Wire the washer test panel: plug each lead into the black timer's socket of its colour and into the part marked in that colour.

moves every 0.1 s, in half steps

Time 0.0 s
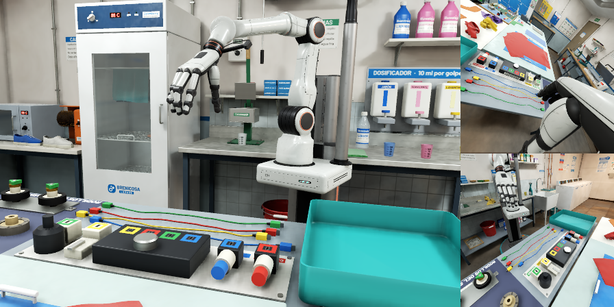C510 R477513535501600501442501419136t521485675i530648677m506649678r482650673l460647646e578437621

hold
B503498505
B513492517
R497500499 B525485534
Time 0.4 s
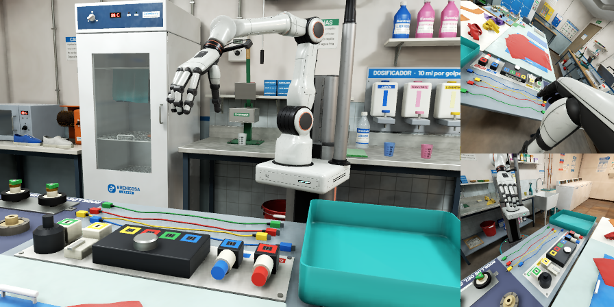C510 R477512530500600500445500417136t521484675i530648677m506649678r482650673l460647646e576437620

B536479549
B544475559
B548473564
R500500500 B549473566
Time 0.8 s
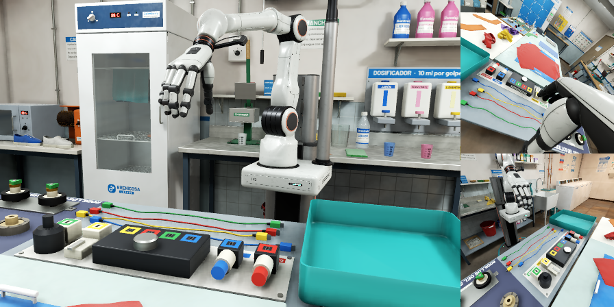C510 R476513503500600501461501408136t521484675i530648677m506649678r482650673l460647646e558437610

B546475563
B539478554
B530483543
B519489527
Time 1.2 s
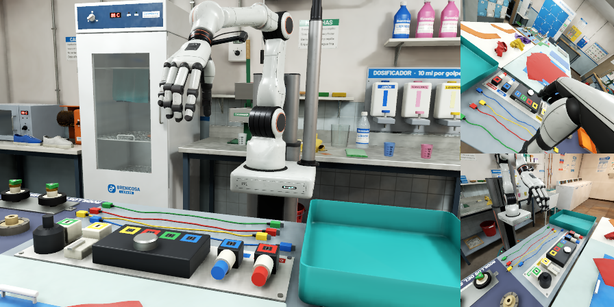C510 R479513481500600501475502403136t521484675i530648677m506649678r482650673l460647646e543437598

hold
hold
hold
hold
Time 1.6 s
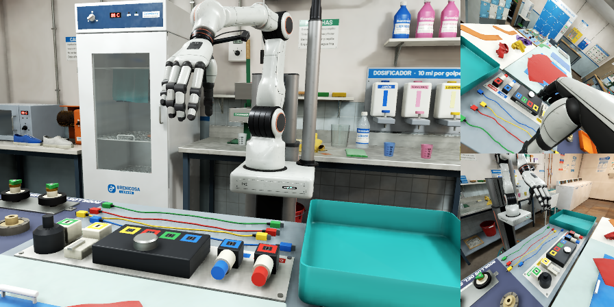C510 R480512480500600501476501403136t521484675i530648677m506649678r482650673l460647646e542437597

hold
hold
hold
hold
Ri498500500m500488500r500497501
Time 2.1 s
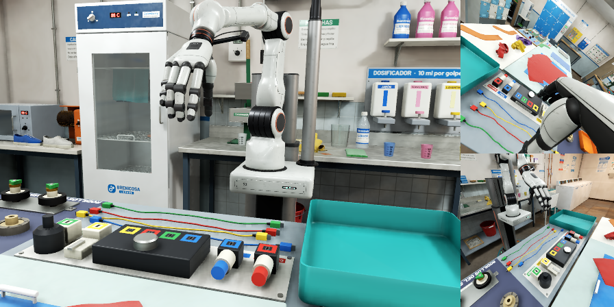C510 R480513480500600501476501403136t521484675i530648677m506649678r482650673l460647646e542437597

Ri496500500m500457491r500465500l501486506
Ri493500499m501426462r501423476l505444506
Ri494500499m503432441r503418439l510414476
Rm505462442r503448430l508430440
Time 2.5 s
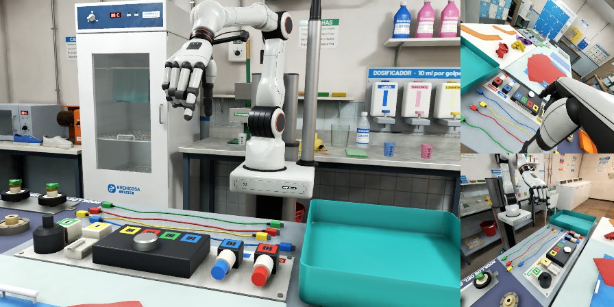C510 R480513480500600501476501403102t521484675i522648676m508567629r485562629l468569637e542437597

Rm503488467r502485453l504468439
Rm500497487l501496464
Rm500499496l501500492
Rr501500497l501500497
Rr501500497l501501498
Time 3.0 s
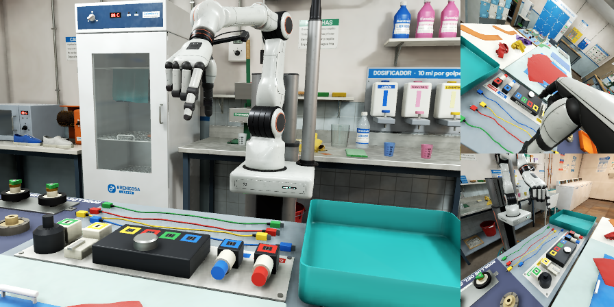C510 R480513480500600501476501403099t521484675i522648676m509562606r486556598l470554588e542437597

Ri500498501r500501495l500501496
R503500497501502496500t500506501i499487502l500501498
R506500492502506491500t500511501i499481502
R511506485505512485500t500512501
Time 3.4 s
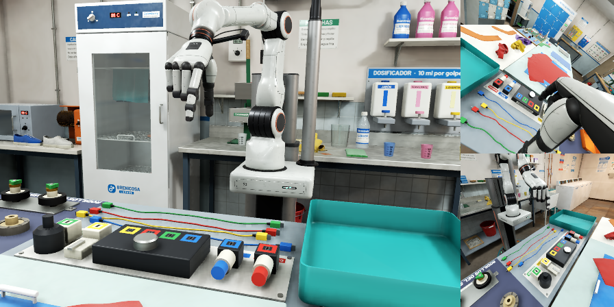C510 R480513479503600502474502404086t522491676i521635678m509562606r486557594l470555585e541437596

R516514482509516477500t500513500i500489500
R515522478511518475500t499512500i500489500
R515524478512520473500t499512500i500489500
R514522480512522473500t500513500i500489500
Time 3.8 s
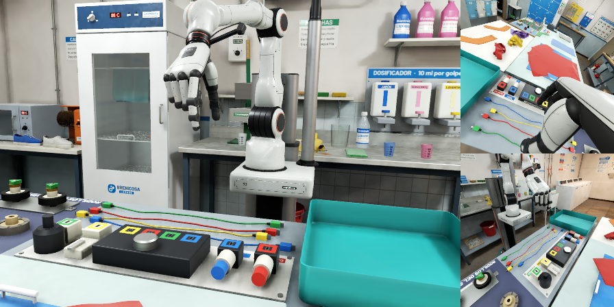C510 R485517475523597508462516409063t521506677i521620678m509562606r486557594l470555585e535436588

R512520483513524475500t500512500i500488500
R513520485515524476500t500511500i500488500
R513520485515524478500t500510500i500488500
R511520485515524478500t500510500i500487500
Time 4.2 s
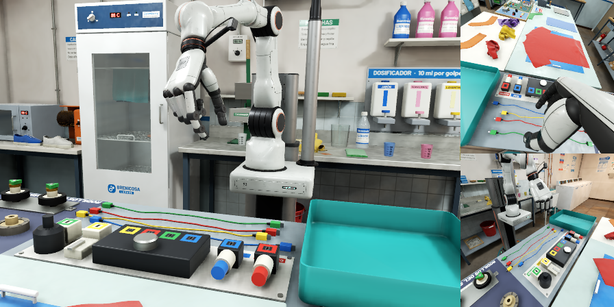C510 R489521471542590512451534420041t521521677i521605678m509561606r486557594l470555585e529437579

R511520485515526478500t500510500i500487500
R511520487516526480500t500510500i500494500
R511518487516526482500t500511500i500494500
R511518487516526482500t500511500
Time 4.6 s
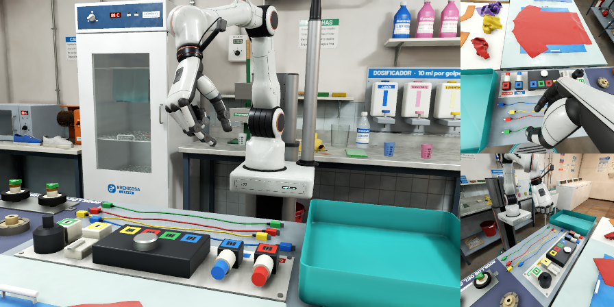C510 R492525468558580513443552437023t521533677i521594678m509561606r486557594l470555585e525438571

R510518490518526481500t501504499i501492498m500500499l500500499
R510518490519526483500t502519495i503478493m500500496r500500497l501501497
R510518490519526485500t500503500i500501500m500501500r500500501l501500500
R512518491519526485500t500508499i500495499m500500499r500500499l501500500
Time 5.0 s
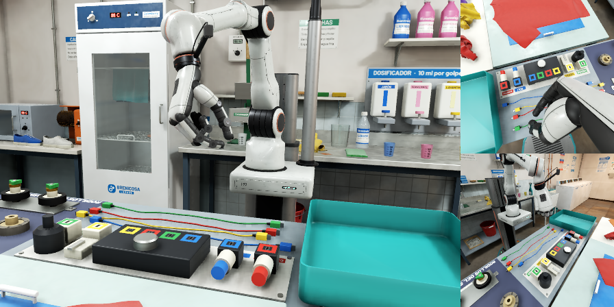C510 R495529465570570510439567457000t522549674i523579675m509562603r486557592l470556583e521440564

R512518491519528485500t501516495i502488495m500500496r500501496l500500497
R512518491521528485500t500496501i499507501m500500501r500500501l500500501
R512516491522526487500t499490503
R512518491522526489500r500500503
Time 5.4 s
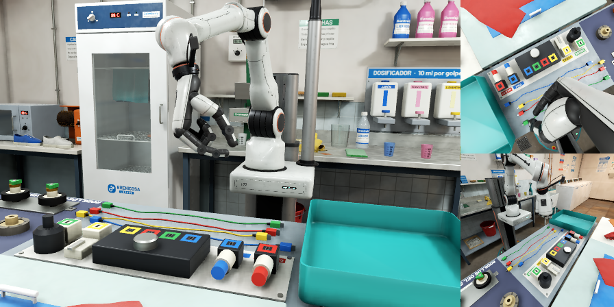C510 R498533462579561504441578482006t522547675i522586676m509562604r486557593l470556584e517443558

R512518491522526489500
R512516491522526489500
R513516493522526491500
R513516493523526493500
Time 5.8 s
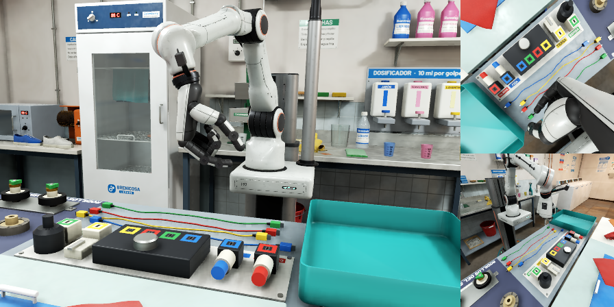C510 R501536460584555497446584508013t521542677i522590677m509562605r486557594l470556585e515446551

R515514493523526493500
R515514493525526494500
R515516493525528494500
R514516491523526495500
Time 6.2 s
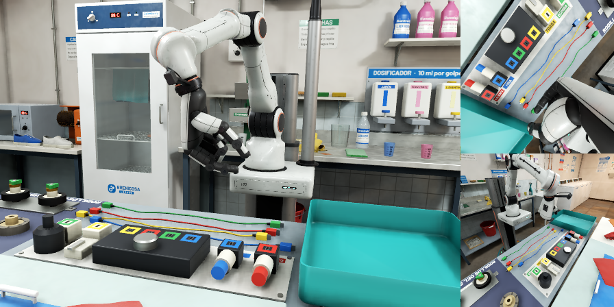C510 R504540457585552489454582535013t521542677i522590677m509562605r486557594l470556585e513449546

R515516493526526496500i500501501
R516514490526526496500
R516514490526524498500
R515514493526524498500
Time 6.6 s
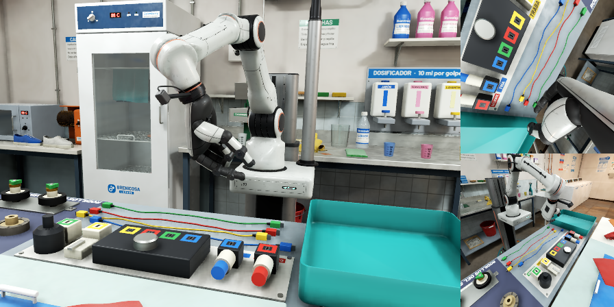C510 R508544454583553483465573559014t521542677i522592678m509562605r486557594l470556585e512453539

R516514490525526500500
R516516490525526500500
R516516490527524500500
R516516490527524502500
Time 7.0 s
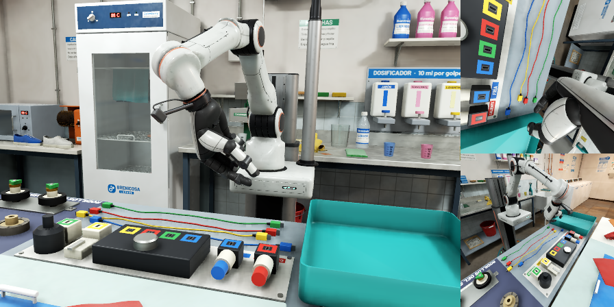C510 R511547451578558478479559578014t521542677i522592678m509562605r486557594l470556585e511458533

R518516490528524504500
R520516489528524504500
R518516488526524504500
R518516488526524504500
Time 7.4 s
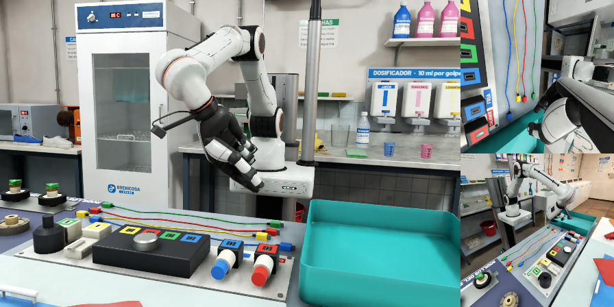C510 R514552448571566477493540592014t521542677i522592678m509562605r486557594l470556585e511463527

R518518488526522506500
R518520488526522506500
R520520487526524506500
R520522487527524508500
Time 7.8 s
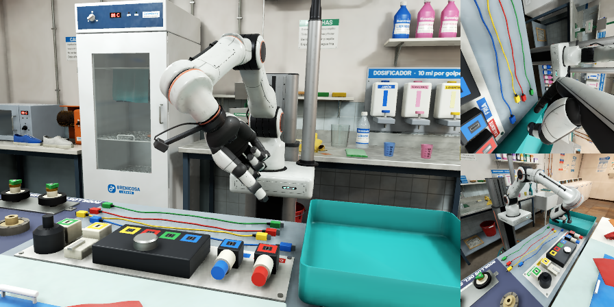C510 R518557445564575480508519598014t521542677i522592678m509562605r486557594l470556585e511471520

R520524487527522508500
R520526487527520508500
R518526490524520507500
R515524493518516506500
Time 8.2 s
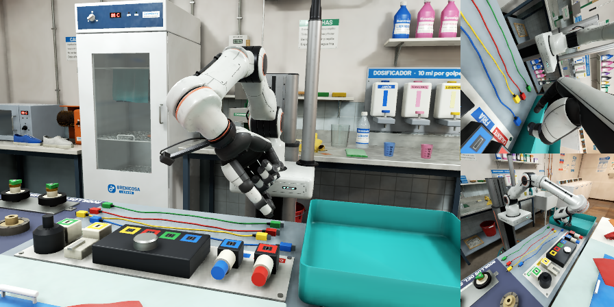C510 R522563442555582487523500597014t521542677i522592678m509562605r486557594l470556585e512480513

R509520496513512505500
R504510499509508502500
R500502502
hold
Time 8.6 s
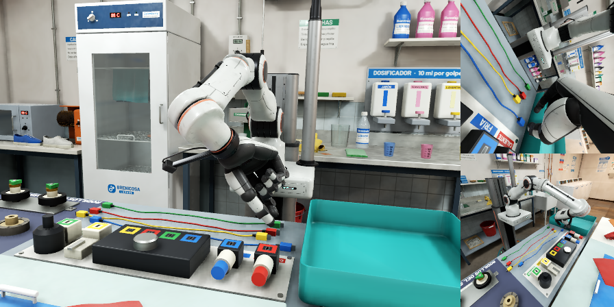C510 R523566442552585490530493595014t521542677i522592678m509562605r486557594l470556585e512484511

hold
hold
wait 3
R501496504
hold
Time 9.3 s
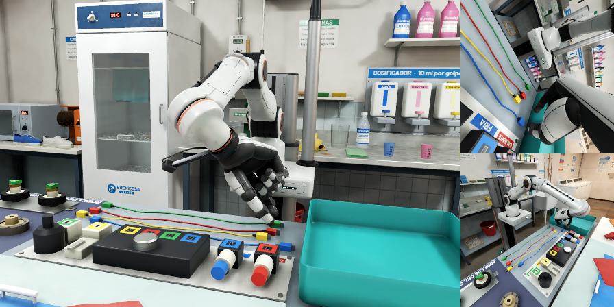C510 R523566442552585490530493595014t521542677i522592678m509562605r486557594l470556585e512483511

hold
hold
Rm499493501
hold
Rm499494501
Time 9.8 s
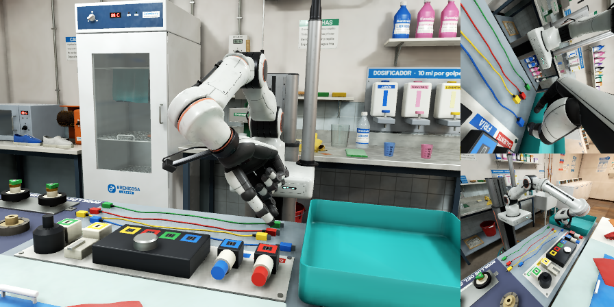C510 R523566442552585490530493595011t521542677i522591678m509557607r486557594l470556585e512483511

Rm499496504
Ri499500500m500497505
Rm500497505
Rm500497505
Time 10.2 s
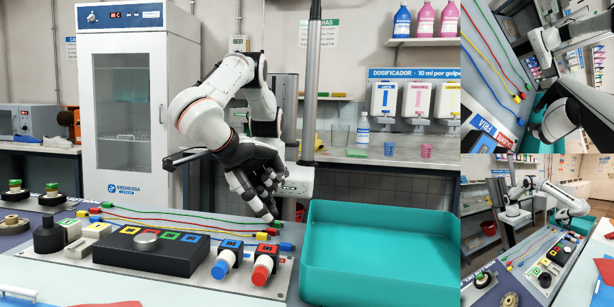C510 R523566442552585490530493595009t521542677i522591678m509552612r486557594l470556585e512483511

Rm500497505
Rm500498506
Rm500498506
Rm499498506
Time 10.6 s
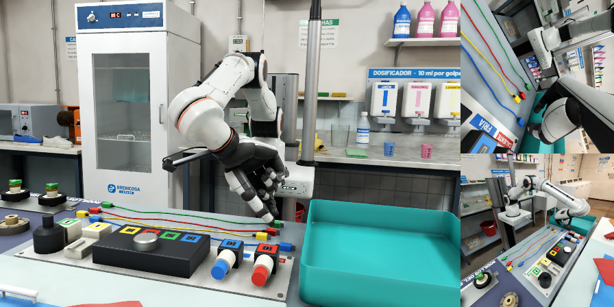C510 R523566442552585490530493595007t521542677i522591678m509549620r486557594l470556585e512483511

Rm499499506
R500502502m499499505
R508518506
R516536509m500500501
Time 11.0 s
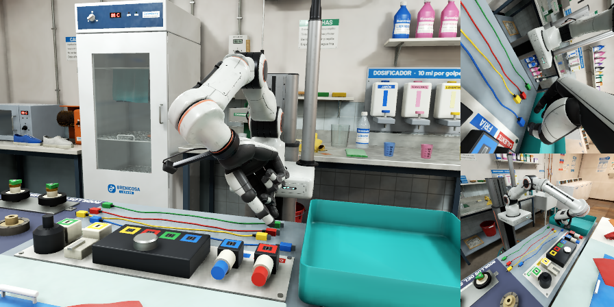C510 R524568442552585490530493595006t521542677i522591678m508547627r486557594l470556585e512483511

R527552508
R532558505499502502500
R528550504
R519534502
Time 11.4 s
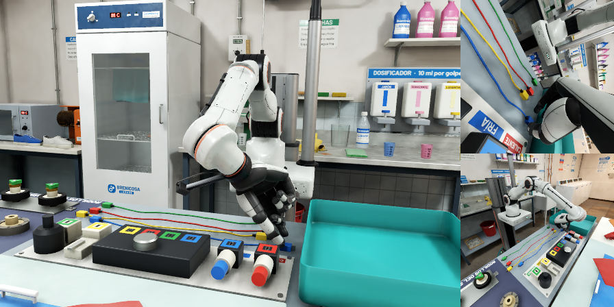C510 R530580443551585489530493595006t521542677i522591678m508547626r486557594l470556585e515485510

R510522500
R506516501
R502510501
hold
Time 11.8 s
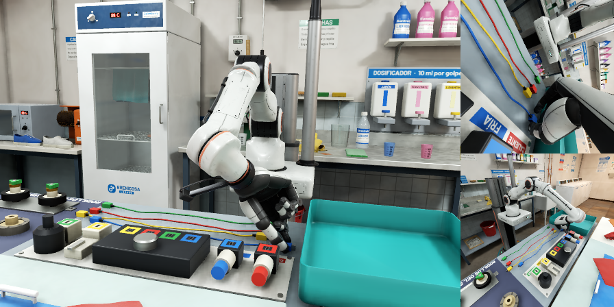C510 R531582443551585488531495595004t519544676i522591678m508547626r486557594l470556585e515485509

hold
hold
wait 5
R503506505t502502501i500494500m500514479
R501504506
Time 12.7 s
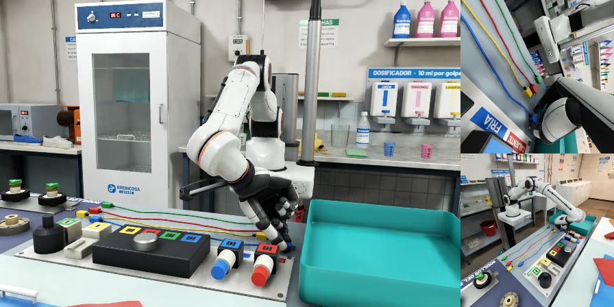C510 R531582443551585488531495595006t519545676i522589679m508555612r486557594l470556585e515485509

Rt502503501i501493500
Rt503505500i501493500
R503504503t503506500i501494500
Rt503507499i501492499
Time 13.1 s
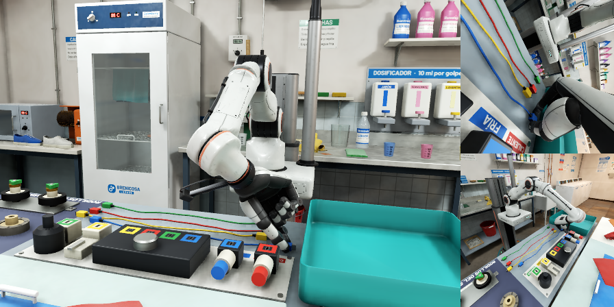C510 R531582443551585488531495595004t519547677i522583679m508561605r486557594l470556585e515485509

Ri501493498
R501504504t503514496i502485495m501500496r500500497l500500497
R499500504t504522492i504478491r500500496l501500496
R497492505500500500500t505524492i504477491m500500495r500500496l501501496
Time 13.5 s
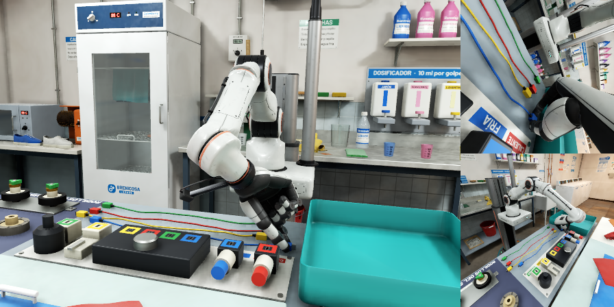C510 R531582443551585489530494595002t519548677i523581678m509562602r486557590l470556581e515485509

R495484505496500499500t505525492i504476491m500500495r500500496l501501496
R493480506489498496500t504518495i503482494r500500496l501501496
R491480506480494494500t503512497i502488496m500500496r500501496
R492480508472492494500m500500496r500501496l500501497
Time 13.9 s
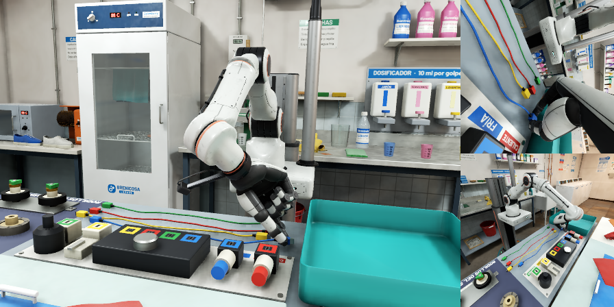C510 R530579443555582481528504596003t520548677i523581679m509562596r486558586l470557577e515480513

R492482510468492495500t503514497i502487496m500500496r499501496l500501497
R490482510464494496500t502517495i502485495m500500496r499501496l500501497
R490484509464494496500t503519494i503483494m500500496r499501497l500501497
R490484509463496498500t503520494i503480493m500501496r500502498
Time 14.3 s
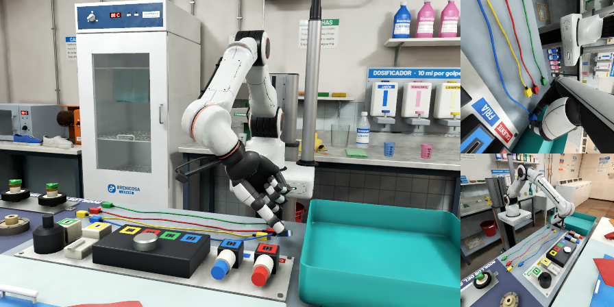C510 R529575444559572462524530593002t519548677i523582679m509562591r486559581l469559573e515467522

R490484509464496502500t504522493i504477492r500502498l500501499
R492484510464498504500t504524492i504475490m500502498
R492486510464498506500r499502499
R492486510465498508500
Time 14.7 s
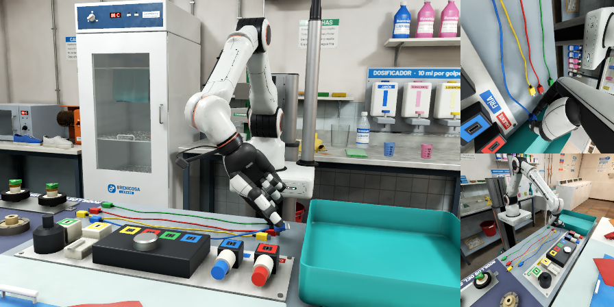C510 R527572444557560444521555581003t519548677i523581679m509564589r486561580l469559572e516456534

R492486508465500510500
R494488510466502512500
R494488510467500516500
R494488508468500520500
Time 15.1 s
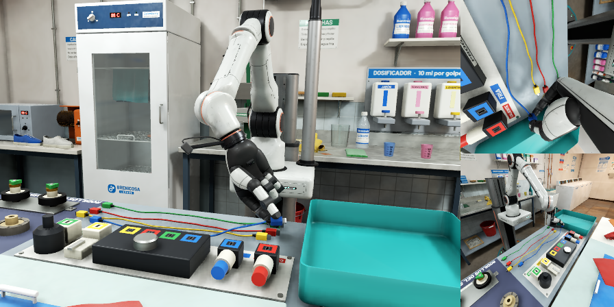C510 R525569445552549430514576563003t519548677i523581679m509564589r485561580l469559573e519447546

R494488508468502522500
R494488508470502523500
R494488508473502525500
R493488506475500526500
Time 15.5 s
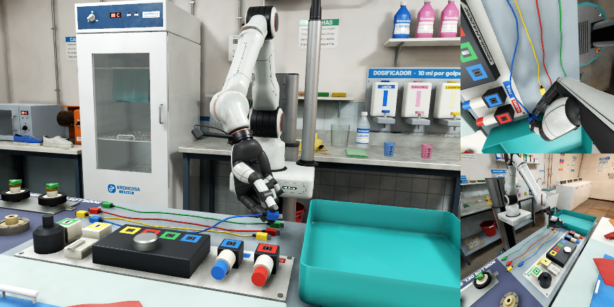C510 R523566445544540419499590544003t519548677i523581679m509564589r485561580l469559573e524442557

R493488506476500528500
R493488506478500530500
R493488506481502531500
R493488504482502531500
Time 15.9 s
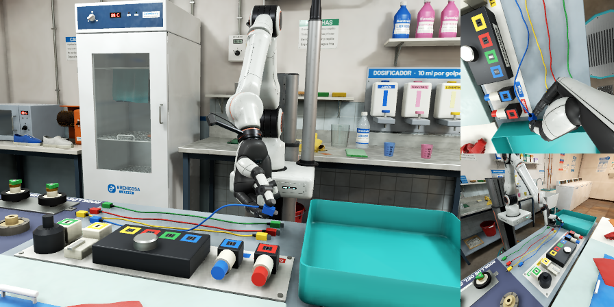C510 R521563445535535413478593528003t519548677i523581679m509564589r485561580l469559573e529439565

R493490504483500533500
R495490503485500534500
R493490504488500536500
R492488502490500537500
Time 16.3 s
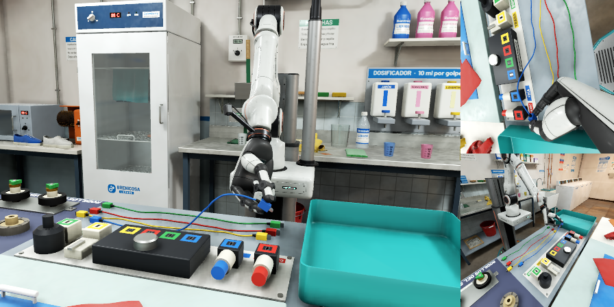C510 R519561446527534410453586519003t519548677i523581679m509564589r485561580l469559573e532438570

R492490502492500537500
R492490502494502536500
R490490500496502538500
R490490500498502537500
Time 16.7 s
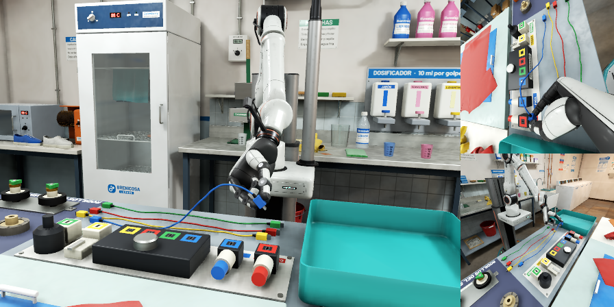C510 R516559446517537409430570516003t519548677i523581679m509564589r485561580l469559573e534438570

R491490498500502537500
R491490498502504536500
R491492496504504536500
R490492494507504537500
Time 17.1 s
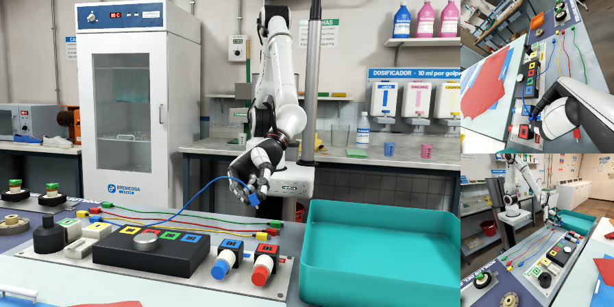C510 R513558445504543410414547519003t519548677i523581679m509564589r485561580l469559573e536439566

R490494492508506535500
R490496490508506535500
R491498488510506535500
R491500486512508534500
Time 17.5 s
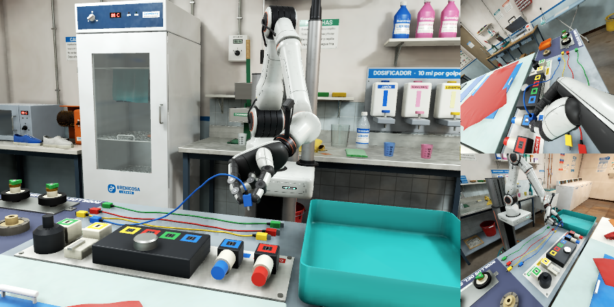C510 R510557443488550414405521525003t519548677i523581679m509564589r485561580l469559573e539441557

R493502485512508532500
R494506485510506526500
R496508482506504517500
R494510483502504508500t503521493i503479492r500500499
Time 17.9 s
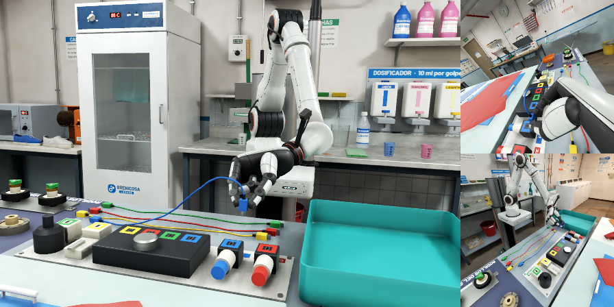C510 R508559440476553419404502529003t519548677i523581679m509564589r485561580l469559573e543446547

R493506489t503515496i502486495l500500499
Rt503512497i502488496
R499498502
Rl501500500
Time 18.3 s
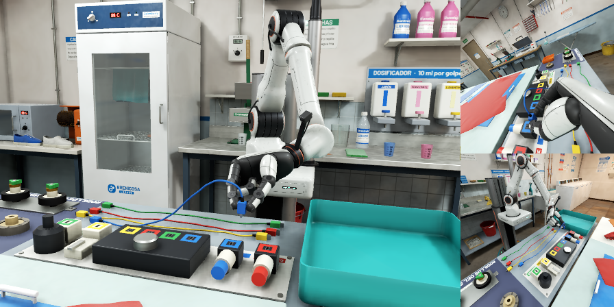C510 R508560439476552418405502530004t520548677i523581679m509564589r485561579l468559572e543447545

Rt502513496
hold
hold
hold
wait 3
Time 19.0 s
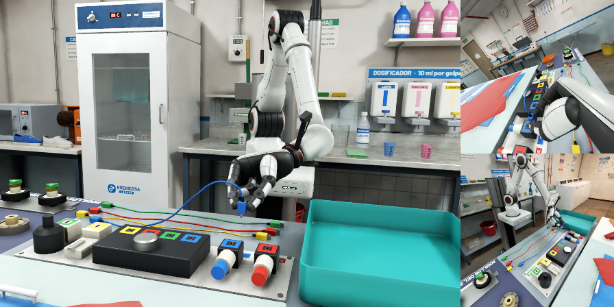C510 R508560439476552418405503530004t520548677i523581679m509564589r485561579l469560572e543447545

R490504482
R480510459501502498500
R476520448
R476526450501502496500t502515496i502485495
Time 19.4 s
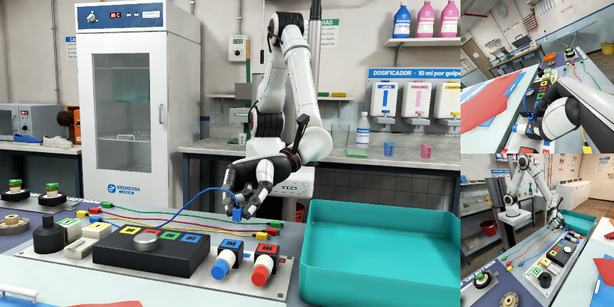C510 R504562431475553419405503531004t520548677i523581679m509564589r485561579l469560572e542450539

R482528467t502517495i503483494
R493524485t502519494i503481493
R498518499t502522493i503479492
R499512502t503520494i503481493
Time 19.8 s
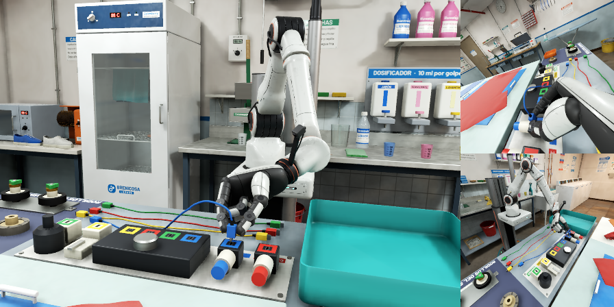C510 R502568426476554419405504532003t519548677i523581679m509564589r485561579l469560572e542455533

R499508504t503513497i502488496
R499508502t503512497
R499506502
R499506502t501514496i501487496
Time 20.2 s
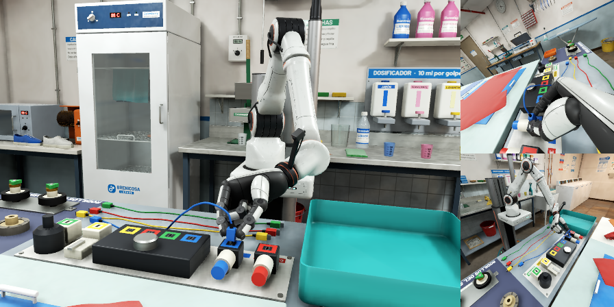C510 R502570426476554419405505532004t520547677i523581679m509564589r485561579l469560572e542456532

R500506502t501517495i502485495
Rt501519494i502483494
Rt501520494i503480493
Rt502522493i504478492
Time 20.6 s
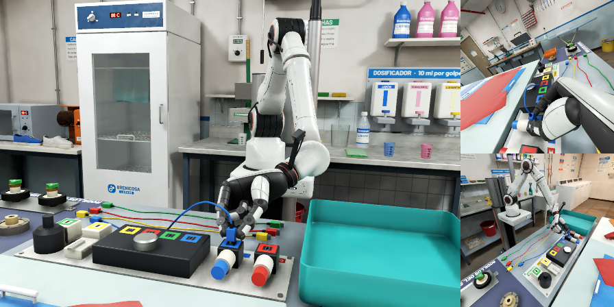C510 R502570426476554419405504532003t520548677i523581679m509564589r485561579l469560572e542456531

Rt502528490i505472488l501500501
R500508500t504537485i506464483
R500514498t504538485i506463483
R500520498i507463483
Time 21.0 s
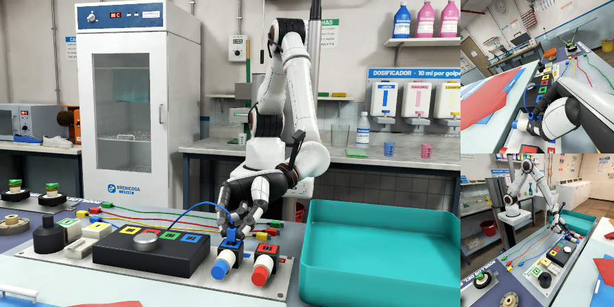C510 R502571426475553419405505532002t520549677i524581678m509564589r485561579l469560572e542456531

R499526496
R499528496t505538484i506463482
R501526494
hold
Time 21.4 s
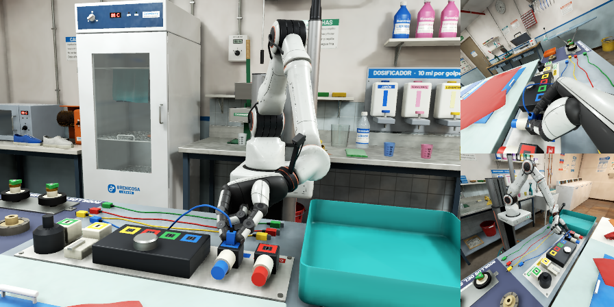C510 R502573426475553419405504532002t521550676i524581679m509564589r485561579l469560572e542458529

hold
R498512499
R498506500
R498504500
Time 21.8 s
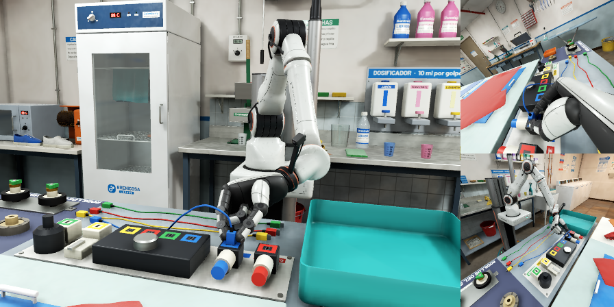C510 R502572426476553419405504532002t521550676i524581679m509564589r485561579l469560572e542457530

hold
hold
R498502500t502519494i502480493
R499498502t501500500i500499500l500500501
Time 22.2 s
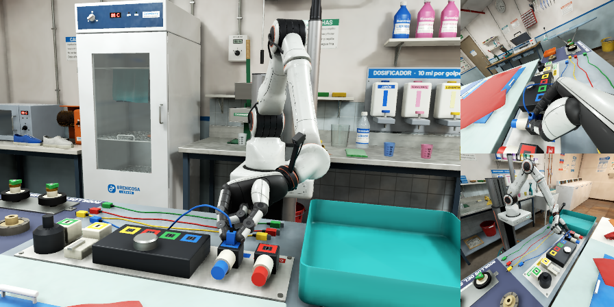C510 R502572426476554419405505532003t520549676i523582679m509564589r485561579l469560572e542457530

Rt500499500i500501500l500500501
R501500504t501499500i501501500l501500500
R502496510t500499499i500502499l501500500
R503490520t500498499i500502499
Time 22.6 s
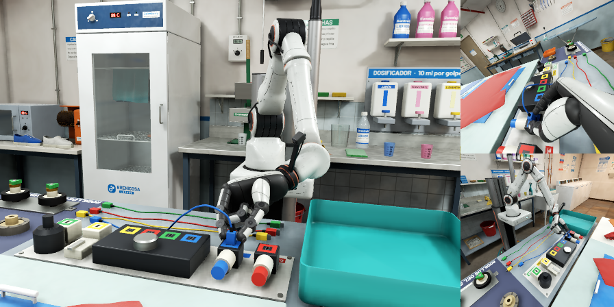C510 R503572427476554419405505532006t521547676i523584679m509564589r485561579l469560572e542456531

R501482531502498500500t501493500i499509499m500498506r500498505l501497503
R497476540504496501500t500495501i498508500m500499505l500498504
R486470548510492506500i498505500m500498510r500498510l501497508
R475468553519488510500i499500500m500500506r500498507l501499505
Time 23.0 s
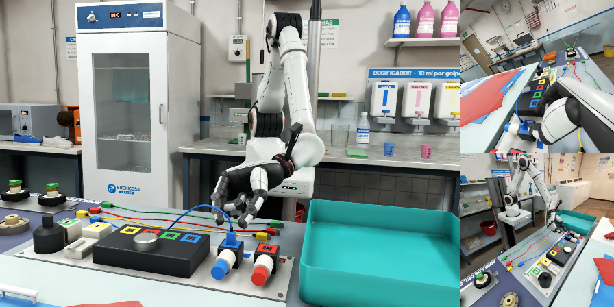C510 R501567437478558422404500527015t521541677i522592678m509562597r486558588l469556579e541450539

R458470551525486513500m499501506r500500505
R447474547528484514500m499501505r500500503l501500502
R440480545528484516500t501501500m500500503r500500503l501500502
R441482538528486516500m500500503l500500502
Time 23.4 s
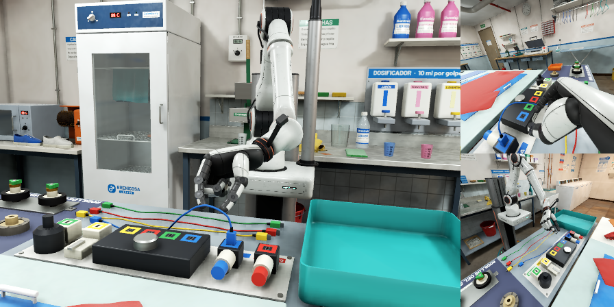C510 R490563447480571433402485513014t521542677i522592678m509563602r486558592l470556582e535444551

R446486531528486516500m500500502r500499502l500500502
R447488527528484516500m500500502
R446492525529484518500m500499502l501500502
R448494522529486518500
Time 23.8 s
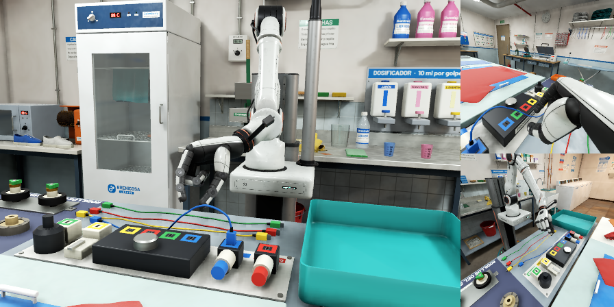C510 R478561453478582448404472496013t522542677i522592678m509562605r486557594l470556584e531441558

R452494521528486516500
R453494519528484516500
R453496517528484516500
R455496517526484516500
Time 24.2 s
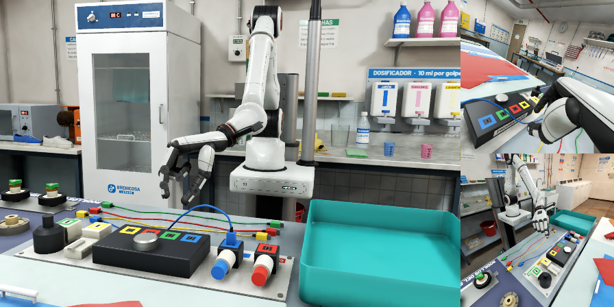C510 R467561458474589464410464477013t522542677i522592678m509562605r486557594l470556585e529440561

R455496517526482516500
R455498517528482516500
R454500515528482516500
R456502514526482516500
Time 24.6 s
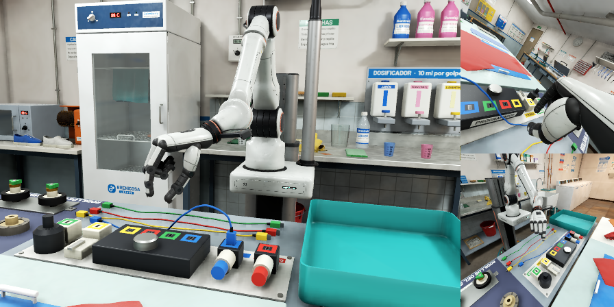C510 R457561462467592479419461456013t522542677i522592678m509562605r486557594l470556585e526440562

R457502516526482516500
R456500514528482514500
R454502515528482514500
R454504515528482514500
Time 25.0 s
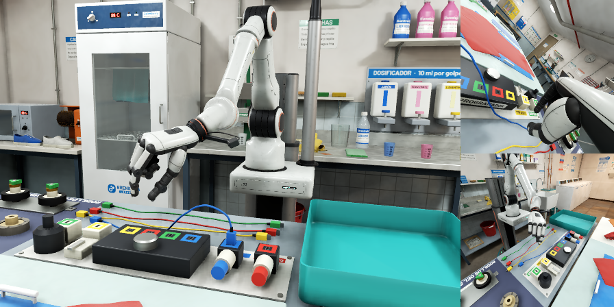C510 R446562466459591494431465436013t522542677i522592678m509562605r486557594l470556585e523441561

R456506514528482514500
R456506514526482515500
R451508518528482514500
R451512518528482514500
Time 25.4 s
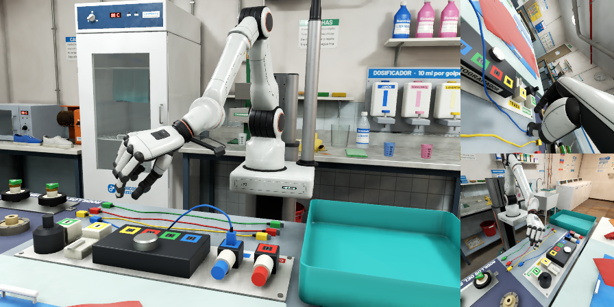C510 R435564470449586508445474421013t522542677i522592678m509562605r486557594l470556585e519442559

R448516516528482514500
R448518516527484512500
R452522515527484510500
R460526513522486507500
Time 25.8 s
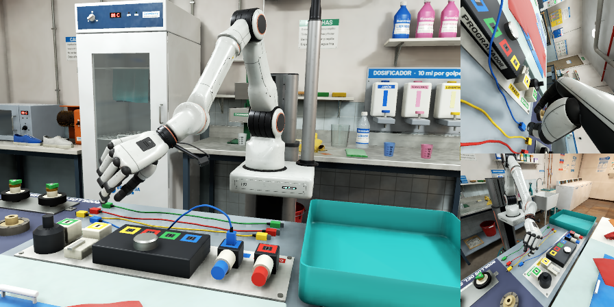C510 R424569473441579518457488410013t522542677i522592678m509562605r486557594l470556585e514445555

R473524508515490505500
R485520507511494502500
R497508503504496501500
R500500502
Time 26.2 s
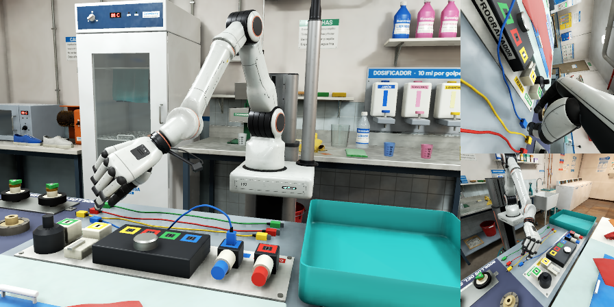C510 R421572474439576521462494408013t522542677i522592678m509562605r486557594l470556585e510447552

Rm499500500
hold
Rm499494500
hold
Rm500495500
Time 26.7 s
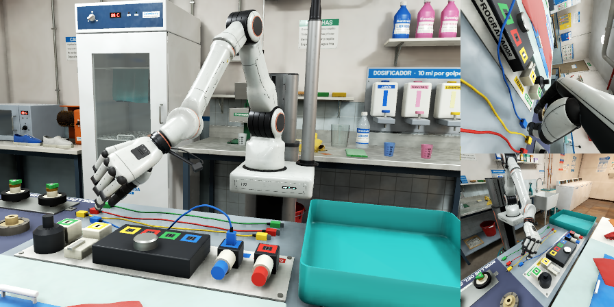C510 R421572474439577521461494408010t522542677i522591678m508557606r486557594l470556585e510447552

Rm500497503
Rm500497503
Rm500498504
Rm500498504
Rm500498504
Rm499498504
Rm499498504
Rm500498504
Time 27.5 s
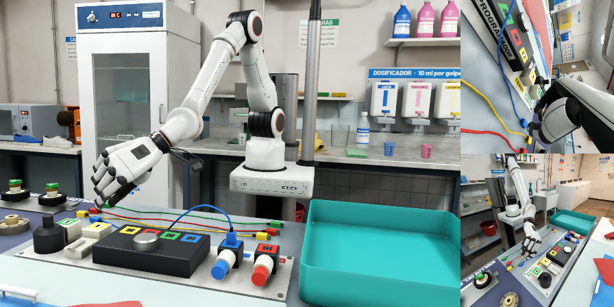C510 R421572474439577521461494408007t522542677i522591678m508550617r486557594l470556585e510447552

Rm500498504
Rm500498504
R499500502m500499504
R493510504m500499504
R485524507500502500500m500499504
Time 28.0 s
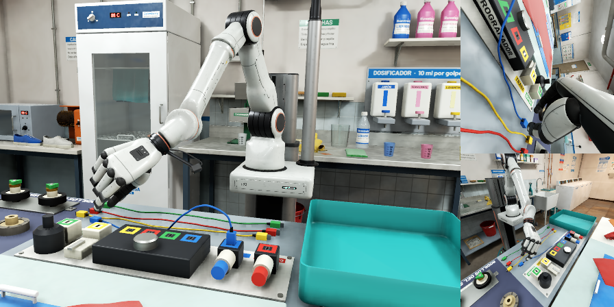C510 R420574475439577521461494408006t522542677i522591678m509548623r486557594l470556585e510447552

R478534511m499499504
R474536512
R478530509499500502500
R483522506
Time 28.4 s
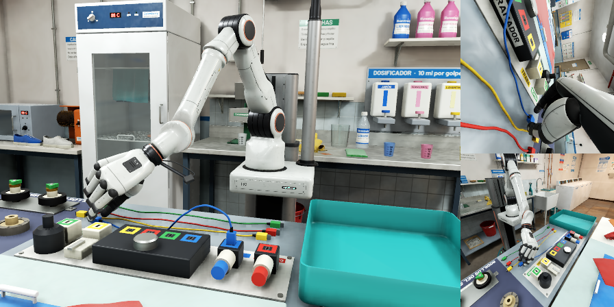C510 R415581477439576521460494408006t522542677i522591678m508548626r486557594l470556585e504451548

R491514504
R495508503
R499506504
hold
hold
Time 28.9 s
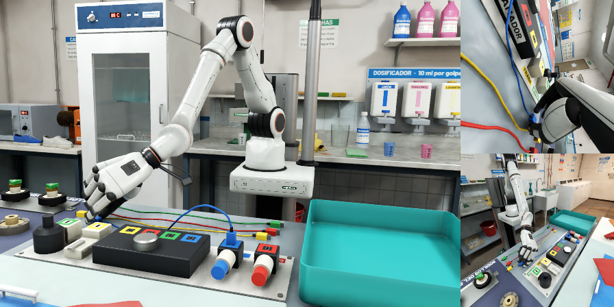C510 R414583477439576521460494408005t520543676i522591678m508547626r486557594l470556585e503452547

Rt502499500
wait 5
R503504503t502504500i500495500m501514479
R507504504
Ri501494500m500512486
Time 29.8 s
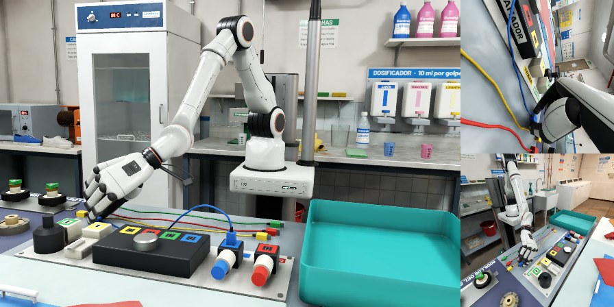C510 R414583477439576521460494408006t518546676i522587678m509560606r486557594l470556585e503452547

R503502503t503504501i501494500
Ri501495500
Rt503505500i500494500
Rt503505498i500495498
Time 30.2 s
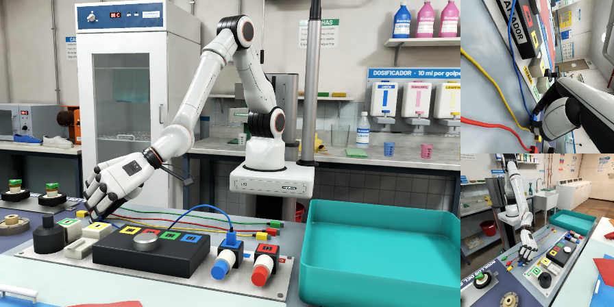C510 R414583477439576521461494408004t518547677i523583679m508562605r486557594l470556585e503452547

R500502502t504513496i501487495m500500497r500501497l500500497
R502496501t505522493i503480492m501500495r500500496l501500496
R504490501498500500500t506524492i504480492r500500496
R506482501496500501500t504521494i503483494m500500495r500500496l501501496
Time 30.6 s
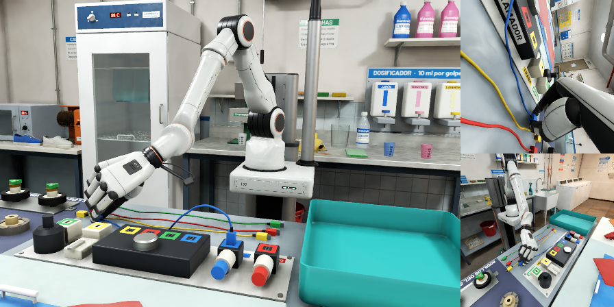C510 R415582477439576520460493408002t519548676i523581678m509562601r486557590l470556581e504452547

R508476500494502499500t503513496i502489496m500500496r500500496
R514470499487508499500t503510497i501491497m500500496r500501496l501501497
R521466495483512496500m500500496r500501496l500501497
R531462493478514493500t503512497i501490497m500500496r500501496l500501497
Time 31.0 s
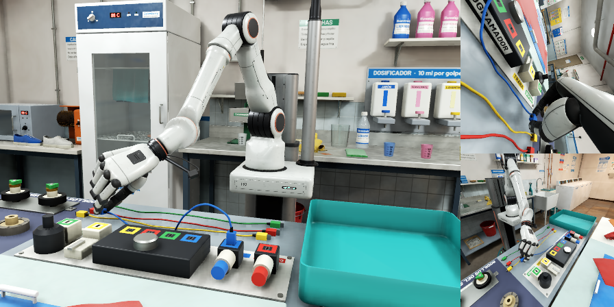C510 R418576476441579516455484412003t519548676i523582678m509562595r486558585l470558576e507448551

R537462491473518492500t503514496i502487496m500500496r500501496l500501497
R540464489471520490500t503517495i502485495m500500496r499501497l500501497
R540470489471520488500t503519495i503483494m500501496r499501497
R539474491471520488500t503521494i503481493r499502498l500501498
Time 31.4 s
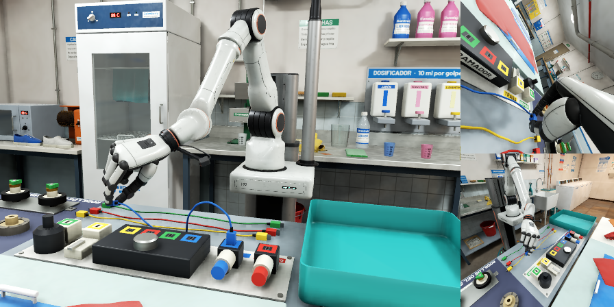C510 R427569473449586505441470426003t519548676i523582678m509563590r486559580l469559573e513445555

R539478491473520488500t503523493i503479492m500501498
R539480489473520488500r500502499
R537484491473520488500
R537484491473520488500
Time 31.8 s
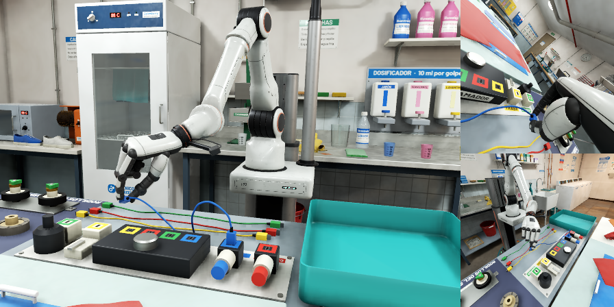C510 R436565470457590493427461444003t518549676i523581678m509564589r486561579l469560572e518442558

R537484491472520486500
R537486491472518486500
R537486490472518486500
R537488490472520486500
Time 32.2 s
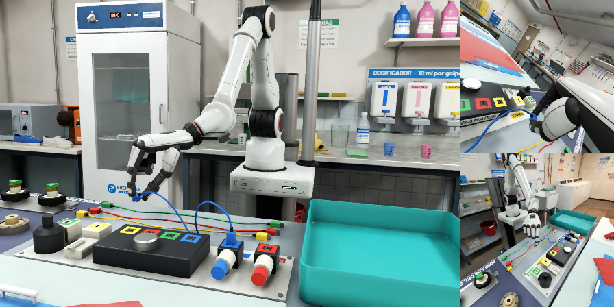C510 R445562466465591479416459464003t518549676i523581678m509564589r486561579l469560572e522441560

R537488491472520486500
R537490491472518486500
R539490489472518486500
R540492489474518485500
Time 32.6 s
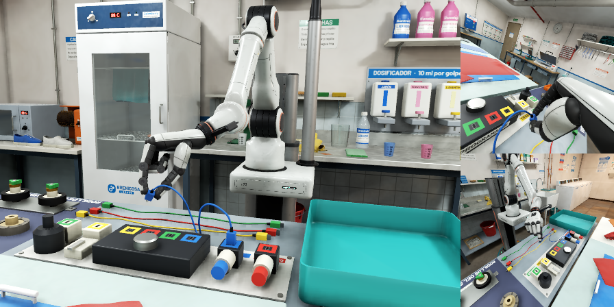C510 R454560463470588463408463486003t518549676i523581678m509564589r486561579l469560572e525440562

R540492489474518485500
R542492488472518486500
R544494486472518484500
R545494483472518484500
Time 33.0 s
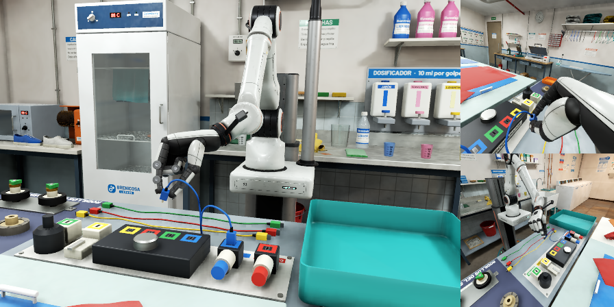C510 R463558459473582449404473507003t518549676i523581678m509564589r486561579l469560572e528440562

R545494483474518484500
R549496481474516484500
R552498478472516484500
R555500473474516484500
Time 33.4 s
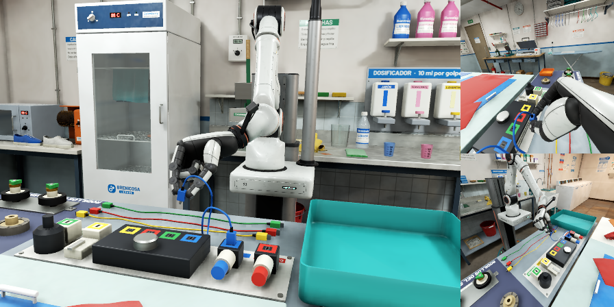C510 R475557454475572436404488524003t518549676i523581678m509564589r486561579l469560572e531441560

R554502469476514485500
R544506469481512488500
R533508472486508491500
R517512476492504494500
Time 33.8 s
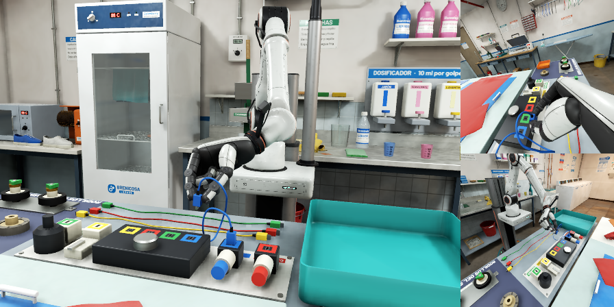C510 R484558446474565429406499534003t518549676i523581678m509564589r486561579l469560572e534443554

R508512480
R502506489
Rt504516495i503485495
Rt503510497i501491497
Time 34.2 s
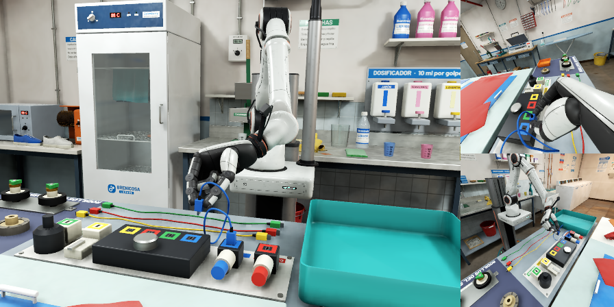C510 R484560444474565429406500534003t518549676i523582678m509564589r486561579l469560572e534444550

hold
R499498502
Ri502490497
hold
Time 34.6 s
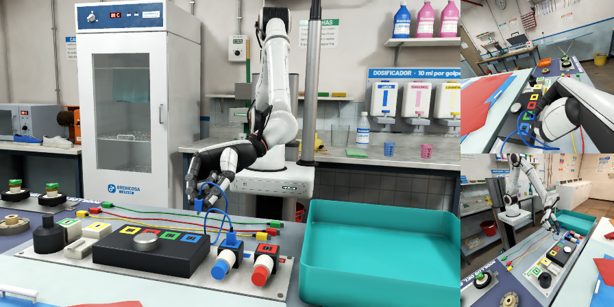C510 R484559444475565429406500533003t519548676i523582678m509564589r486561579l469560572e534444550

hold
hold
R494502483
R489508461498500499500
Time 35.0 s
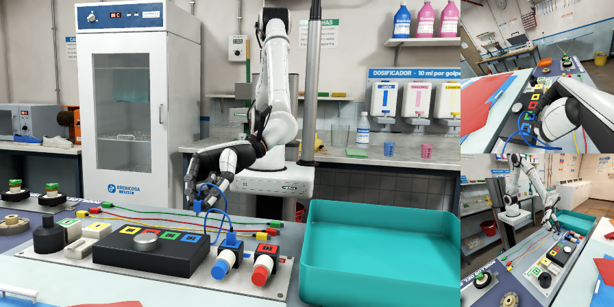C510 R483560441475565428406500533003t519548676i523582678m509564589r486561579l469560572e534444549

R486518450497502497500
R488524449t502511497i501489496
R492524465t503514496i502487495
R497522486t504516496i502484495
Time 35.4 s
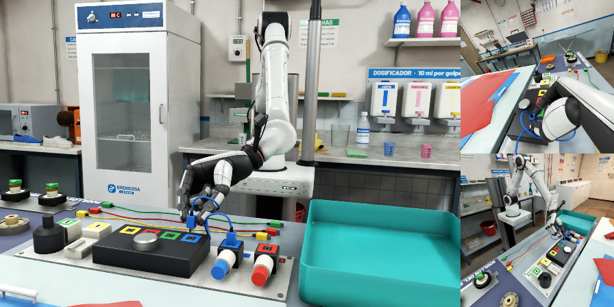C510 R481565432475565428406502534003t519548676i523582678m509564589r486561579l469560572e532450540

R500516498t505518495i503482494
R500512502t503512497i501488497
R499508502t503511497i501489497
R499508502
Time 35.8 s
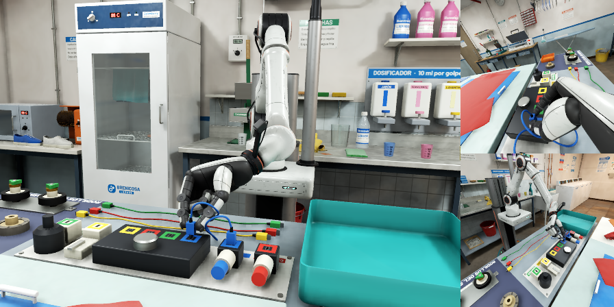C510 R481568432475565428406502534003t519548676i522582679m509564589r486561579l469560572e532451537

R499508502
R500506502
R500506502t503514496i503486495
Rt503516496i503484495
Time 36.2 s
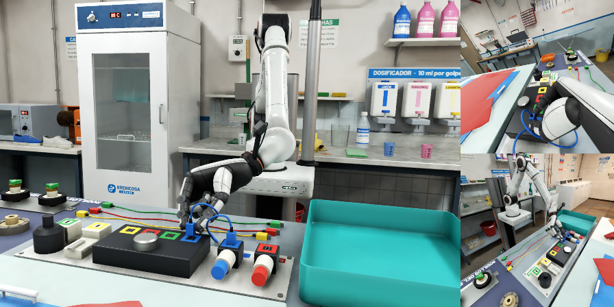C510 R481569432475564428406501534003t520548676i523582678m509564589r486561579l469560572e532452536

Rt503518495i503482494
Rt503521494i503480493
Rt504526491i504474490
R500510500t504531489i505469487
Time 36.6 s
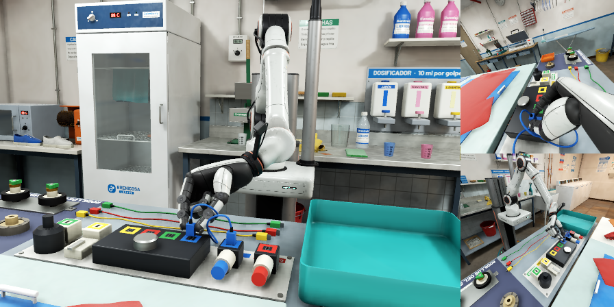C510 R481569432475565428406502534002t520549677i524582679m509564589r486561579l469560572e532452536

R501514498t504532488i504468486
R501518498
R501522498
R501526496
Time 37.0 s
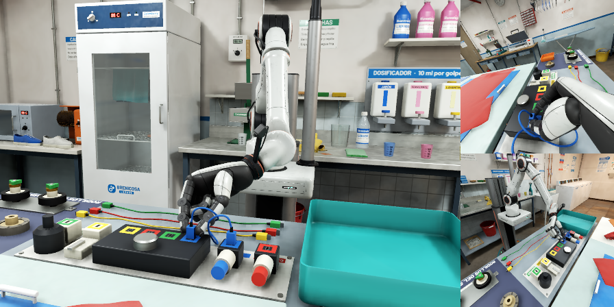C510 R481571432474564428406501534002t520550676i524582679m509564589r486561579l469560572e532453535

R501524496
R501522494
R501520494
R499512496
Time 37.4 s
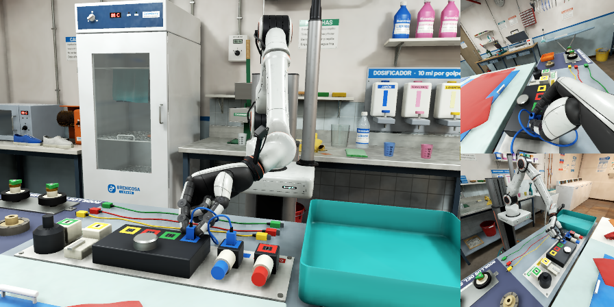C510 R481571432474564427406501534002t521550676i524582679m509564589r486561579l469560572e532453534

R500504498
R500504498
R500504498
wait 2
R500500500t504528490i503471488m500500501r500500501l501499501
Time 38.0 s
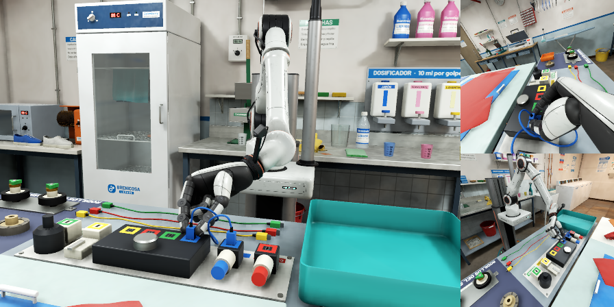C510 R481571432475565428406502534002t520550676i524582679m509564589r486561579l469560572e532453535

R498498500t503514495i501486494m500500503r500499502l502497503
R499500502t502498499i500503498m500498509r500498507l501497506
R501500504t502493500i499509499m499498514r500497512l501497511
R503494512t502492500i499510500
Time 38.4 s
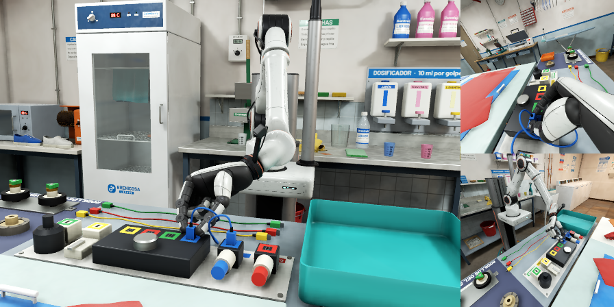C510 R481571432475565428406502534005t520547676i522585677m509562598r486558587l470556579e532453535

R504488519t502493501m499500507r500499506
R507482529500498500500t500498501i499502501r500500503
R510480535497498497500l500500501
R508480533491496486500r500500501
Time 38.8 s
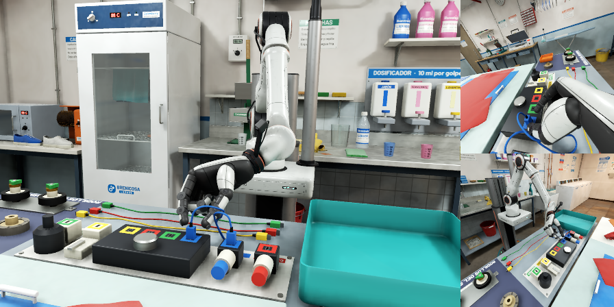C510 R483568437476564427406503533014t521541677i521592678m509562605r486557594l470555584e533449541

R504484528486496476500
R502488526483496471500
R503490524483496469500
R505490523484496467500
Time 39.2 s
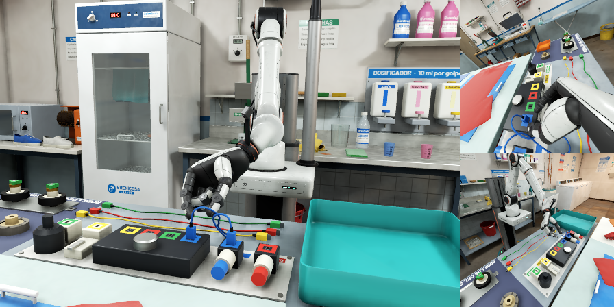C510 R485565442491558419408526529014t521541677i521592678m509562605r486557594l470555585e531443552

R505490521486498466500
R504492519488498466500i500499500
R506494519488498466500i501499500
R506492517490498465500
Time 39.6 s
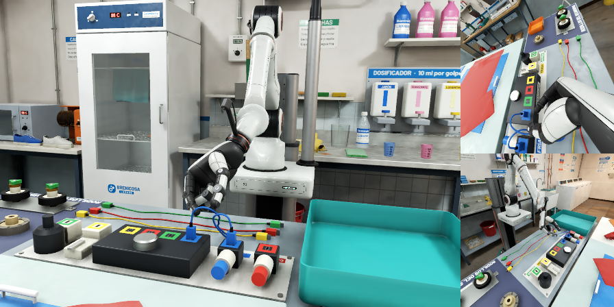C510 R487563446506549413418552524014t521541677i522592679m509562605r486557594l470555585e529440562

R508494517492498465500m499500501
R507494515494500464500
R507496515498500464500
R509496514500500463500
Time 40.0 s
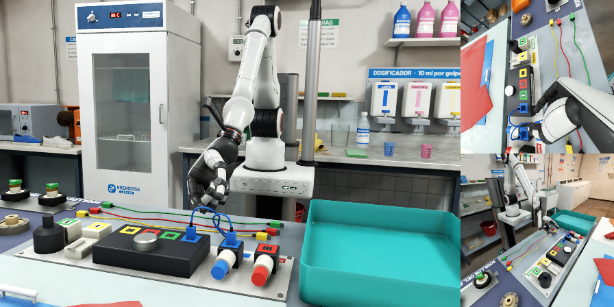C510 R490561449518542411435573521014t521541677i523592679m508561606r486557594l470555585e528438568

R509498514500498465500
R509496512504498464500i500499500m499500500
R510496510506500466500
R510496510508500465500i501500500
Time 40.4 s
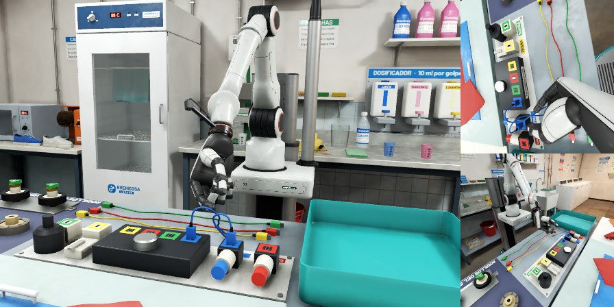C510 R493561451528537412457587523013t521541677i523591679m507561606r486557594l470555585e526438570

R512496507510498465500
R512496506513498466500m499500500
R512498507515498468500i501500500
R513498505519498469500
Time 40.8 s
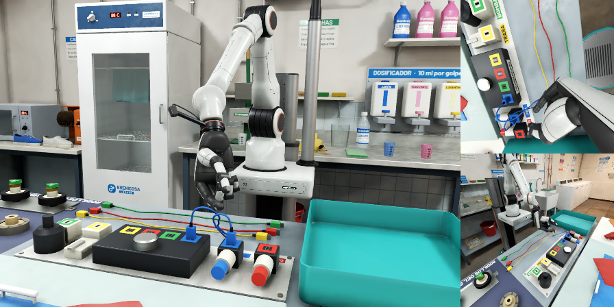C510 R497560453538537415481593532013t521541677i524591679m506561606r486557594l470555585e523439568

R513498505522496470500i501500500m499500500
R515498503522496472500
R513498501523498474500i501500500
R513500501525498476500
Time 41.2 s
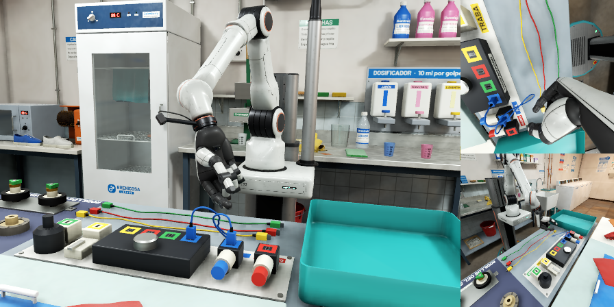C510 R500560455547543423501587549013t521541677i526591679m506562606r486557594l470555585e519441562

R515500501528496477500m499500500
R516500500530496481500
R516500500531498483500
R516502498532498487500i500501500
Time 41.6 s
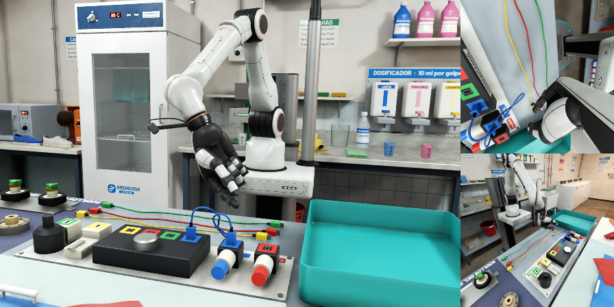C510 R504561457554552434513572568013t521541677i527590679m505562606r486557594l470555585e514445553

R516504498532498488500m499500500
R518504498535500490500i501501500
R518504496535500490500
R518506496533502492500
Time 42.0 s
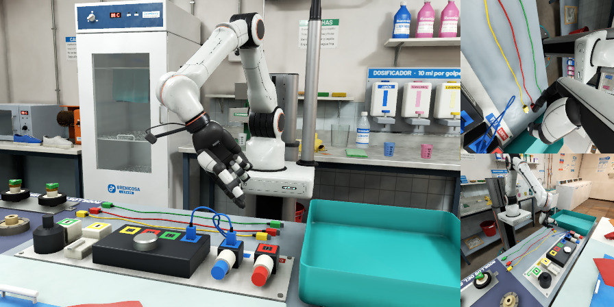C510 R507562457558564449518551584013t521541677i528591678m504562606r486557594l470555585e511451543

R518508496534502496500m499500500
R518510496534502498500
R518512496534504498500
R515514494535506500500i501500500m499500500
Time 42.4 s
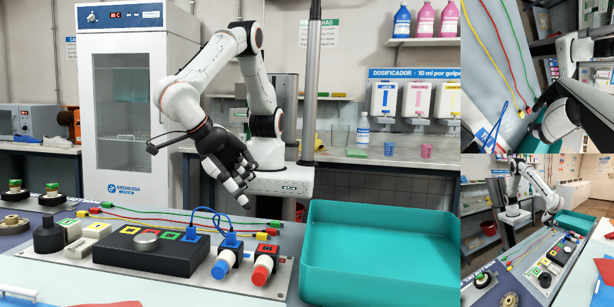C510 R510564458558574466521526594013t521541677i528591679m504562606r486557594l470555585e509459532

R515514494533506503500
R515516494534508504500m498500500
R513518495532508505500
R509516496524506505500i500501500
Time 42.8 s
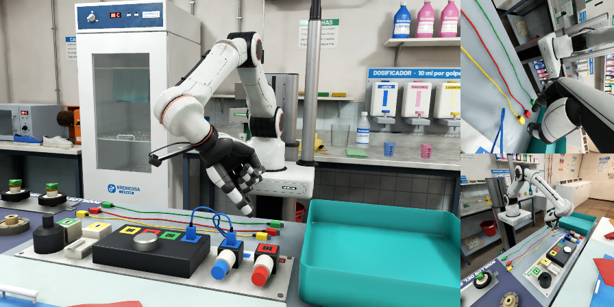C510 R513568458554583484527501596013t521541677i529590678m502562606r486557594l470555585e509469522

R507512496517506502500i500501500
R506506499508504500500i501501500m499500500
Rm498500500
hold
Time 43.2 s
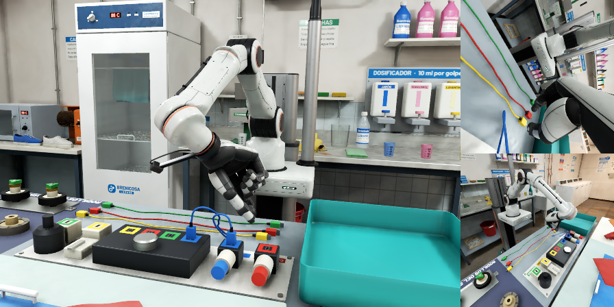C510 R514570457552585489530494595013t521541677i531591678m501562606r486557594l470555585e508473519

hold
Ri498501500m495494499
Ri496500500m496494499
Rm497495500
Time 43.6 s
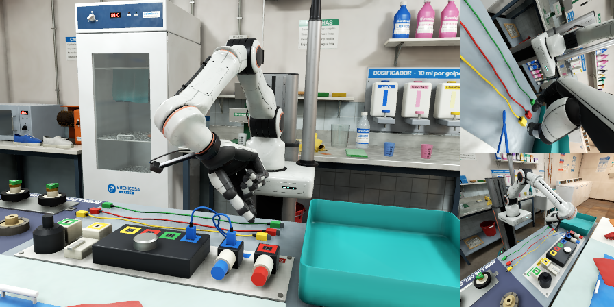C510 R514570457552584489530494595011t521541677i529592679m499556606r486557594l470555585e508473519

Ri496500500m499497502
Ri496500500m500498503
Rm500498504
Ri496499500m501499505
Rm502499505
Ri497498499m502500505
Rm502500506
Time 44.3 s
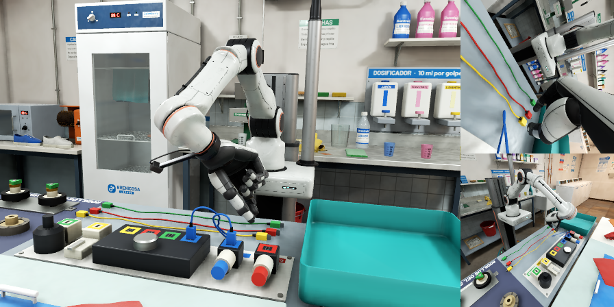C510 R514570457552584489530494595009t521541677i525594679m502549611r486557594l470555585e508473519

Ri498497499m502500506
Rm502500506
R500502502i498497500m503501506
R500514500500498502500m503501506
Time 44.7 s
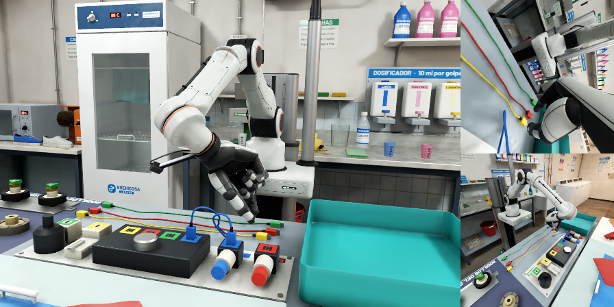C510 R513571457552585489529494595008t521541677i523594679m505548617r486557594l470555585e508473519

R504526499500496502500m503501506
R512536497500496500500m502500505
R518540496500498500500m501500505
R518536498m500500505
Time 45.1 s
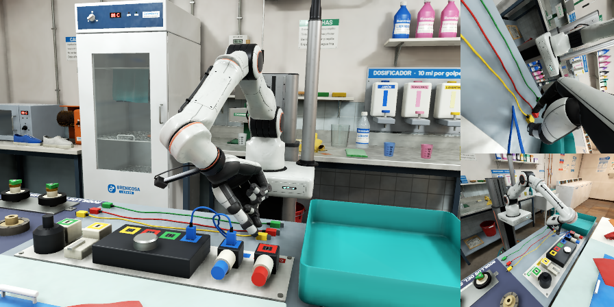C510 R516579456552585491527493596006t521541677i523592679m508547623r486557594l470555585e509477516

R514526499m500500504
R509518502
R504512501
R502506501
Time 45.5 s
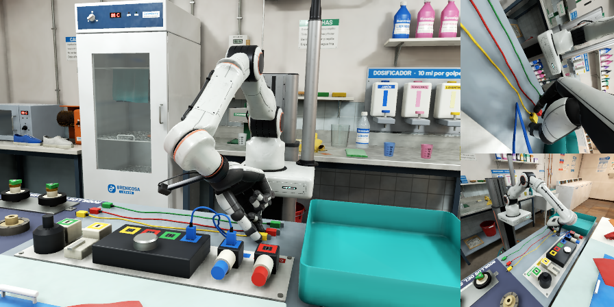C510 R518582456552585490527494596005t519543677i523592679m508547626r486557594l470555585e510478515

hold
Rt502499500
R503506503502498500500
hold
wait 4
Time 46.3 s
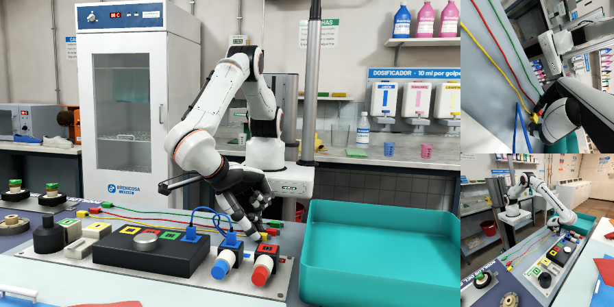C510 R518582456552585490527494596005t519543676i523592679m508547626r486557594l470555585e510478515

R508504506t502504500i499493499m501515480
R508504508
R508504506i500494500
Rt503504500i501495500
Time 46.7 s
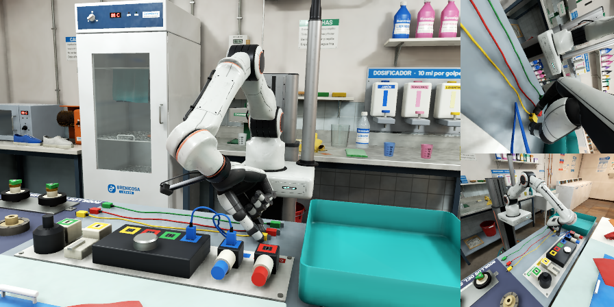C510 R519582456552585490527494596007t519545676i522585678m509561606r486557594l470555585e510478515

Rt503504500i501495500
Ri501494500
Rt502502500i500496500
Rt503508498i501492497m500500498r500500498l500501498
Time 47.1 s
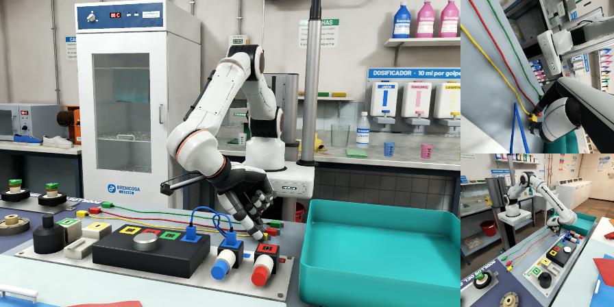C510 R519582456552585491527494596005t519545677i522582679m509562606r486557594l470555585e510478515

R501498504t504517495i503484494m500499495r500500496l501500496
R503492503498500500500t505524492i504479491r500500496l501501496
R507484503496498501500t504520494i503483493m500500495r500500496l501501496
R508478500494496501500t502512497i501489496m500500495r500500496l501501496
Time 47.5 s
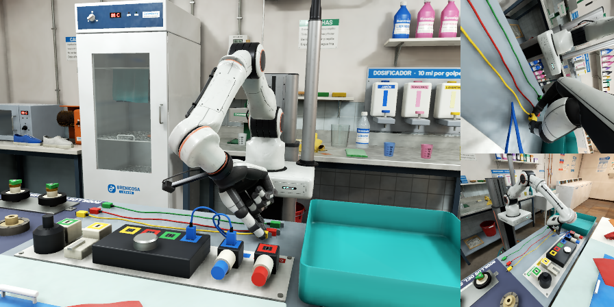C510 R520580457552585490526496597002t520547676i523580678m509561600r486557589l470556580e511476516

R514474499488492501500t502509498i500492497r500500496
R520474499481486498500m500500496r500501496l500501497
R529472500475482500500i501492497m500500496r500501496l500501497
R532472497473480500500t503512497i502489497m500500496r499501496l500501497
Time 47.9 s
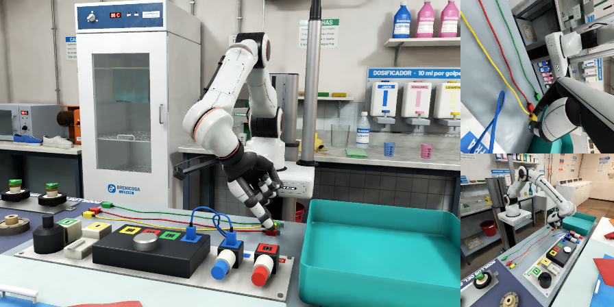C510 R525575455554583482515511598003t520547676i523581678m509562594r486558584l470558575e515468521

R534472498471480498500t502514496i502487496m500500496r499501496l500501497
R533474499469480499500t503516495i503484494m500501496
R520468506469484501500t503519494i503482493r500502498l500501498
R503466512467488501500t503521493i503480492m500502498
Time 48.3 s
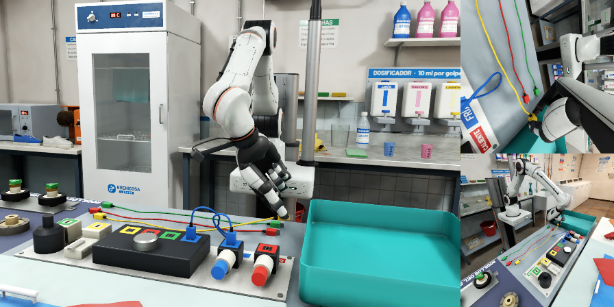C510 R531569455557577471502534594003t520547676i523580678m509563590r486559580l469559573e520458530

R479470517466492502500t503522493i503480492r500502499
R462478521466494504500r499502499
R456484522466496506500
R456488522465498508500
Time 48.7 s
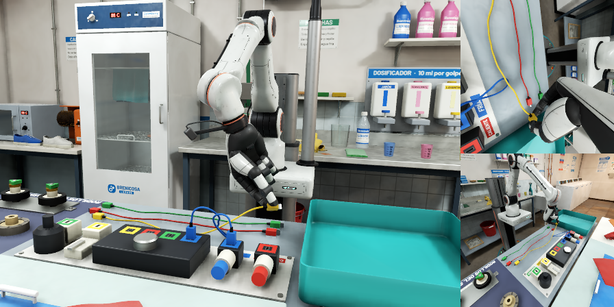C510 R523564458556569454496558581003t519547676i523580678m509564589r485561580l469559572e521448545

R455490521465498510500
R453492519466500514500
R457494518469500515500
R459494518469500517500
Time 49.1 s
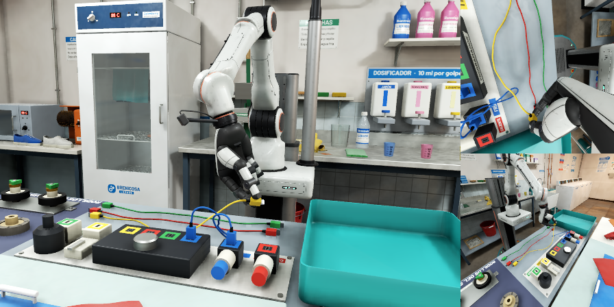C510 R513563460551559437489576564003t519547676i523580678m509564589r485561579l469559572e523441559

R458494516470500519500
R458494514472500521500
R458494514473502525500
R460496513475502526500
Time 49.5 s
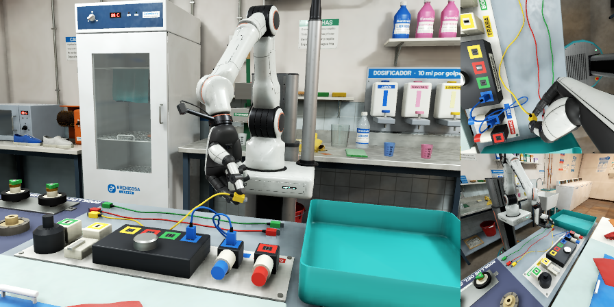C510 R504561462542551425475586545003t519547676i523580678m510564589r485561580l469559572e526438571

R460496511478502528500
R457496510478502530500
R459496509481502531500
R457496510483502533500
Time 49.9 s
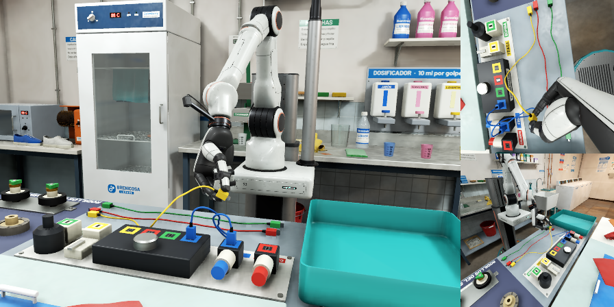C510 R494560464531547417456584531003t519547676i523580678m509564589r485561580l469559572e530437578

R457496508485502534500
R456498506488502536500
R458498504490502535500
R457498502492502535500
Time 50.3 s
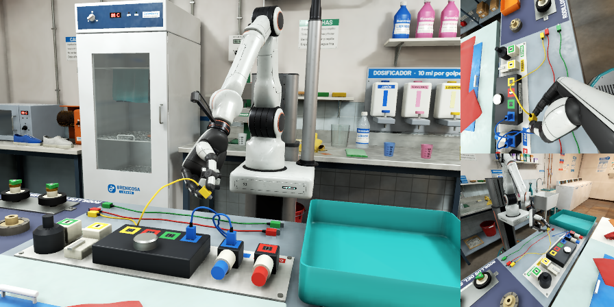C510 R484559465519546413435572524003t519547676i523580678m509564589r485561580l469559572e531436581

R455498500494502534500
R452500497496504536500
R450502497500504537500
R452502499503504538500
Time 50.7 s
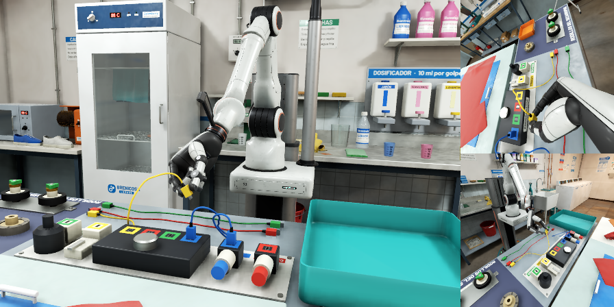C510 R472559464506548412418552523003t519547676i523580678m509564589r485561580l469559572e529437577

R454498494503504538500
R457500491504504536500
R456500488506506536500
R455500482508506535500
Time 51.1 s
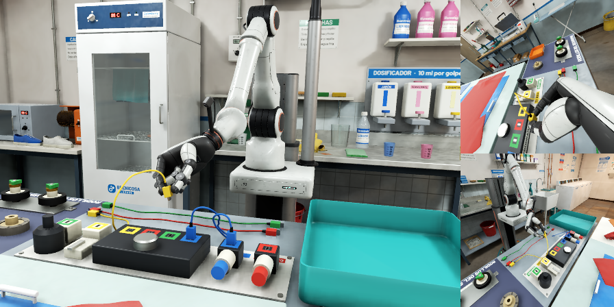C510 R461559463490551415407527527003t519547676i523580678m509564589r485561580l469559572e526438569

R453502474508504533500
R456506469508504533500
R466508469508504527500
R477508470506504519500
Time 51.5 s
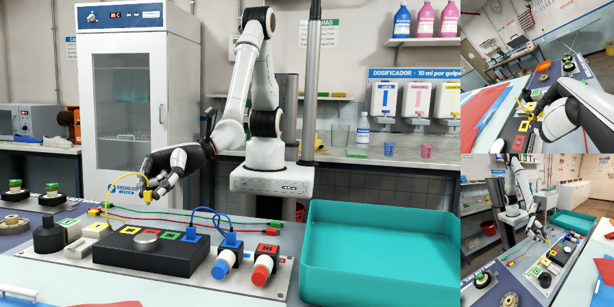C510 R452560457477553419405504530003t519547676i523580678m509564589r485561580l469559572e522442556

R484508473503502512500
R489510478499502506500
R495506487t502519494i503483494m500500499
Rt502516495i503485495
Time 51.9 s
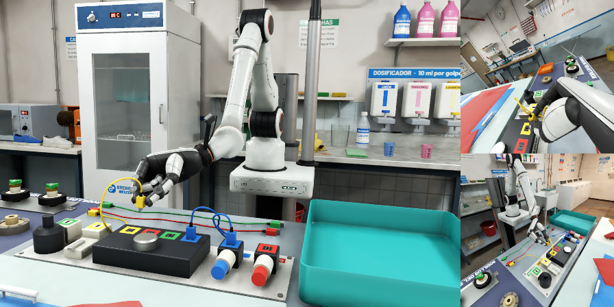C510 R449562453474553419405500531003t519547676i523580678m510564589r485561580l469559572e519446549

Rt501510497i501492497r500501499
Rt502509498
hold
hold
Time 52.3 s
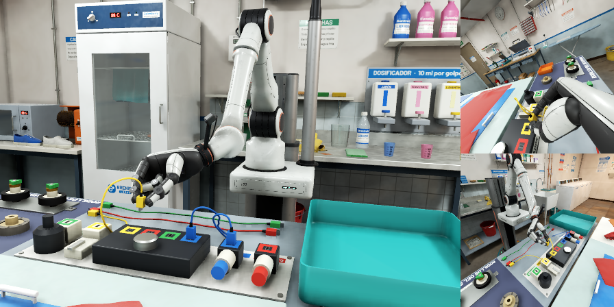C510 R449562453474552419405500531004t519547676i523581678m510564589r486562579l469559572e519446549

hold
hold
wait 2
R494500483500500498500
R490504465499500494500
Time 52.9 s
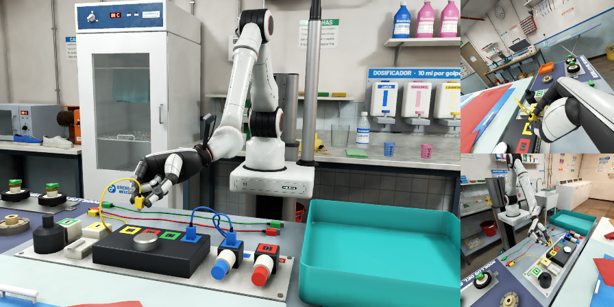C510 R449562450474552419405501531004t519547676i523581678m510564589r486562579l469559572e519446548

R488512456498500492500
R488518456496500493500t503512497i502489497
R491520469497500495500t503514496i502487496
R494518485t503516495i503485495
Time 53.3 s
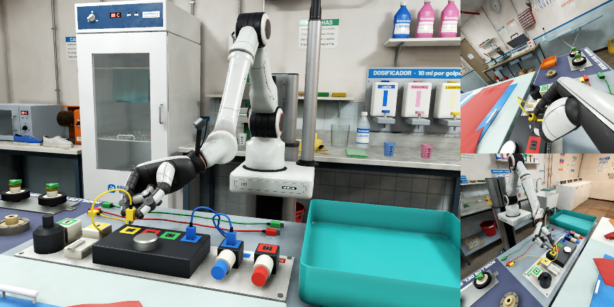C510 R446567442477552418405506531004t519547676i523581678m510564588r486562579l469559572e516450542

R500514498t503518494i503482493
R500510502t502512497i501488496
R500508502t502509498i501491497
R500508502
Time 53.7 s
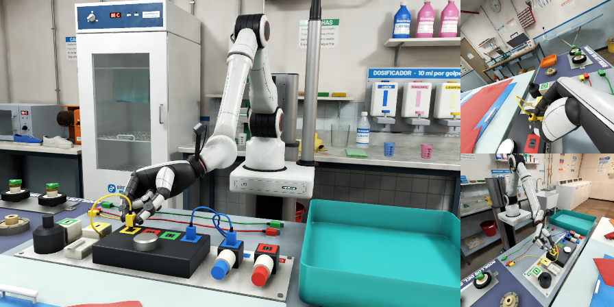C510 R446569442477552418405506531004t519547676i523581678m510564588r486562579l469559572e516452540

R500508502
R500506502
Rt502512497i501489497
Rt502514496i502487496
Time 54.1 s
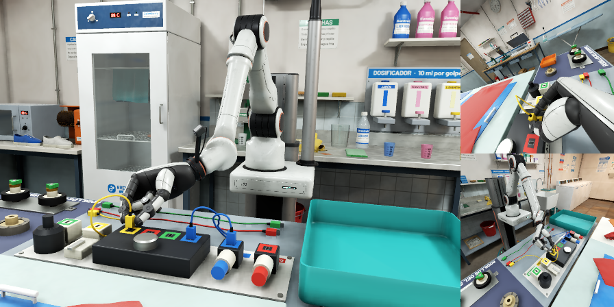C510 R446570442477552418405506531004t520547676i523581678m510564588r486562579l469559572e515453539

Rt502517495i502485495
Rt502518494i503482493
R502504501t503524492i504477491m500500501
R502508500t504530489i505471488
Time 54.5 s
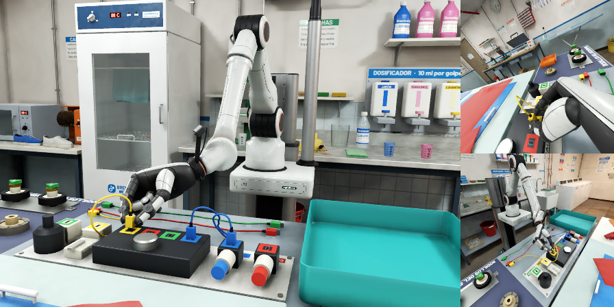C510 R446570442477552418405506531003t519548676i524581678m510564589r486562579l469559572e515453539

R502512500i504471487
R501518498t504531488i505470487
R503524497i504470487
R501526496t505531489i503469486
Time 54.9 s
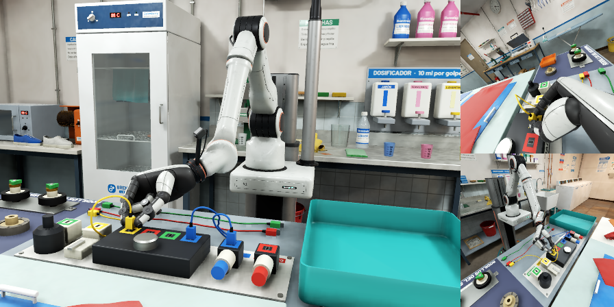C510 R446571441476551417405506531002t520548676i523580678m510564589r486562579l469559572e515454537

R503530495
hold
hold
R501512498
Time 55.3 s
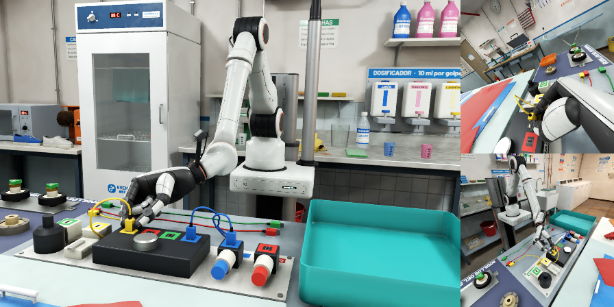C510 R446573441476551417405506531002t521548676i523580678m510564589r486562579l469559572e514455536

R502504500
R502502500
R502504500501500498500
hold
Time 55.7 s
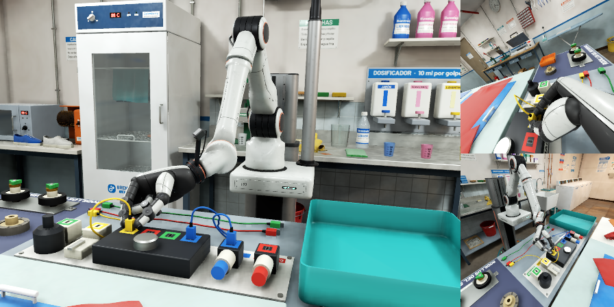C510 R446572441477552418405506531003t520548676i523580678m510564589r486562579l469559572e515454537

hold
R502500500t502516495i503484494
R500498500t501500500i500499500
Rt500499500i500501500
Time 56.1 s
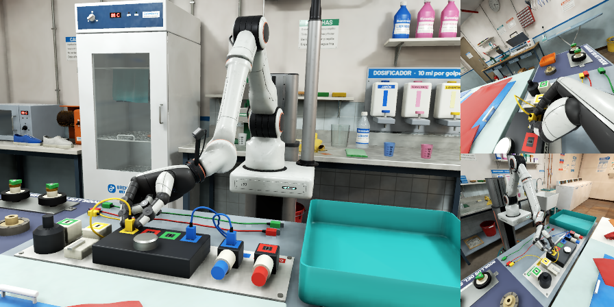C510 R446572441477552418405506531005t520546676i523582678m510564589r486562579l469559572e515454538

R500498502t501499500i500501500
R504494509t501499500i500502500
R506490519t501498500i500502500
R511482530t501494500i499508499m500498504r500498505l501498505
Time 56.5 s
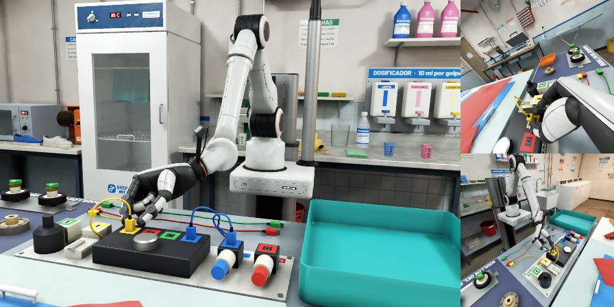C510 R447571444477552418405506531008t520545676i523584678m510564590r486562579l469559572e515452539

R515478538499500496500t501496500m500497506l500498505
R519476539494500485500t501498500i499506500m499499511r500497509l501498508
R522478534490500474500m499500508r500499506l501499506
R526480533490500467500m499499506r500501505l500500504
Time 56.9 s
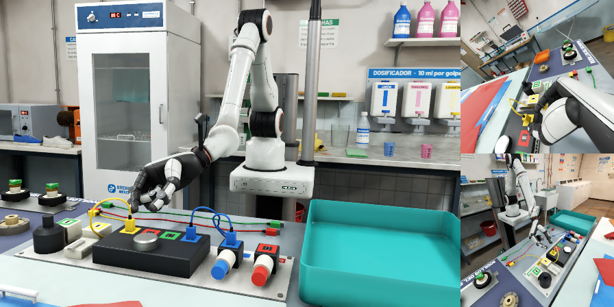C510 R452566452484551415407521531014t521541676i522592678m509561600r486559589l469556581e518446549

R530482530490500465500m500500503r500500503l500500502
R531484526492498465500m500500503r500500503l500500502
R532488521494498464500m500501503r500499502
R533488517493498463500m500501503r500499502l501500502
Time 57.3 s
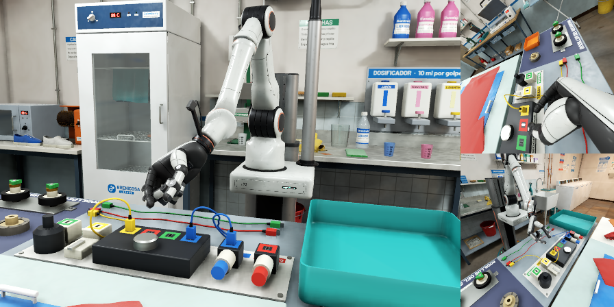C510 R460563456497548412417547529014t521541676i522592678m509561604r486558592l469556583e522441562

R533490517495500462500l501499501
R532492515498500464500r500499501l501499501
R533492511500498463500
R535494508502498463500
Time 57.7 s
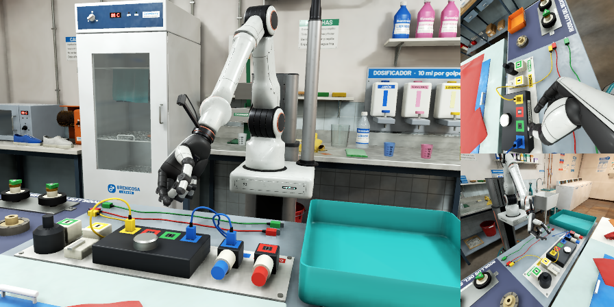C510 R468561459509545411433569528014t521541676i522592678m509562605r486557593l470555584e525438570

R535494508506500462500
R535494508508500463500
R532494507510500465500
R534494505512500464500
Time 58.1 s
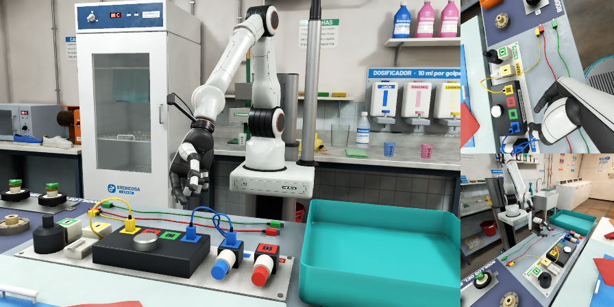C510 R476561461520547414455583534014t521541676i522592678m509562605r486557593l470555584e526438573

R532494505515500466500
R531496503517500465500
R533496501519500467500
R533498501521502468500
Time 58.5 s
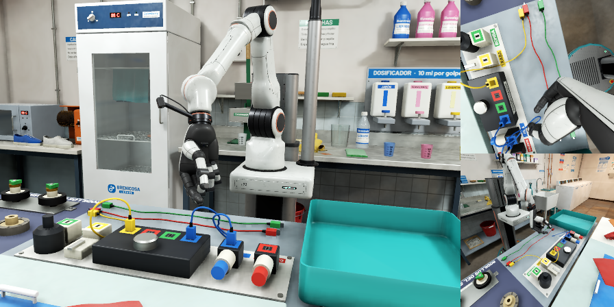C510 R484560463530552420477586546014t521541676i522592678m509562605r486557593l470555584e524438571

R533498501522502470500
R533498501524500472500
R533498499527500473500
R533500499528502477500
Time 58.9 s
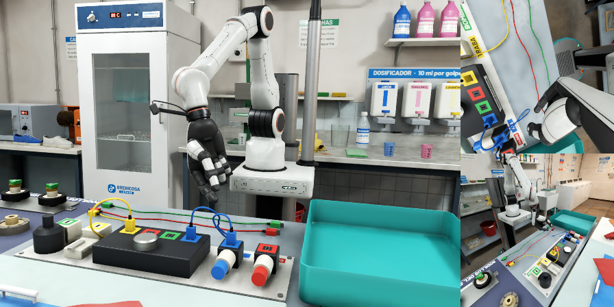C510 R492560463539559430495578563014t521541676i522592678m509562605r486557593l470555584e520440565

R533500499530502477500
R534500498530502479500
R534502496530502481500
R534502496533502482500
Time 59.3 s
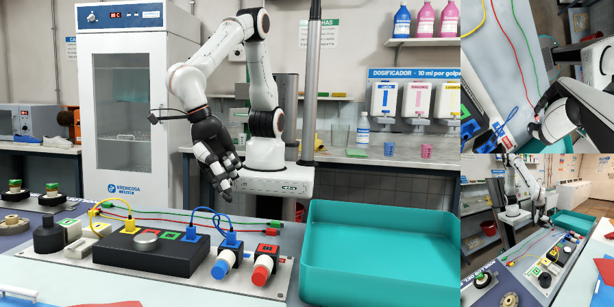C510 R499560464547568444508560579014t521541676i522592678m509562605r486557593l470555584e516444555

R534502496533504484500
R536504496534504488500
R536506496535504490500
R538508495535506490500
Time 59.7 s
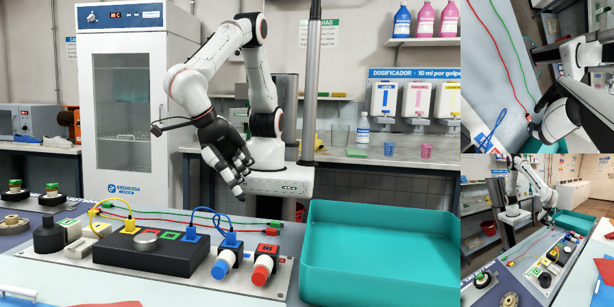C510 R507562464551577461516536592014t521541676i522592678m509562605r486557593l470555584e514450544

R538510495535506492500
R538512495536506494500
R536516496534506494500
R534522496534508494500
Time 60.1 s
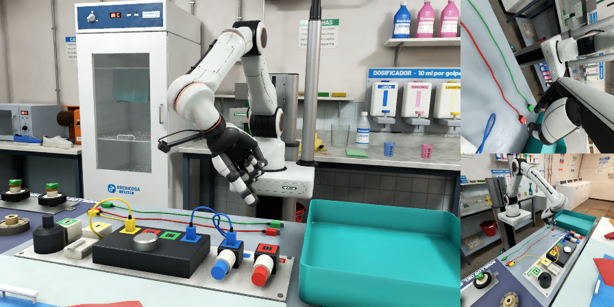C510 R515565464552583480522510597014t521541676i522592678m509562605r486557593l470555584e513458532

R530524495530508497500
R520522497522506499500
R512518499516504498500
R504510501508502498500
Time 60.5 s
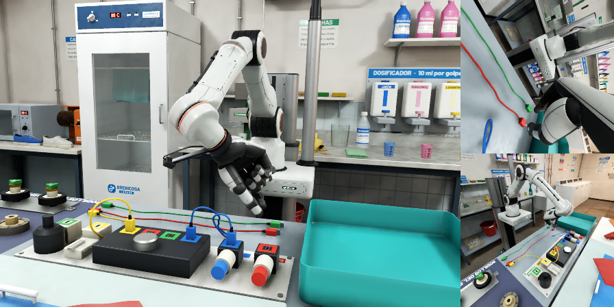C510 R519569464552585492526493596014t521541676i522592678m509562605r486557593l470555584e512466524

hold
hold
Rm499494499
hold
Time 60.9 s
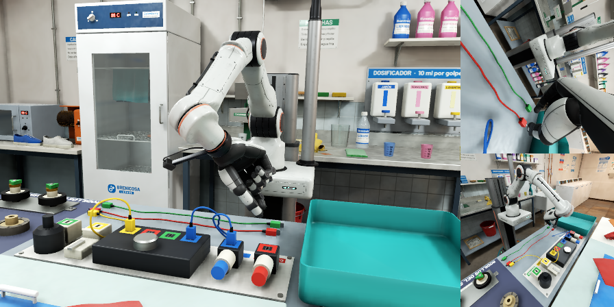C510 R519569464553585492526493596012t521541676i522591678m509558605r486557593l470555584e512467523

Rm499495500
Rm500497502
Rm500498503
Rm500498503
Rm500498503
Rm500498503
Rm499498504
Rm499498504
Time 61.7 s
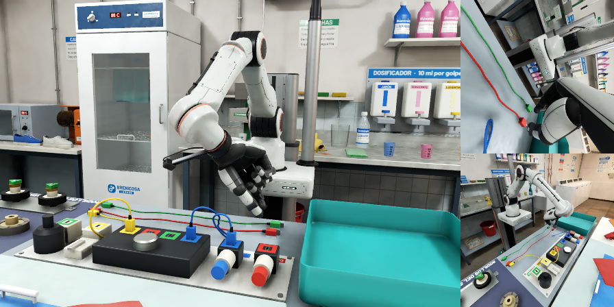C510 R519569464553585492526493596009t521541676i522591678m508552612r486557593l470555584e512467523

Rm500498504
Rm500499504
R500502502m500499504
R505514503m500499504
R509530504m500499504
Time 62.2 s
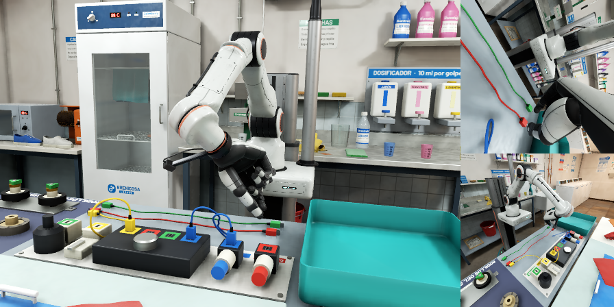C510 R519571464553585492526493596008t521541676i522591678m509550618r486557593l470555584e512468523

R517540502m500499504
R522544499m499499504
R520536499m499499504
R515526501m500499504
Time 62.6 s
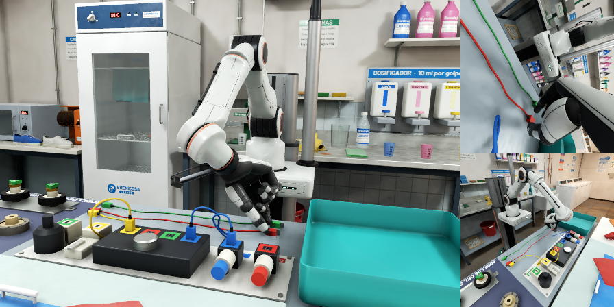C510 R524580464553585492526493596007t521541676i522591678m508548624r486557593l470555584e513471520

R506516501m500499503
R504512501
hold
hold
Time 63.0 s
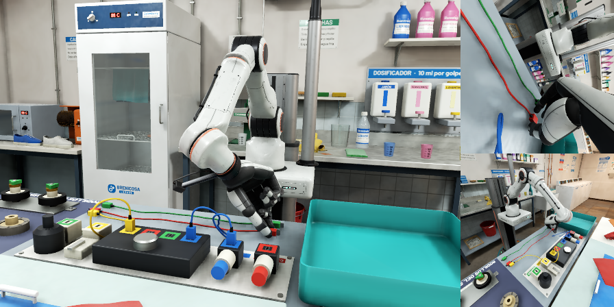C510 R524582464553585491526494596005t520543676i522591678m508547627r486557593l470555584e513471519

hold
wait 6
Rt502502501i500496500m500515479
hold
Rt502503501i500495500
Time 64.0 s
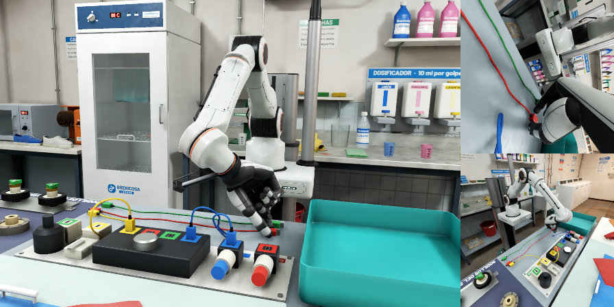C510 R524582463553585491526494596008t520544676i522589678m509559608r486557593l470555584e513471519

R503504503t502504500i500495500m500503498
Rt502505500i501495500
Rt502505500i501495500
Rt502505500i500495500
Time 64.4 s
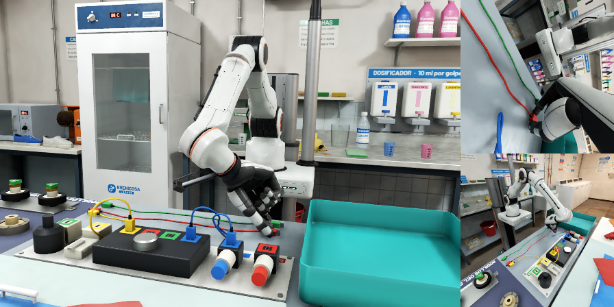C510 R525582463553585491526494596005t519547677i523584678m509562606r486557593l470555584e513471519

Rt503505499i500496499
Rt503513496i501488496m500500496r500500497l500501497
R503504503t504522492i503481492r500500496l501501496
Rt505523492i504480492m500500495r500500496
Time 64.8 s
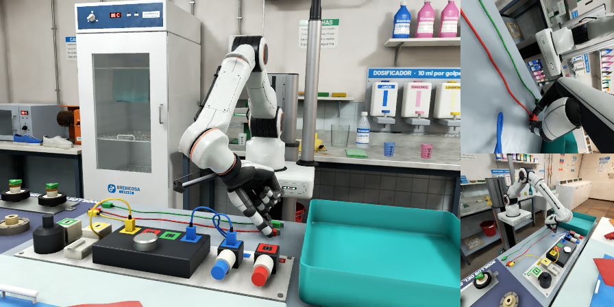C510 R525582463553584491526494596002t519548676i523581678m509562603r486557591l470556582e513471519

Rt505524492i504479492m500500495r500500496l501501496
Rr500500496
Rm500500496r500501496l501501497
Rm500500496r500501496l500501497
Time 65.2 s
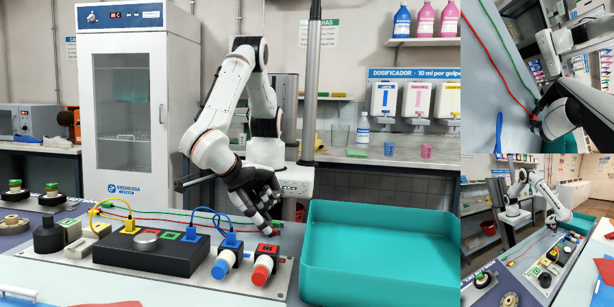C510 R525582463553584491526494596002t519548676i523581678m509562598r486558586l470557578e513472519

hold
R499500504m500500496r499501496l500501497
R499494504499500502500m500500496l500501497
R501486504497498503500
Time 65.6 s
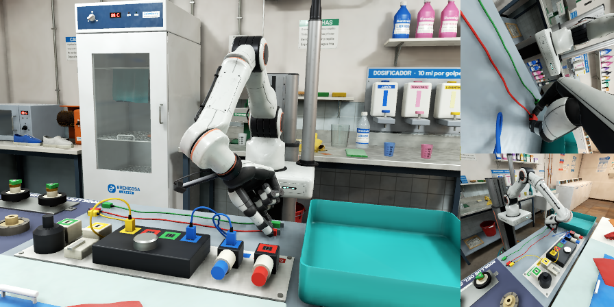C510 R525582464552585491526494596002t519549676i524581678m509563593r486559582l469559574e513471519

R503478503492498500500t504520494i502482493m500501497r500502498l500501498
R505474503485496497500t504513496i501488496m500501497r500502498
R509470504479494497500t504511497i501491497
R513470503472494496500r500501499
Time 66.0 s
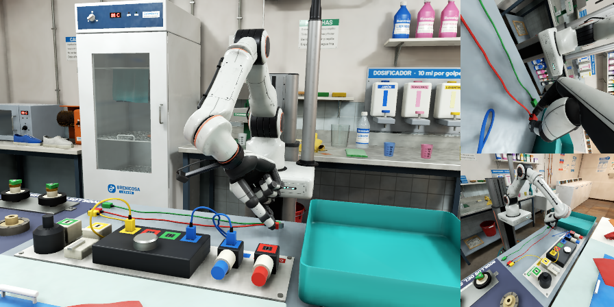C510 R526577464554583484523504597003t520548676i523582678m509564589r486560579l469560572e515464525

R515470503468494495500t503514496i502488496
R517470504464492496500t502516496i502485496
R519472504463492498500t502518495i502483494
R521476503463492500500t503520494i503481493
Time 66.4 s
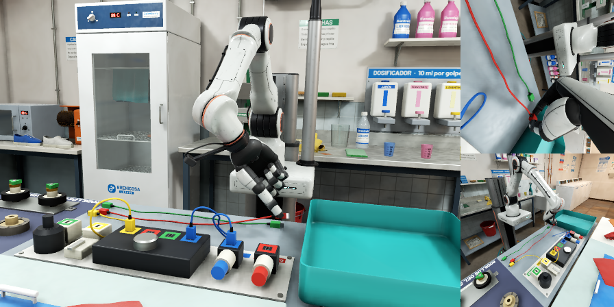C510 R531571463557574465518530594003t520549676i523582679m509564589r486561579l469560572e518453537

R523478501465492500500t503522493i503478492
R523478501464492502500t503523492i503478491
R523480501464494502500
R523482503464496504500
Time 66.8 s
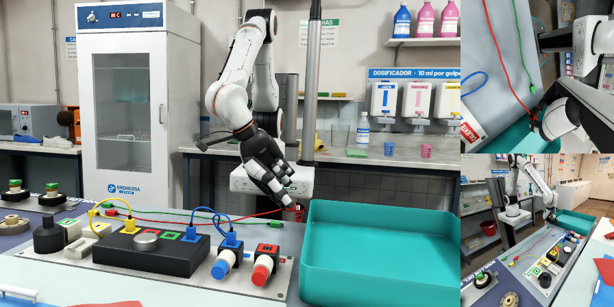C510 R536566461559563449513554583002t520549676i523582678m509564589r486561579l469560572e523445549

R523482503465494508500
R523482503465494510500
R525484500465496510500
R524484499466496512500
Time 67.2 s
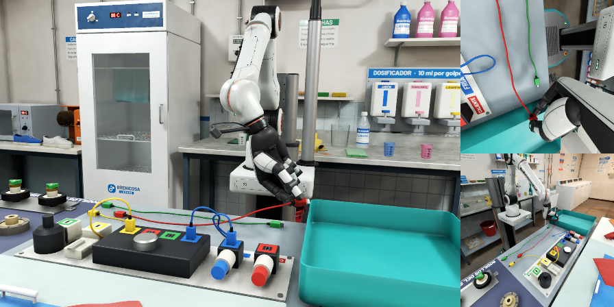C510 R541562460557551436506576565002t520549676i522582678m509564589r486561579l469560572e528440562

R524484499466494514500
R524486499467494516500
R524486499467494518500
R526484496470494519500
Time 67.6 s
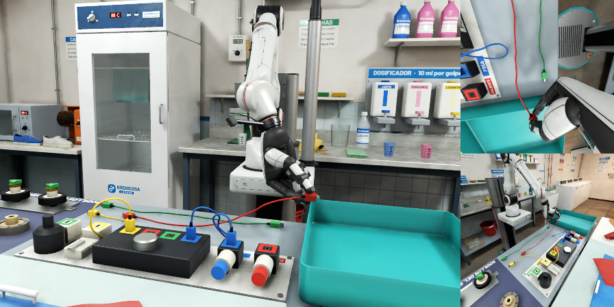C510 R547559459555540427493590543002t520549676i522582678m509564589r486561579l469560572e532437573

R525484494470496519500
R525486492470496521500
R522484491472494523500
R517482486475496524500
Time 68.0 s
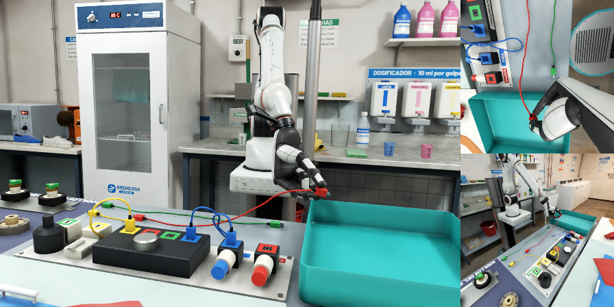C510 R552555456553531421476595522002t520549676i522582678m509564589r486561579l469560572e534436581

R508484480476498528500
R499486480478502528500
R490490482481504525500
R484494483485506524500
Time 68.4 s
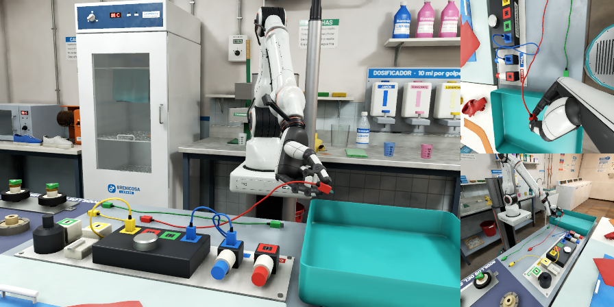C510 R552552452546528416457590506002t520549676i522582678m509564589r486561579l469560572e535436583

R482498486489506523500
R483498490493506522500
R482500494495506522500
R480500492496506526500
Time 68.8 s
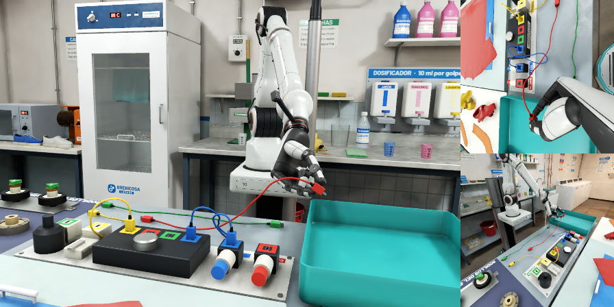C510 R548552449538530413442581502002t520549676i522582678m509564589r486561579l469560572e535436580

R477500489495508530500
R474500485495510534500
R474502485498510535500
R474502485500510537500
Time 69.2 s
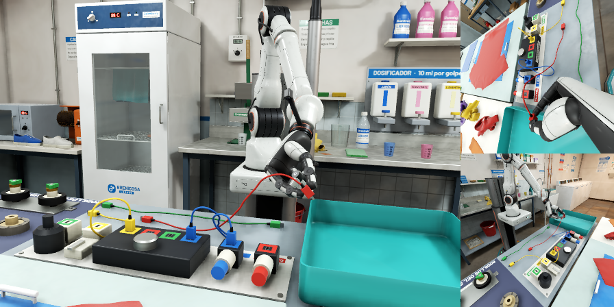C510 R541553446525536410423564504002t520549676i522582678m509564589r486561579l469560572e537437574

R476502485500510537500
R476504485504512534500
R474504485506512534500
R476506485508514535500
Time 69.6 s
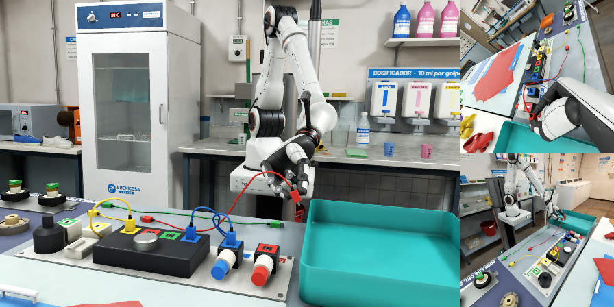C510 R535554443508543410409541512002t520549676i522582678m509564589r486561579l469560572e541439564

R476508483508514535500
R477512481510514533500
R475514479512514532500
R479516478511514528500
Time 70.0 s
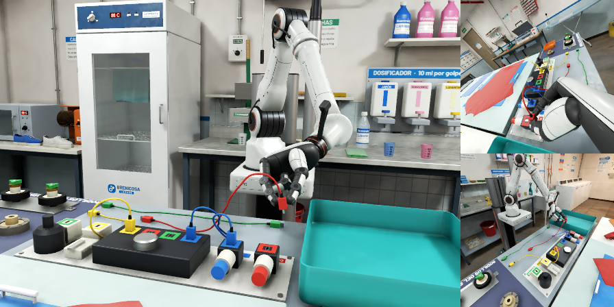C510 R528557439487551415404514523002t520549676i522582678m509564589r486561579l469560572e547445551

R483516481509512522500t502522493
R488516484507510515500
R491516486504506507500
R492514492501502504500t503516496i503484495
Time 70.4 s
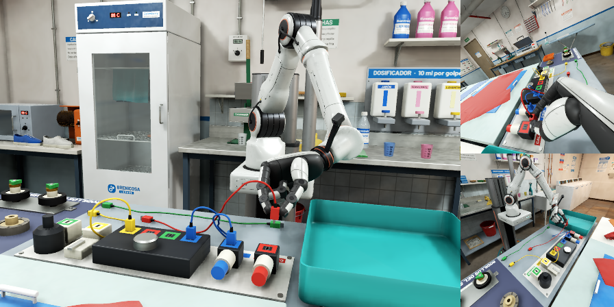C510 R525561435475554419405501530002t518549676i523582678m509564589r486561579l469560572e551451541

R495506497t503510498i502490497
hold
hold
Rt502511497
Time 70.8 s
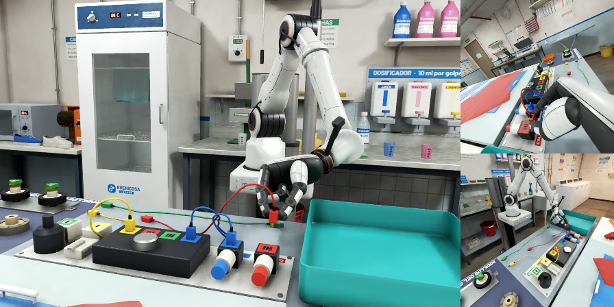C510 R525562434474553419405500530003t519548677i523582678m509564589r486561579l469560572e551451540

hold
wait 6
R492500483500502498500
R485504462499502494500
R480510449498502492500
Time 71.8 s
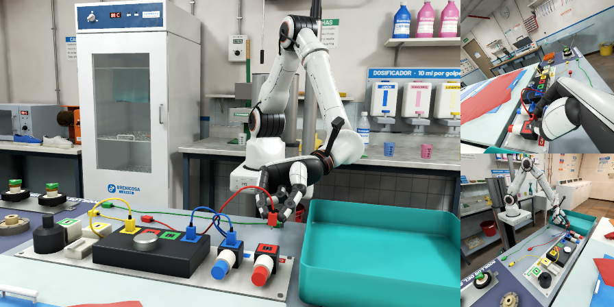C510 R523563430475554419405502531003t519548677i523582678m509564589r486561579l469560572e551453537

R480512449498502490500t503513496i502487496
R486514464498502492500t503516495i502485495
R492514481t503518495i502483494
R497512495t503519494i502480493
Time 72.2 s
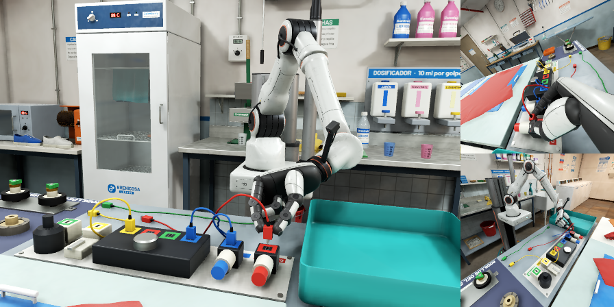C510 R520566422476554419406507533003t519549677i523582678m509564589r486561579l469560572e550457532

R498512500t503513496i502487495
R499508502t503510497i502489496
R499506502
R499506502i501490497
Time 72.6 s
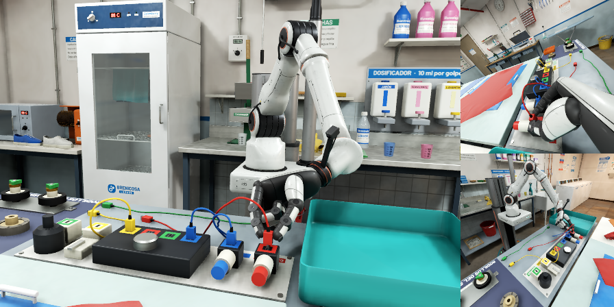C510 R520569421476554419406507533003t519548677i523582678m509564589r486561579l469560572e550458530

R499506502
Rt502513497i501489497
Rt502515496i502486496
Rt502517495i503484495
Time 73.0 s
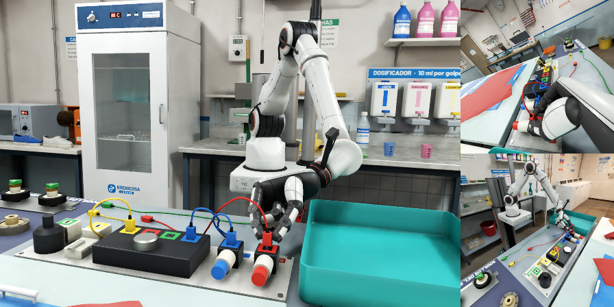C510 R520569421476554419406507533003t520549677i522582678m509564589r486561579l469560572e550458530

Rt502518494i503481493
R499504502t503524492i504476491m500500501
R500508500t504531488i505469486
R500512498t504532488
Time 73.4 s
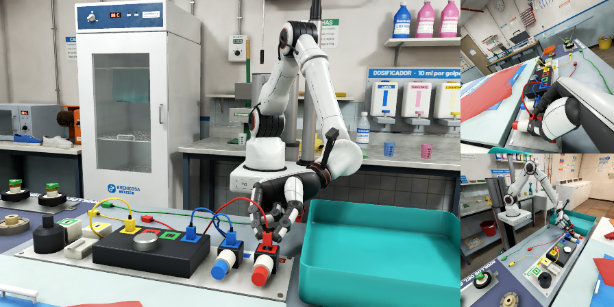C510 R520570421476554419406507533002t520549676i525582678m509564589r486561579l469560572e550459530

R500516498i504469486
R500520498
R499526496t505532488
R499526496
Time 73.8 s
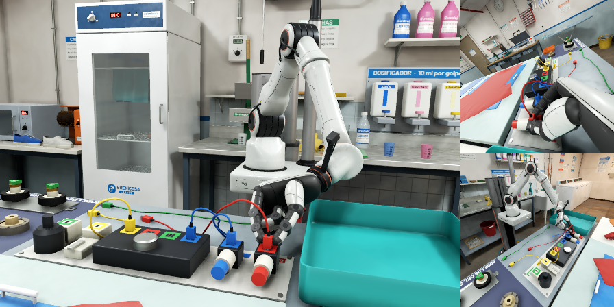C510 R520571421475553419406507533002t520549676i523581678m509564589r486561579l469560572e551460528

R501522498
R501520498
R500510498
R498502500
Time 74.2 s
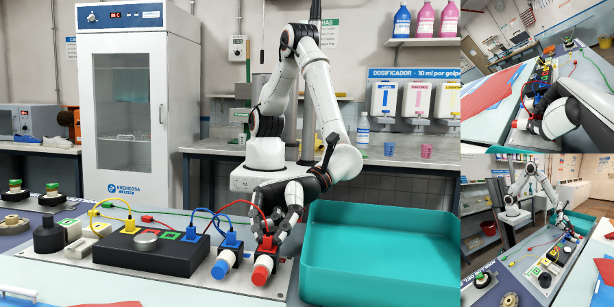C510 R520571421476553419406507533002t521549676i523581678m509564589r486561579l469560572e551460528

hold
R500502500
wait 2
R499500502t503517495i503484495
R499498502t501500500i500499500
Rt500499500i500501500
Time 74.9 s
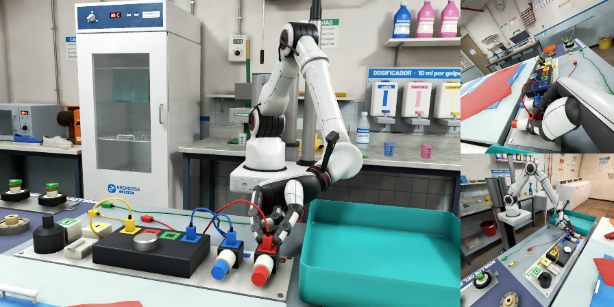C510 R520571421476554419406507533003t520548677i523582678m509564589r486561579l469560572e550459529

R499498502t500499500i499501500
R500494508t500499499i499502499
R502490518t500498499
R503482530502498500500t501494500i499507500m500498504r500500504l501498504
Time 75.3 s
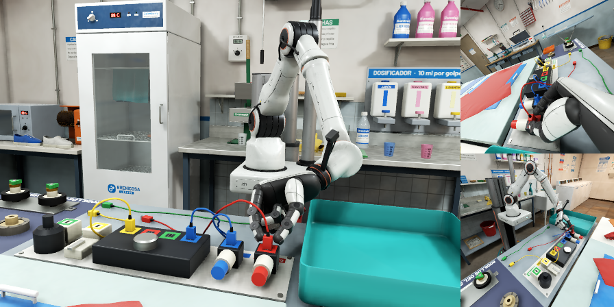C510 R521570423476554419406507533006t520546676i522584678m509564589r486561579l469560572e550458530

R499478541504496501500t501495500m500497506r500498505l500498504
R492474547510492506500m500499510r500497510l501497508
R485472549517486510500m500501507l500499505
R472472549524482513500m500500504r500500505l500500504
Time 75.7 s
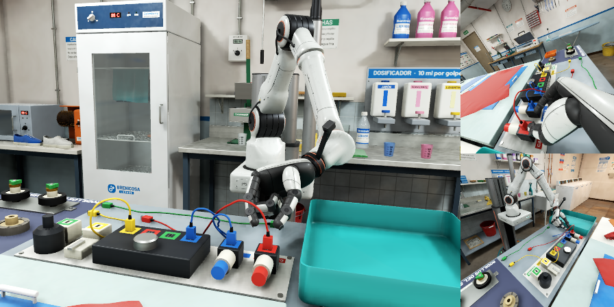C510 R520565432479559422404501526014t521541676i521592678m509562599r486558589l469556580e548451539

R464476549528482514500m500500503r500500503l500500502
R459478546528484516500t500500501m499500503r500500503l501500502
R460484542526484516500m499500503l501500502
R457488537526484516500m500500503r500499502l501500502
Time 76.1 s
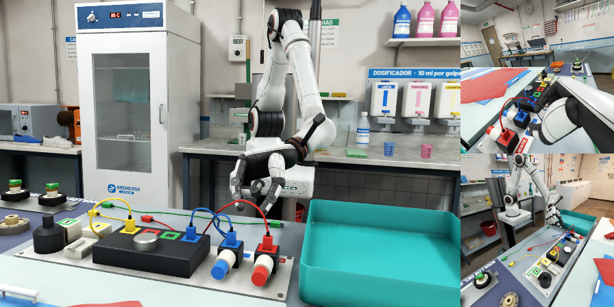C510 R512562443482572433402485511014t521541677i521592678m509561602r486558592l469557582e542444551

R457490535528484516500m500501503l500499502
R458490532528484516500i500499500
R460492530526484516500l501499501
R459492526526482516500i501500500m499500501
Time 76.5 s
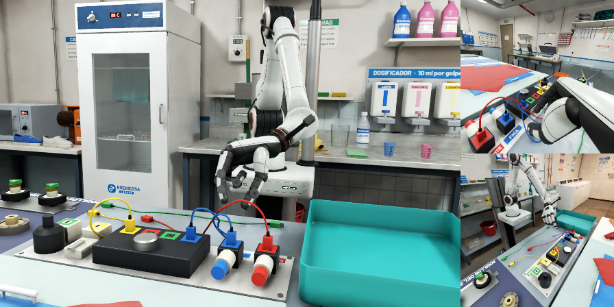C510 R503560450480583448404473493014t521541677i522591678m509562605r486557594l469556584e538441558

R461494525526484516500
R461496525526484516500
R460498524526484516500
R460498524528484516500
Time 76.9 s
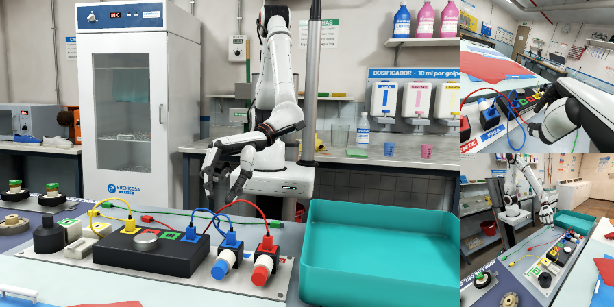C510 R494560456476590463410465474014t521541677i523591678m508562606r486557594l470555584e535439563

R460498524529482518500
R462500521527482518500
R462502521526484516500
R464500521526484515500m499500500
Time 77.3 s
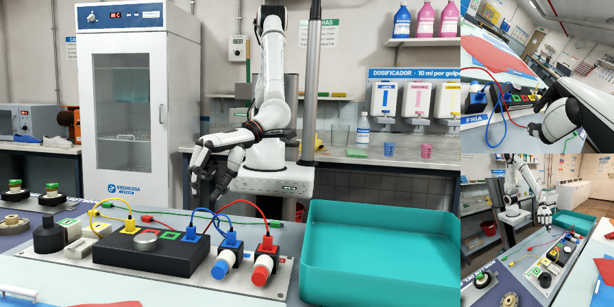C510 R485561462468592479420462454014t521541677i523591678m508562606r486557594l470555584e533439566

R462502521526484516500
R462504521528484516500
R462506521528484516500m499500500
R460504522528484514500i501500500
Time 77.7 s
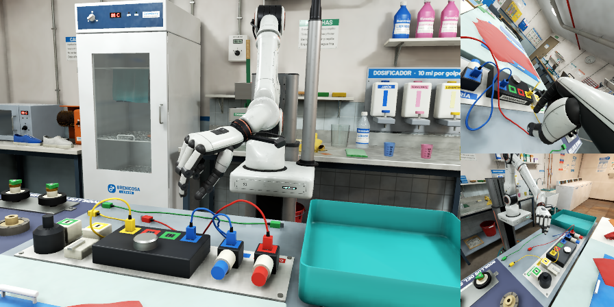C510 R476562467459591494431465436014t521541677i523591678m507562606r486557594l470555584e532439566

R458508522528482514500m499500500
R458508522528482514500
R456512522530484514500i501500500
R454516523530486514500
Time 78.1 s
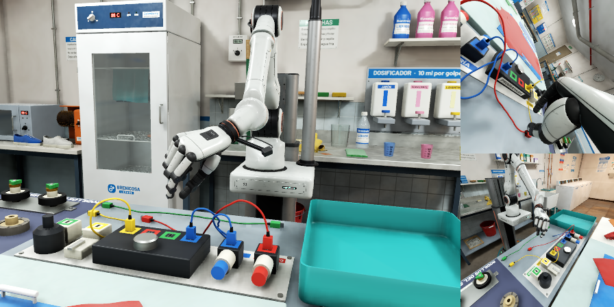C510 R466564472449586508444475421014t521541677i524591678m507562606r486557594l470555584e529439565

R454520523529486512500m499500500
R459524520527486510500
R467526516524488507500
R478524511517492504500
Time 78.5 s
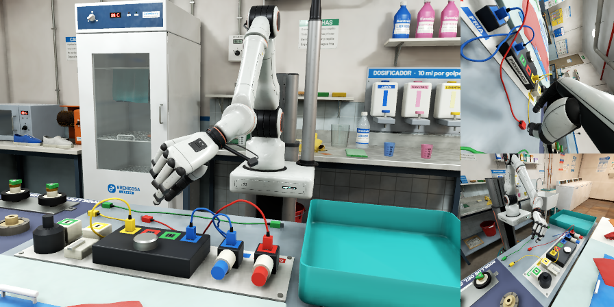C510 R457569477442579521454489412014t521541677i525591678m506562606r486557594l470555584e526441560

R487518507511494504500m499500500
R497510503507496503500
R500502502i500501500
Ri501501500m499500499
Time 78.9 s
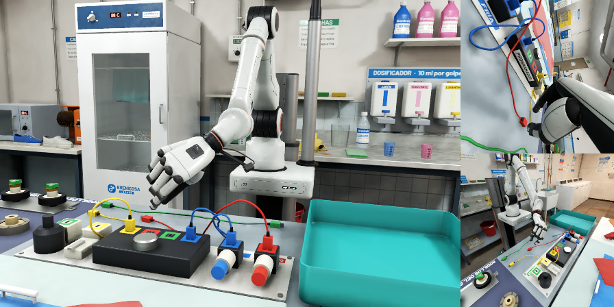C510 R455572478440576524457494410014t521541677i526590678m505562606r486557594l470555584e525442558

hold
Rm498494499
Ri499501500m499494499
Ri498501500m499495499
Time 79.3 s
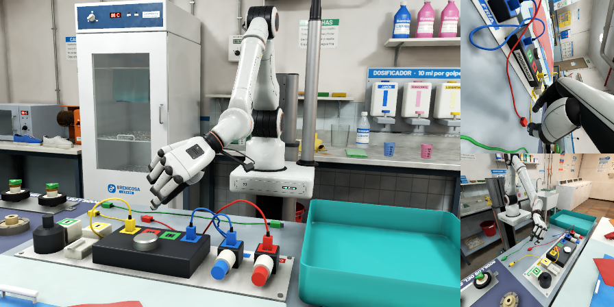C510 R455572478440577524457494410012t521541677i527591678m504558605r486557594l470555584e525441558

Rm500497502
Ri498500500m501497503
Rm501498503
Ri498500500m501498503
Rm502498504
hold
Rm502499504
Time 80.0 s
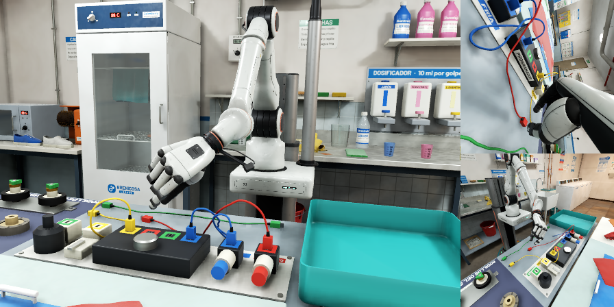C510 R455572478440577524457494410009t521541677i524592678m508551613r486557594l470555584e525441558

Ri499500500m501499504
Rm501499504
Rm500499504
R499502502m500499504
R492512502m500499504
R484524502m500499504
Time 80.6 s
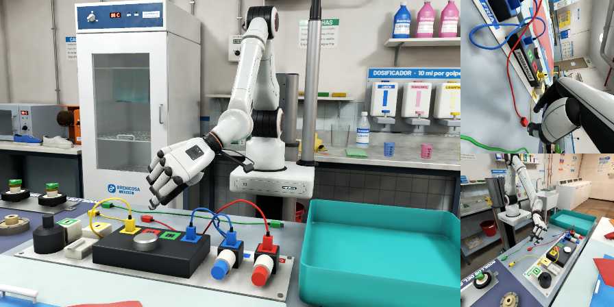C510 R454573478440577524457494410008t521541677i523592678m508549618r486557594l470555584e524442557

R475534506498502500500m500499504
R472538511m500499504
R478532509m500499504
R483522508m500499504
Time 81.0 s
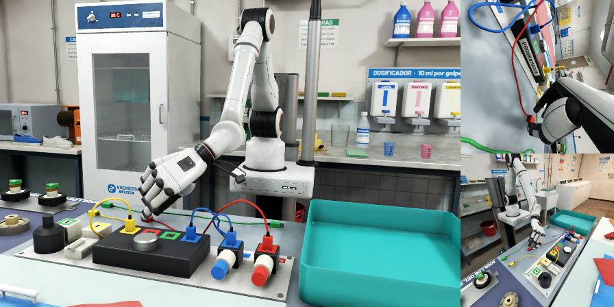C510 R449581480440577524456493411007t521541677i523592678m508547623r486557594l470555584e520445551

R491516506
R495510503
R497506503
hold
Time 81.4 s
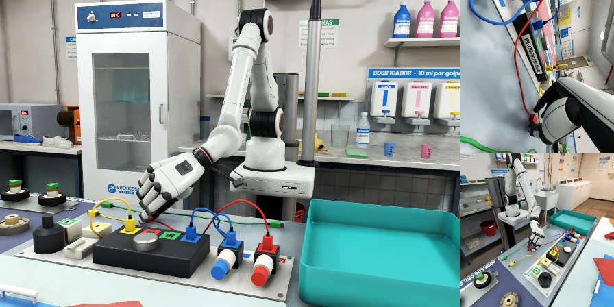C510 R448583480440577524456493410006t518542677i523592678m508547626r486557594l470555584e519446549

Rt503500500
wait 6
R499504504t503505500i499495500m500515480
R501504506
Rt503505500i499494499
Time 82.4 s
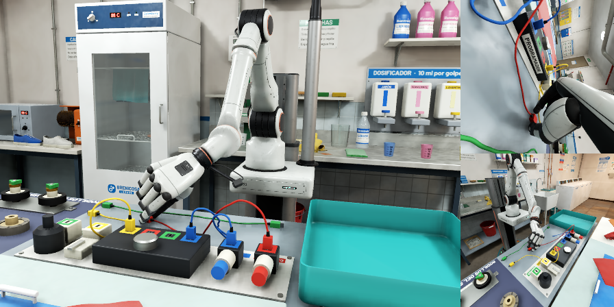C510 R448583480440577524456494410008t518544677i522588679m509559608r486557594l470555584e519446549

Rt503505500i500493500
R499502502t503505500
Rt504506500i501495500
Rt503502499
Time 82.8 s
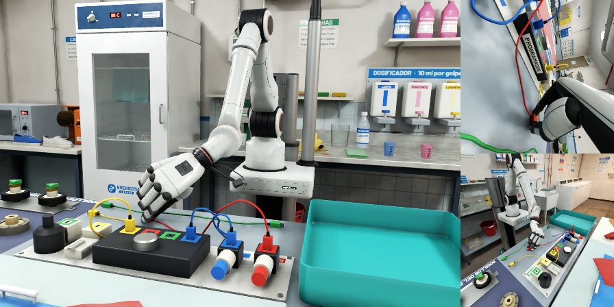C510 R448583480440577524456493410004t518546677i523583679m509562606r486557594l470555584e519446549

Rt504510497i501490496m500500498r500501498l500500498
R499498502t505518494i503482493m500499495r500500496l500500496
R500490502498500500500t505524492i504478491r500500496l501500496
R500482502494502501500t504521494i503482494m500500495r500500496l501501496
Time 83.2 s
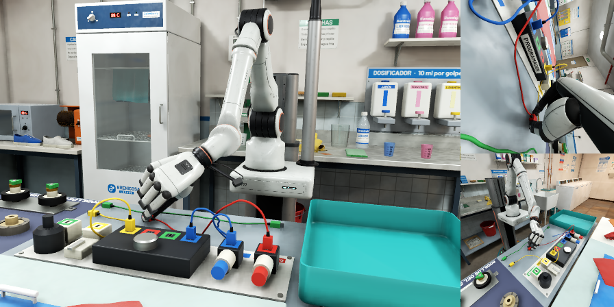C510 R448582480440577523456492411002t519548676i524580678m509561601r486557590l470555581e519446550

R502476500492504500500t503513497i501489497m500500495r500500496l501501496
R502472500485508495500t503510497i501491497r500500496
R502472500478514493500m500500496r499501496l500501497
R501470498473518492500m501500496r499501496l500501497
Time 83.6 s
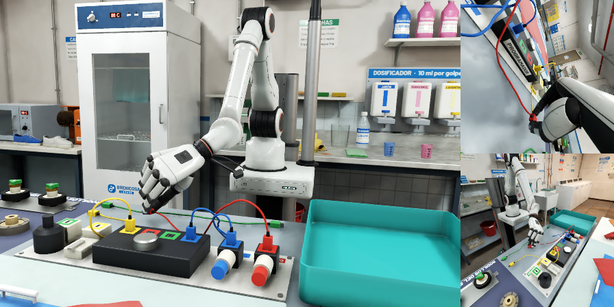C510 R448576480445582517448482416003t519547676i523581678m509562596r486557585l470557576e521443555

R505470495472520492500t502513497i501488496m501500496r500501496l500501497
R505470495469520491500t503516496i502486495m500500496r500501497l500501497
R505474495471520490500t503518495i503484494m500501496r500502498l500501498
R504474493471520490500t503520494i503482494r499502498l500501499
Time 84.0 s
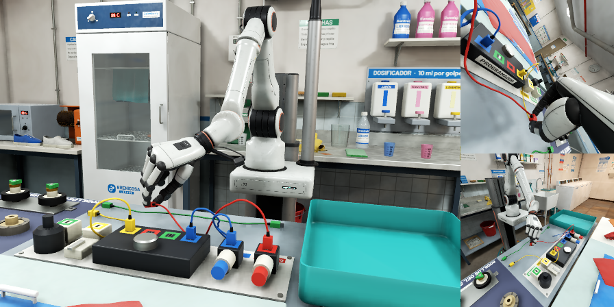C510 R450571477453588505435469431003t519547676i523581678m509562591r486559581l469559573e523441559

R506476492471520488500t503522493i503480492m500502498l500501499
R506478492471520488500t504523493i503479492r499502499
R506480492471518488500r500502499
R508482492471518488500
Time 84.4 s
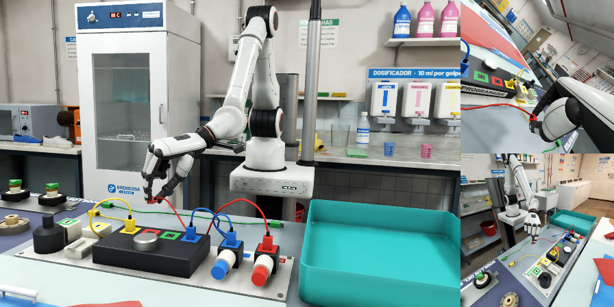C510 R452566474461592491422462450003t518548676i523580678m509564589r486561580l469559572e525440563

R508482492473518488500
R508484492473518488500
R508486490471518488500
R508486490470518486500
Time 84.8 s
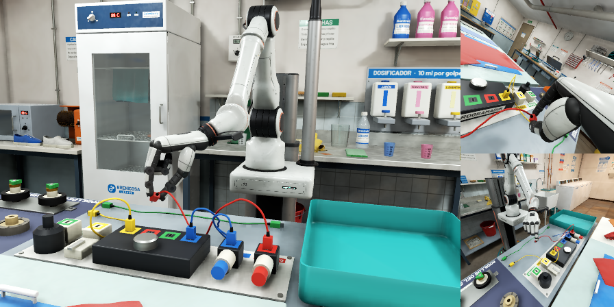C510 R454563471467591475413461471003t518548676i523580678m509564589r486561580l469559572e526439565

R509486488470518486500
R509488488472518486500
R509490488472518486500
R511490485472518486500
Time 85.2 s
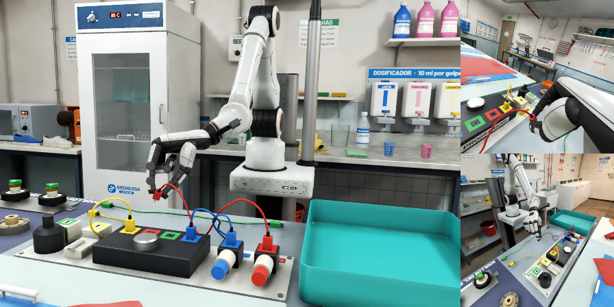C510 R456560467472587459406466492003t518548676i523580678m509564589r486561580l469559572e527439565

R511492485470518486500
R510492483470518486500
R510494481472518484500
R512496479472516484500
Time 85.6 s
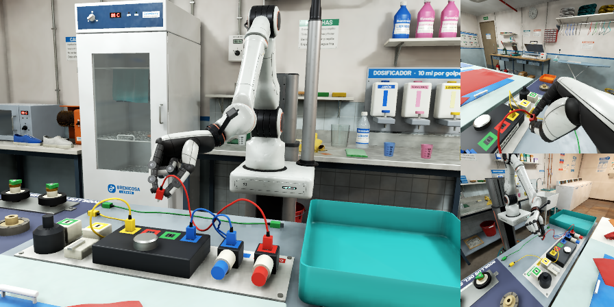C510 R459558462475579444403478512003t518548676i523580678m509564589r486561580l469559572e527440563

R511500477472516484500
R511502475472518484500
R510504473472518484500
R508508473476516485500
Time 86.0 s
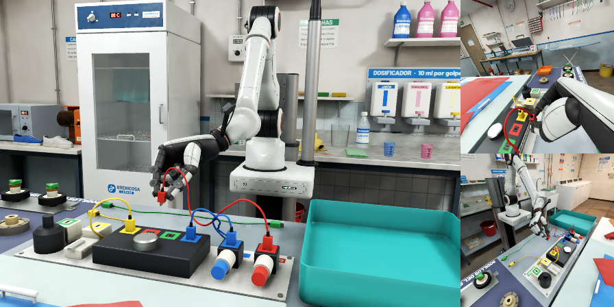C510 R461559455475568431404494528003t518548676i523580678m509564589r486561580l469559572e527441559

R504510474481512490500
R501512477488506494500
R497512480495502497500
R498506490t505520494i503482494m500500499
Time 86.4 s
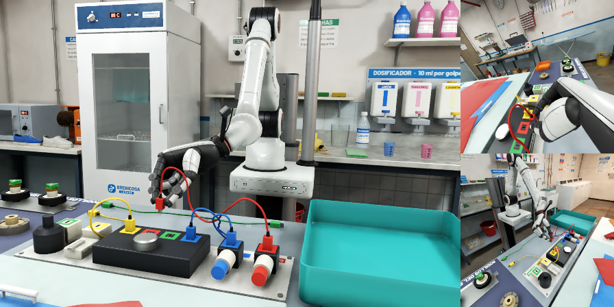C510 R461561450475564428406500533003t518548676i523581678m509564589r486561580l469559572e526444552

R500500498t504513496i502489496r499501499
Rt503510497i501491497
hold
hold
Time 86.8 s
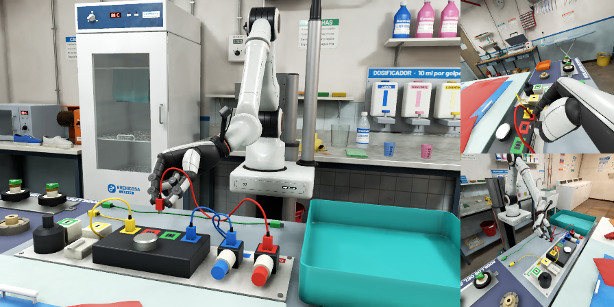C510 R461561450475564428406500533004t519547676i523581678m510564589r485562579l469559572e526444552

hold
hold
hold
hold
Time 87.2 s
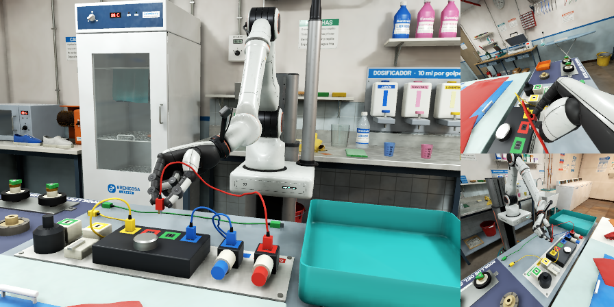C510 R461561450475564428406500533004t519547676i523581678m510564589r485562579l469559572e526444552

hold
hold
hold
hold
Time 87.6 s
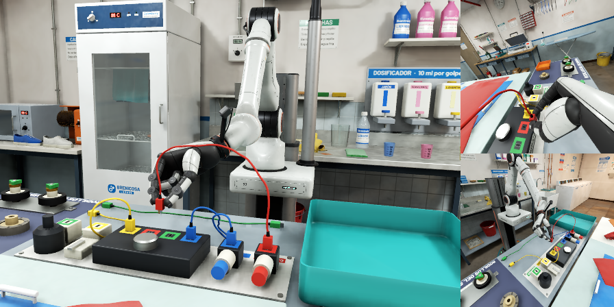C510 R461561450475564428406500533004t519547676i523581678m510564589r485562579l469559572e526444552

hold
hold
hold
hold
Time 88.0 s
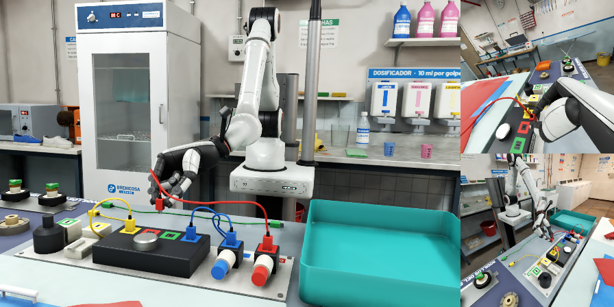C510 R461561450475564428406500533004t519547676i523581678m510564589r485562579l469559572e526444552

hold
hold
hold
hold
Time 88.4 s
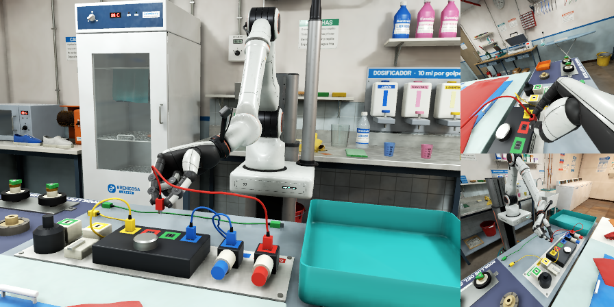C510 R461561450475564428406500533004t519547676i523581678m510564589r485562579l469559572e526444552

hold
hold
R496502482
R490506463
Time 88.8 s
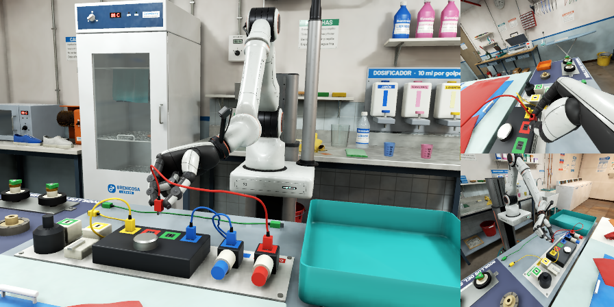C510 R460562447475564428405500533004t519547676i523581678m510564589r485562579l469559572e525444551

R487512454
R487514454t502513497i502488496
R493516469t502515496i502486495
R497516486t502517495i502483494
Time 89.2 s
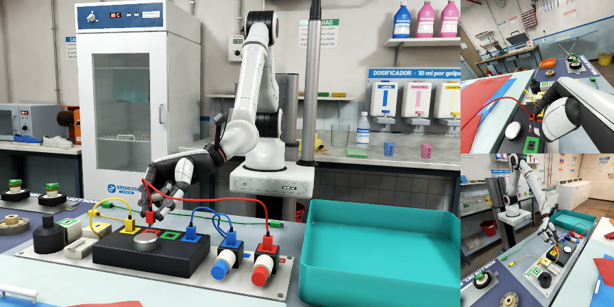C510 R458566438475565428406500533004t518548676i523581678m510564589r485562579l469559572e523449542

R499514496t503520494i503481493
R500510500t503513496i502488496
R500508502t503510497i502491497
R501508504
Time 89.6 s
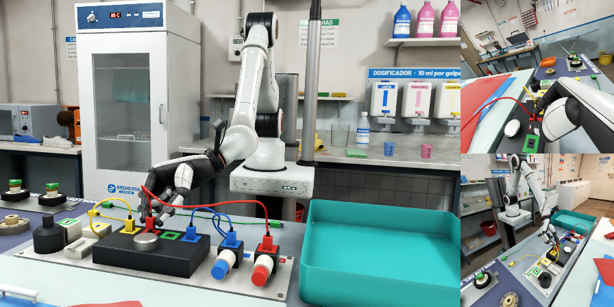C510 R458568438475564428406500533004t519547676i523581678m510564589r485562579l469559572e523450540

R500506502
R500506502i501490497
Rt502511497i501489496
Rt502514497i501487496
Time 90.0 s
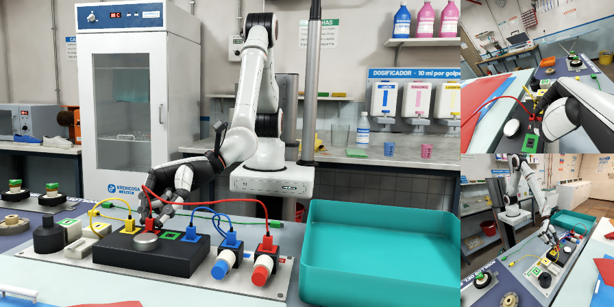C510 R458569438475564428406500533004t519548676i523581678m510564589r485562579l469559572e522451539

Rt502516496i502484495
Rt502518495i502483494
Rt502520494i503480493
Rt503526491i504475490m500500501
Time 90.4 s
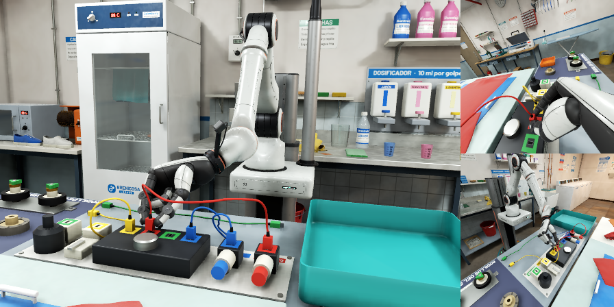C510 R458569438475564428406500533003t519548676i523581678m510564588r485562579l469559572e522451539

R500508500t504531488i506470487
R500514498i506469486
R500518498t504531488
R502524500
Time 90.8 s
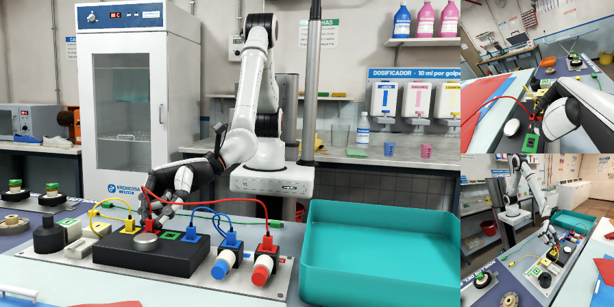C510 R458570438475564427406500533002t519549676i523581678m510564589r485562579l469559572e522451538

R501528498
R501530498t506531489
hold
hold
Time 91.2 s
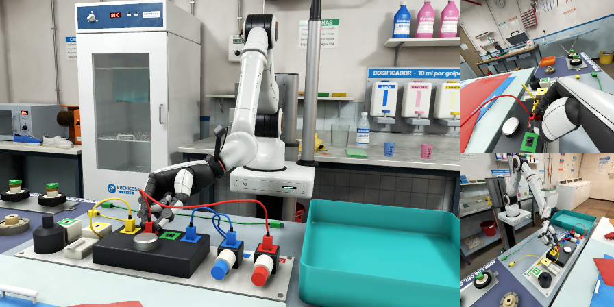C510 R458571438474563427406500533002t520549676i523581678m510564589r485562579l469559572e522452537

R501512498
R500504500
R500502500
hold
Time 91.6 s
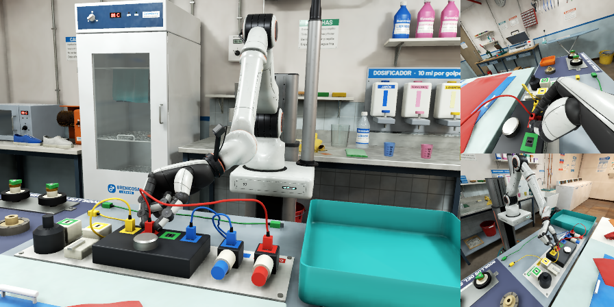C510 R458571438475564428406500533002t520549676i523581678m510564589r485562579l469559572e522452538

hold
R500500500t503516495i503484494
R500498500t501500500i500499500
Rt500499500i500501500
R500498502t500499500i499501500
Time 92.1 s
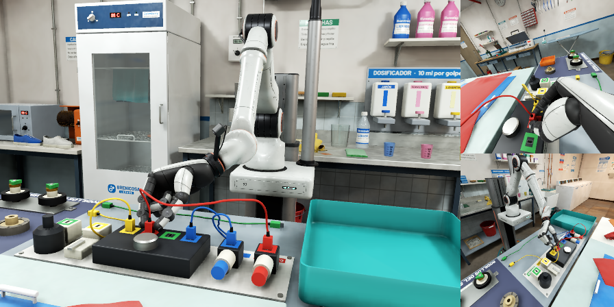C510 R458571438475564428406500533005t519547676i523583678m510564589r485562579l469559572e522452538

R502496510t501498500i500501500
R504490519t501498500i500502500
R505482532t501494500i499508499m500498504r500498505l501498505
R505476540500500502500t501496500m500499505l500498504
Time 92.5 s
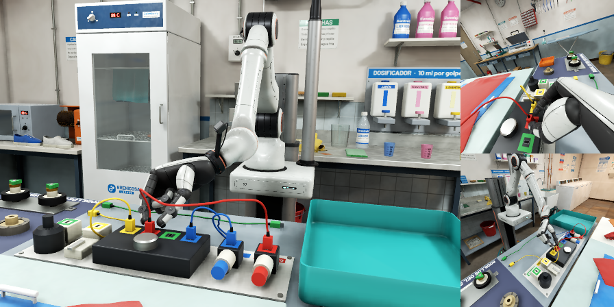C510 R459569441475564428406500533009t520544676i522586678m510563590r485561580l469559573e523449541

R500476543509494504500t501498500i499505500m499499510r500497509l501497508
R493476543516486509500m499500507r500500506l501499505
R486474544522482513500r500501505l501500504
R480476546526480515500m500500503r500500503l501500502
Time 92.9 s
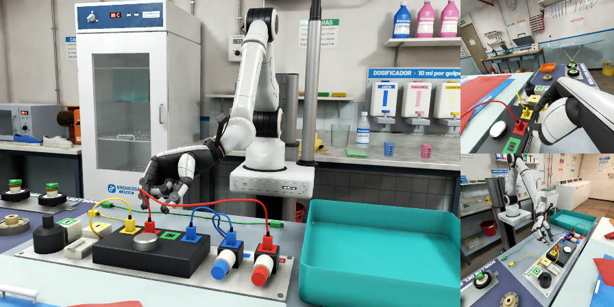C510 R458564451477570433403491524014t521542676i522592678m509562599r485559589l469556581e524444551

R476482540526482515500m500500503l500500502
R474484539526482515500m500500503r500499502l500500502
R475488533524482515500m500500503r500499502l501500502
R474490531524482517500m500500503
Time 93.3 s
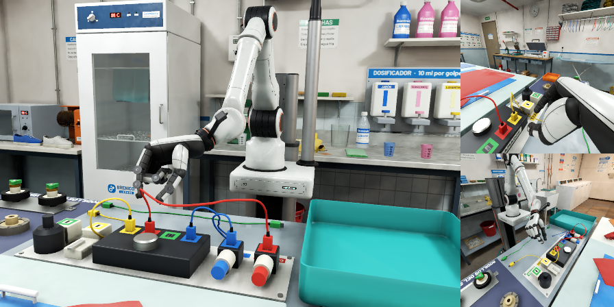C510 R452561460478580445403477506013t521542676i522591678m509562603r486558592l469556583e523441560

R475492526526482516500m500500503r500499502l501499501
R473490527526482515500
R475494524526482515500m499500501
R475496524526482516500
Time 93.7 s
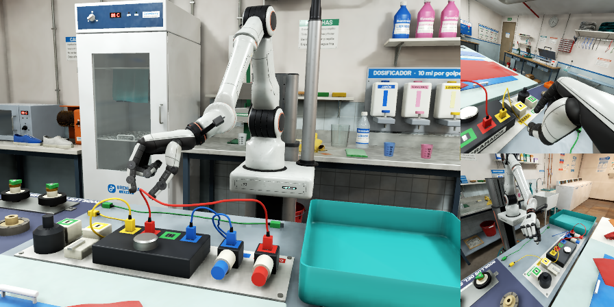C510 R446560466475587458407466486013t521542676i522591678m509562605r486557594l470555584e523440564

R474496522524482517500
R476496520524482515500i501500500
R476498520526482515500
R474498520526482515500m499500500
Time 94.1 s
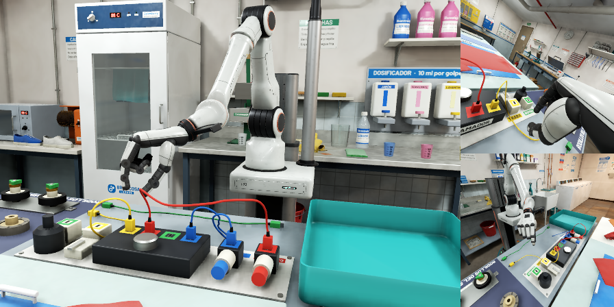C510 R440560471469591472415461465013t521542676i523591678m508562606r486557594l470555584e522440566

R475500518526482515500
R475500518526482515500
R475502518524482515500
R475502518524482515500m499500500
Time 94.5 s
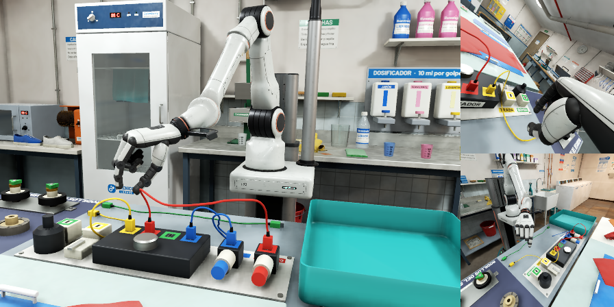C510 R434561476462591486426461446013t521542676i523591678m508562606r486557594l470555584e521440567

R475504518526482515500
R473504518526482515500
R473506518525482513500i501500500
R473508518525482513500m499500500
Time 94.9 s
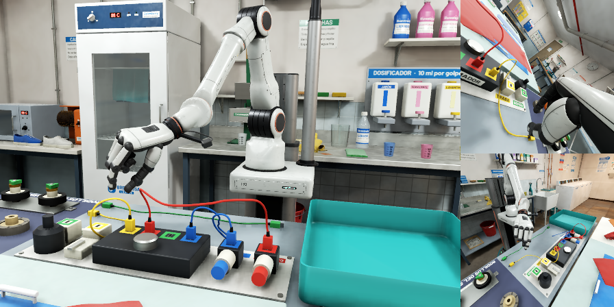C510 R428562480454589498439466428013t521542676i523591678m507562606r486557594l470555584e519440566

R472510519528482514500
R472512519528482514500i501501500m499500500
R472516519527482512500i501501500
R472520519527482510500i501501500m499500500
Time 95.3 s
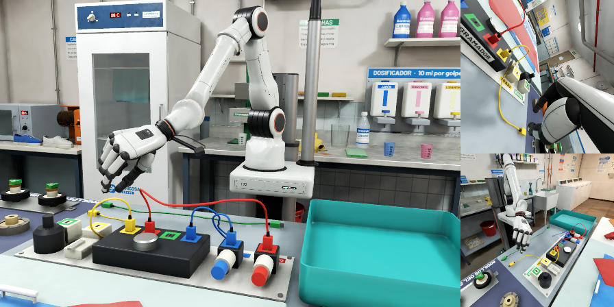C510 R421565485445583509453478415013t521542676i525590678m506562606r486557594l470555584e515441564

R471522517525482509500i501501500
R478526513522484507500
R485522507515488505500m499500500
R491518504511492504500
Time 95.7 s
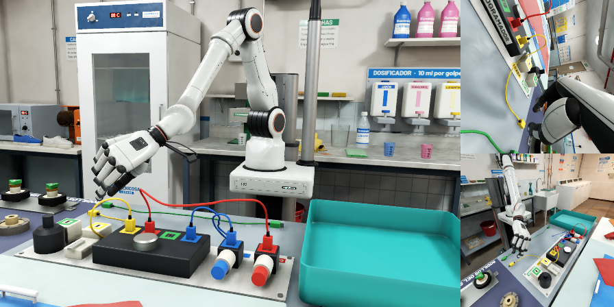C510 R416570488439577516465491407013t521542676i527591678m505562606r486557594l470555584e511443561

R497508503
R502502501502500500500
R502498501i501500500m499500500
hold
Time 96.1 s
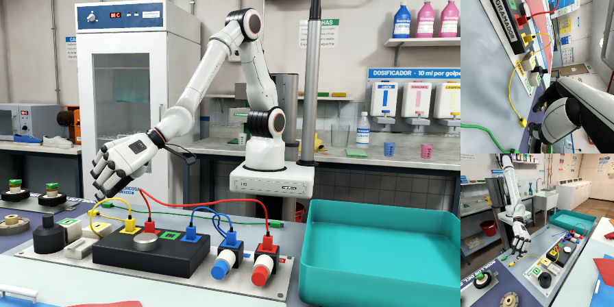C510 R415571488438577517466494406013t521542676i527591678m505562606r486557594l470555584e510444560

Ri498500500m498494499
hold
Ri496501500m499495500
Rm500497502
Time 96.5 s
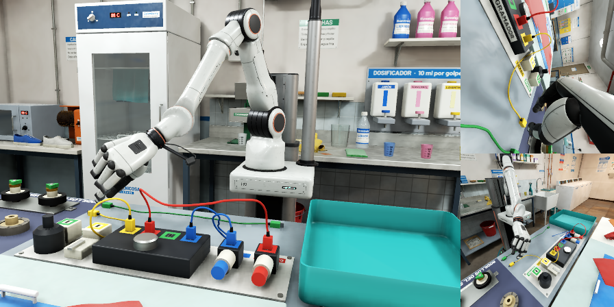C510 R415571488438577517466494406010t521542676i525591678m504556605r486557594l470555584e510444560

Rm501498503
Ri498500500m501498503
Ri498500500m501498504
Rm502498504
Ri498499500m502499504
Rm502499504
Rm501499504
Rm501499504
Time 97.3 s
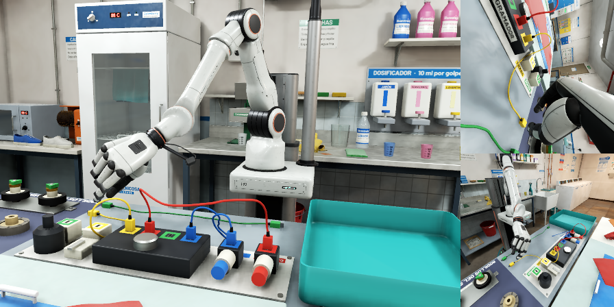C510 R415571488438577517466494406008t521542676i522592678m508550614r486557594l470555584e510444560

Rm500499504
R500502502m500499505
R491520504i499499500m500499505
R481538506m500500505
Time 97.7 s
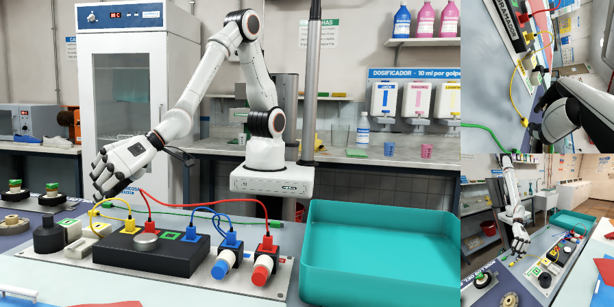C510 R414574489438577517466494406007t521542676i522592678m508548620r486557594l470555584e508444559

R473546508m500500505
R473540508499498502500m500500505
R481530508m500500504
R491518506m500500503
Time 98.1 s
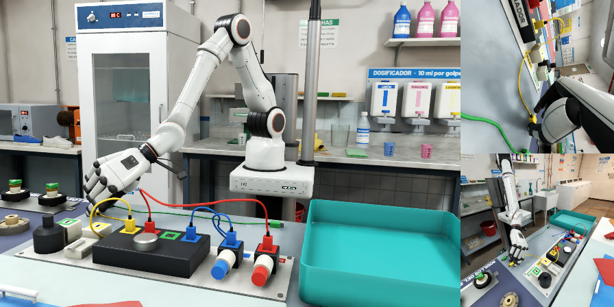C510 R408583490438576517467493406006t520542676i522592679m509547625r486557594l470555584e501449555

R497506503
hold
hold
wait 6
Rt502503501i501493500m500515480
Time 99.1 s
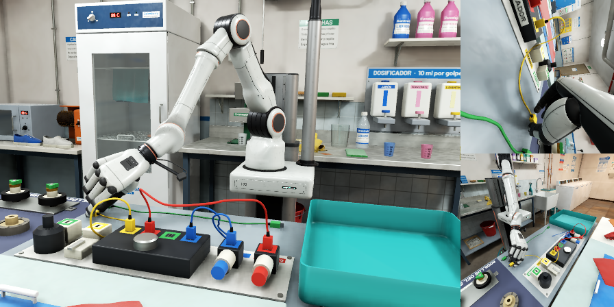C510 R408583490437576517467493406006t519542676i522592679m509547625r486557594l470555584e500449555

hold
Rt502504500i501493499
Rt502506500i500493500
Rt502506500
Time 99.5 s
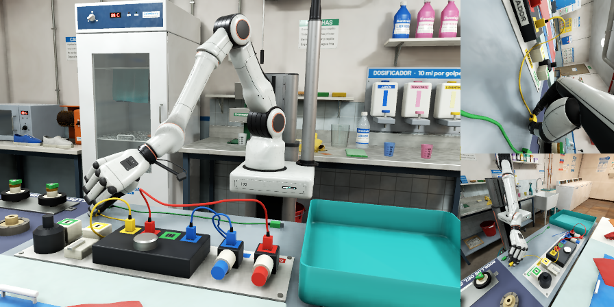C510 R408583490438576517467493406005t519546677i522583679m509562606r486557594l470555584e500449555

R500502500t502506500i500495500
Rt503508498i501492497m500500498r500500499l500500499
Rt504517495i503484494m500499495r500500496l501501497
Rt505524492i504478491l501501496
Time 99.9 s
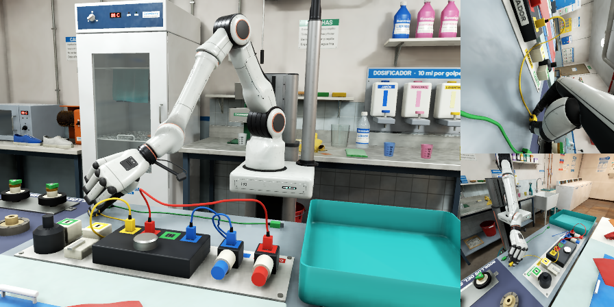C510 R408583490437576517467493406002t518547677i523580678m509561602r486557591l470556582e500449554

Rm500500495r500500496l501501496
Rt506525492i504477491m500500495r500500496l501501496
Rr500501496
Rm500500496r500501496l500501497
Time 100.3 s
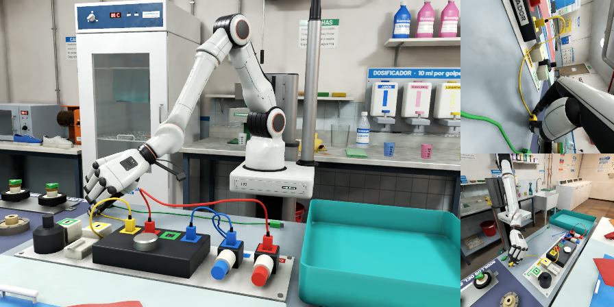C510 R408583490437576517467493406002t518547677i523580678m509561597r486558586l470557578e500450554

Rm500500496r500501496l500501497
hold
Rm500500496r500501496l500501497
R502498501
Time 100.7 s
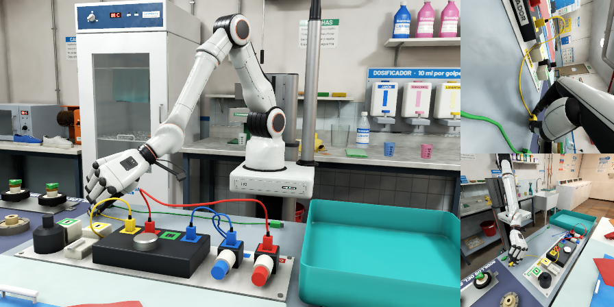C510 R408583490437576517467493406002t518548677i523580678m509562592r486559582l469559574e500450554

R504494501m500501497r500501497l500501498
R504486499498502500500t506522493i503481493m500502498r499502498
R504478499494502501500t504515496i501487496m500502498l500501499
R504474499489506498500t504512497i501490497m500501498r499502499
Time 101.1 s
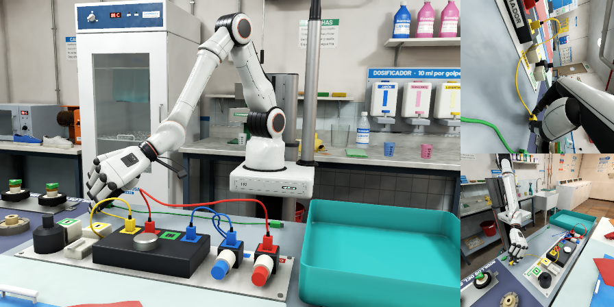C510 R409580490438577515465490407004t519547677i523581679m509564589r485560580l469560572e502448556

R504472499485512495500
R505468497480516492500
R509468494475518491500t503513497i502487496
R509468494473520490500t503516496i502485495
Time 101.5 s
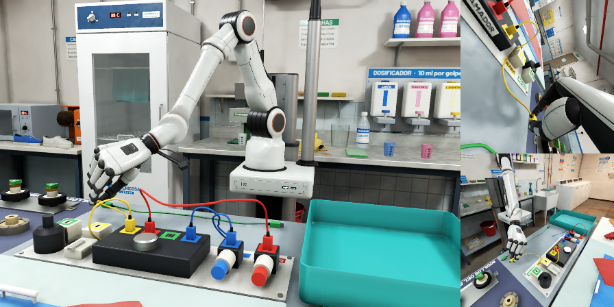C510 R410574488444582509453478415004t520547677i523581679m509564589r485561579l468560572e505446559

R509472494473522490500t503518495i502483494
R510474491473522490500t503520494i503481493
R512478491473520488500t503522493i503479492
R512478491473520488500t504525492i504477491
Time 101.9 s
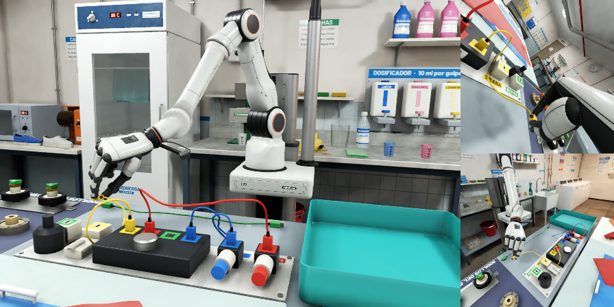C510 R413569486453588499437466430003t519548677i523581679m509564588r485561579l468560572e509444561

R510478491473520488500
R510480491473518488500
R512482491473518488500
R512484491473520488500
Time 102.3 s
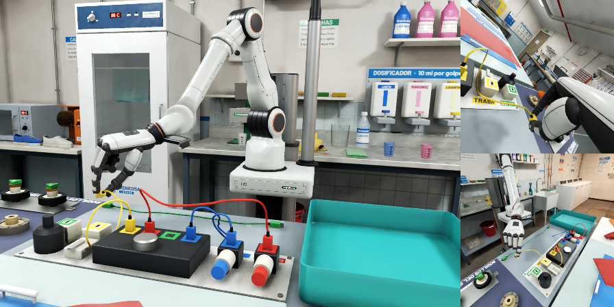C510 R416565483460591487425459448003t519548677i523581679m509564588r485561579l468560572e511443563

R512486491473520488500
R512486491475518487500
R514486491472518486500
R514486489472518486500
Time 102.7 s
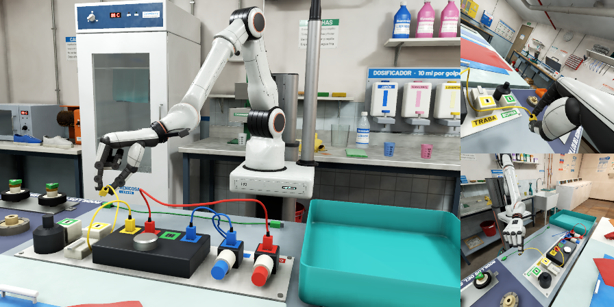C510 R419562480467590473414459469003t519548677i523581679m509564588r485561579l468560572e513442564

R514488489472520486500
R514490489474520485500
R516490488474518485500
R515490486472518486500
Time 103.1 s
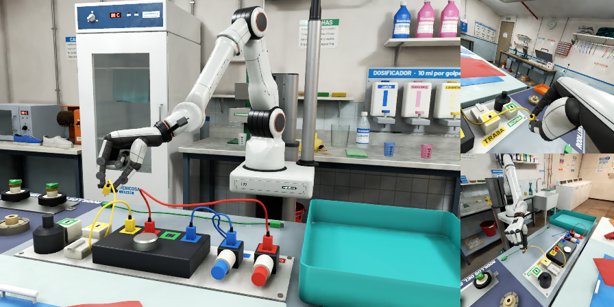C510 R422560476471586459407465491003t519548677i523581679m509564588r485561579l468560572e515441564

R515492486472518486500
R517496484474516485500
R516496482474516484500
R516496482472518484500
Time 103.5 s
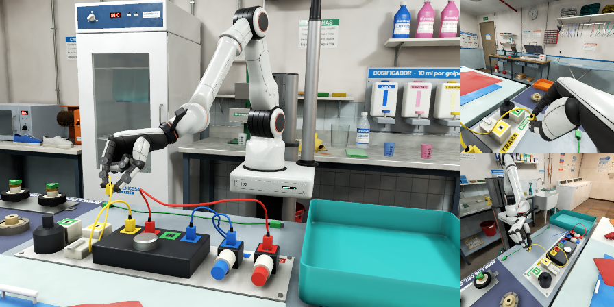C510 R425558471475579445403476510003t519548677i523581679m509564588r485561579l468560572e516441563

R518498479472518486500
R517502478474516485500
R516502474474516484500
R514506472476516483500
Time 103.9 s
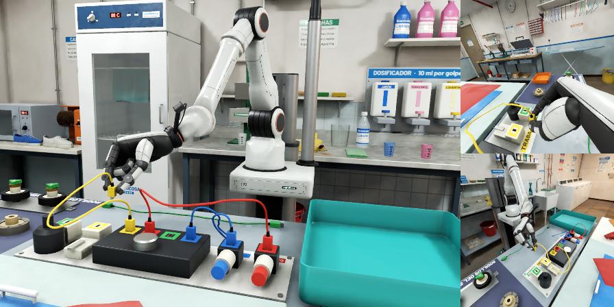C510 R429558465475569432404492527003t519548677i523581679m509564588r485561579l468560572e516442560

R510508473481514488500
R504510474486508491500
R501512477
R501508485
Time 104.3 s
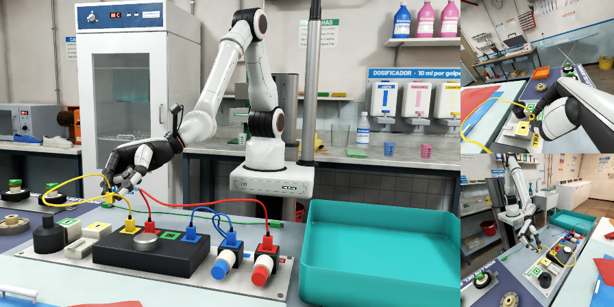C510 R430561459475565428405499532003t519548677i523581679m509564588r485561579l468560572e514444555

R501502494500500500500t504518495i502483494
Rt504512497i501489497
Ri501489496
hold
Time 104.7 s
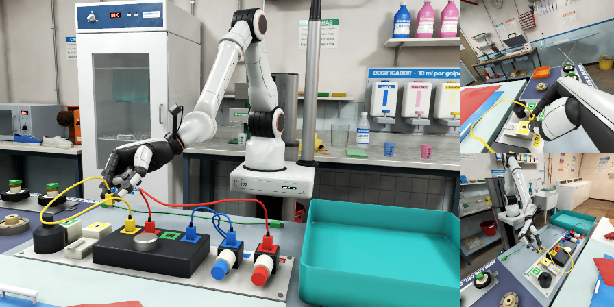C510 R430561458475565428405499532004t520547677i523581679m509564588r485561579l468560572e514445554

Rt502512497
hold
hold
hold
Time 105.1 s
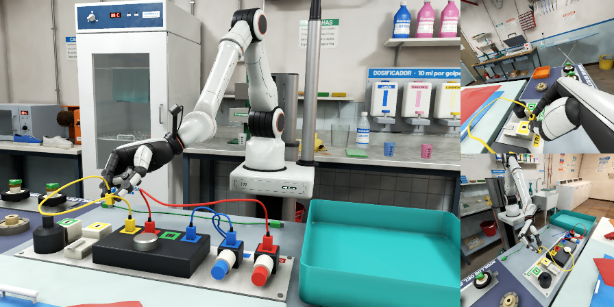C510 R430561458475565428405499532004t520547677i523581678m509564588r485561579l468560572e514445554

hold
hold
hold
hold
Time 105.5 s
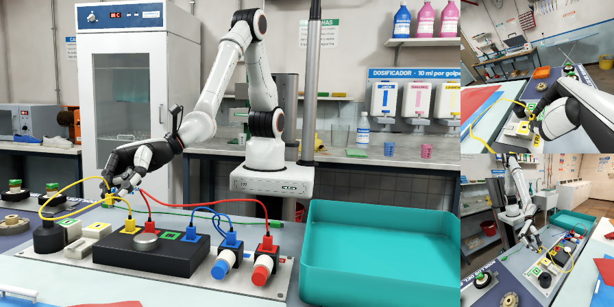C510 R430561458475565428405499532004t520547677i523581678m509564588r485561579l468560572e514445554

hold
hold
Rt501512496
hold
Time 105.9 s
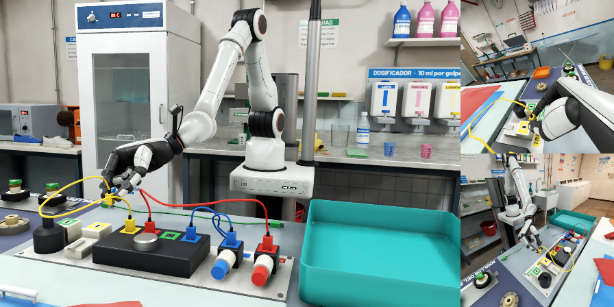C510 R430561458475565428405499532004t520547677i523581678m509564588r485561579l468560572e514445554

hold
hold
hold
R496502484
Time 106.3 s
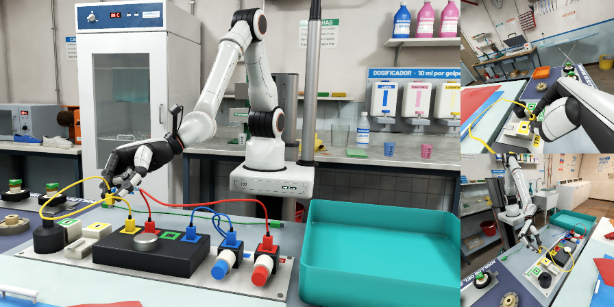C510 R430561458475565428405499532004t520547677i523581678m509564588r485561579l468560572e514445554

R490506465499498502500
R487512454499496506500
R488516456501494506500t501514496i502488496
R491518469501496504500t501516495i502485495
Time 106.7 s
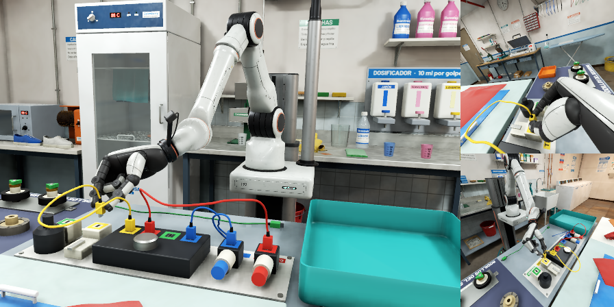C510 R427564448475565428404496529004t519547677i523581678m509564588r485561579l468560572e511449547

R494518485t502518495i503483494
R499514496t503520494i503481493
R502510500t503513497i502487496
R502508501t503512497i502489496
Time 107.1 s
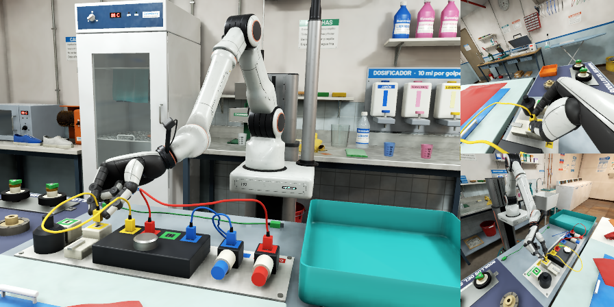C510 R427568447475564428404496529004t518547677i523581678m509564588r485561579l468560572e509452543

R500508502
R500506502
R501508504t502514496i502488496
Rt501516496i502486496
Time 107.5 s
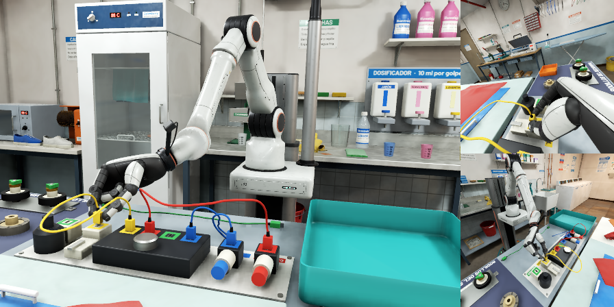C510 R427569447475564427404495529004t520547677i523581678m509564588r485561579l468560572e508452543

R500504502t501518495i502483495
Rt501520494i503481493
Rt502522493i504478492
Rt503528491i505473489m500500501l501499500
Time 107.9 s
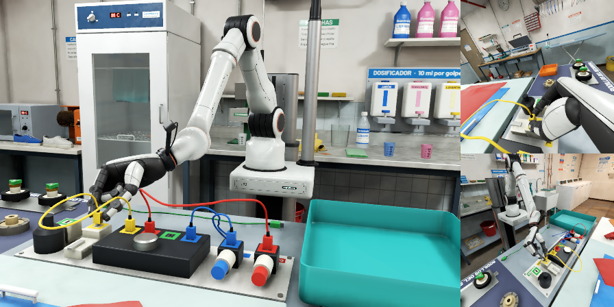C510 R427569447475564427404496529003t520548677i524580679m509564588r485561579l468560572e508452543

R500508500t503533488i505469486
R500514498t503533487i504468485
R500518498
R501524498
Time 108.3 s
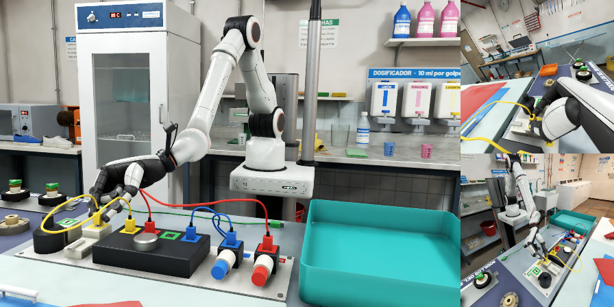C510 R426570447475563427405495529003t520548677i523580678m509564589r485561579l469559572e508453542

R501528498
R501530498t505534487i506469486
R501530498
R501520498
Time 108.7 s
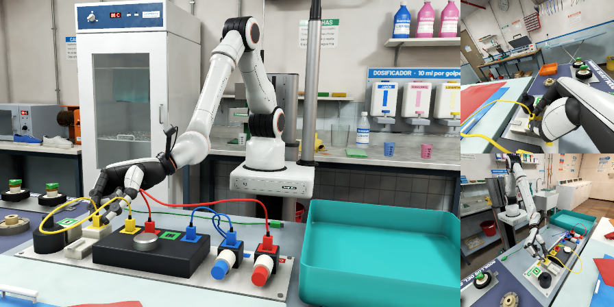C510 R426571447474563427405495529002t521548676i523580678m509564589r485561579l469559572e507454541

R502512500
R500504502
R500504502
R502504501
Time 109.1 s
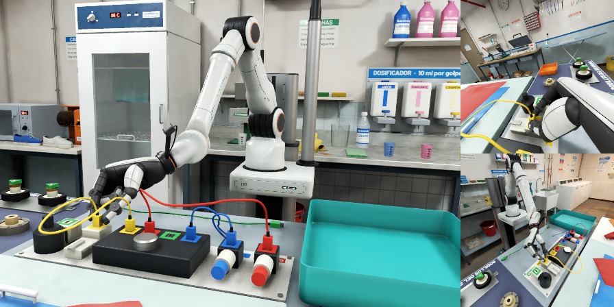C510 R426571447475564427404496529003t521548676i523580678m509564589r485561579l469559572e507454541

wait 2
R502502501500500500500t502517495i503483494
R500498502t501500500i500499500
Rt500499500i500501500
R501498504t500499500i500501500
R504496509t500499499i500502499
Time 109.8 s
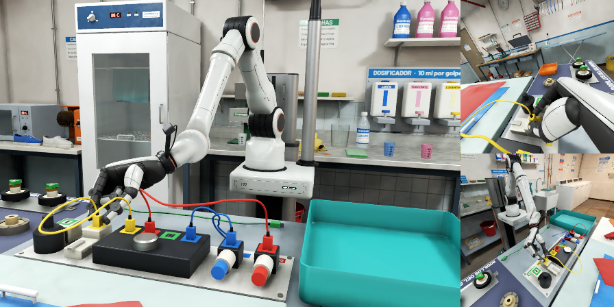C510 R426571447475564427404496529006t520545677i523582679m509564589r485561579l469559572e508453542

R506490519t500498499i499502499
R507484529500502500500t500494500i498509499m500498504r500498505l501498504
R507478537t501496500m500499505
R507476541510494506500i499506500m500499510r500497509l501497508
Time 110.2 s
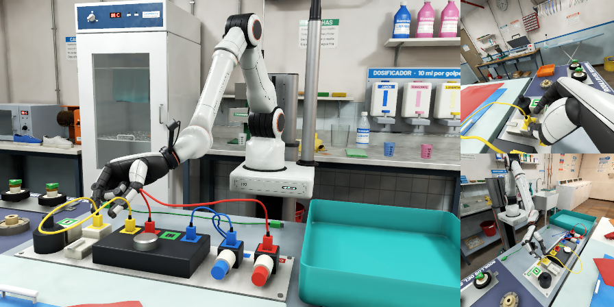C510 R428568453474564428405496530014t521541676i522590678m509562593r486559583l469557575e510450546

R506476542519486510500t501501500m500500507r500499506l500499505
R504476542522482513500r500500505l500500505
R501480541524480515500m499500503r500500503l501500502
R499482541524480517500m499500503r500500503l501500502
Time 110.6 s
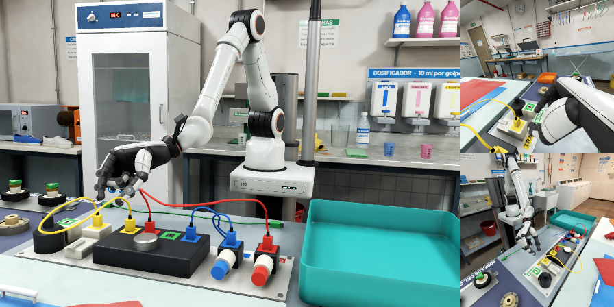C510 R429564462476573436403482516014t521542676i521592678m509562600r486558590l469556582e512445555

R500484537524482515500m500500503r500500503l501500502
R500486535526482515500m500500503r500499502l501500502
R499488533526480516500m500500503r500499502
R497492531524480517500m500500503
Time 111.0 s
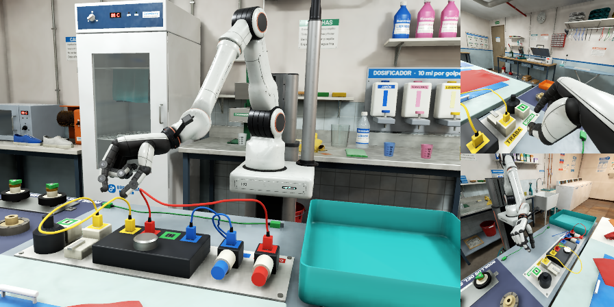C510 R428561470475581447405469496013t521542676i521592678m509561603r486557593l470556584e515442562

R497492531524482515500
R497492531524482515500i501499500m499501501
R498494529524482517500
R498496529524482517500
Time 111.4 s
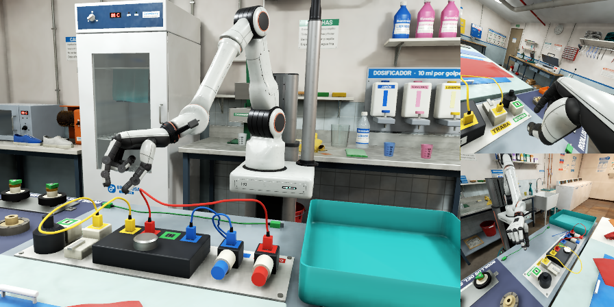C510 R427560477472587460411460476013t521542676i522592678m508562605r486557594l470556584e517440567

R498496529524482515500
R498496527524482515500
R496500528526482516500
R496500528526482515500
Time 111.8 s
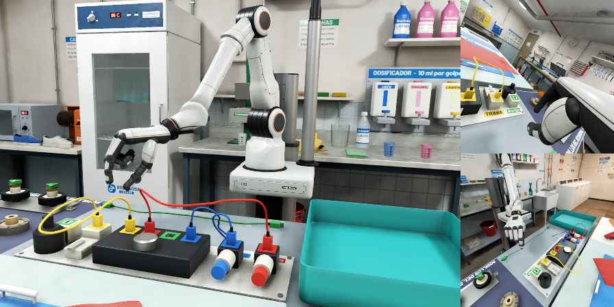C510 R426560484465590473422456456013t521542676i523592678m508562605r486557594l470556584e519439570

R498500527526482515500
R496500528526482516500
R496502528526482516500
R496504528526482515500m499500500
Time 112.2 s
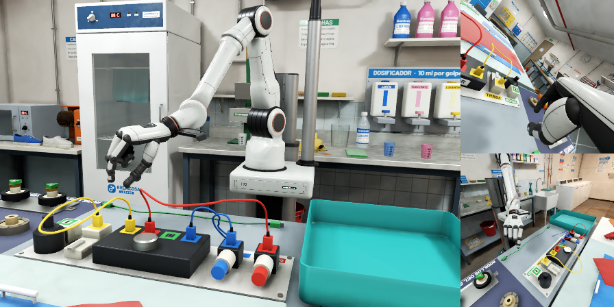C510 R425560491457589486435459437013t521542676i523592678m508562605r486557594l470556584e520438573

R496506528525482513500
R497506530526482515500
R497508530526480515500
R495510530526482515500i501500500m499500500
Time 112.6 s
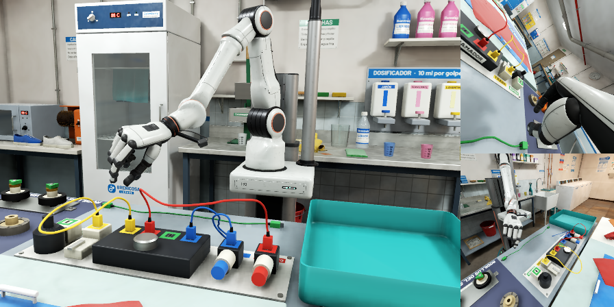C510 R424562498449586496449466421013t521542676i523591678m508562605r486557594l470556584e521438575

R493512530527482512500
R493516530527482512500m498500500
R490520529527482510500i501500500
R491526525527484508500
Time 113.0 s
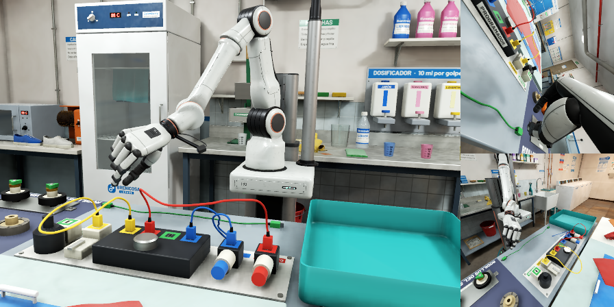C510 R422565505441580506464481409013t521542676i525591678m506562605r486557594l470556584e520438575

R490528519524486507500i501500500m499500500
R492526510517488504500
R495518505511492504500i501500500m499500500
R499510502506496501500m499500500
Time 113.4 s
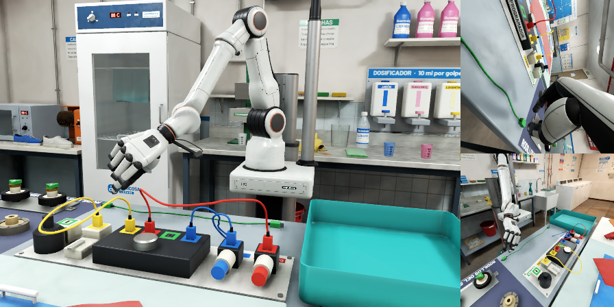C510 R419571508437577512474493404013t521542676i526591678m505562605r486557594l470556584e516439572

Rm499500500
Rm499500500
Ri501501500m499500500
Rm499500500
Rm498500500
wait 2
R502498500i500500501
Ri501500500m499500500
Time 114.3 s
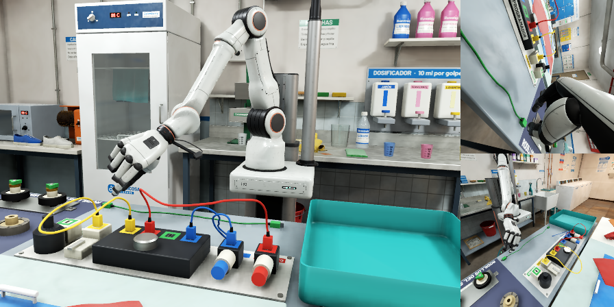C510 R419571508437577512474494404013t521542676i529591678m503562605r486557594l470556584e515439572

Ri501500500m498500500
hold
Ri499501500m496494499
Ri497501500
Ri496501500m498495500
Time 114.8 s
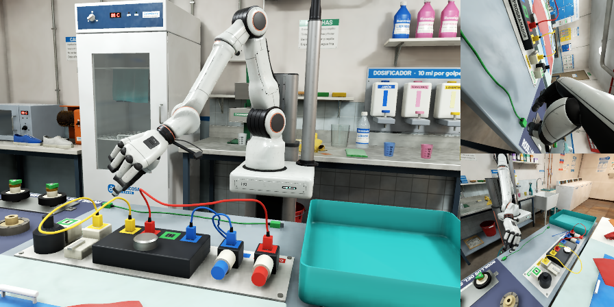C510 R419571508437577512474494404011t521542676i529592678m500557605r485557594l470556584e515439572

Ri496500500m499497503
Ri496499500m500498504
Rm501498504
Rm501499505
Ri497498500m502499505
Rm502500505
Rm502500506
Rm502500506
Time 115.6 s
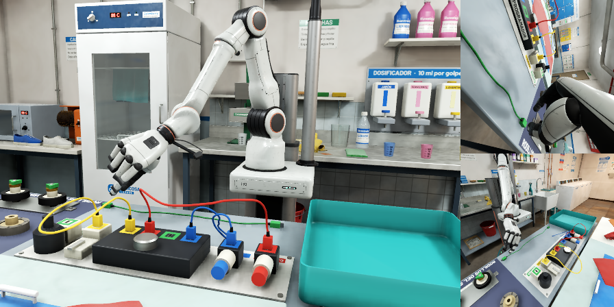C510 R419571508437577512474494404009t521542676i525595679m503550611r486557594l470556584e515439572

Ri498496499m503500506
Rm503500506
R497508503m503500506
R491522504m502500506
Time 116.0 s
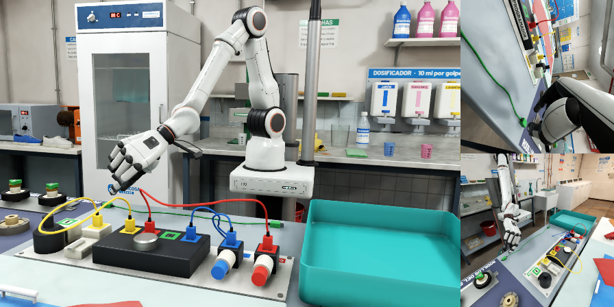C510 R419572508437577512474494404007t521542676i523593679m507548617r486557594l470556584e515440572

R482532504m501500505
R475538506i500499500m500500505
R475536508m500500505
R481528506m500500504
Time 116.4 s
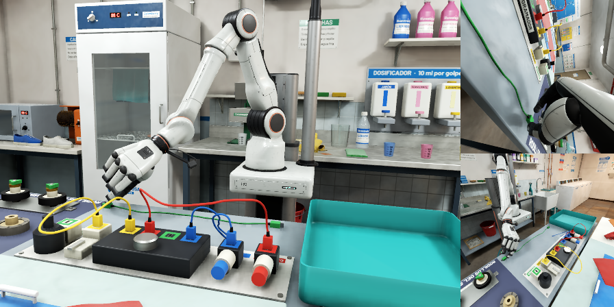C510 R414580509437577512474494404006t521542676i523592678m508547624r486557594l470556584e506443567

R488520503
R492514502
R496508501
hold
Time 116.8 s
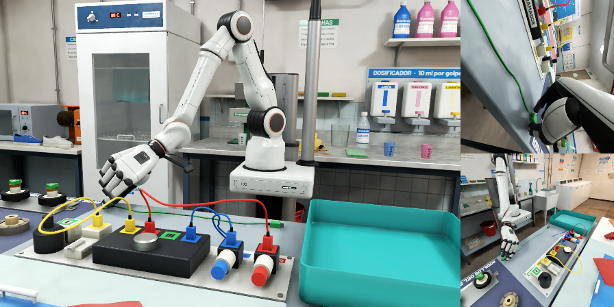C510 R412583509437577512474494404005t519543676i523592679m508547626r486557594l470556584e503445565

hold
R500504502498500500500
hold
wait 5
R500504500t502503501i499494500m501515480
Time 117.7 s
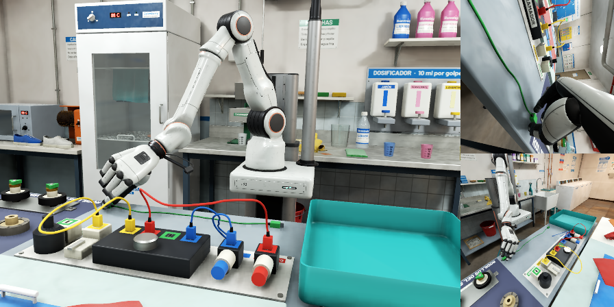C510 R412583509437576512474493404005t519543676i523592679m508547626r486557594l470556584e503445565

hold
R498504500t502504501i499493500
Rt503506500i500493500
Rt503506500i501493500
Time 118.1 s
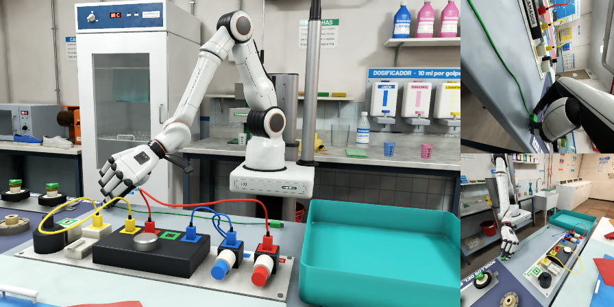C510 R412583509437576512474494404006t518545677i522584679m509562606r486557594l470556584e503445565

Rt503507500i501493500
Rt504507498i501494498r500500499
R500502500t504515495i502486494m500500496r500500496l500500497
R500498500t505523492i504478491m500499495l501500496
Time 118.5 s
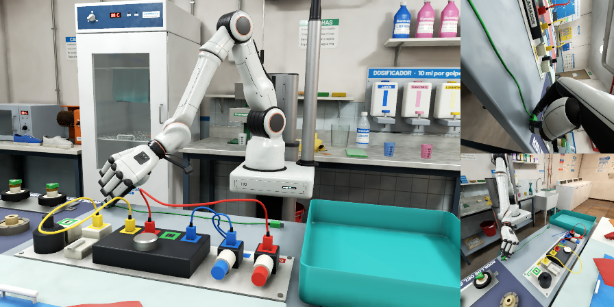C510 R412583509437576512474493404003t518547677i523581679m509562605r486557593l470556583e502445565

R500490500499500502500t505525492i504478491r500500496
R498482500497502503500t504521494i503481493m500500495r500500496l501501496
R497478503494504501500t504514496i502488496m500500495r500500496
R491474504487512497500t504511497i502490497r500501496l501501497
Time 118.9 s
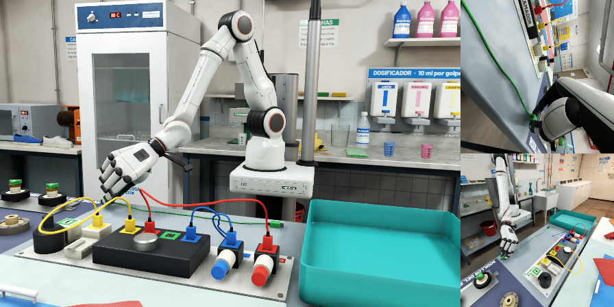C510 R411580509436576511473491404002t519548677i523581678m509562598r486557587l470557578e504444566

R487472505482518494500m500500496r500501496l500501497
R485470506480522492500t503513496i501489496m500500496r500501496l500501497
R483468506478524493500t502511497m500500496r500501496l500501497
R481470504476524493500t502514496i501487496m500501496l500501497
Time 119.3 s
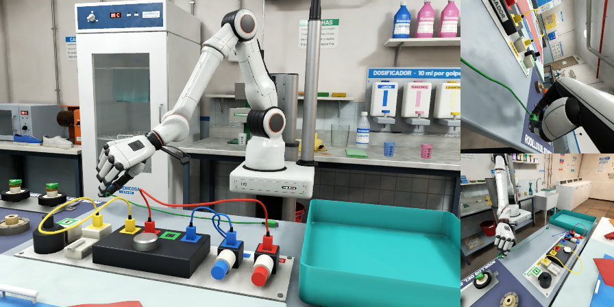C510 R408574510442581509457479412003t520547677i523581678m509561593r486558582l470558574e507442569

R481474504475524491500t502516495i502485495r499502498
R481476506475524491500t503518495i503483494m500501497r499502498l500501499
R481478506475524491500t503520494i503481493m500502498
R481480506473526492500t504522493i504479492r500502499
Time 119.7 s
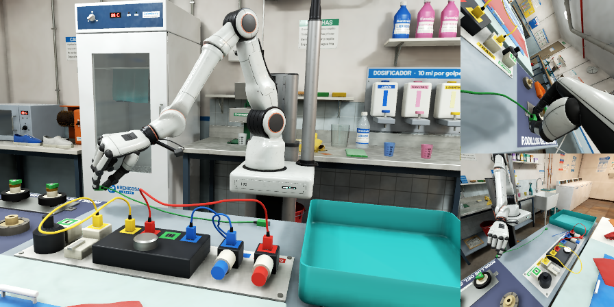C510 R404569511449586502440467427003t519548676i523581678m509563589r486560580l469560572e508442570

R481480506473524492500t504524492i504478491
R482480504475524491500
R482480504475524491500
R482482502475522491500t504521494i503480493
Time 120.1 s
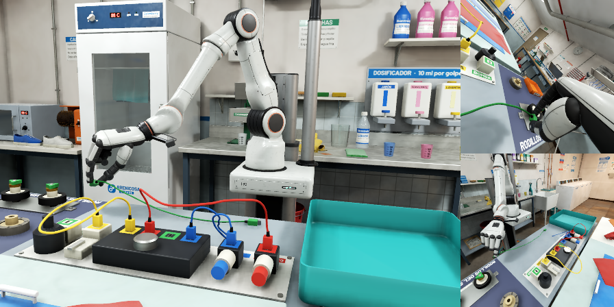C510 R400565511455589494425459448003t519548676i523580678m509564589r486561580l469560572e508442571

R482484502473522492500t504523493i503478492
R482484500473522492500
R483482498473522492500t505523492
R486484493473522492500
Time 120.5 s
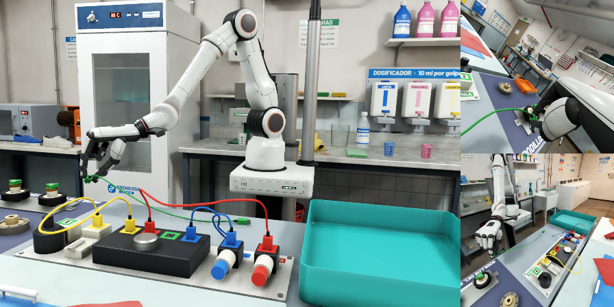C510 R396562510460590482415456470003t518548676i523581678m509564589r486561580l469560572e508442571

R490486490472522492500
R493486485471520490500
R498488482471518490500
R501490479471518490500
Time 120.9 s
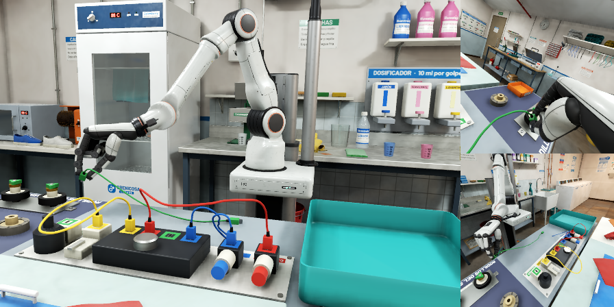C510 R394559506463587468409459493003t519548676i523581678m509564589r486561580l469560572e507442570

R505492478471518488500
R507494478473518488500
R510496479473518488500
R510498479473516488500
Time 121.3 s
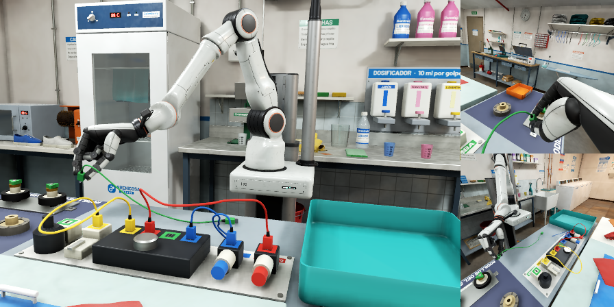C510 R395558501465582455406469515003t519548676i523581678m509564589r486561580l469560572e507442568

R511498477473516488500
R513498475470516486500
R515498474470516486500
R516500472472516486500
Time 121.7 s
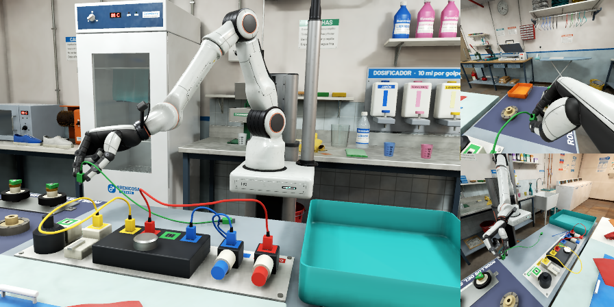C510 R398557494467574441407484532003t519548676i523581678m509564589r486561580l469560572e507443567

R519500467474516485500
R526502453476510487500
R533502439481502490500
R536504426488494494500
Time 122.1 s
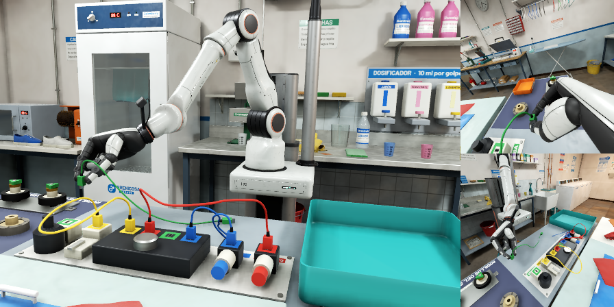C510 R403558483468566432409499541003t519548676i523581678m509564589r486561580l469560572e508444563

R537506422496488499500
R529508432500488500500
R520508444500490500500
R509508461500492500500
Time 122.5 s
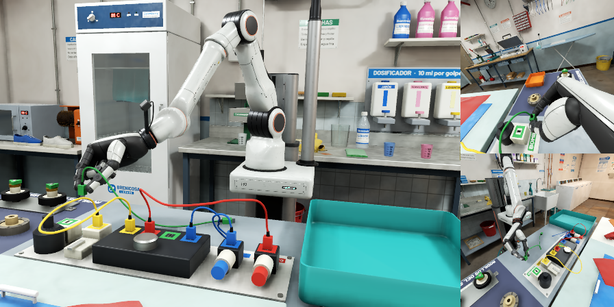C510 R410560468474565428406500535003t519548676i523581678m509564589r486561580l469560572e507446557

R504510474500494500500t504520494i503480493
R502504489t505522493i504478491
Rt504520494i503480492
Rt503513496i502487495r500501499l500500499
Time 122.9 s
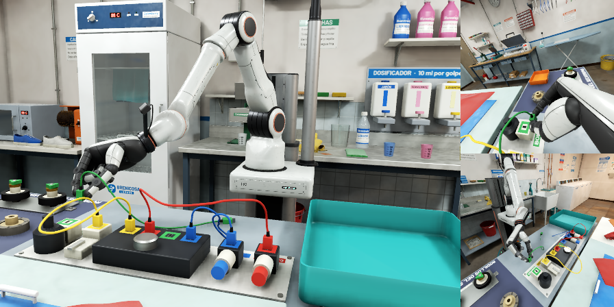C510 R410561464475565428405500532003t519548676i523581678m509564589r486561580l469560572e506447555

Rt504511498i502490497
hold
Rt503511497r499500500l501500500
hold
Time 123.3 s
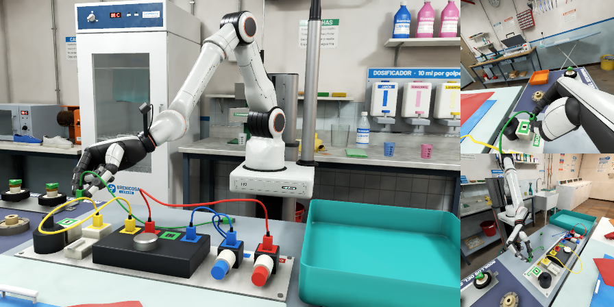C510 R410561464475565428405500532004t520548677i523582679m509564589r486562579l468560571e506447555

hold
hold
R496502482
R490506463500500498500
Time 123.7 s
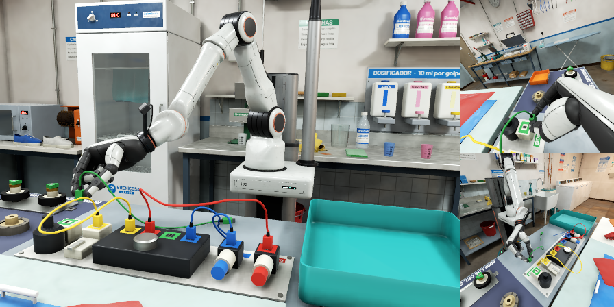C510 R410561462475565428405500532004t519548677i523581679m509564589r485562579l469560572e505448554

R487512454
R488516456500498498500t502513496i501487495
R493518469t502516496i502484495
R497516486t503518495i503482494
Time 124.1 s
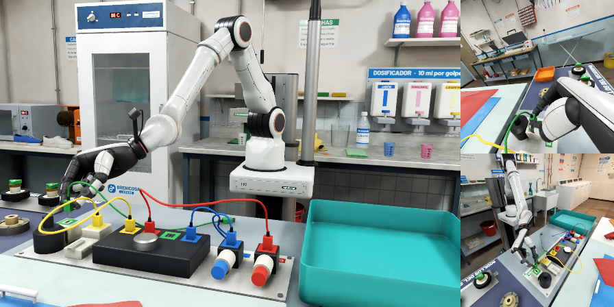C510 R407565453477565428405502531004t519547677i523581678m509564589r485562579l469560572e501452547

R499512496t503520494i503481493
R500510500t503514496i502487495
R502508501t503511497i501490496
R502506501i502490497
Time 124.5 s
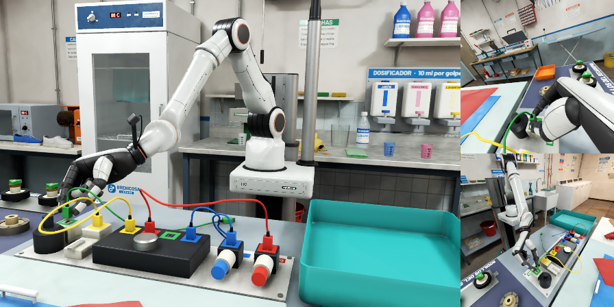C510 R407568452477565427405502531004t519548677i523581678m509564589r485562579l469560572e500454546

R501506504
R501506504
hold
R502502501
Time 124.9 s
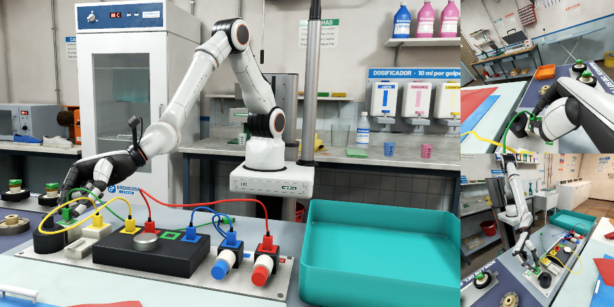C510 R407569452477565427405502531004t520548677i523581679m509564589r485562579l469560572e499455545

Rt502513496i502487495
Rt502516496i502484495
Rt503520494i503480493l501500501
R502506500t503529490i504472489
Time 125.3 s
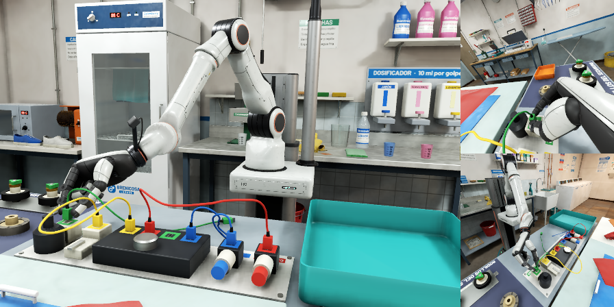C510 R407569452477565427405502531003t519548677i523581679m509564589r485562579l469560572e499455545

R501512498t504533488i505468486
R501516498
R503520497
R503524497
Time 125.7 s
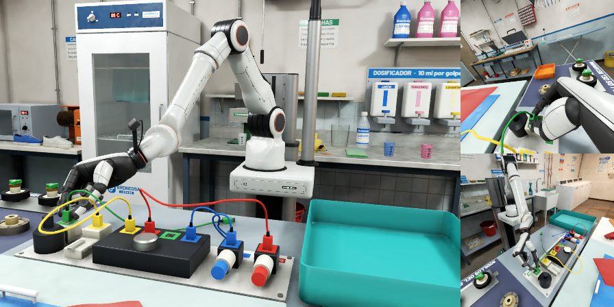C510 R407571452477564427405502532003t520548677i524580678m509564589r485562580l469560572e499456544

R503524495
Rt504532488
hold
R501512498
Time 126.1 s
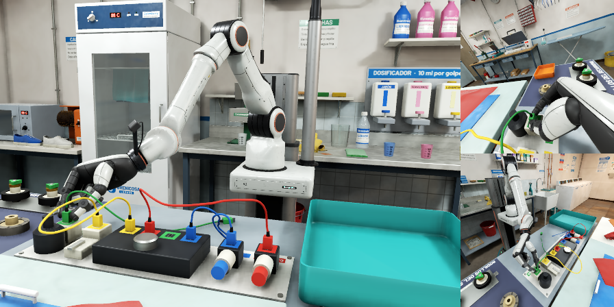C510 R407572452476564427405501532002t521549676i524581678m509564589r485562580l469560572e498456543

R502504500
R502502500
hold
hold
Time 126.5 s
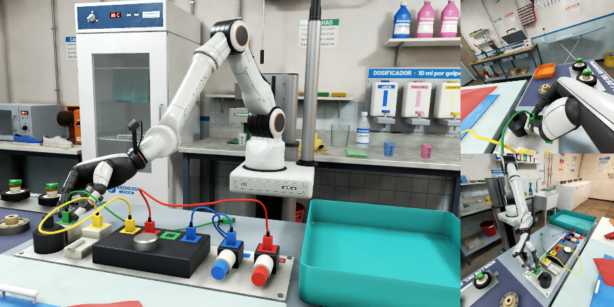C510 R407571452477565427405502532003t520549677i524581679m509564589r485562580l469560572e499456544

R502500500t502517495i502483494
R500498500t501500500i500499500l500500501
Rt500499500i500501500l500500501
R500498502t500499500i500501500l501500500
R504496509t500499500i500502500l501500500
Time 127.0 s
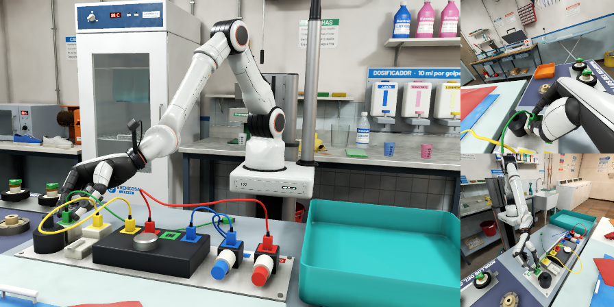C510 R407571452477565427405502531006t520546677i524583679m509564589r485562580l468560572e499456544

R506490519500502500500t500498500i500502500
R511482530t500493500i498509499m500497504r501497504l501497503
R519476539499502496500t501495500i498508499m500499505r500498504l500498504
R528472543495500487500t501498500i498505500m500498511r500497509l501497508
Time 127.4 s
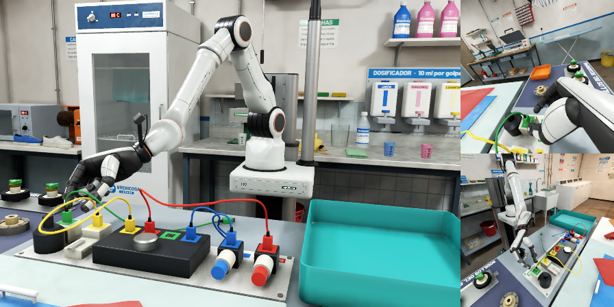C510 R410567459478565427406504533015t521541677i522591678m509563593r486559583l468557576e502452549

R534472541492498475500i499501500m499501507r500499506l501500505
R542476540490496467500m499500504r500499503l501500503
R545480537492494465500m500500503r500500503l501500502
R548484530496494464500m500500503l500500502
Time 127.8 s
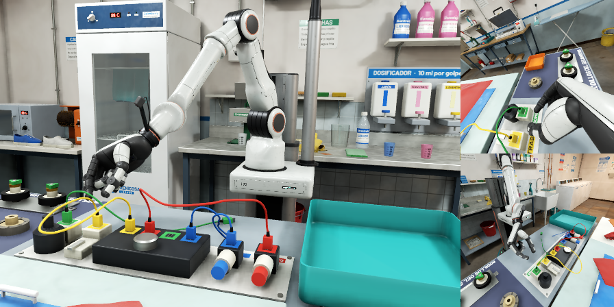C510 R420563467494563423409529530014t521542677i522592678m509562600r486558590l469556581e508444560

R546488522498494464500m500500503r500500503l500500502
R545490518500494463500m500500503r500500503l501500502
R548492520502494463500m500500503
R547492518508496463500m500500503r500499502l501499502
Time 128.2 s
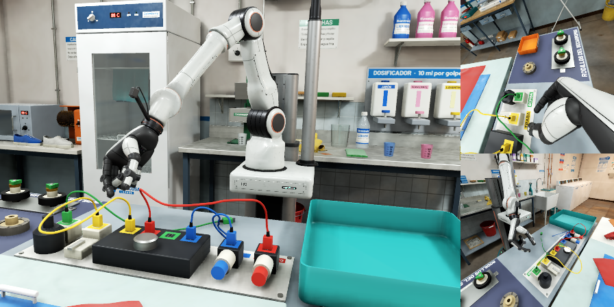C510 R431561471514562423419552527014t521542677i522592678m509562604r486558593l470556584e512441567

R548494514510496463500
R545494510514496462500
R545496508516496463500
R545496508519498465500
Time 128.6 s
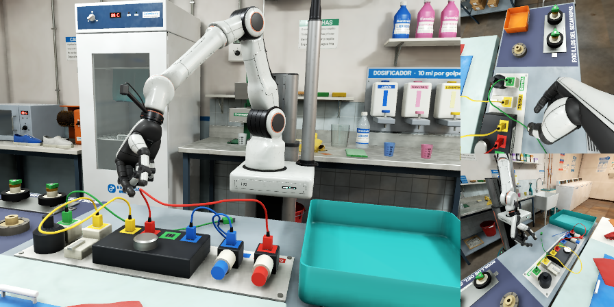C510 R442560474531563429435569533014t521542677i522592678m509562605r486557594l470555585e513441568

R545496506521498466500
R544496504524500470500
R544498504526500471500
R546498502529500473500
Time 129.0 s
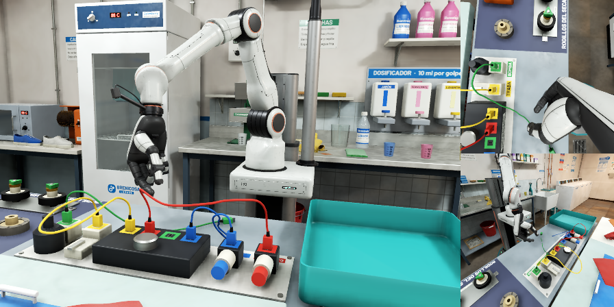C510 R452560476544567441452574548014t521542677i522592678m509562605r486557594l470555585e511442565

R543498500530502477500
R543500500532502478500
R544502502532504480500
R545502500535506482500
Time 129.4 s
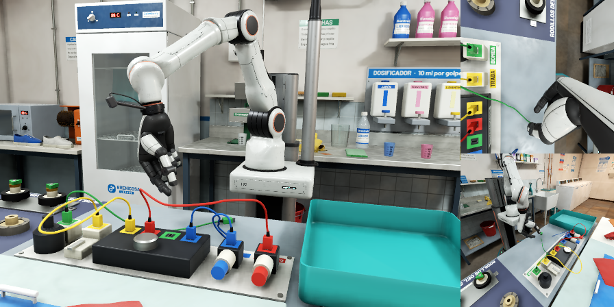C510 R462560477552573455465566567014t521542677i522592678m509562605r486557594l470555585e507446557

R545500500535506484500
R545502500534506488500
R545504500535508490500
R545504500535510492500
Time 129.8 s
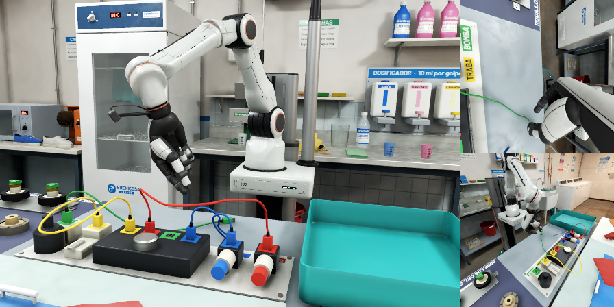C510 R472561478556578472475548584014t521542677i522592678m509562605r486557594l470555585e505450548

R545506500536510494500
R547508499536510496500
R549508499536510498500
R549512499535512500500
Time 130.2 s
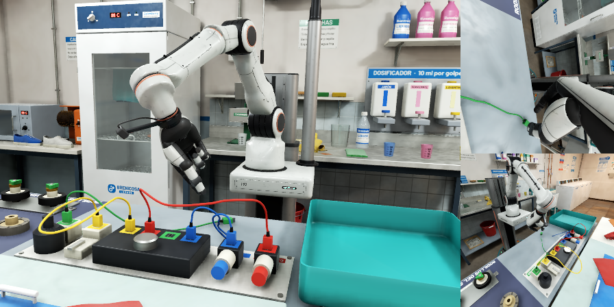C510 R481563479555583489483524596014t521542677i522592678m509562605r486557594l470555585e505456538

R549516501535512500500
R543520500533512501500
R539524499531510501500
R529524500525508502500
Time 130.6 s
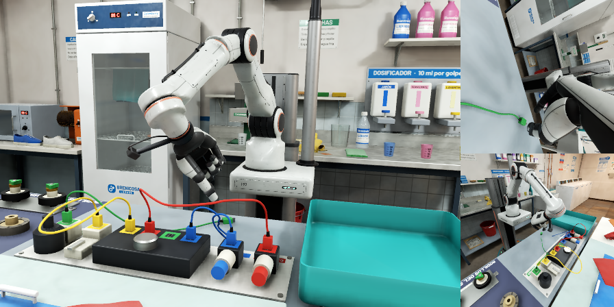C510 R490567480553585505491499600014t521542677i522592678m509562605r486557594l470555585e505464529

R518522500517508502500
R509512502
R503504503502502500500
hold
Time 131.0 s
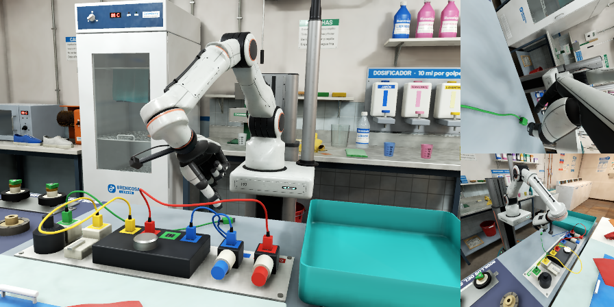C510 R492570480552585508495494600014t521542677i522592678m509562605r486557594l470555585e505468525

hold
Rm499494499
hold
Rm499495500
Rm500497502
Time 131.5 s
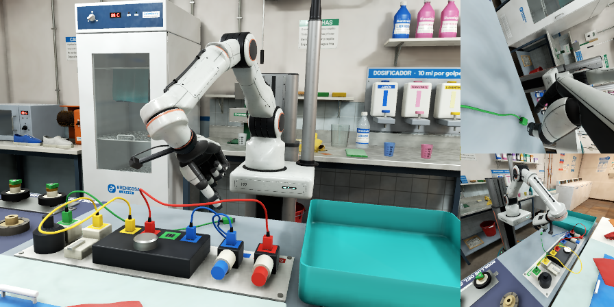C510 R492570480552585508495494600010t521542677i522591678m508555606r486557594l470555585e505468525

Rm500498503
Rm500498503
Rm500498503
Rm500498503
Rm499498503
Rm499498503
Rm500498504
Rm500498504
Rm500499504
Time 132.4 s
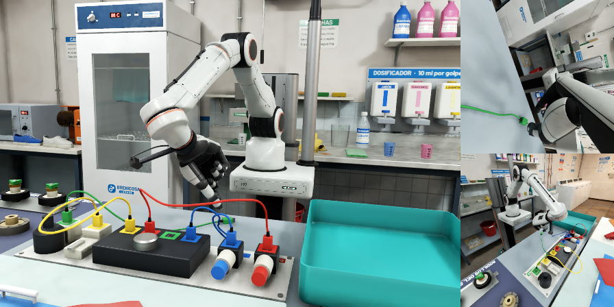C510 R492570480552585508495494600007t521542677i522591678m508550617r486557594l470555585e505468525

Rm500499504
Rm500499504
Rm500499504
Rm499499504
Rm499499504
Rm500499504
Rm500499503
R500504502500496500500
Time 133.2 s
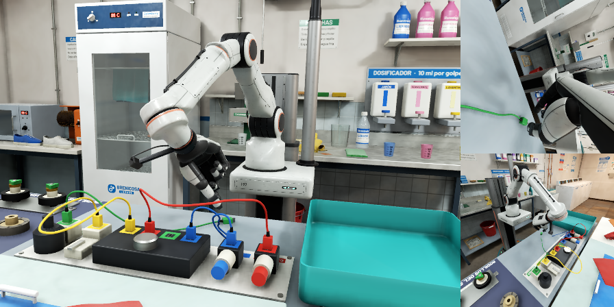C510 R492570480552585508495494600006t521542677i522591678m508547626r486557594l470555585e505468525

R502514501500488498500
R511526502500480500500
R519536504500472500500
R524540507500474500500
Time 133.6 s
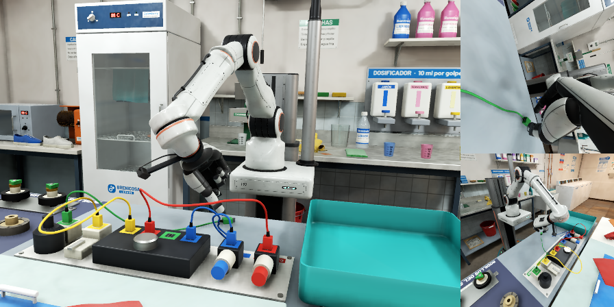C510 R494575481551584516480494598006t521542677i522591678m508547626r486557594l470555585e507470522

R520536506500484500500
R514528507
R510520506
R505510503
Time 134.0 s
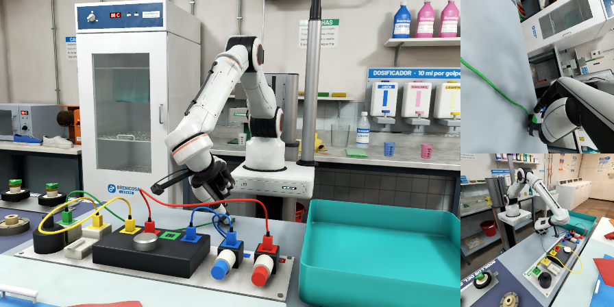C510 R497582482550584520473494596006t520542677i522591678m508547626r486557594l470555585e509472520

R503506503
hold
hold
hold
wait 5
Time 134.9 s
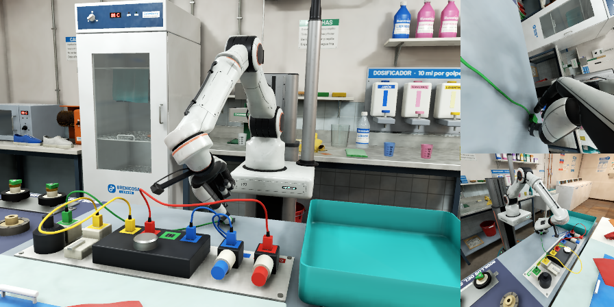C510 R497582482550585518474495596005t519543676i522591678m508547626r486557594l470555585e509471520

Rt502504500i500495500m500515479
hold
R503502503t502505500i500494500
R503502503t502505500i500494500m500503498
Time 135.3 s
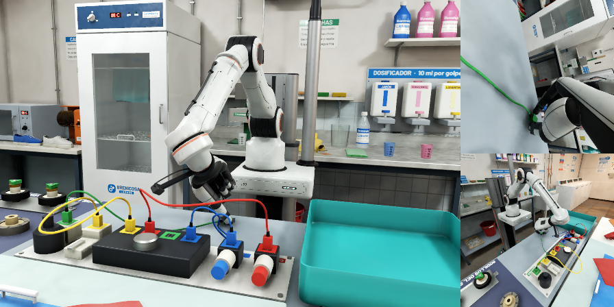C510 R497582481550584519474495596007t519546677i522586678m508562605r486557594l470555585e509471520

Rt502505500i500494500
Rt503505500i501494500
Rt503505499i501495498
Rt503513496i502487495m500500496r500501496l500501497
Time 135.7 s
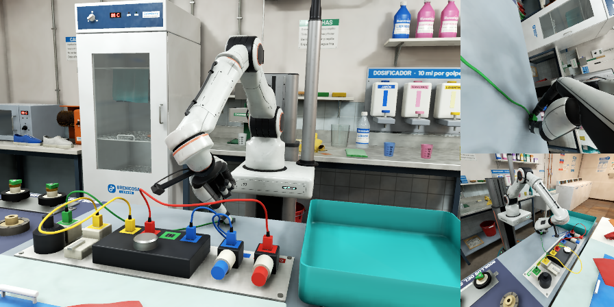C510 R497582481550584519474494596004t519547677i523582678m508562605r486557594l470555584e509471520

Rt504522493i503480492r500500496l501501496
Rt505524492i504479492m500500495r500500496
Rm500500495r500500496l501501496
Rr500500496
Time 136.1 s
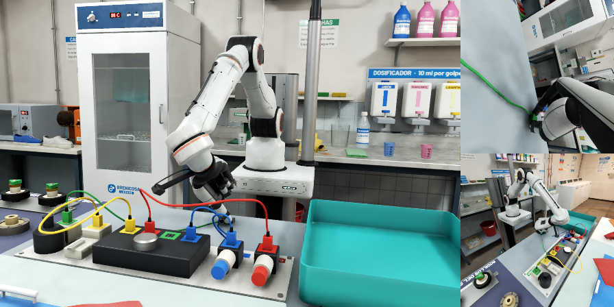C510 R497582482550584519474494596002t519548676i524581678m509563599r486557588l470557579e509472520

Ri503479492m500500496r500501496l501501497
Rm500500496r500501496l500501497
hold
Rm500500496r500501496l500501497
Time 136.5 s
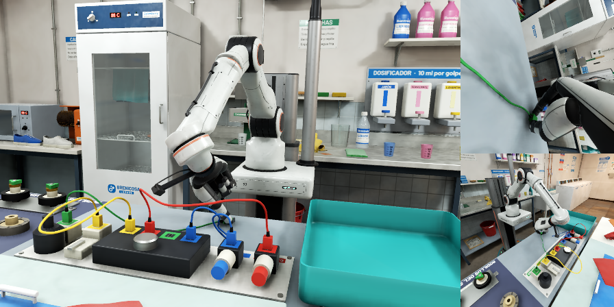C510 R497582482550584519473494596002t519548676i523581678m509563595r486558584l469558576e509472520

R499500502m500500496r500501496l500501497
R499494502499500502500
R499488502496498501500m500501497r499502498l500501498
R499480502494498499500t504520494i502482494m500501497
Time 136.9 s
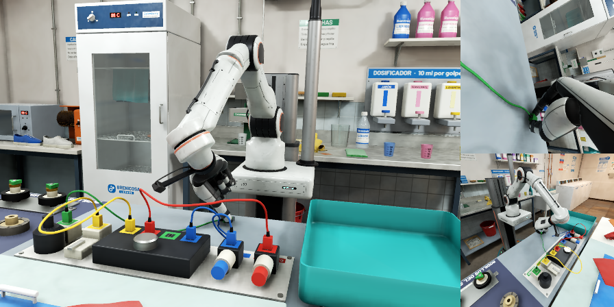C510 R497581482550585518473495596002t519548676i524581678m509564590r486560580l469560572e510470521

R496476501487496497500t504513496i501488496r499502499
R494476499480494492500t504510497i501491497
R494476501475492491500t503512497i501489497
R492476500469490491500
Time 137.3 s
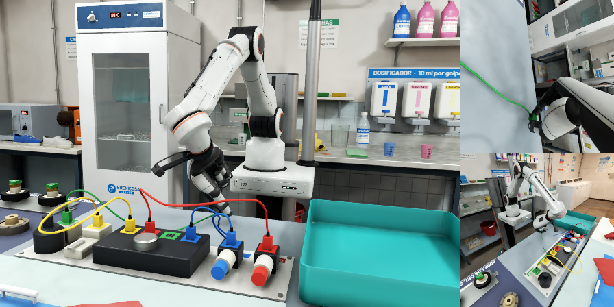C510 R496576481554584507468512594003t520548676i523582679m509564589r485561579l469560572e510463527

R491474498467490491500t502514496i502487495
R489476498465492492500t503516495i503484494
R489480498466494494500t503518494i503482493
R489480498464494496500t503521494i503480493
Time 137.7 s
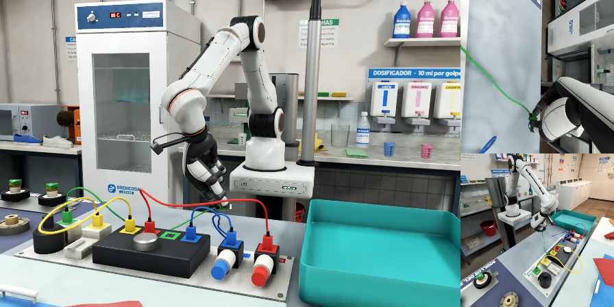C510 R494572479559580489464538585003t521549676i523582678m509564589r485561579l469560572e512454539

R491480496463494498500t503523493i504478492
R489482496463496500500
R489484496466498502500
R489484496466500504500t503521493i502477491
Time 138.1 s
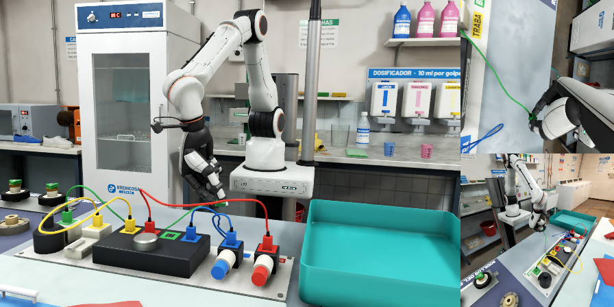C510 R492568476560574469462560570002t520549676i524582679m509564589r485561579l469560572e514446551

R491484496464500506500
R491486496465500508500
R491488496465502510500
R491488496466502512500
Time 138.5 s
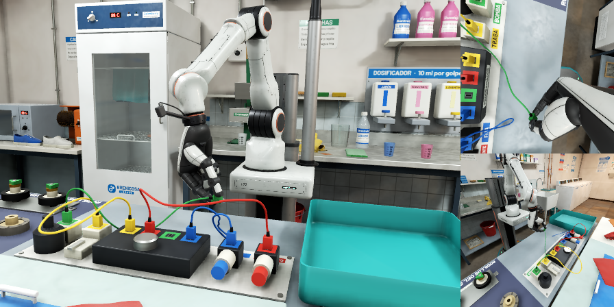C510 R490565474556567450458574552002t520549676i522582678m509564588r485561579l469560572e519441563

R490488494466504514500
R490488494467504516500
R490490492470504519500
R490490490470506521500
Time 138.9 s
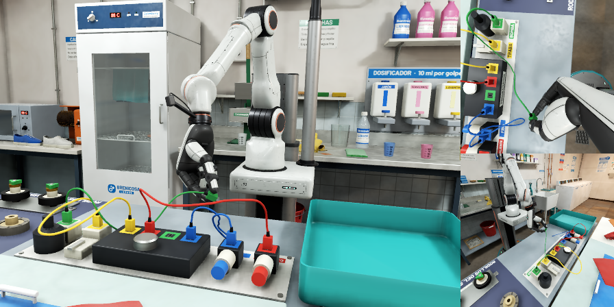C510 R487563470546559434449579534002t520549676i522582678m509564588r485561579l469560572e525438573

R491490490472506523500
R491490490475506524500
R491492488478506528500
R493492485478506530500
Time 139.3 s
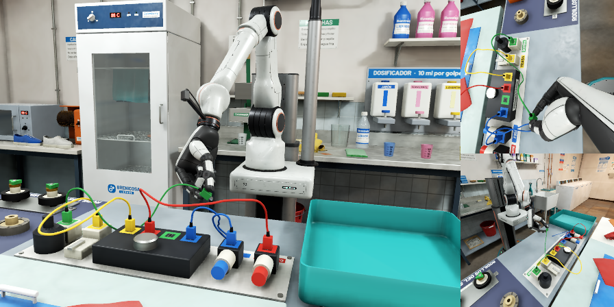C510 R484560467533553422435573521002t520549676i522582678m509564588r485561579l469560572e529437579

R492492483481506531500
R490496484485508532500
R492496481489506531500
R491496479491506533500
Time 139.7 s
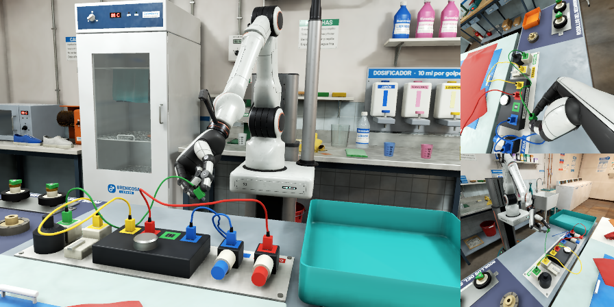C510 R481559462517550415419557517002t520549676i522582678m509564588r485561579l469560572e530437579

R489496478494508534500
R491498478498508535500
R492498475500506535500t502521492
R492498473502506534500
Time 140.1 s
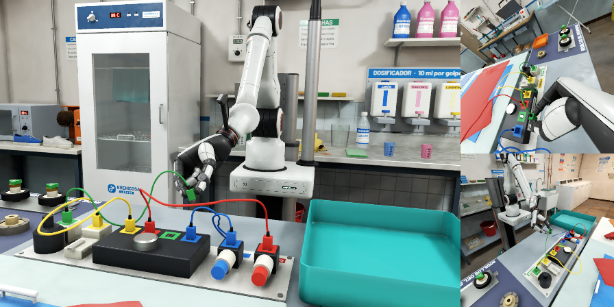C510 R477558457500551414408533520002t519549676i522582678m509564588r485561579l469560572e529438571

R490500474504508536500
R489504472506510536500
R493506471505508532500
R496506472506506527500
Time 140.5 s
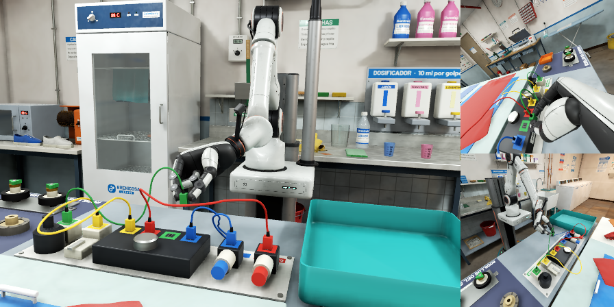C510 R474559451482553417404508526002t519549676i522582678m509564588r485561579l469560572e529441558

R495508477504506519500
R493510479502504510500
R494510485501502504500t503518495i503480493
Rt503512497i502487496r500501499
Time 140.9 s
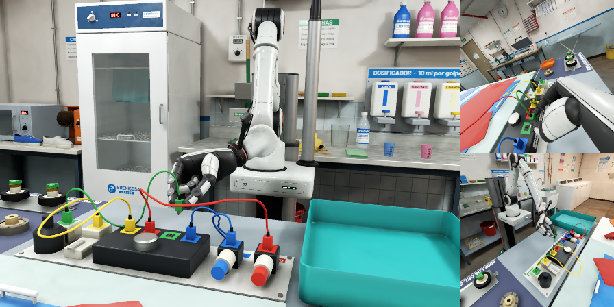C510 R473562447476554419404501529003t519549676i522582678m509564588r485561579l469560572e529445549

Rt503509498i502489497
hold
hold
hold
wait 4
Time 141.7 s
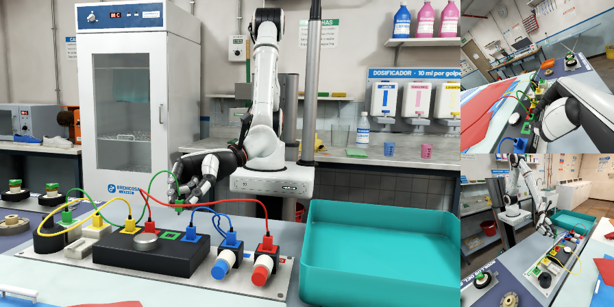C510 R473562447476554419404501529004t519548676i523582679m509564588r486561579l469560572e529445549

R494500483498502499500
R490506463498504499500
R487514452500506498500
R489518453499506496500t502512497
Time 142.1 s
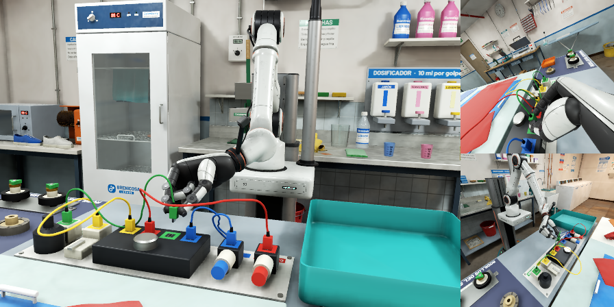C510 R470564439474553419405502532004t519548676i523582679m509564588r486561579l469560572e528448543

R493518469t502514496i502486495
R494518485t502517495i502484494
R497514497t503519494i503482493
R500510502t502512497i501489496
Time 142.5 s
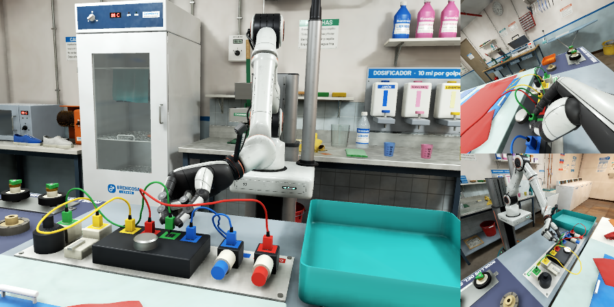C510 R470568435474553419406503533003t519548676i523581678m509564588r486561579l469560572e527452537

R501508504t502511497i501490497
R500508502
R499506502
R499506502
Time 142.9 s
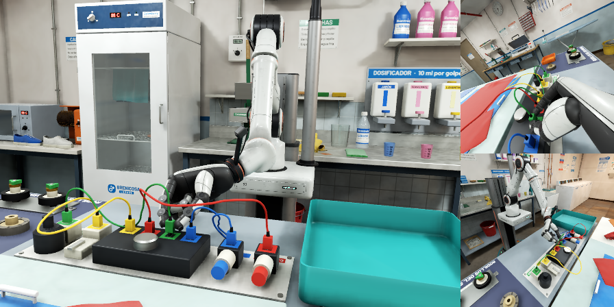C510 R470569435474553419406503533003t519548676i522582678m509564588r486561579l469560572e527453536

Ri502488496
R500502502t502514496i502486495
Rt502516495i503484494
Rt502519495i503482494
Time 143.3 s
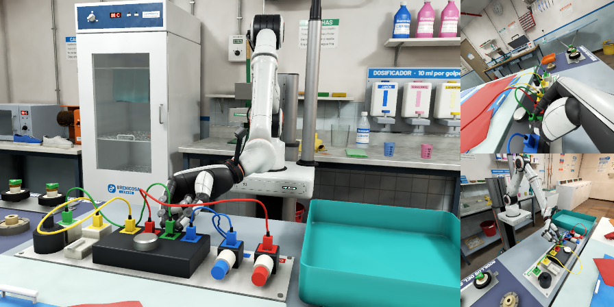C510 R470570435474553419406503533003t519548676i523581678m509564588r486561579l469560572e527453535

Rt503521494i504480493
R500502502t503527491i504475490m500500501
R500506502t504531488i505470487
R500512500t504532488i505469486
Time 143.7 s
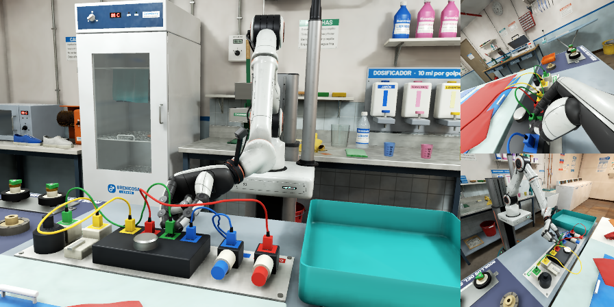C510 R470570435474553419406503533002t519549676i522581678m509564589r486561579l469560572e527453535

R500518498
R501522498t504531488
R501524498
R501524496
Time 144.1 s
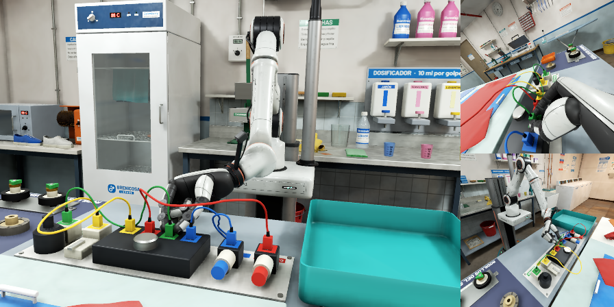C510 R470572435473552419406503533002t520549676i523581678m509564589r486561579l469560572e527454533

hold
hold
R500510500
R500504502
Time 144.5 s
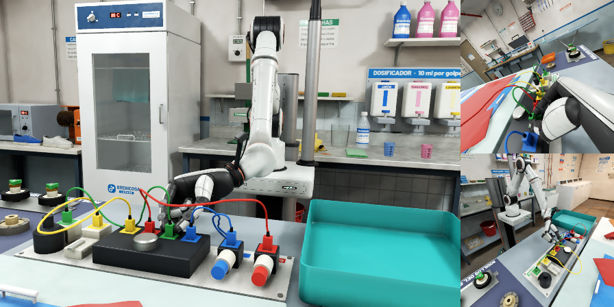C510 R470572435474552419406503533002t520549676i522582678m509564589r486561579l469560572e527454533

R500502502
Rt505531488
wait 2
R500500500t502516495i503484494
R500498500t499500500i500499500
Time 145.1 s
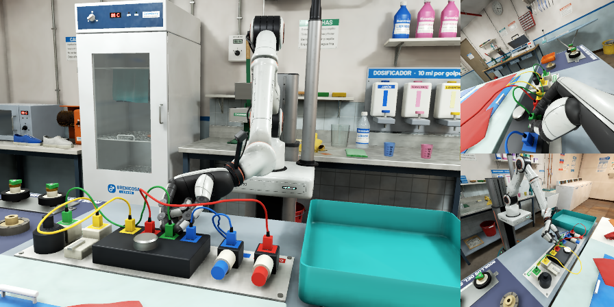C510 R470572435474553419406503533002t520549676i522582678m509564589r486561579l469560572e527454534

R500498500498500500500t500499500i500501500
R500498502t500499500i499501500
R502494510t501498500i500501500
R504488519t501498500i500502500
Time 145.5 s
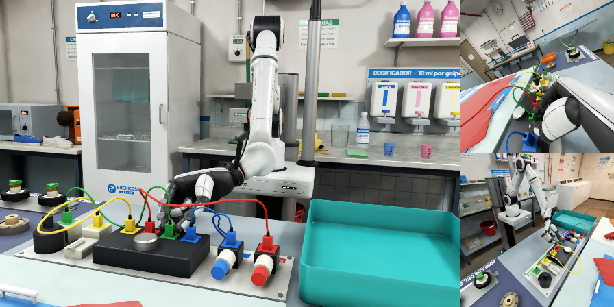C510 R470571436474552419406503533006t520547676i522584679m509564590r486561579l469560572e527454534

R508480533t501495500i499506499m500498504r500498505l501498505
R509472541t501497500m500499505l500498504
R512456553i499504500m500499510r500497510l501497508
R517440564m500500507r500499506l500499505
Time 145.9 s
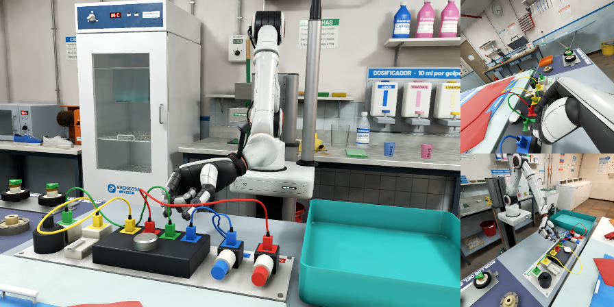C510 R472565444474552419406503533012t521543676i522590678m509562595r486559585l469557577e529448544

R517426564m500500504r500500505l500501504
R513420558m500500503r500500503l501500502
R512416551m500500503r500500503l501500502
R510418543
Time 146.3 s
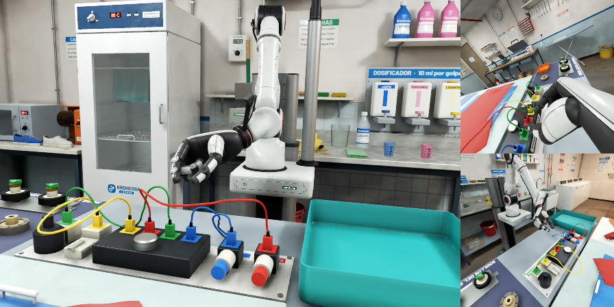C510 R476548457474552419406503533012t521543676i521591678m509562601r486558591l469557582e532438567

R507432529m499500503r500499502l500499502
R504450518m499500503
R502472508i500499500m499500503
Ri501499500r500500501l501499501
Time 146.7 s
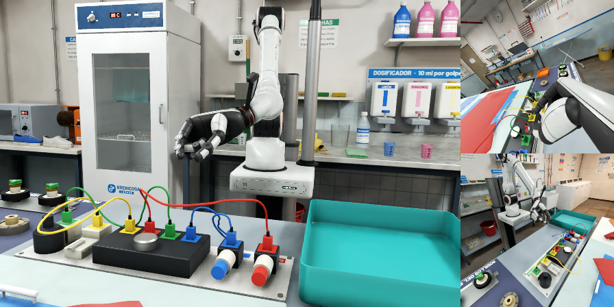C510 R477537462474552419406503533012t521543676i522590678m509561604r486557593l469556584e534436581

hold
R498498500500500500500l501500501
R499498502
Rm499500500
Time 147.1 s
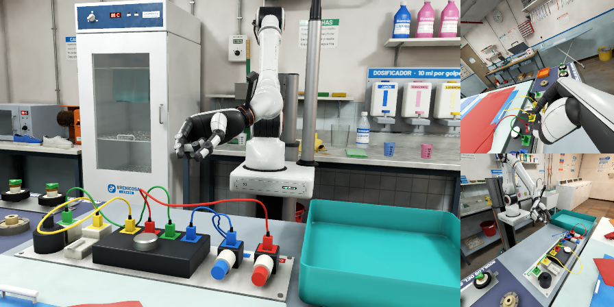C510 R477536462474552419406503533011t521543676i523590678m508562605r486557594l470555585e534436581

hold
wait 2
R498500500m499500500
Ri501500500
hold
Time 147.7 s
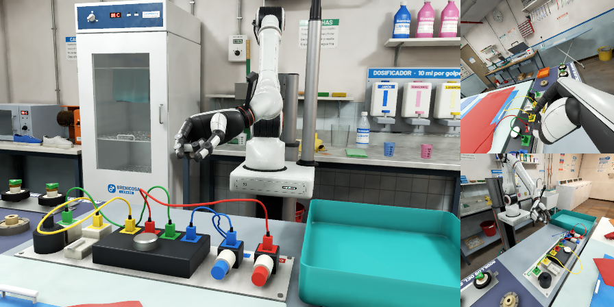C510 R476537462474552419406503533011t521543676i523590678m507562605r486558594l470555585e534436581

hold
Ri501500500m499500500
hold
Ri501500500
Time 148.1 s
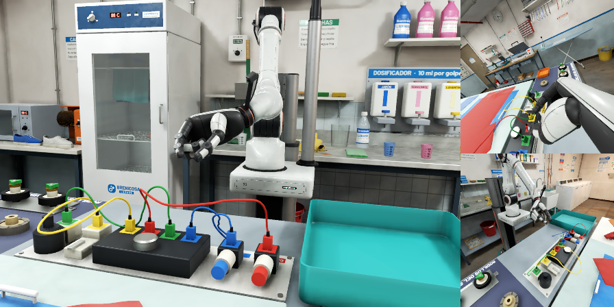C510 R476537462474552419406503533011t521543676i525589678m506562605r486558594l470555585e534436581

hold
Ri501501500
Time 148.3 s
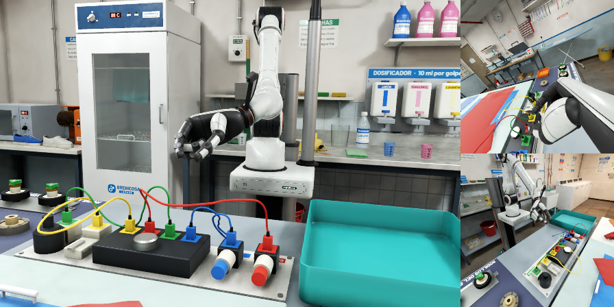C510 R476537462474552419406503533011t521543676i526589678m506562605r486558594l470555585e534436581

Rm499500500
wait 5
Rm499500500
hold
Ri501500500
hold
Rm499500500
hold
hold
Ri500501500m499500500
Ri501501500
Rm499500500
Rm499500500
Rm499500500
Rm499500500
Ri501500500m499500500
Rm498500500
hold
hold
Ri500501500
done
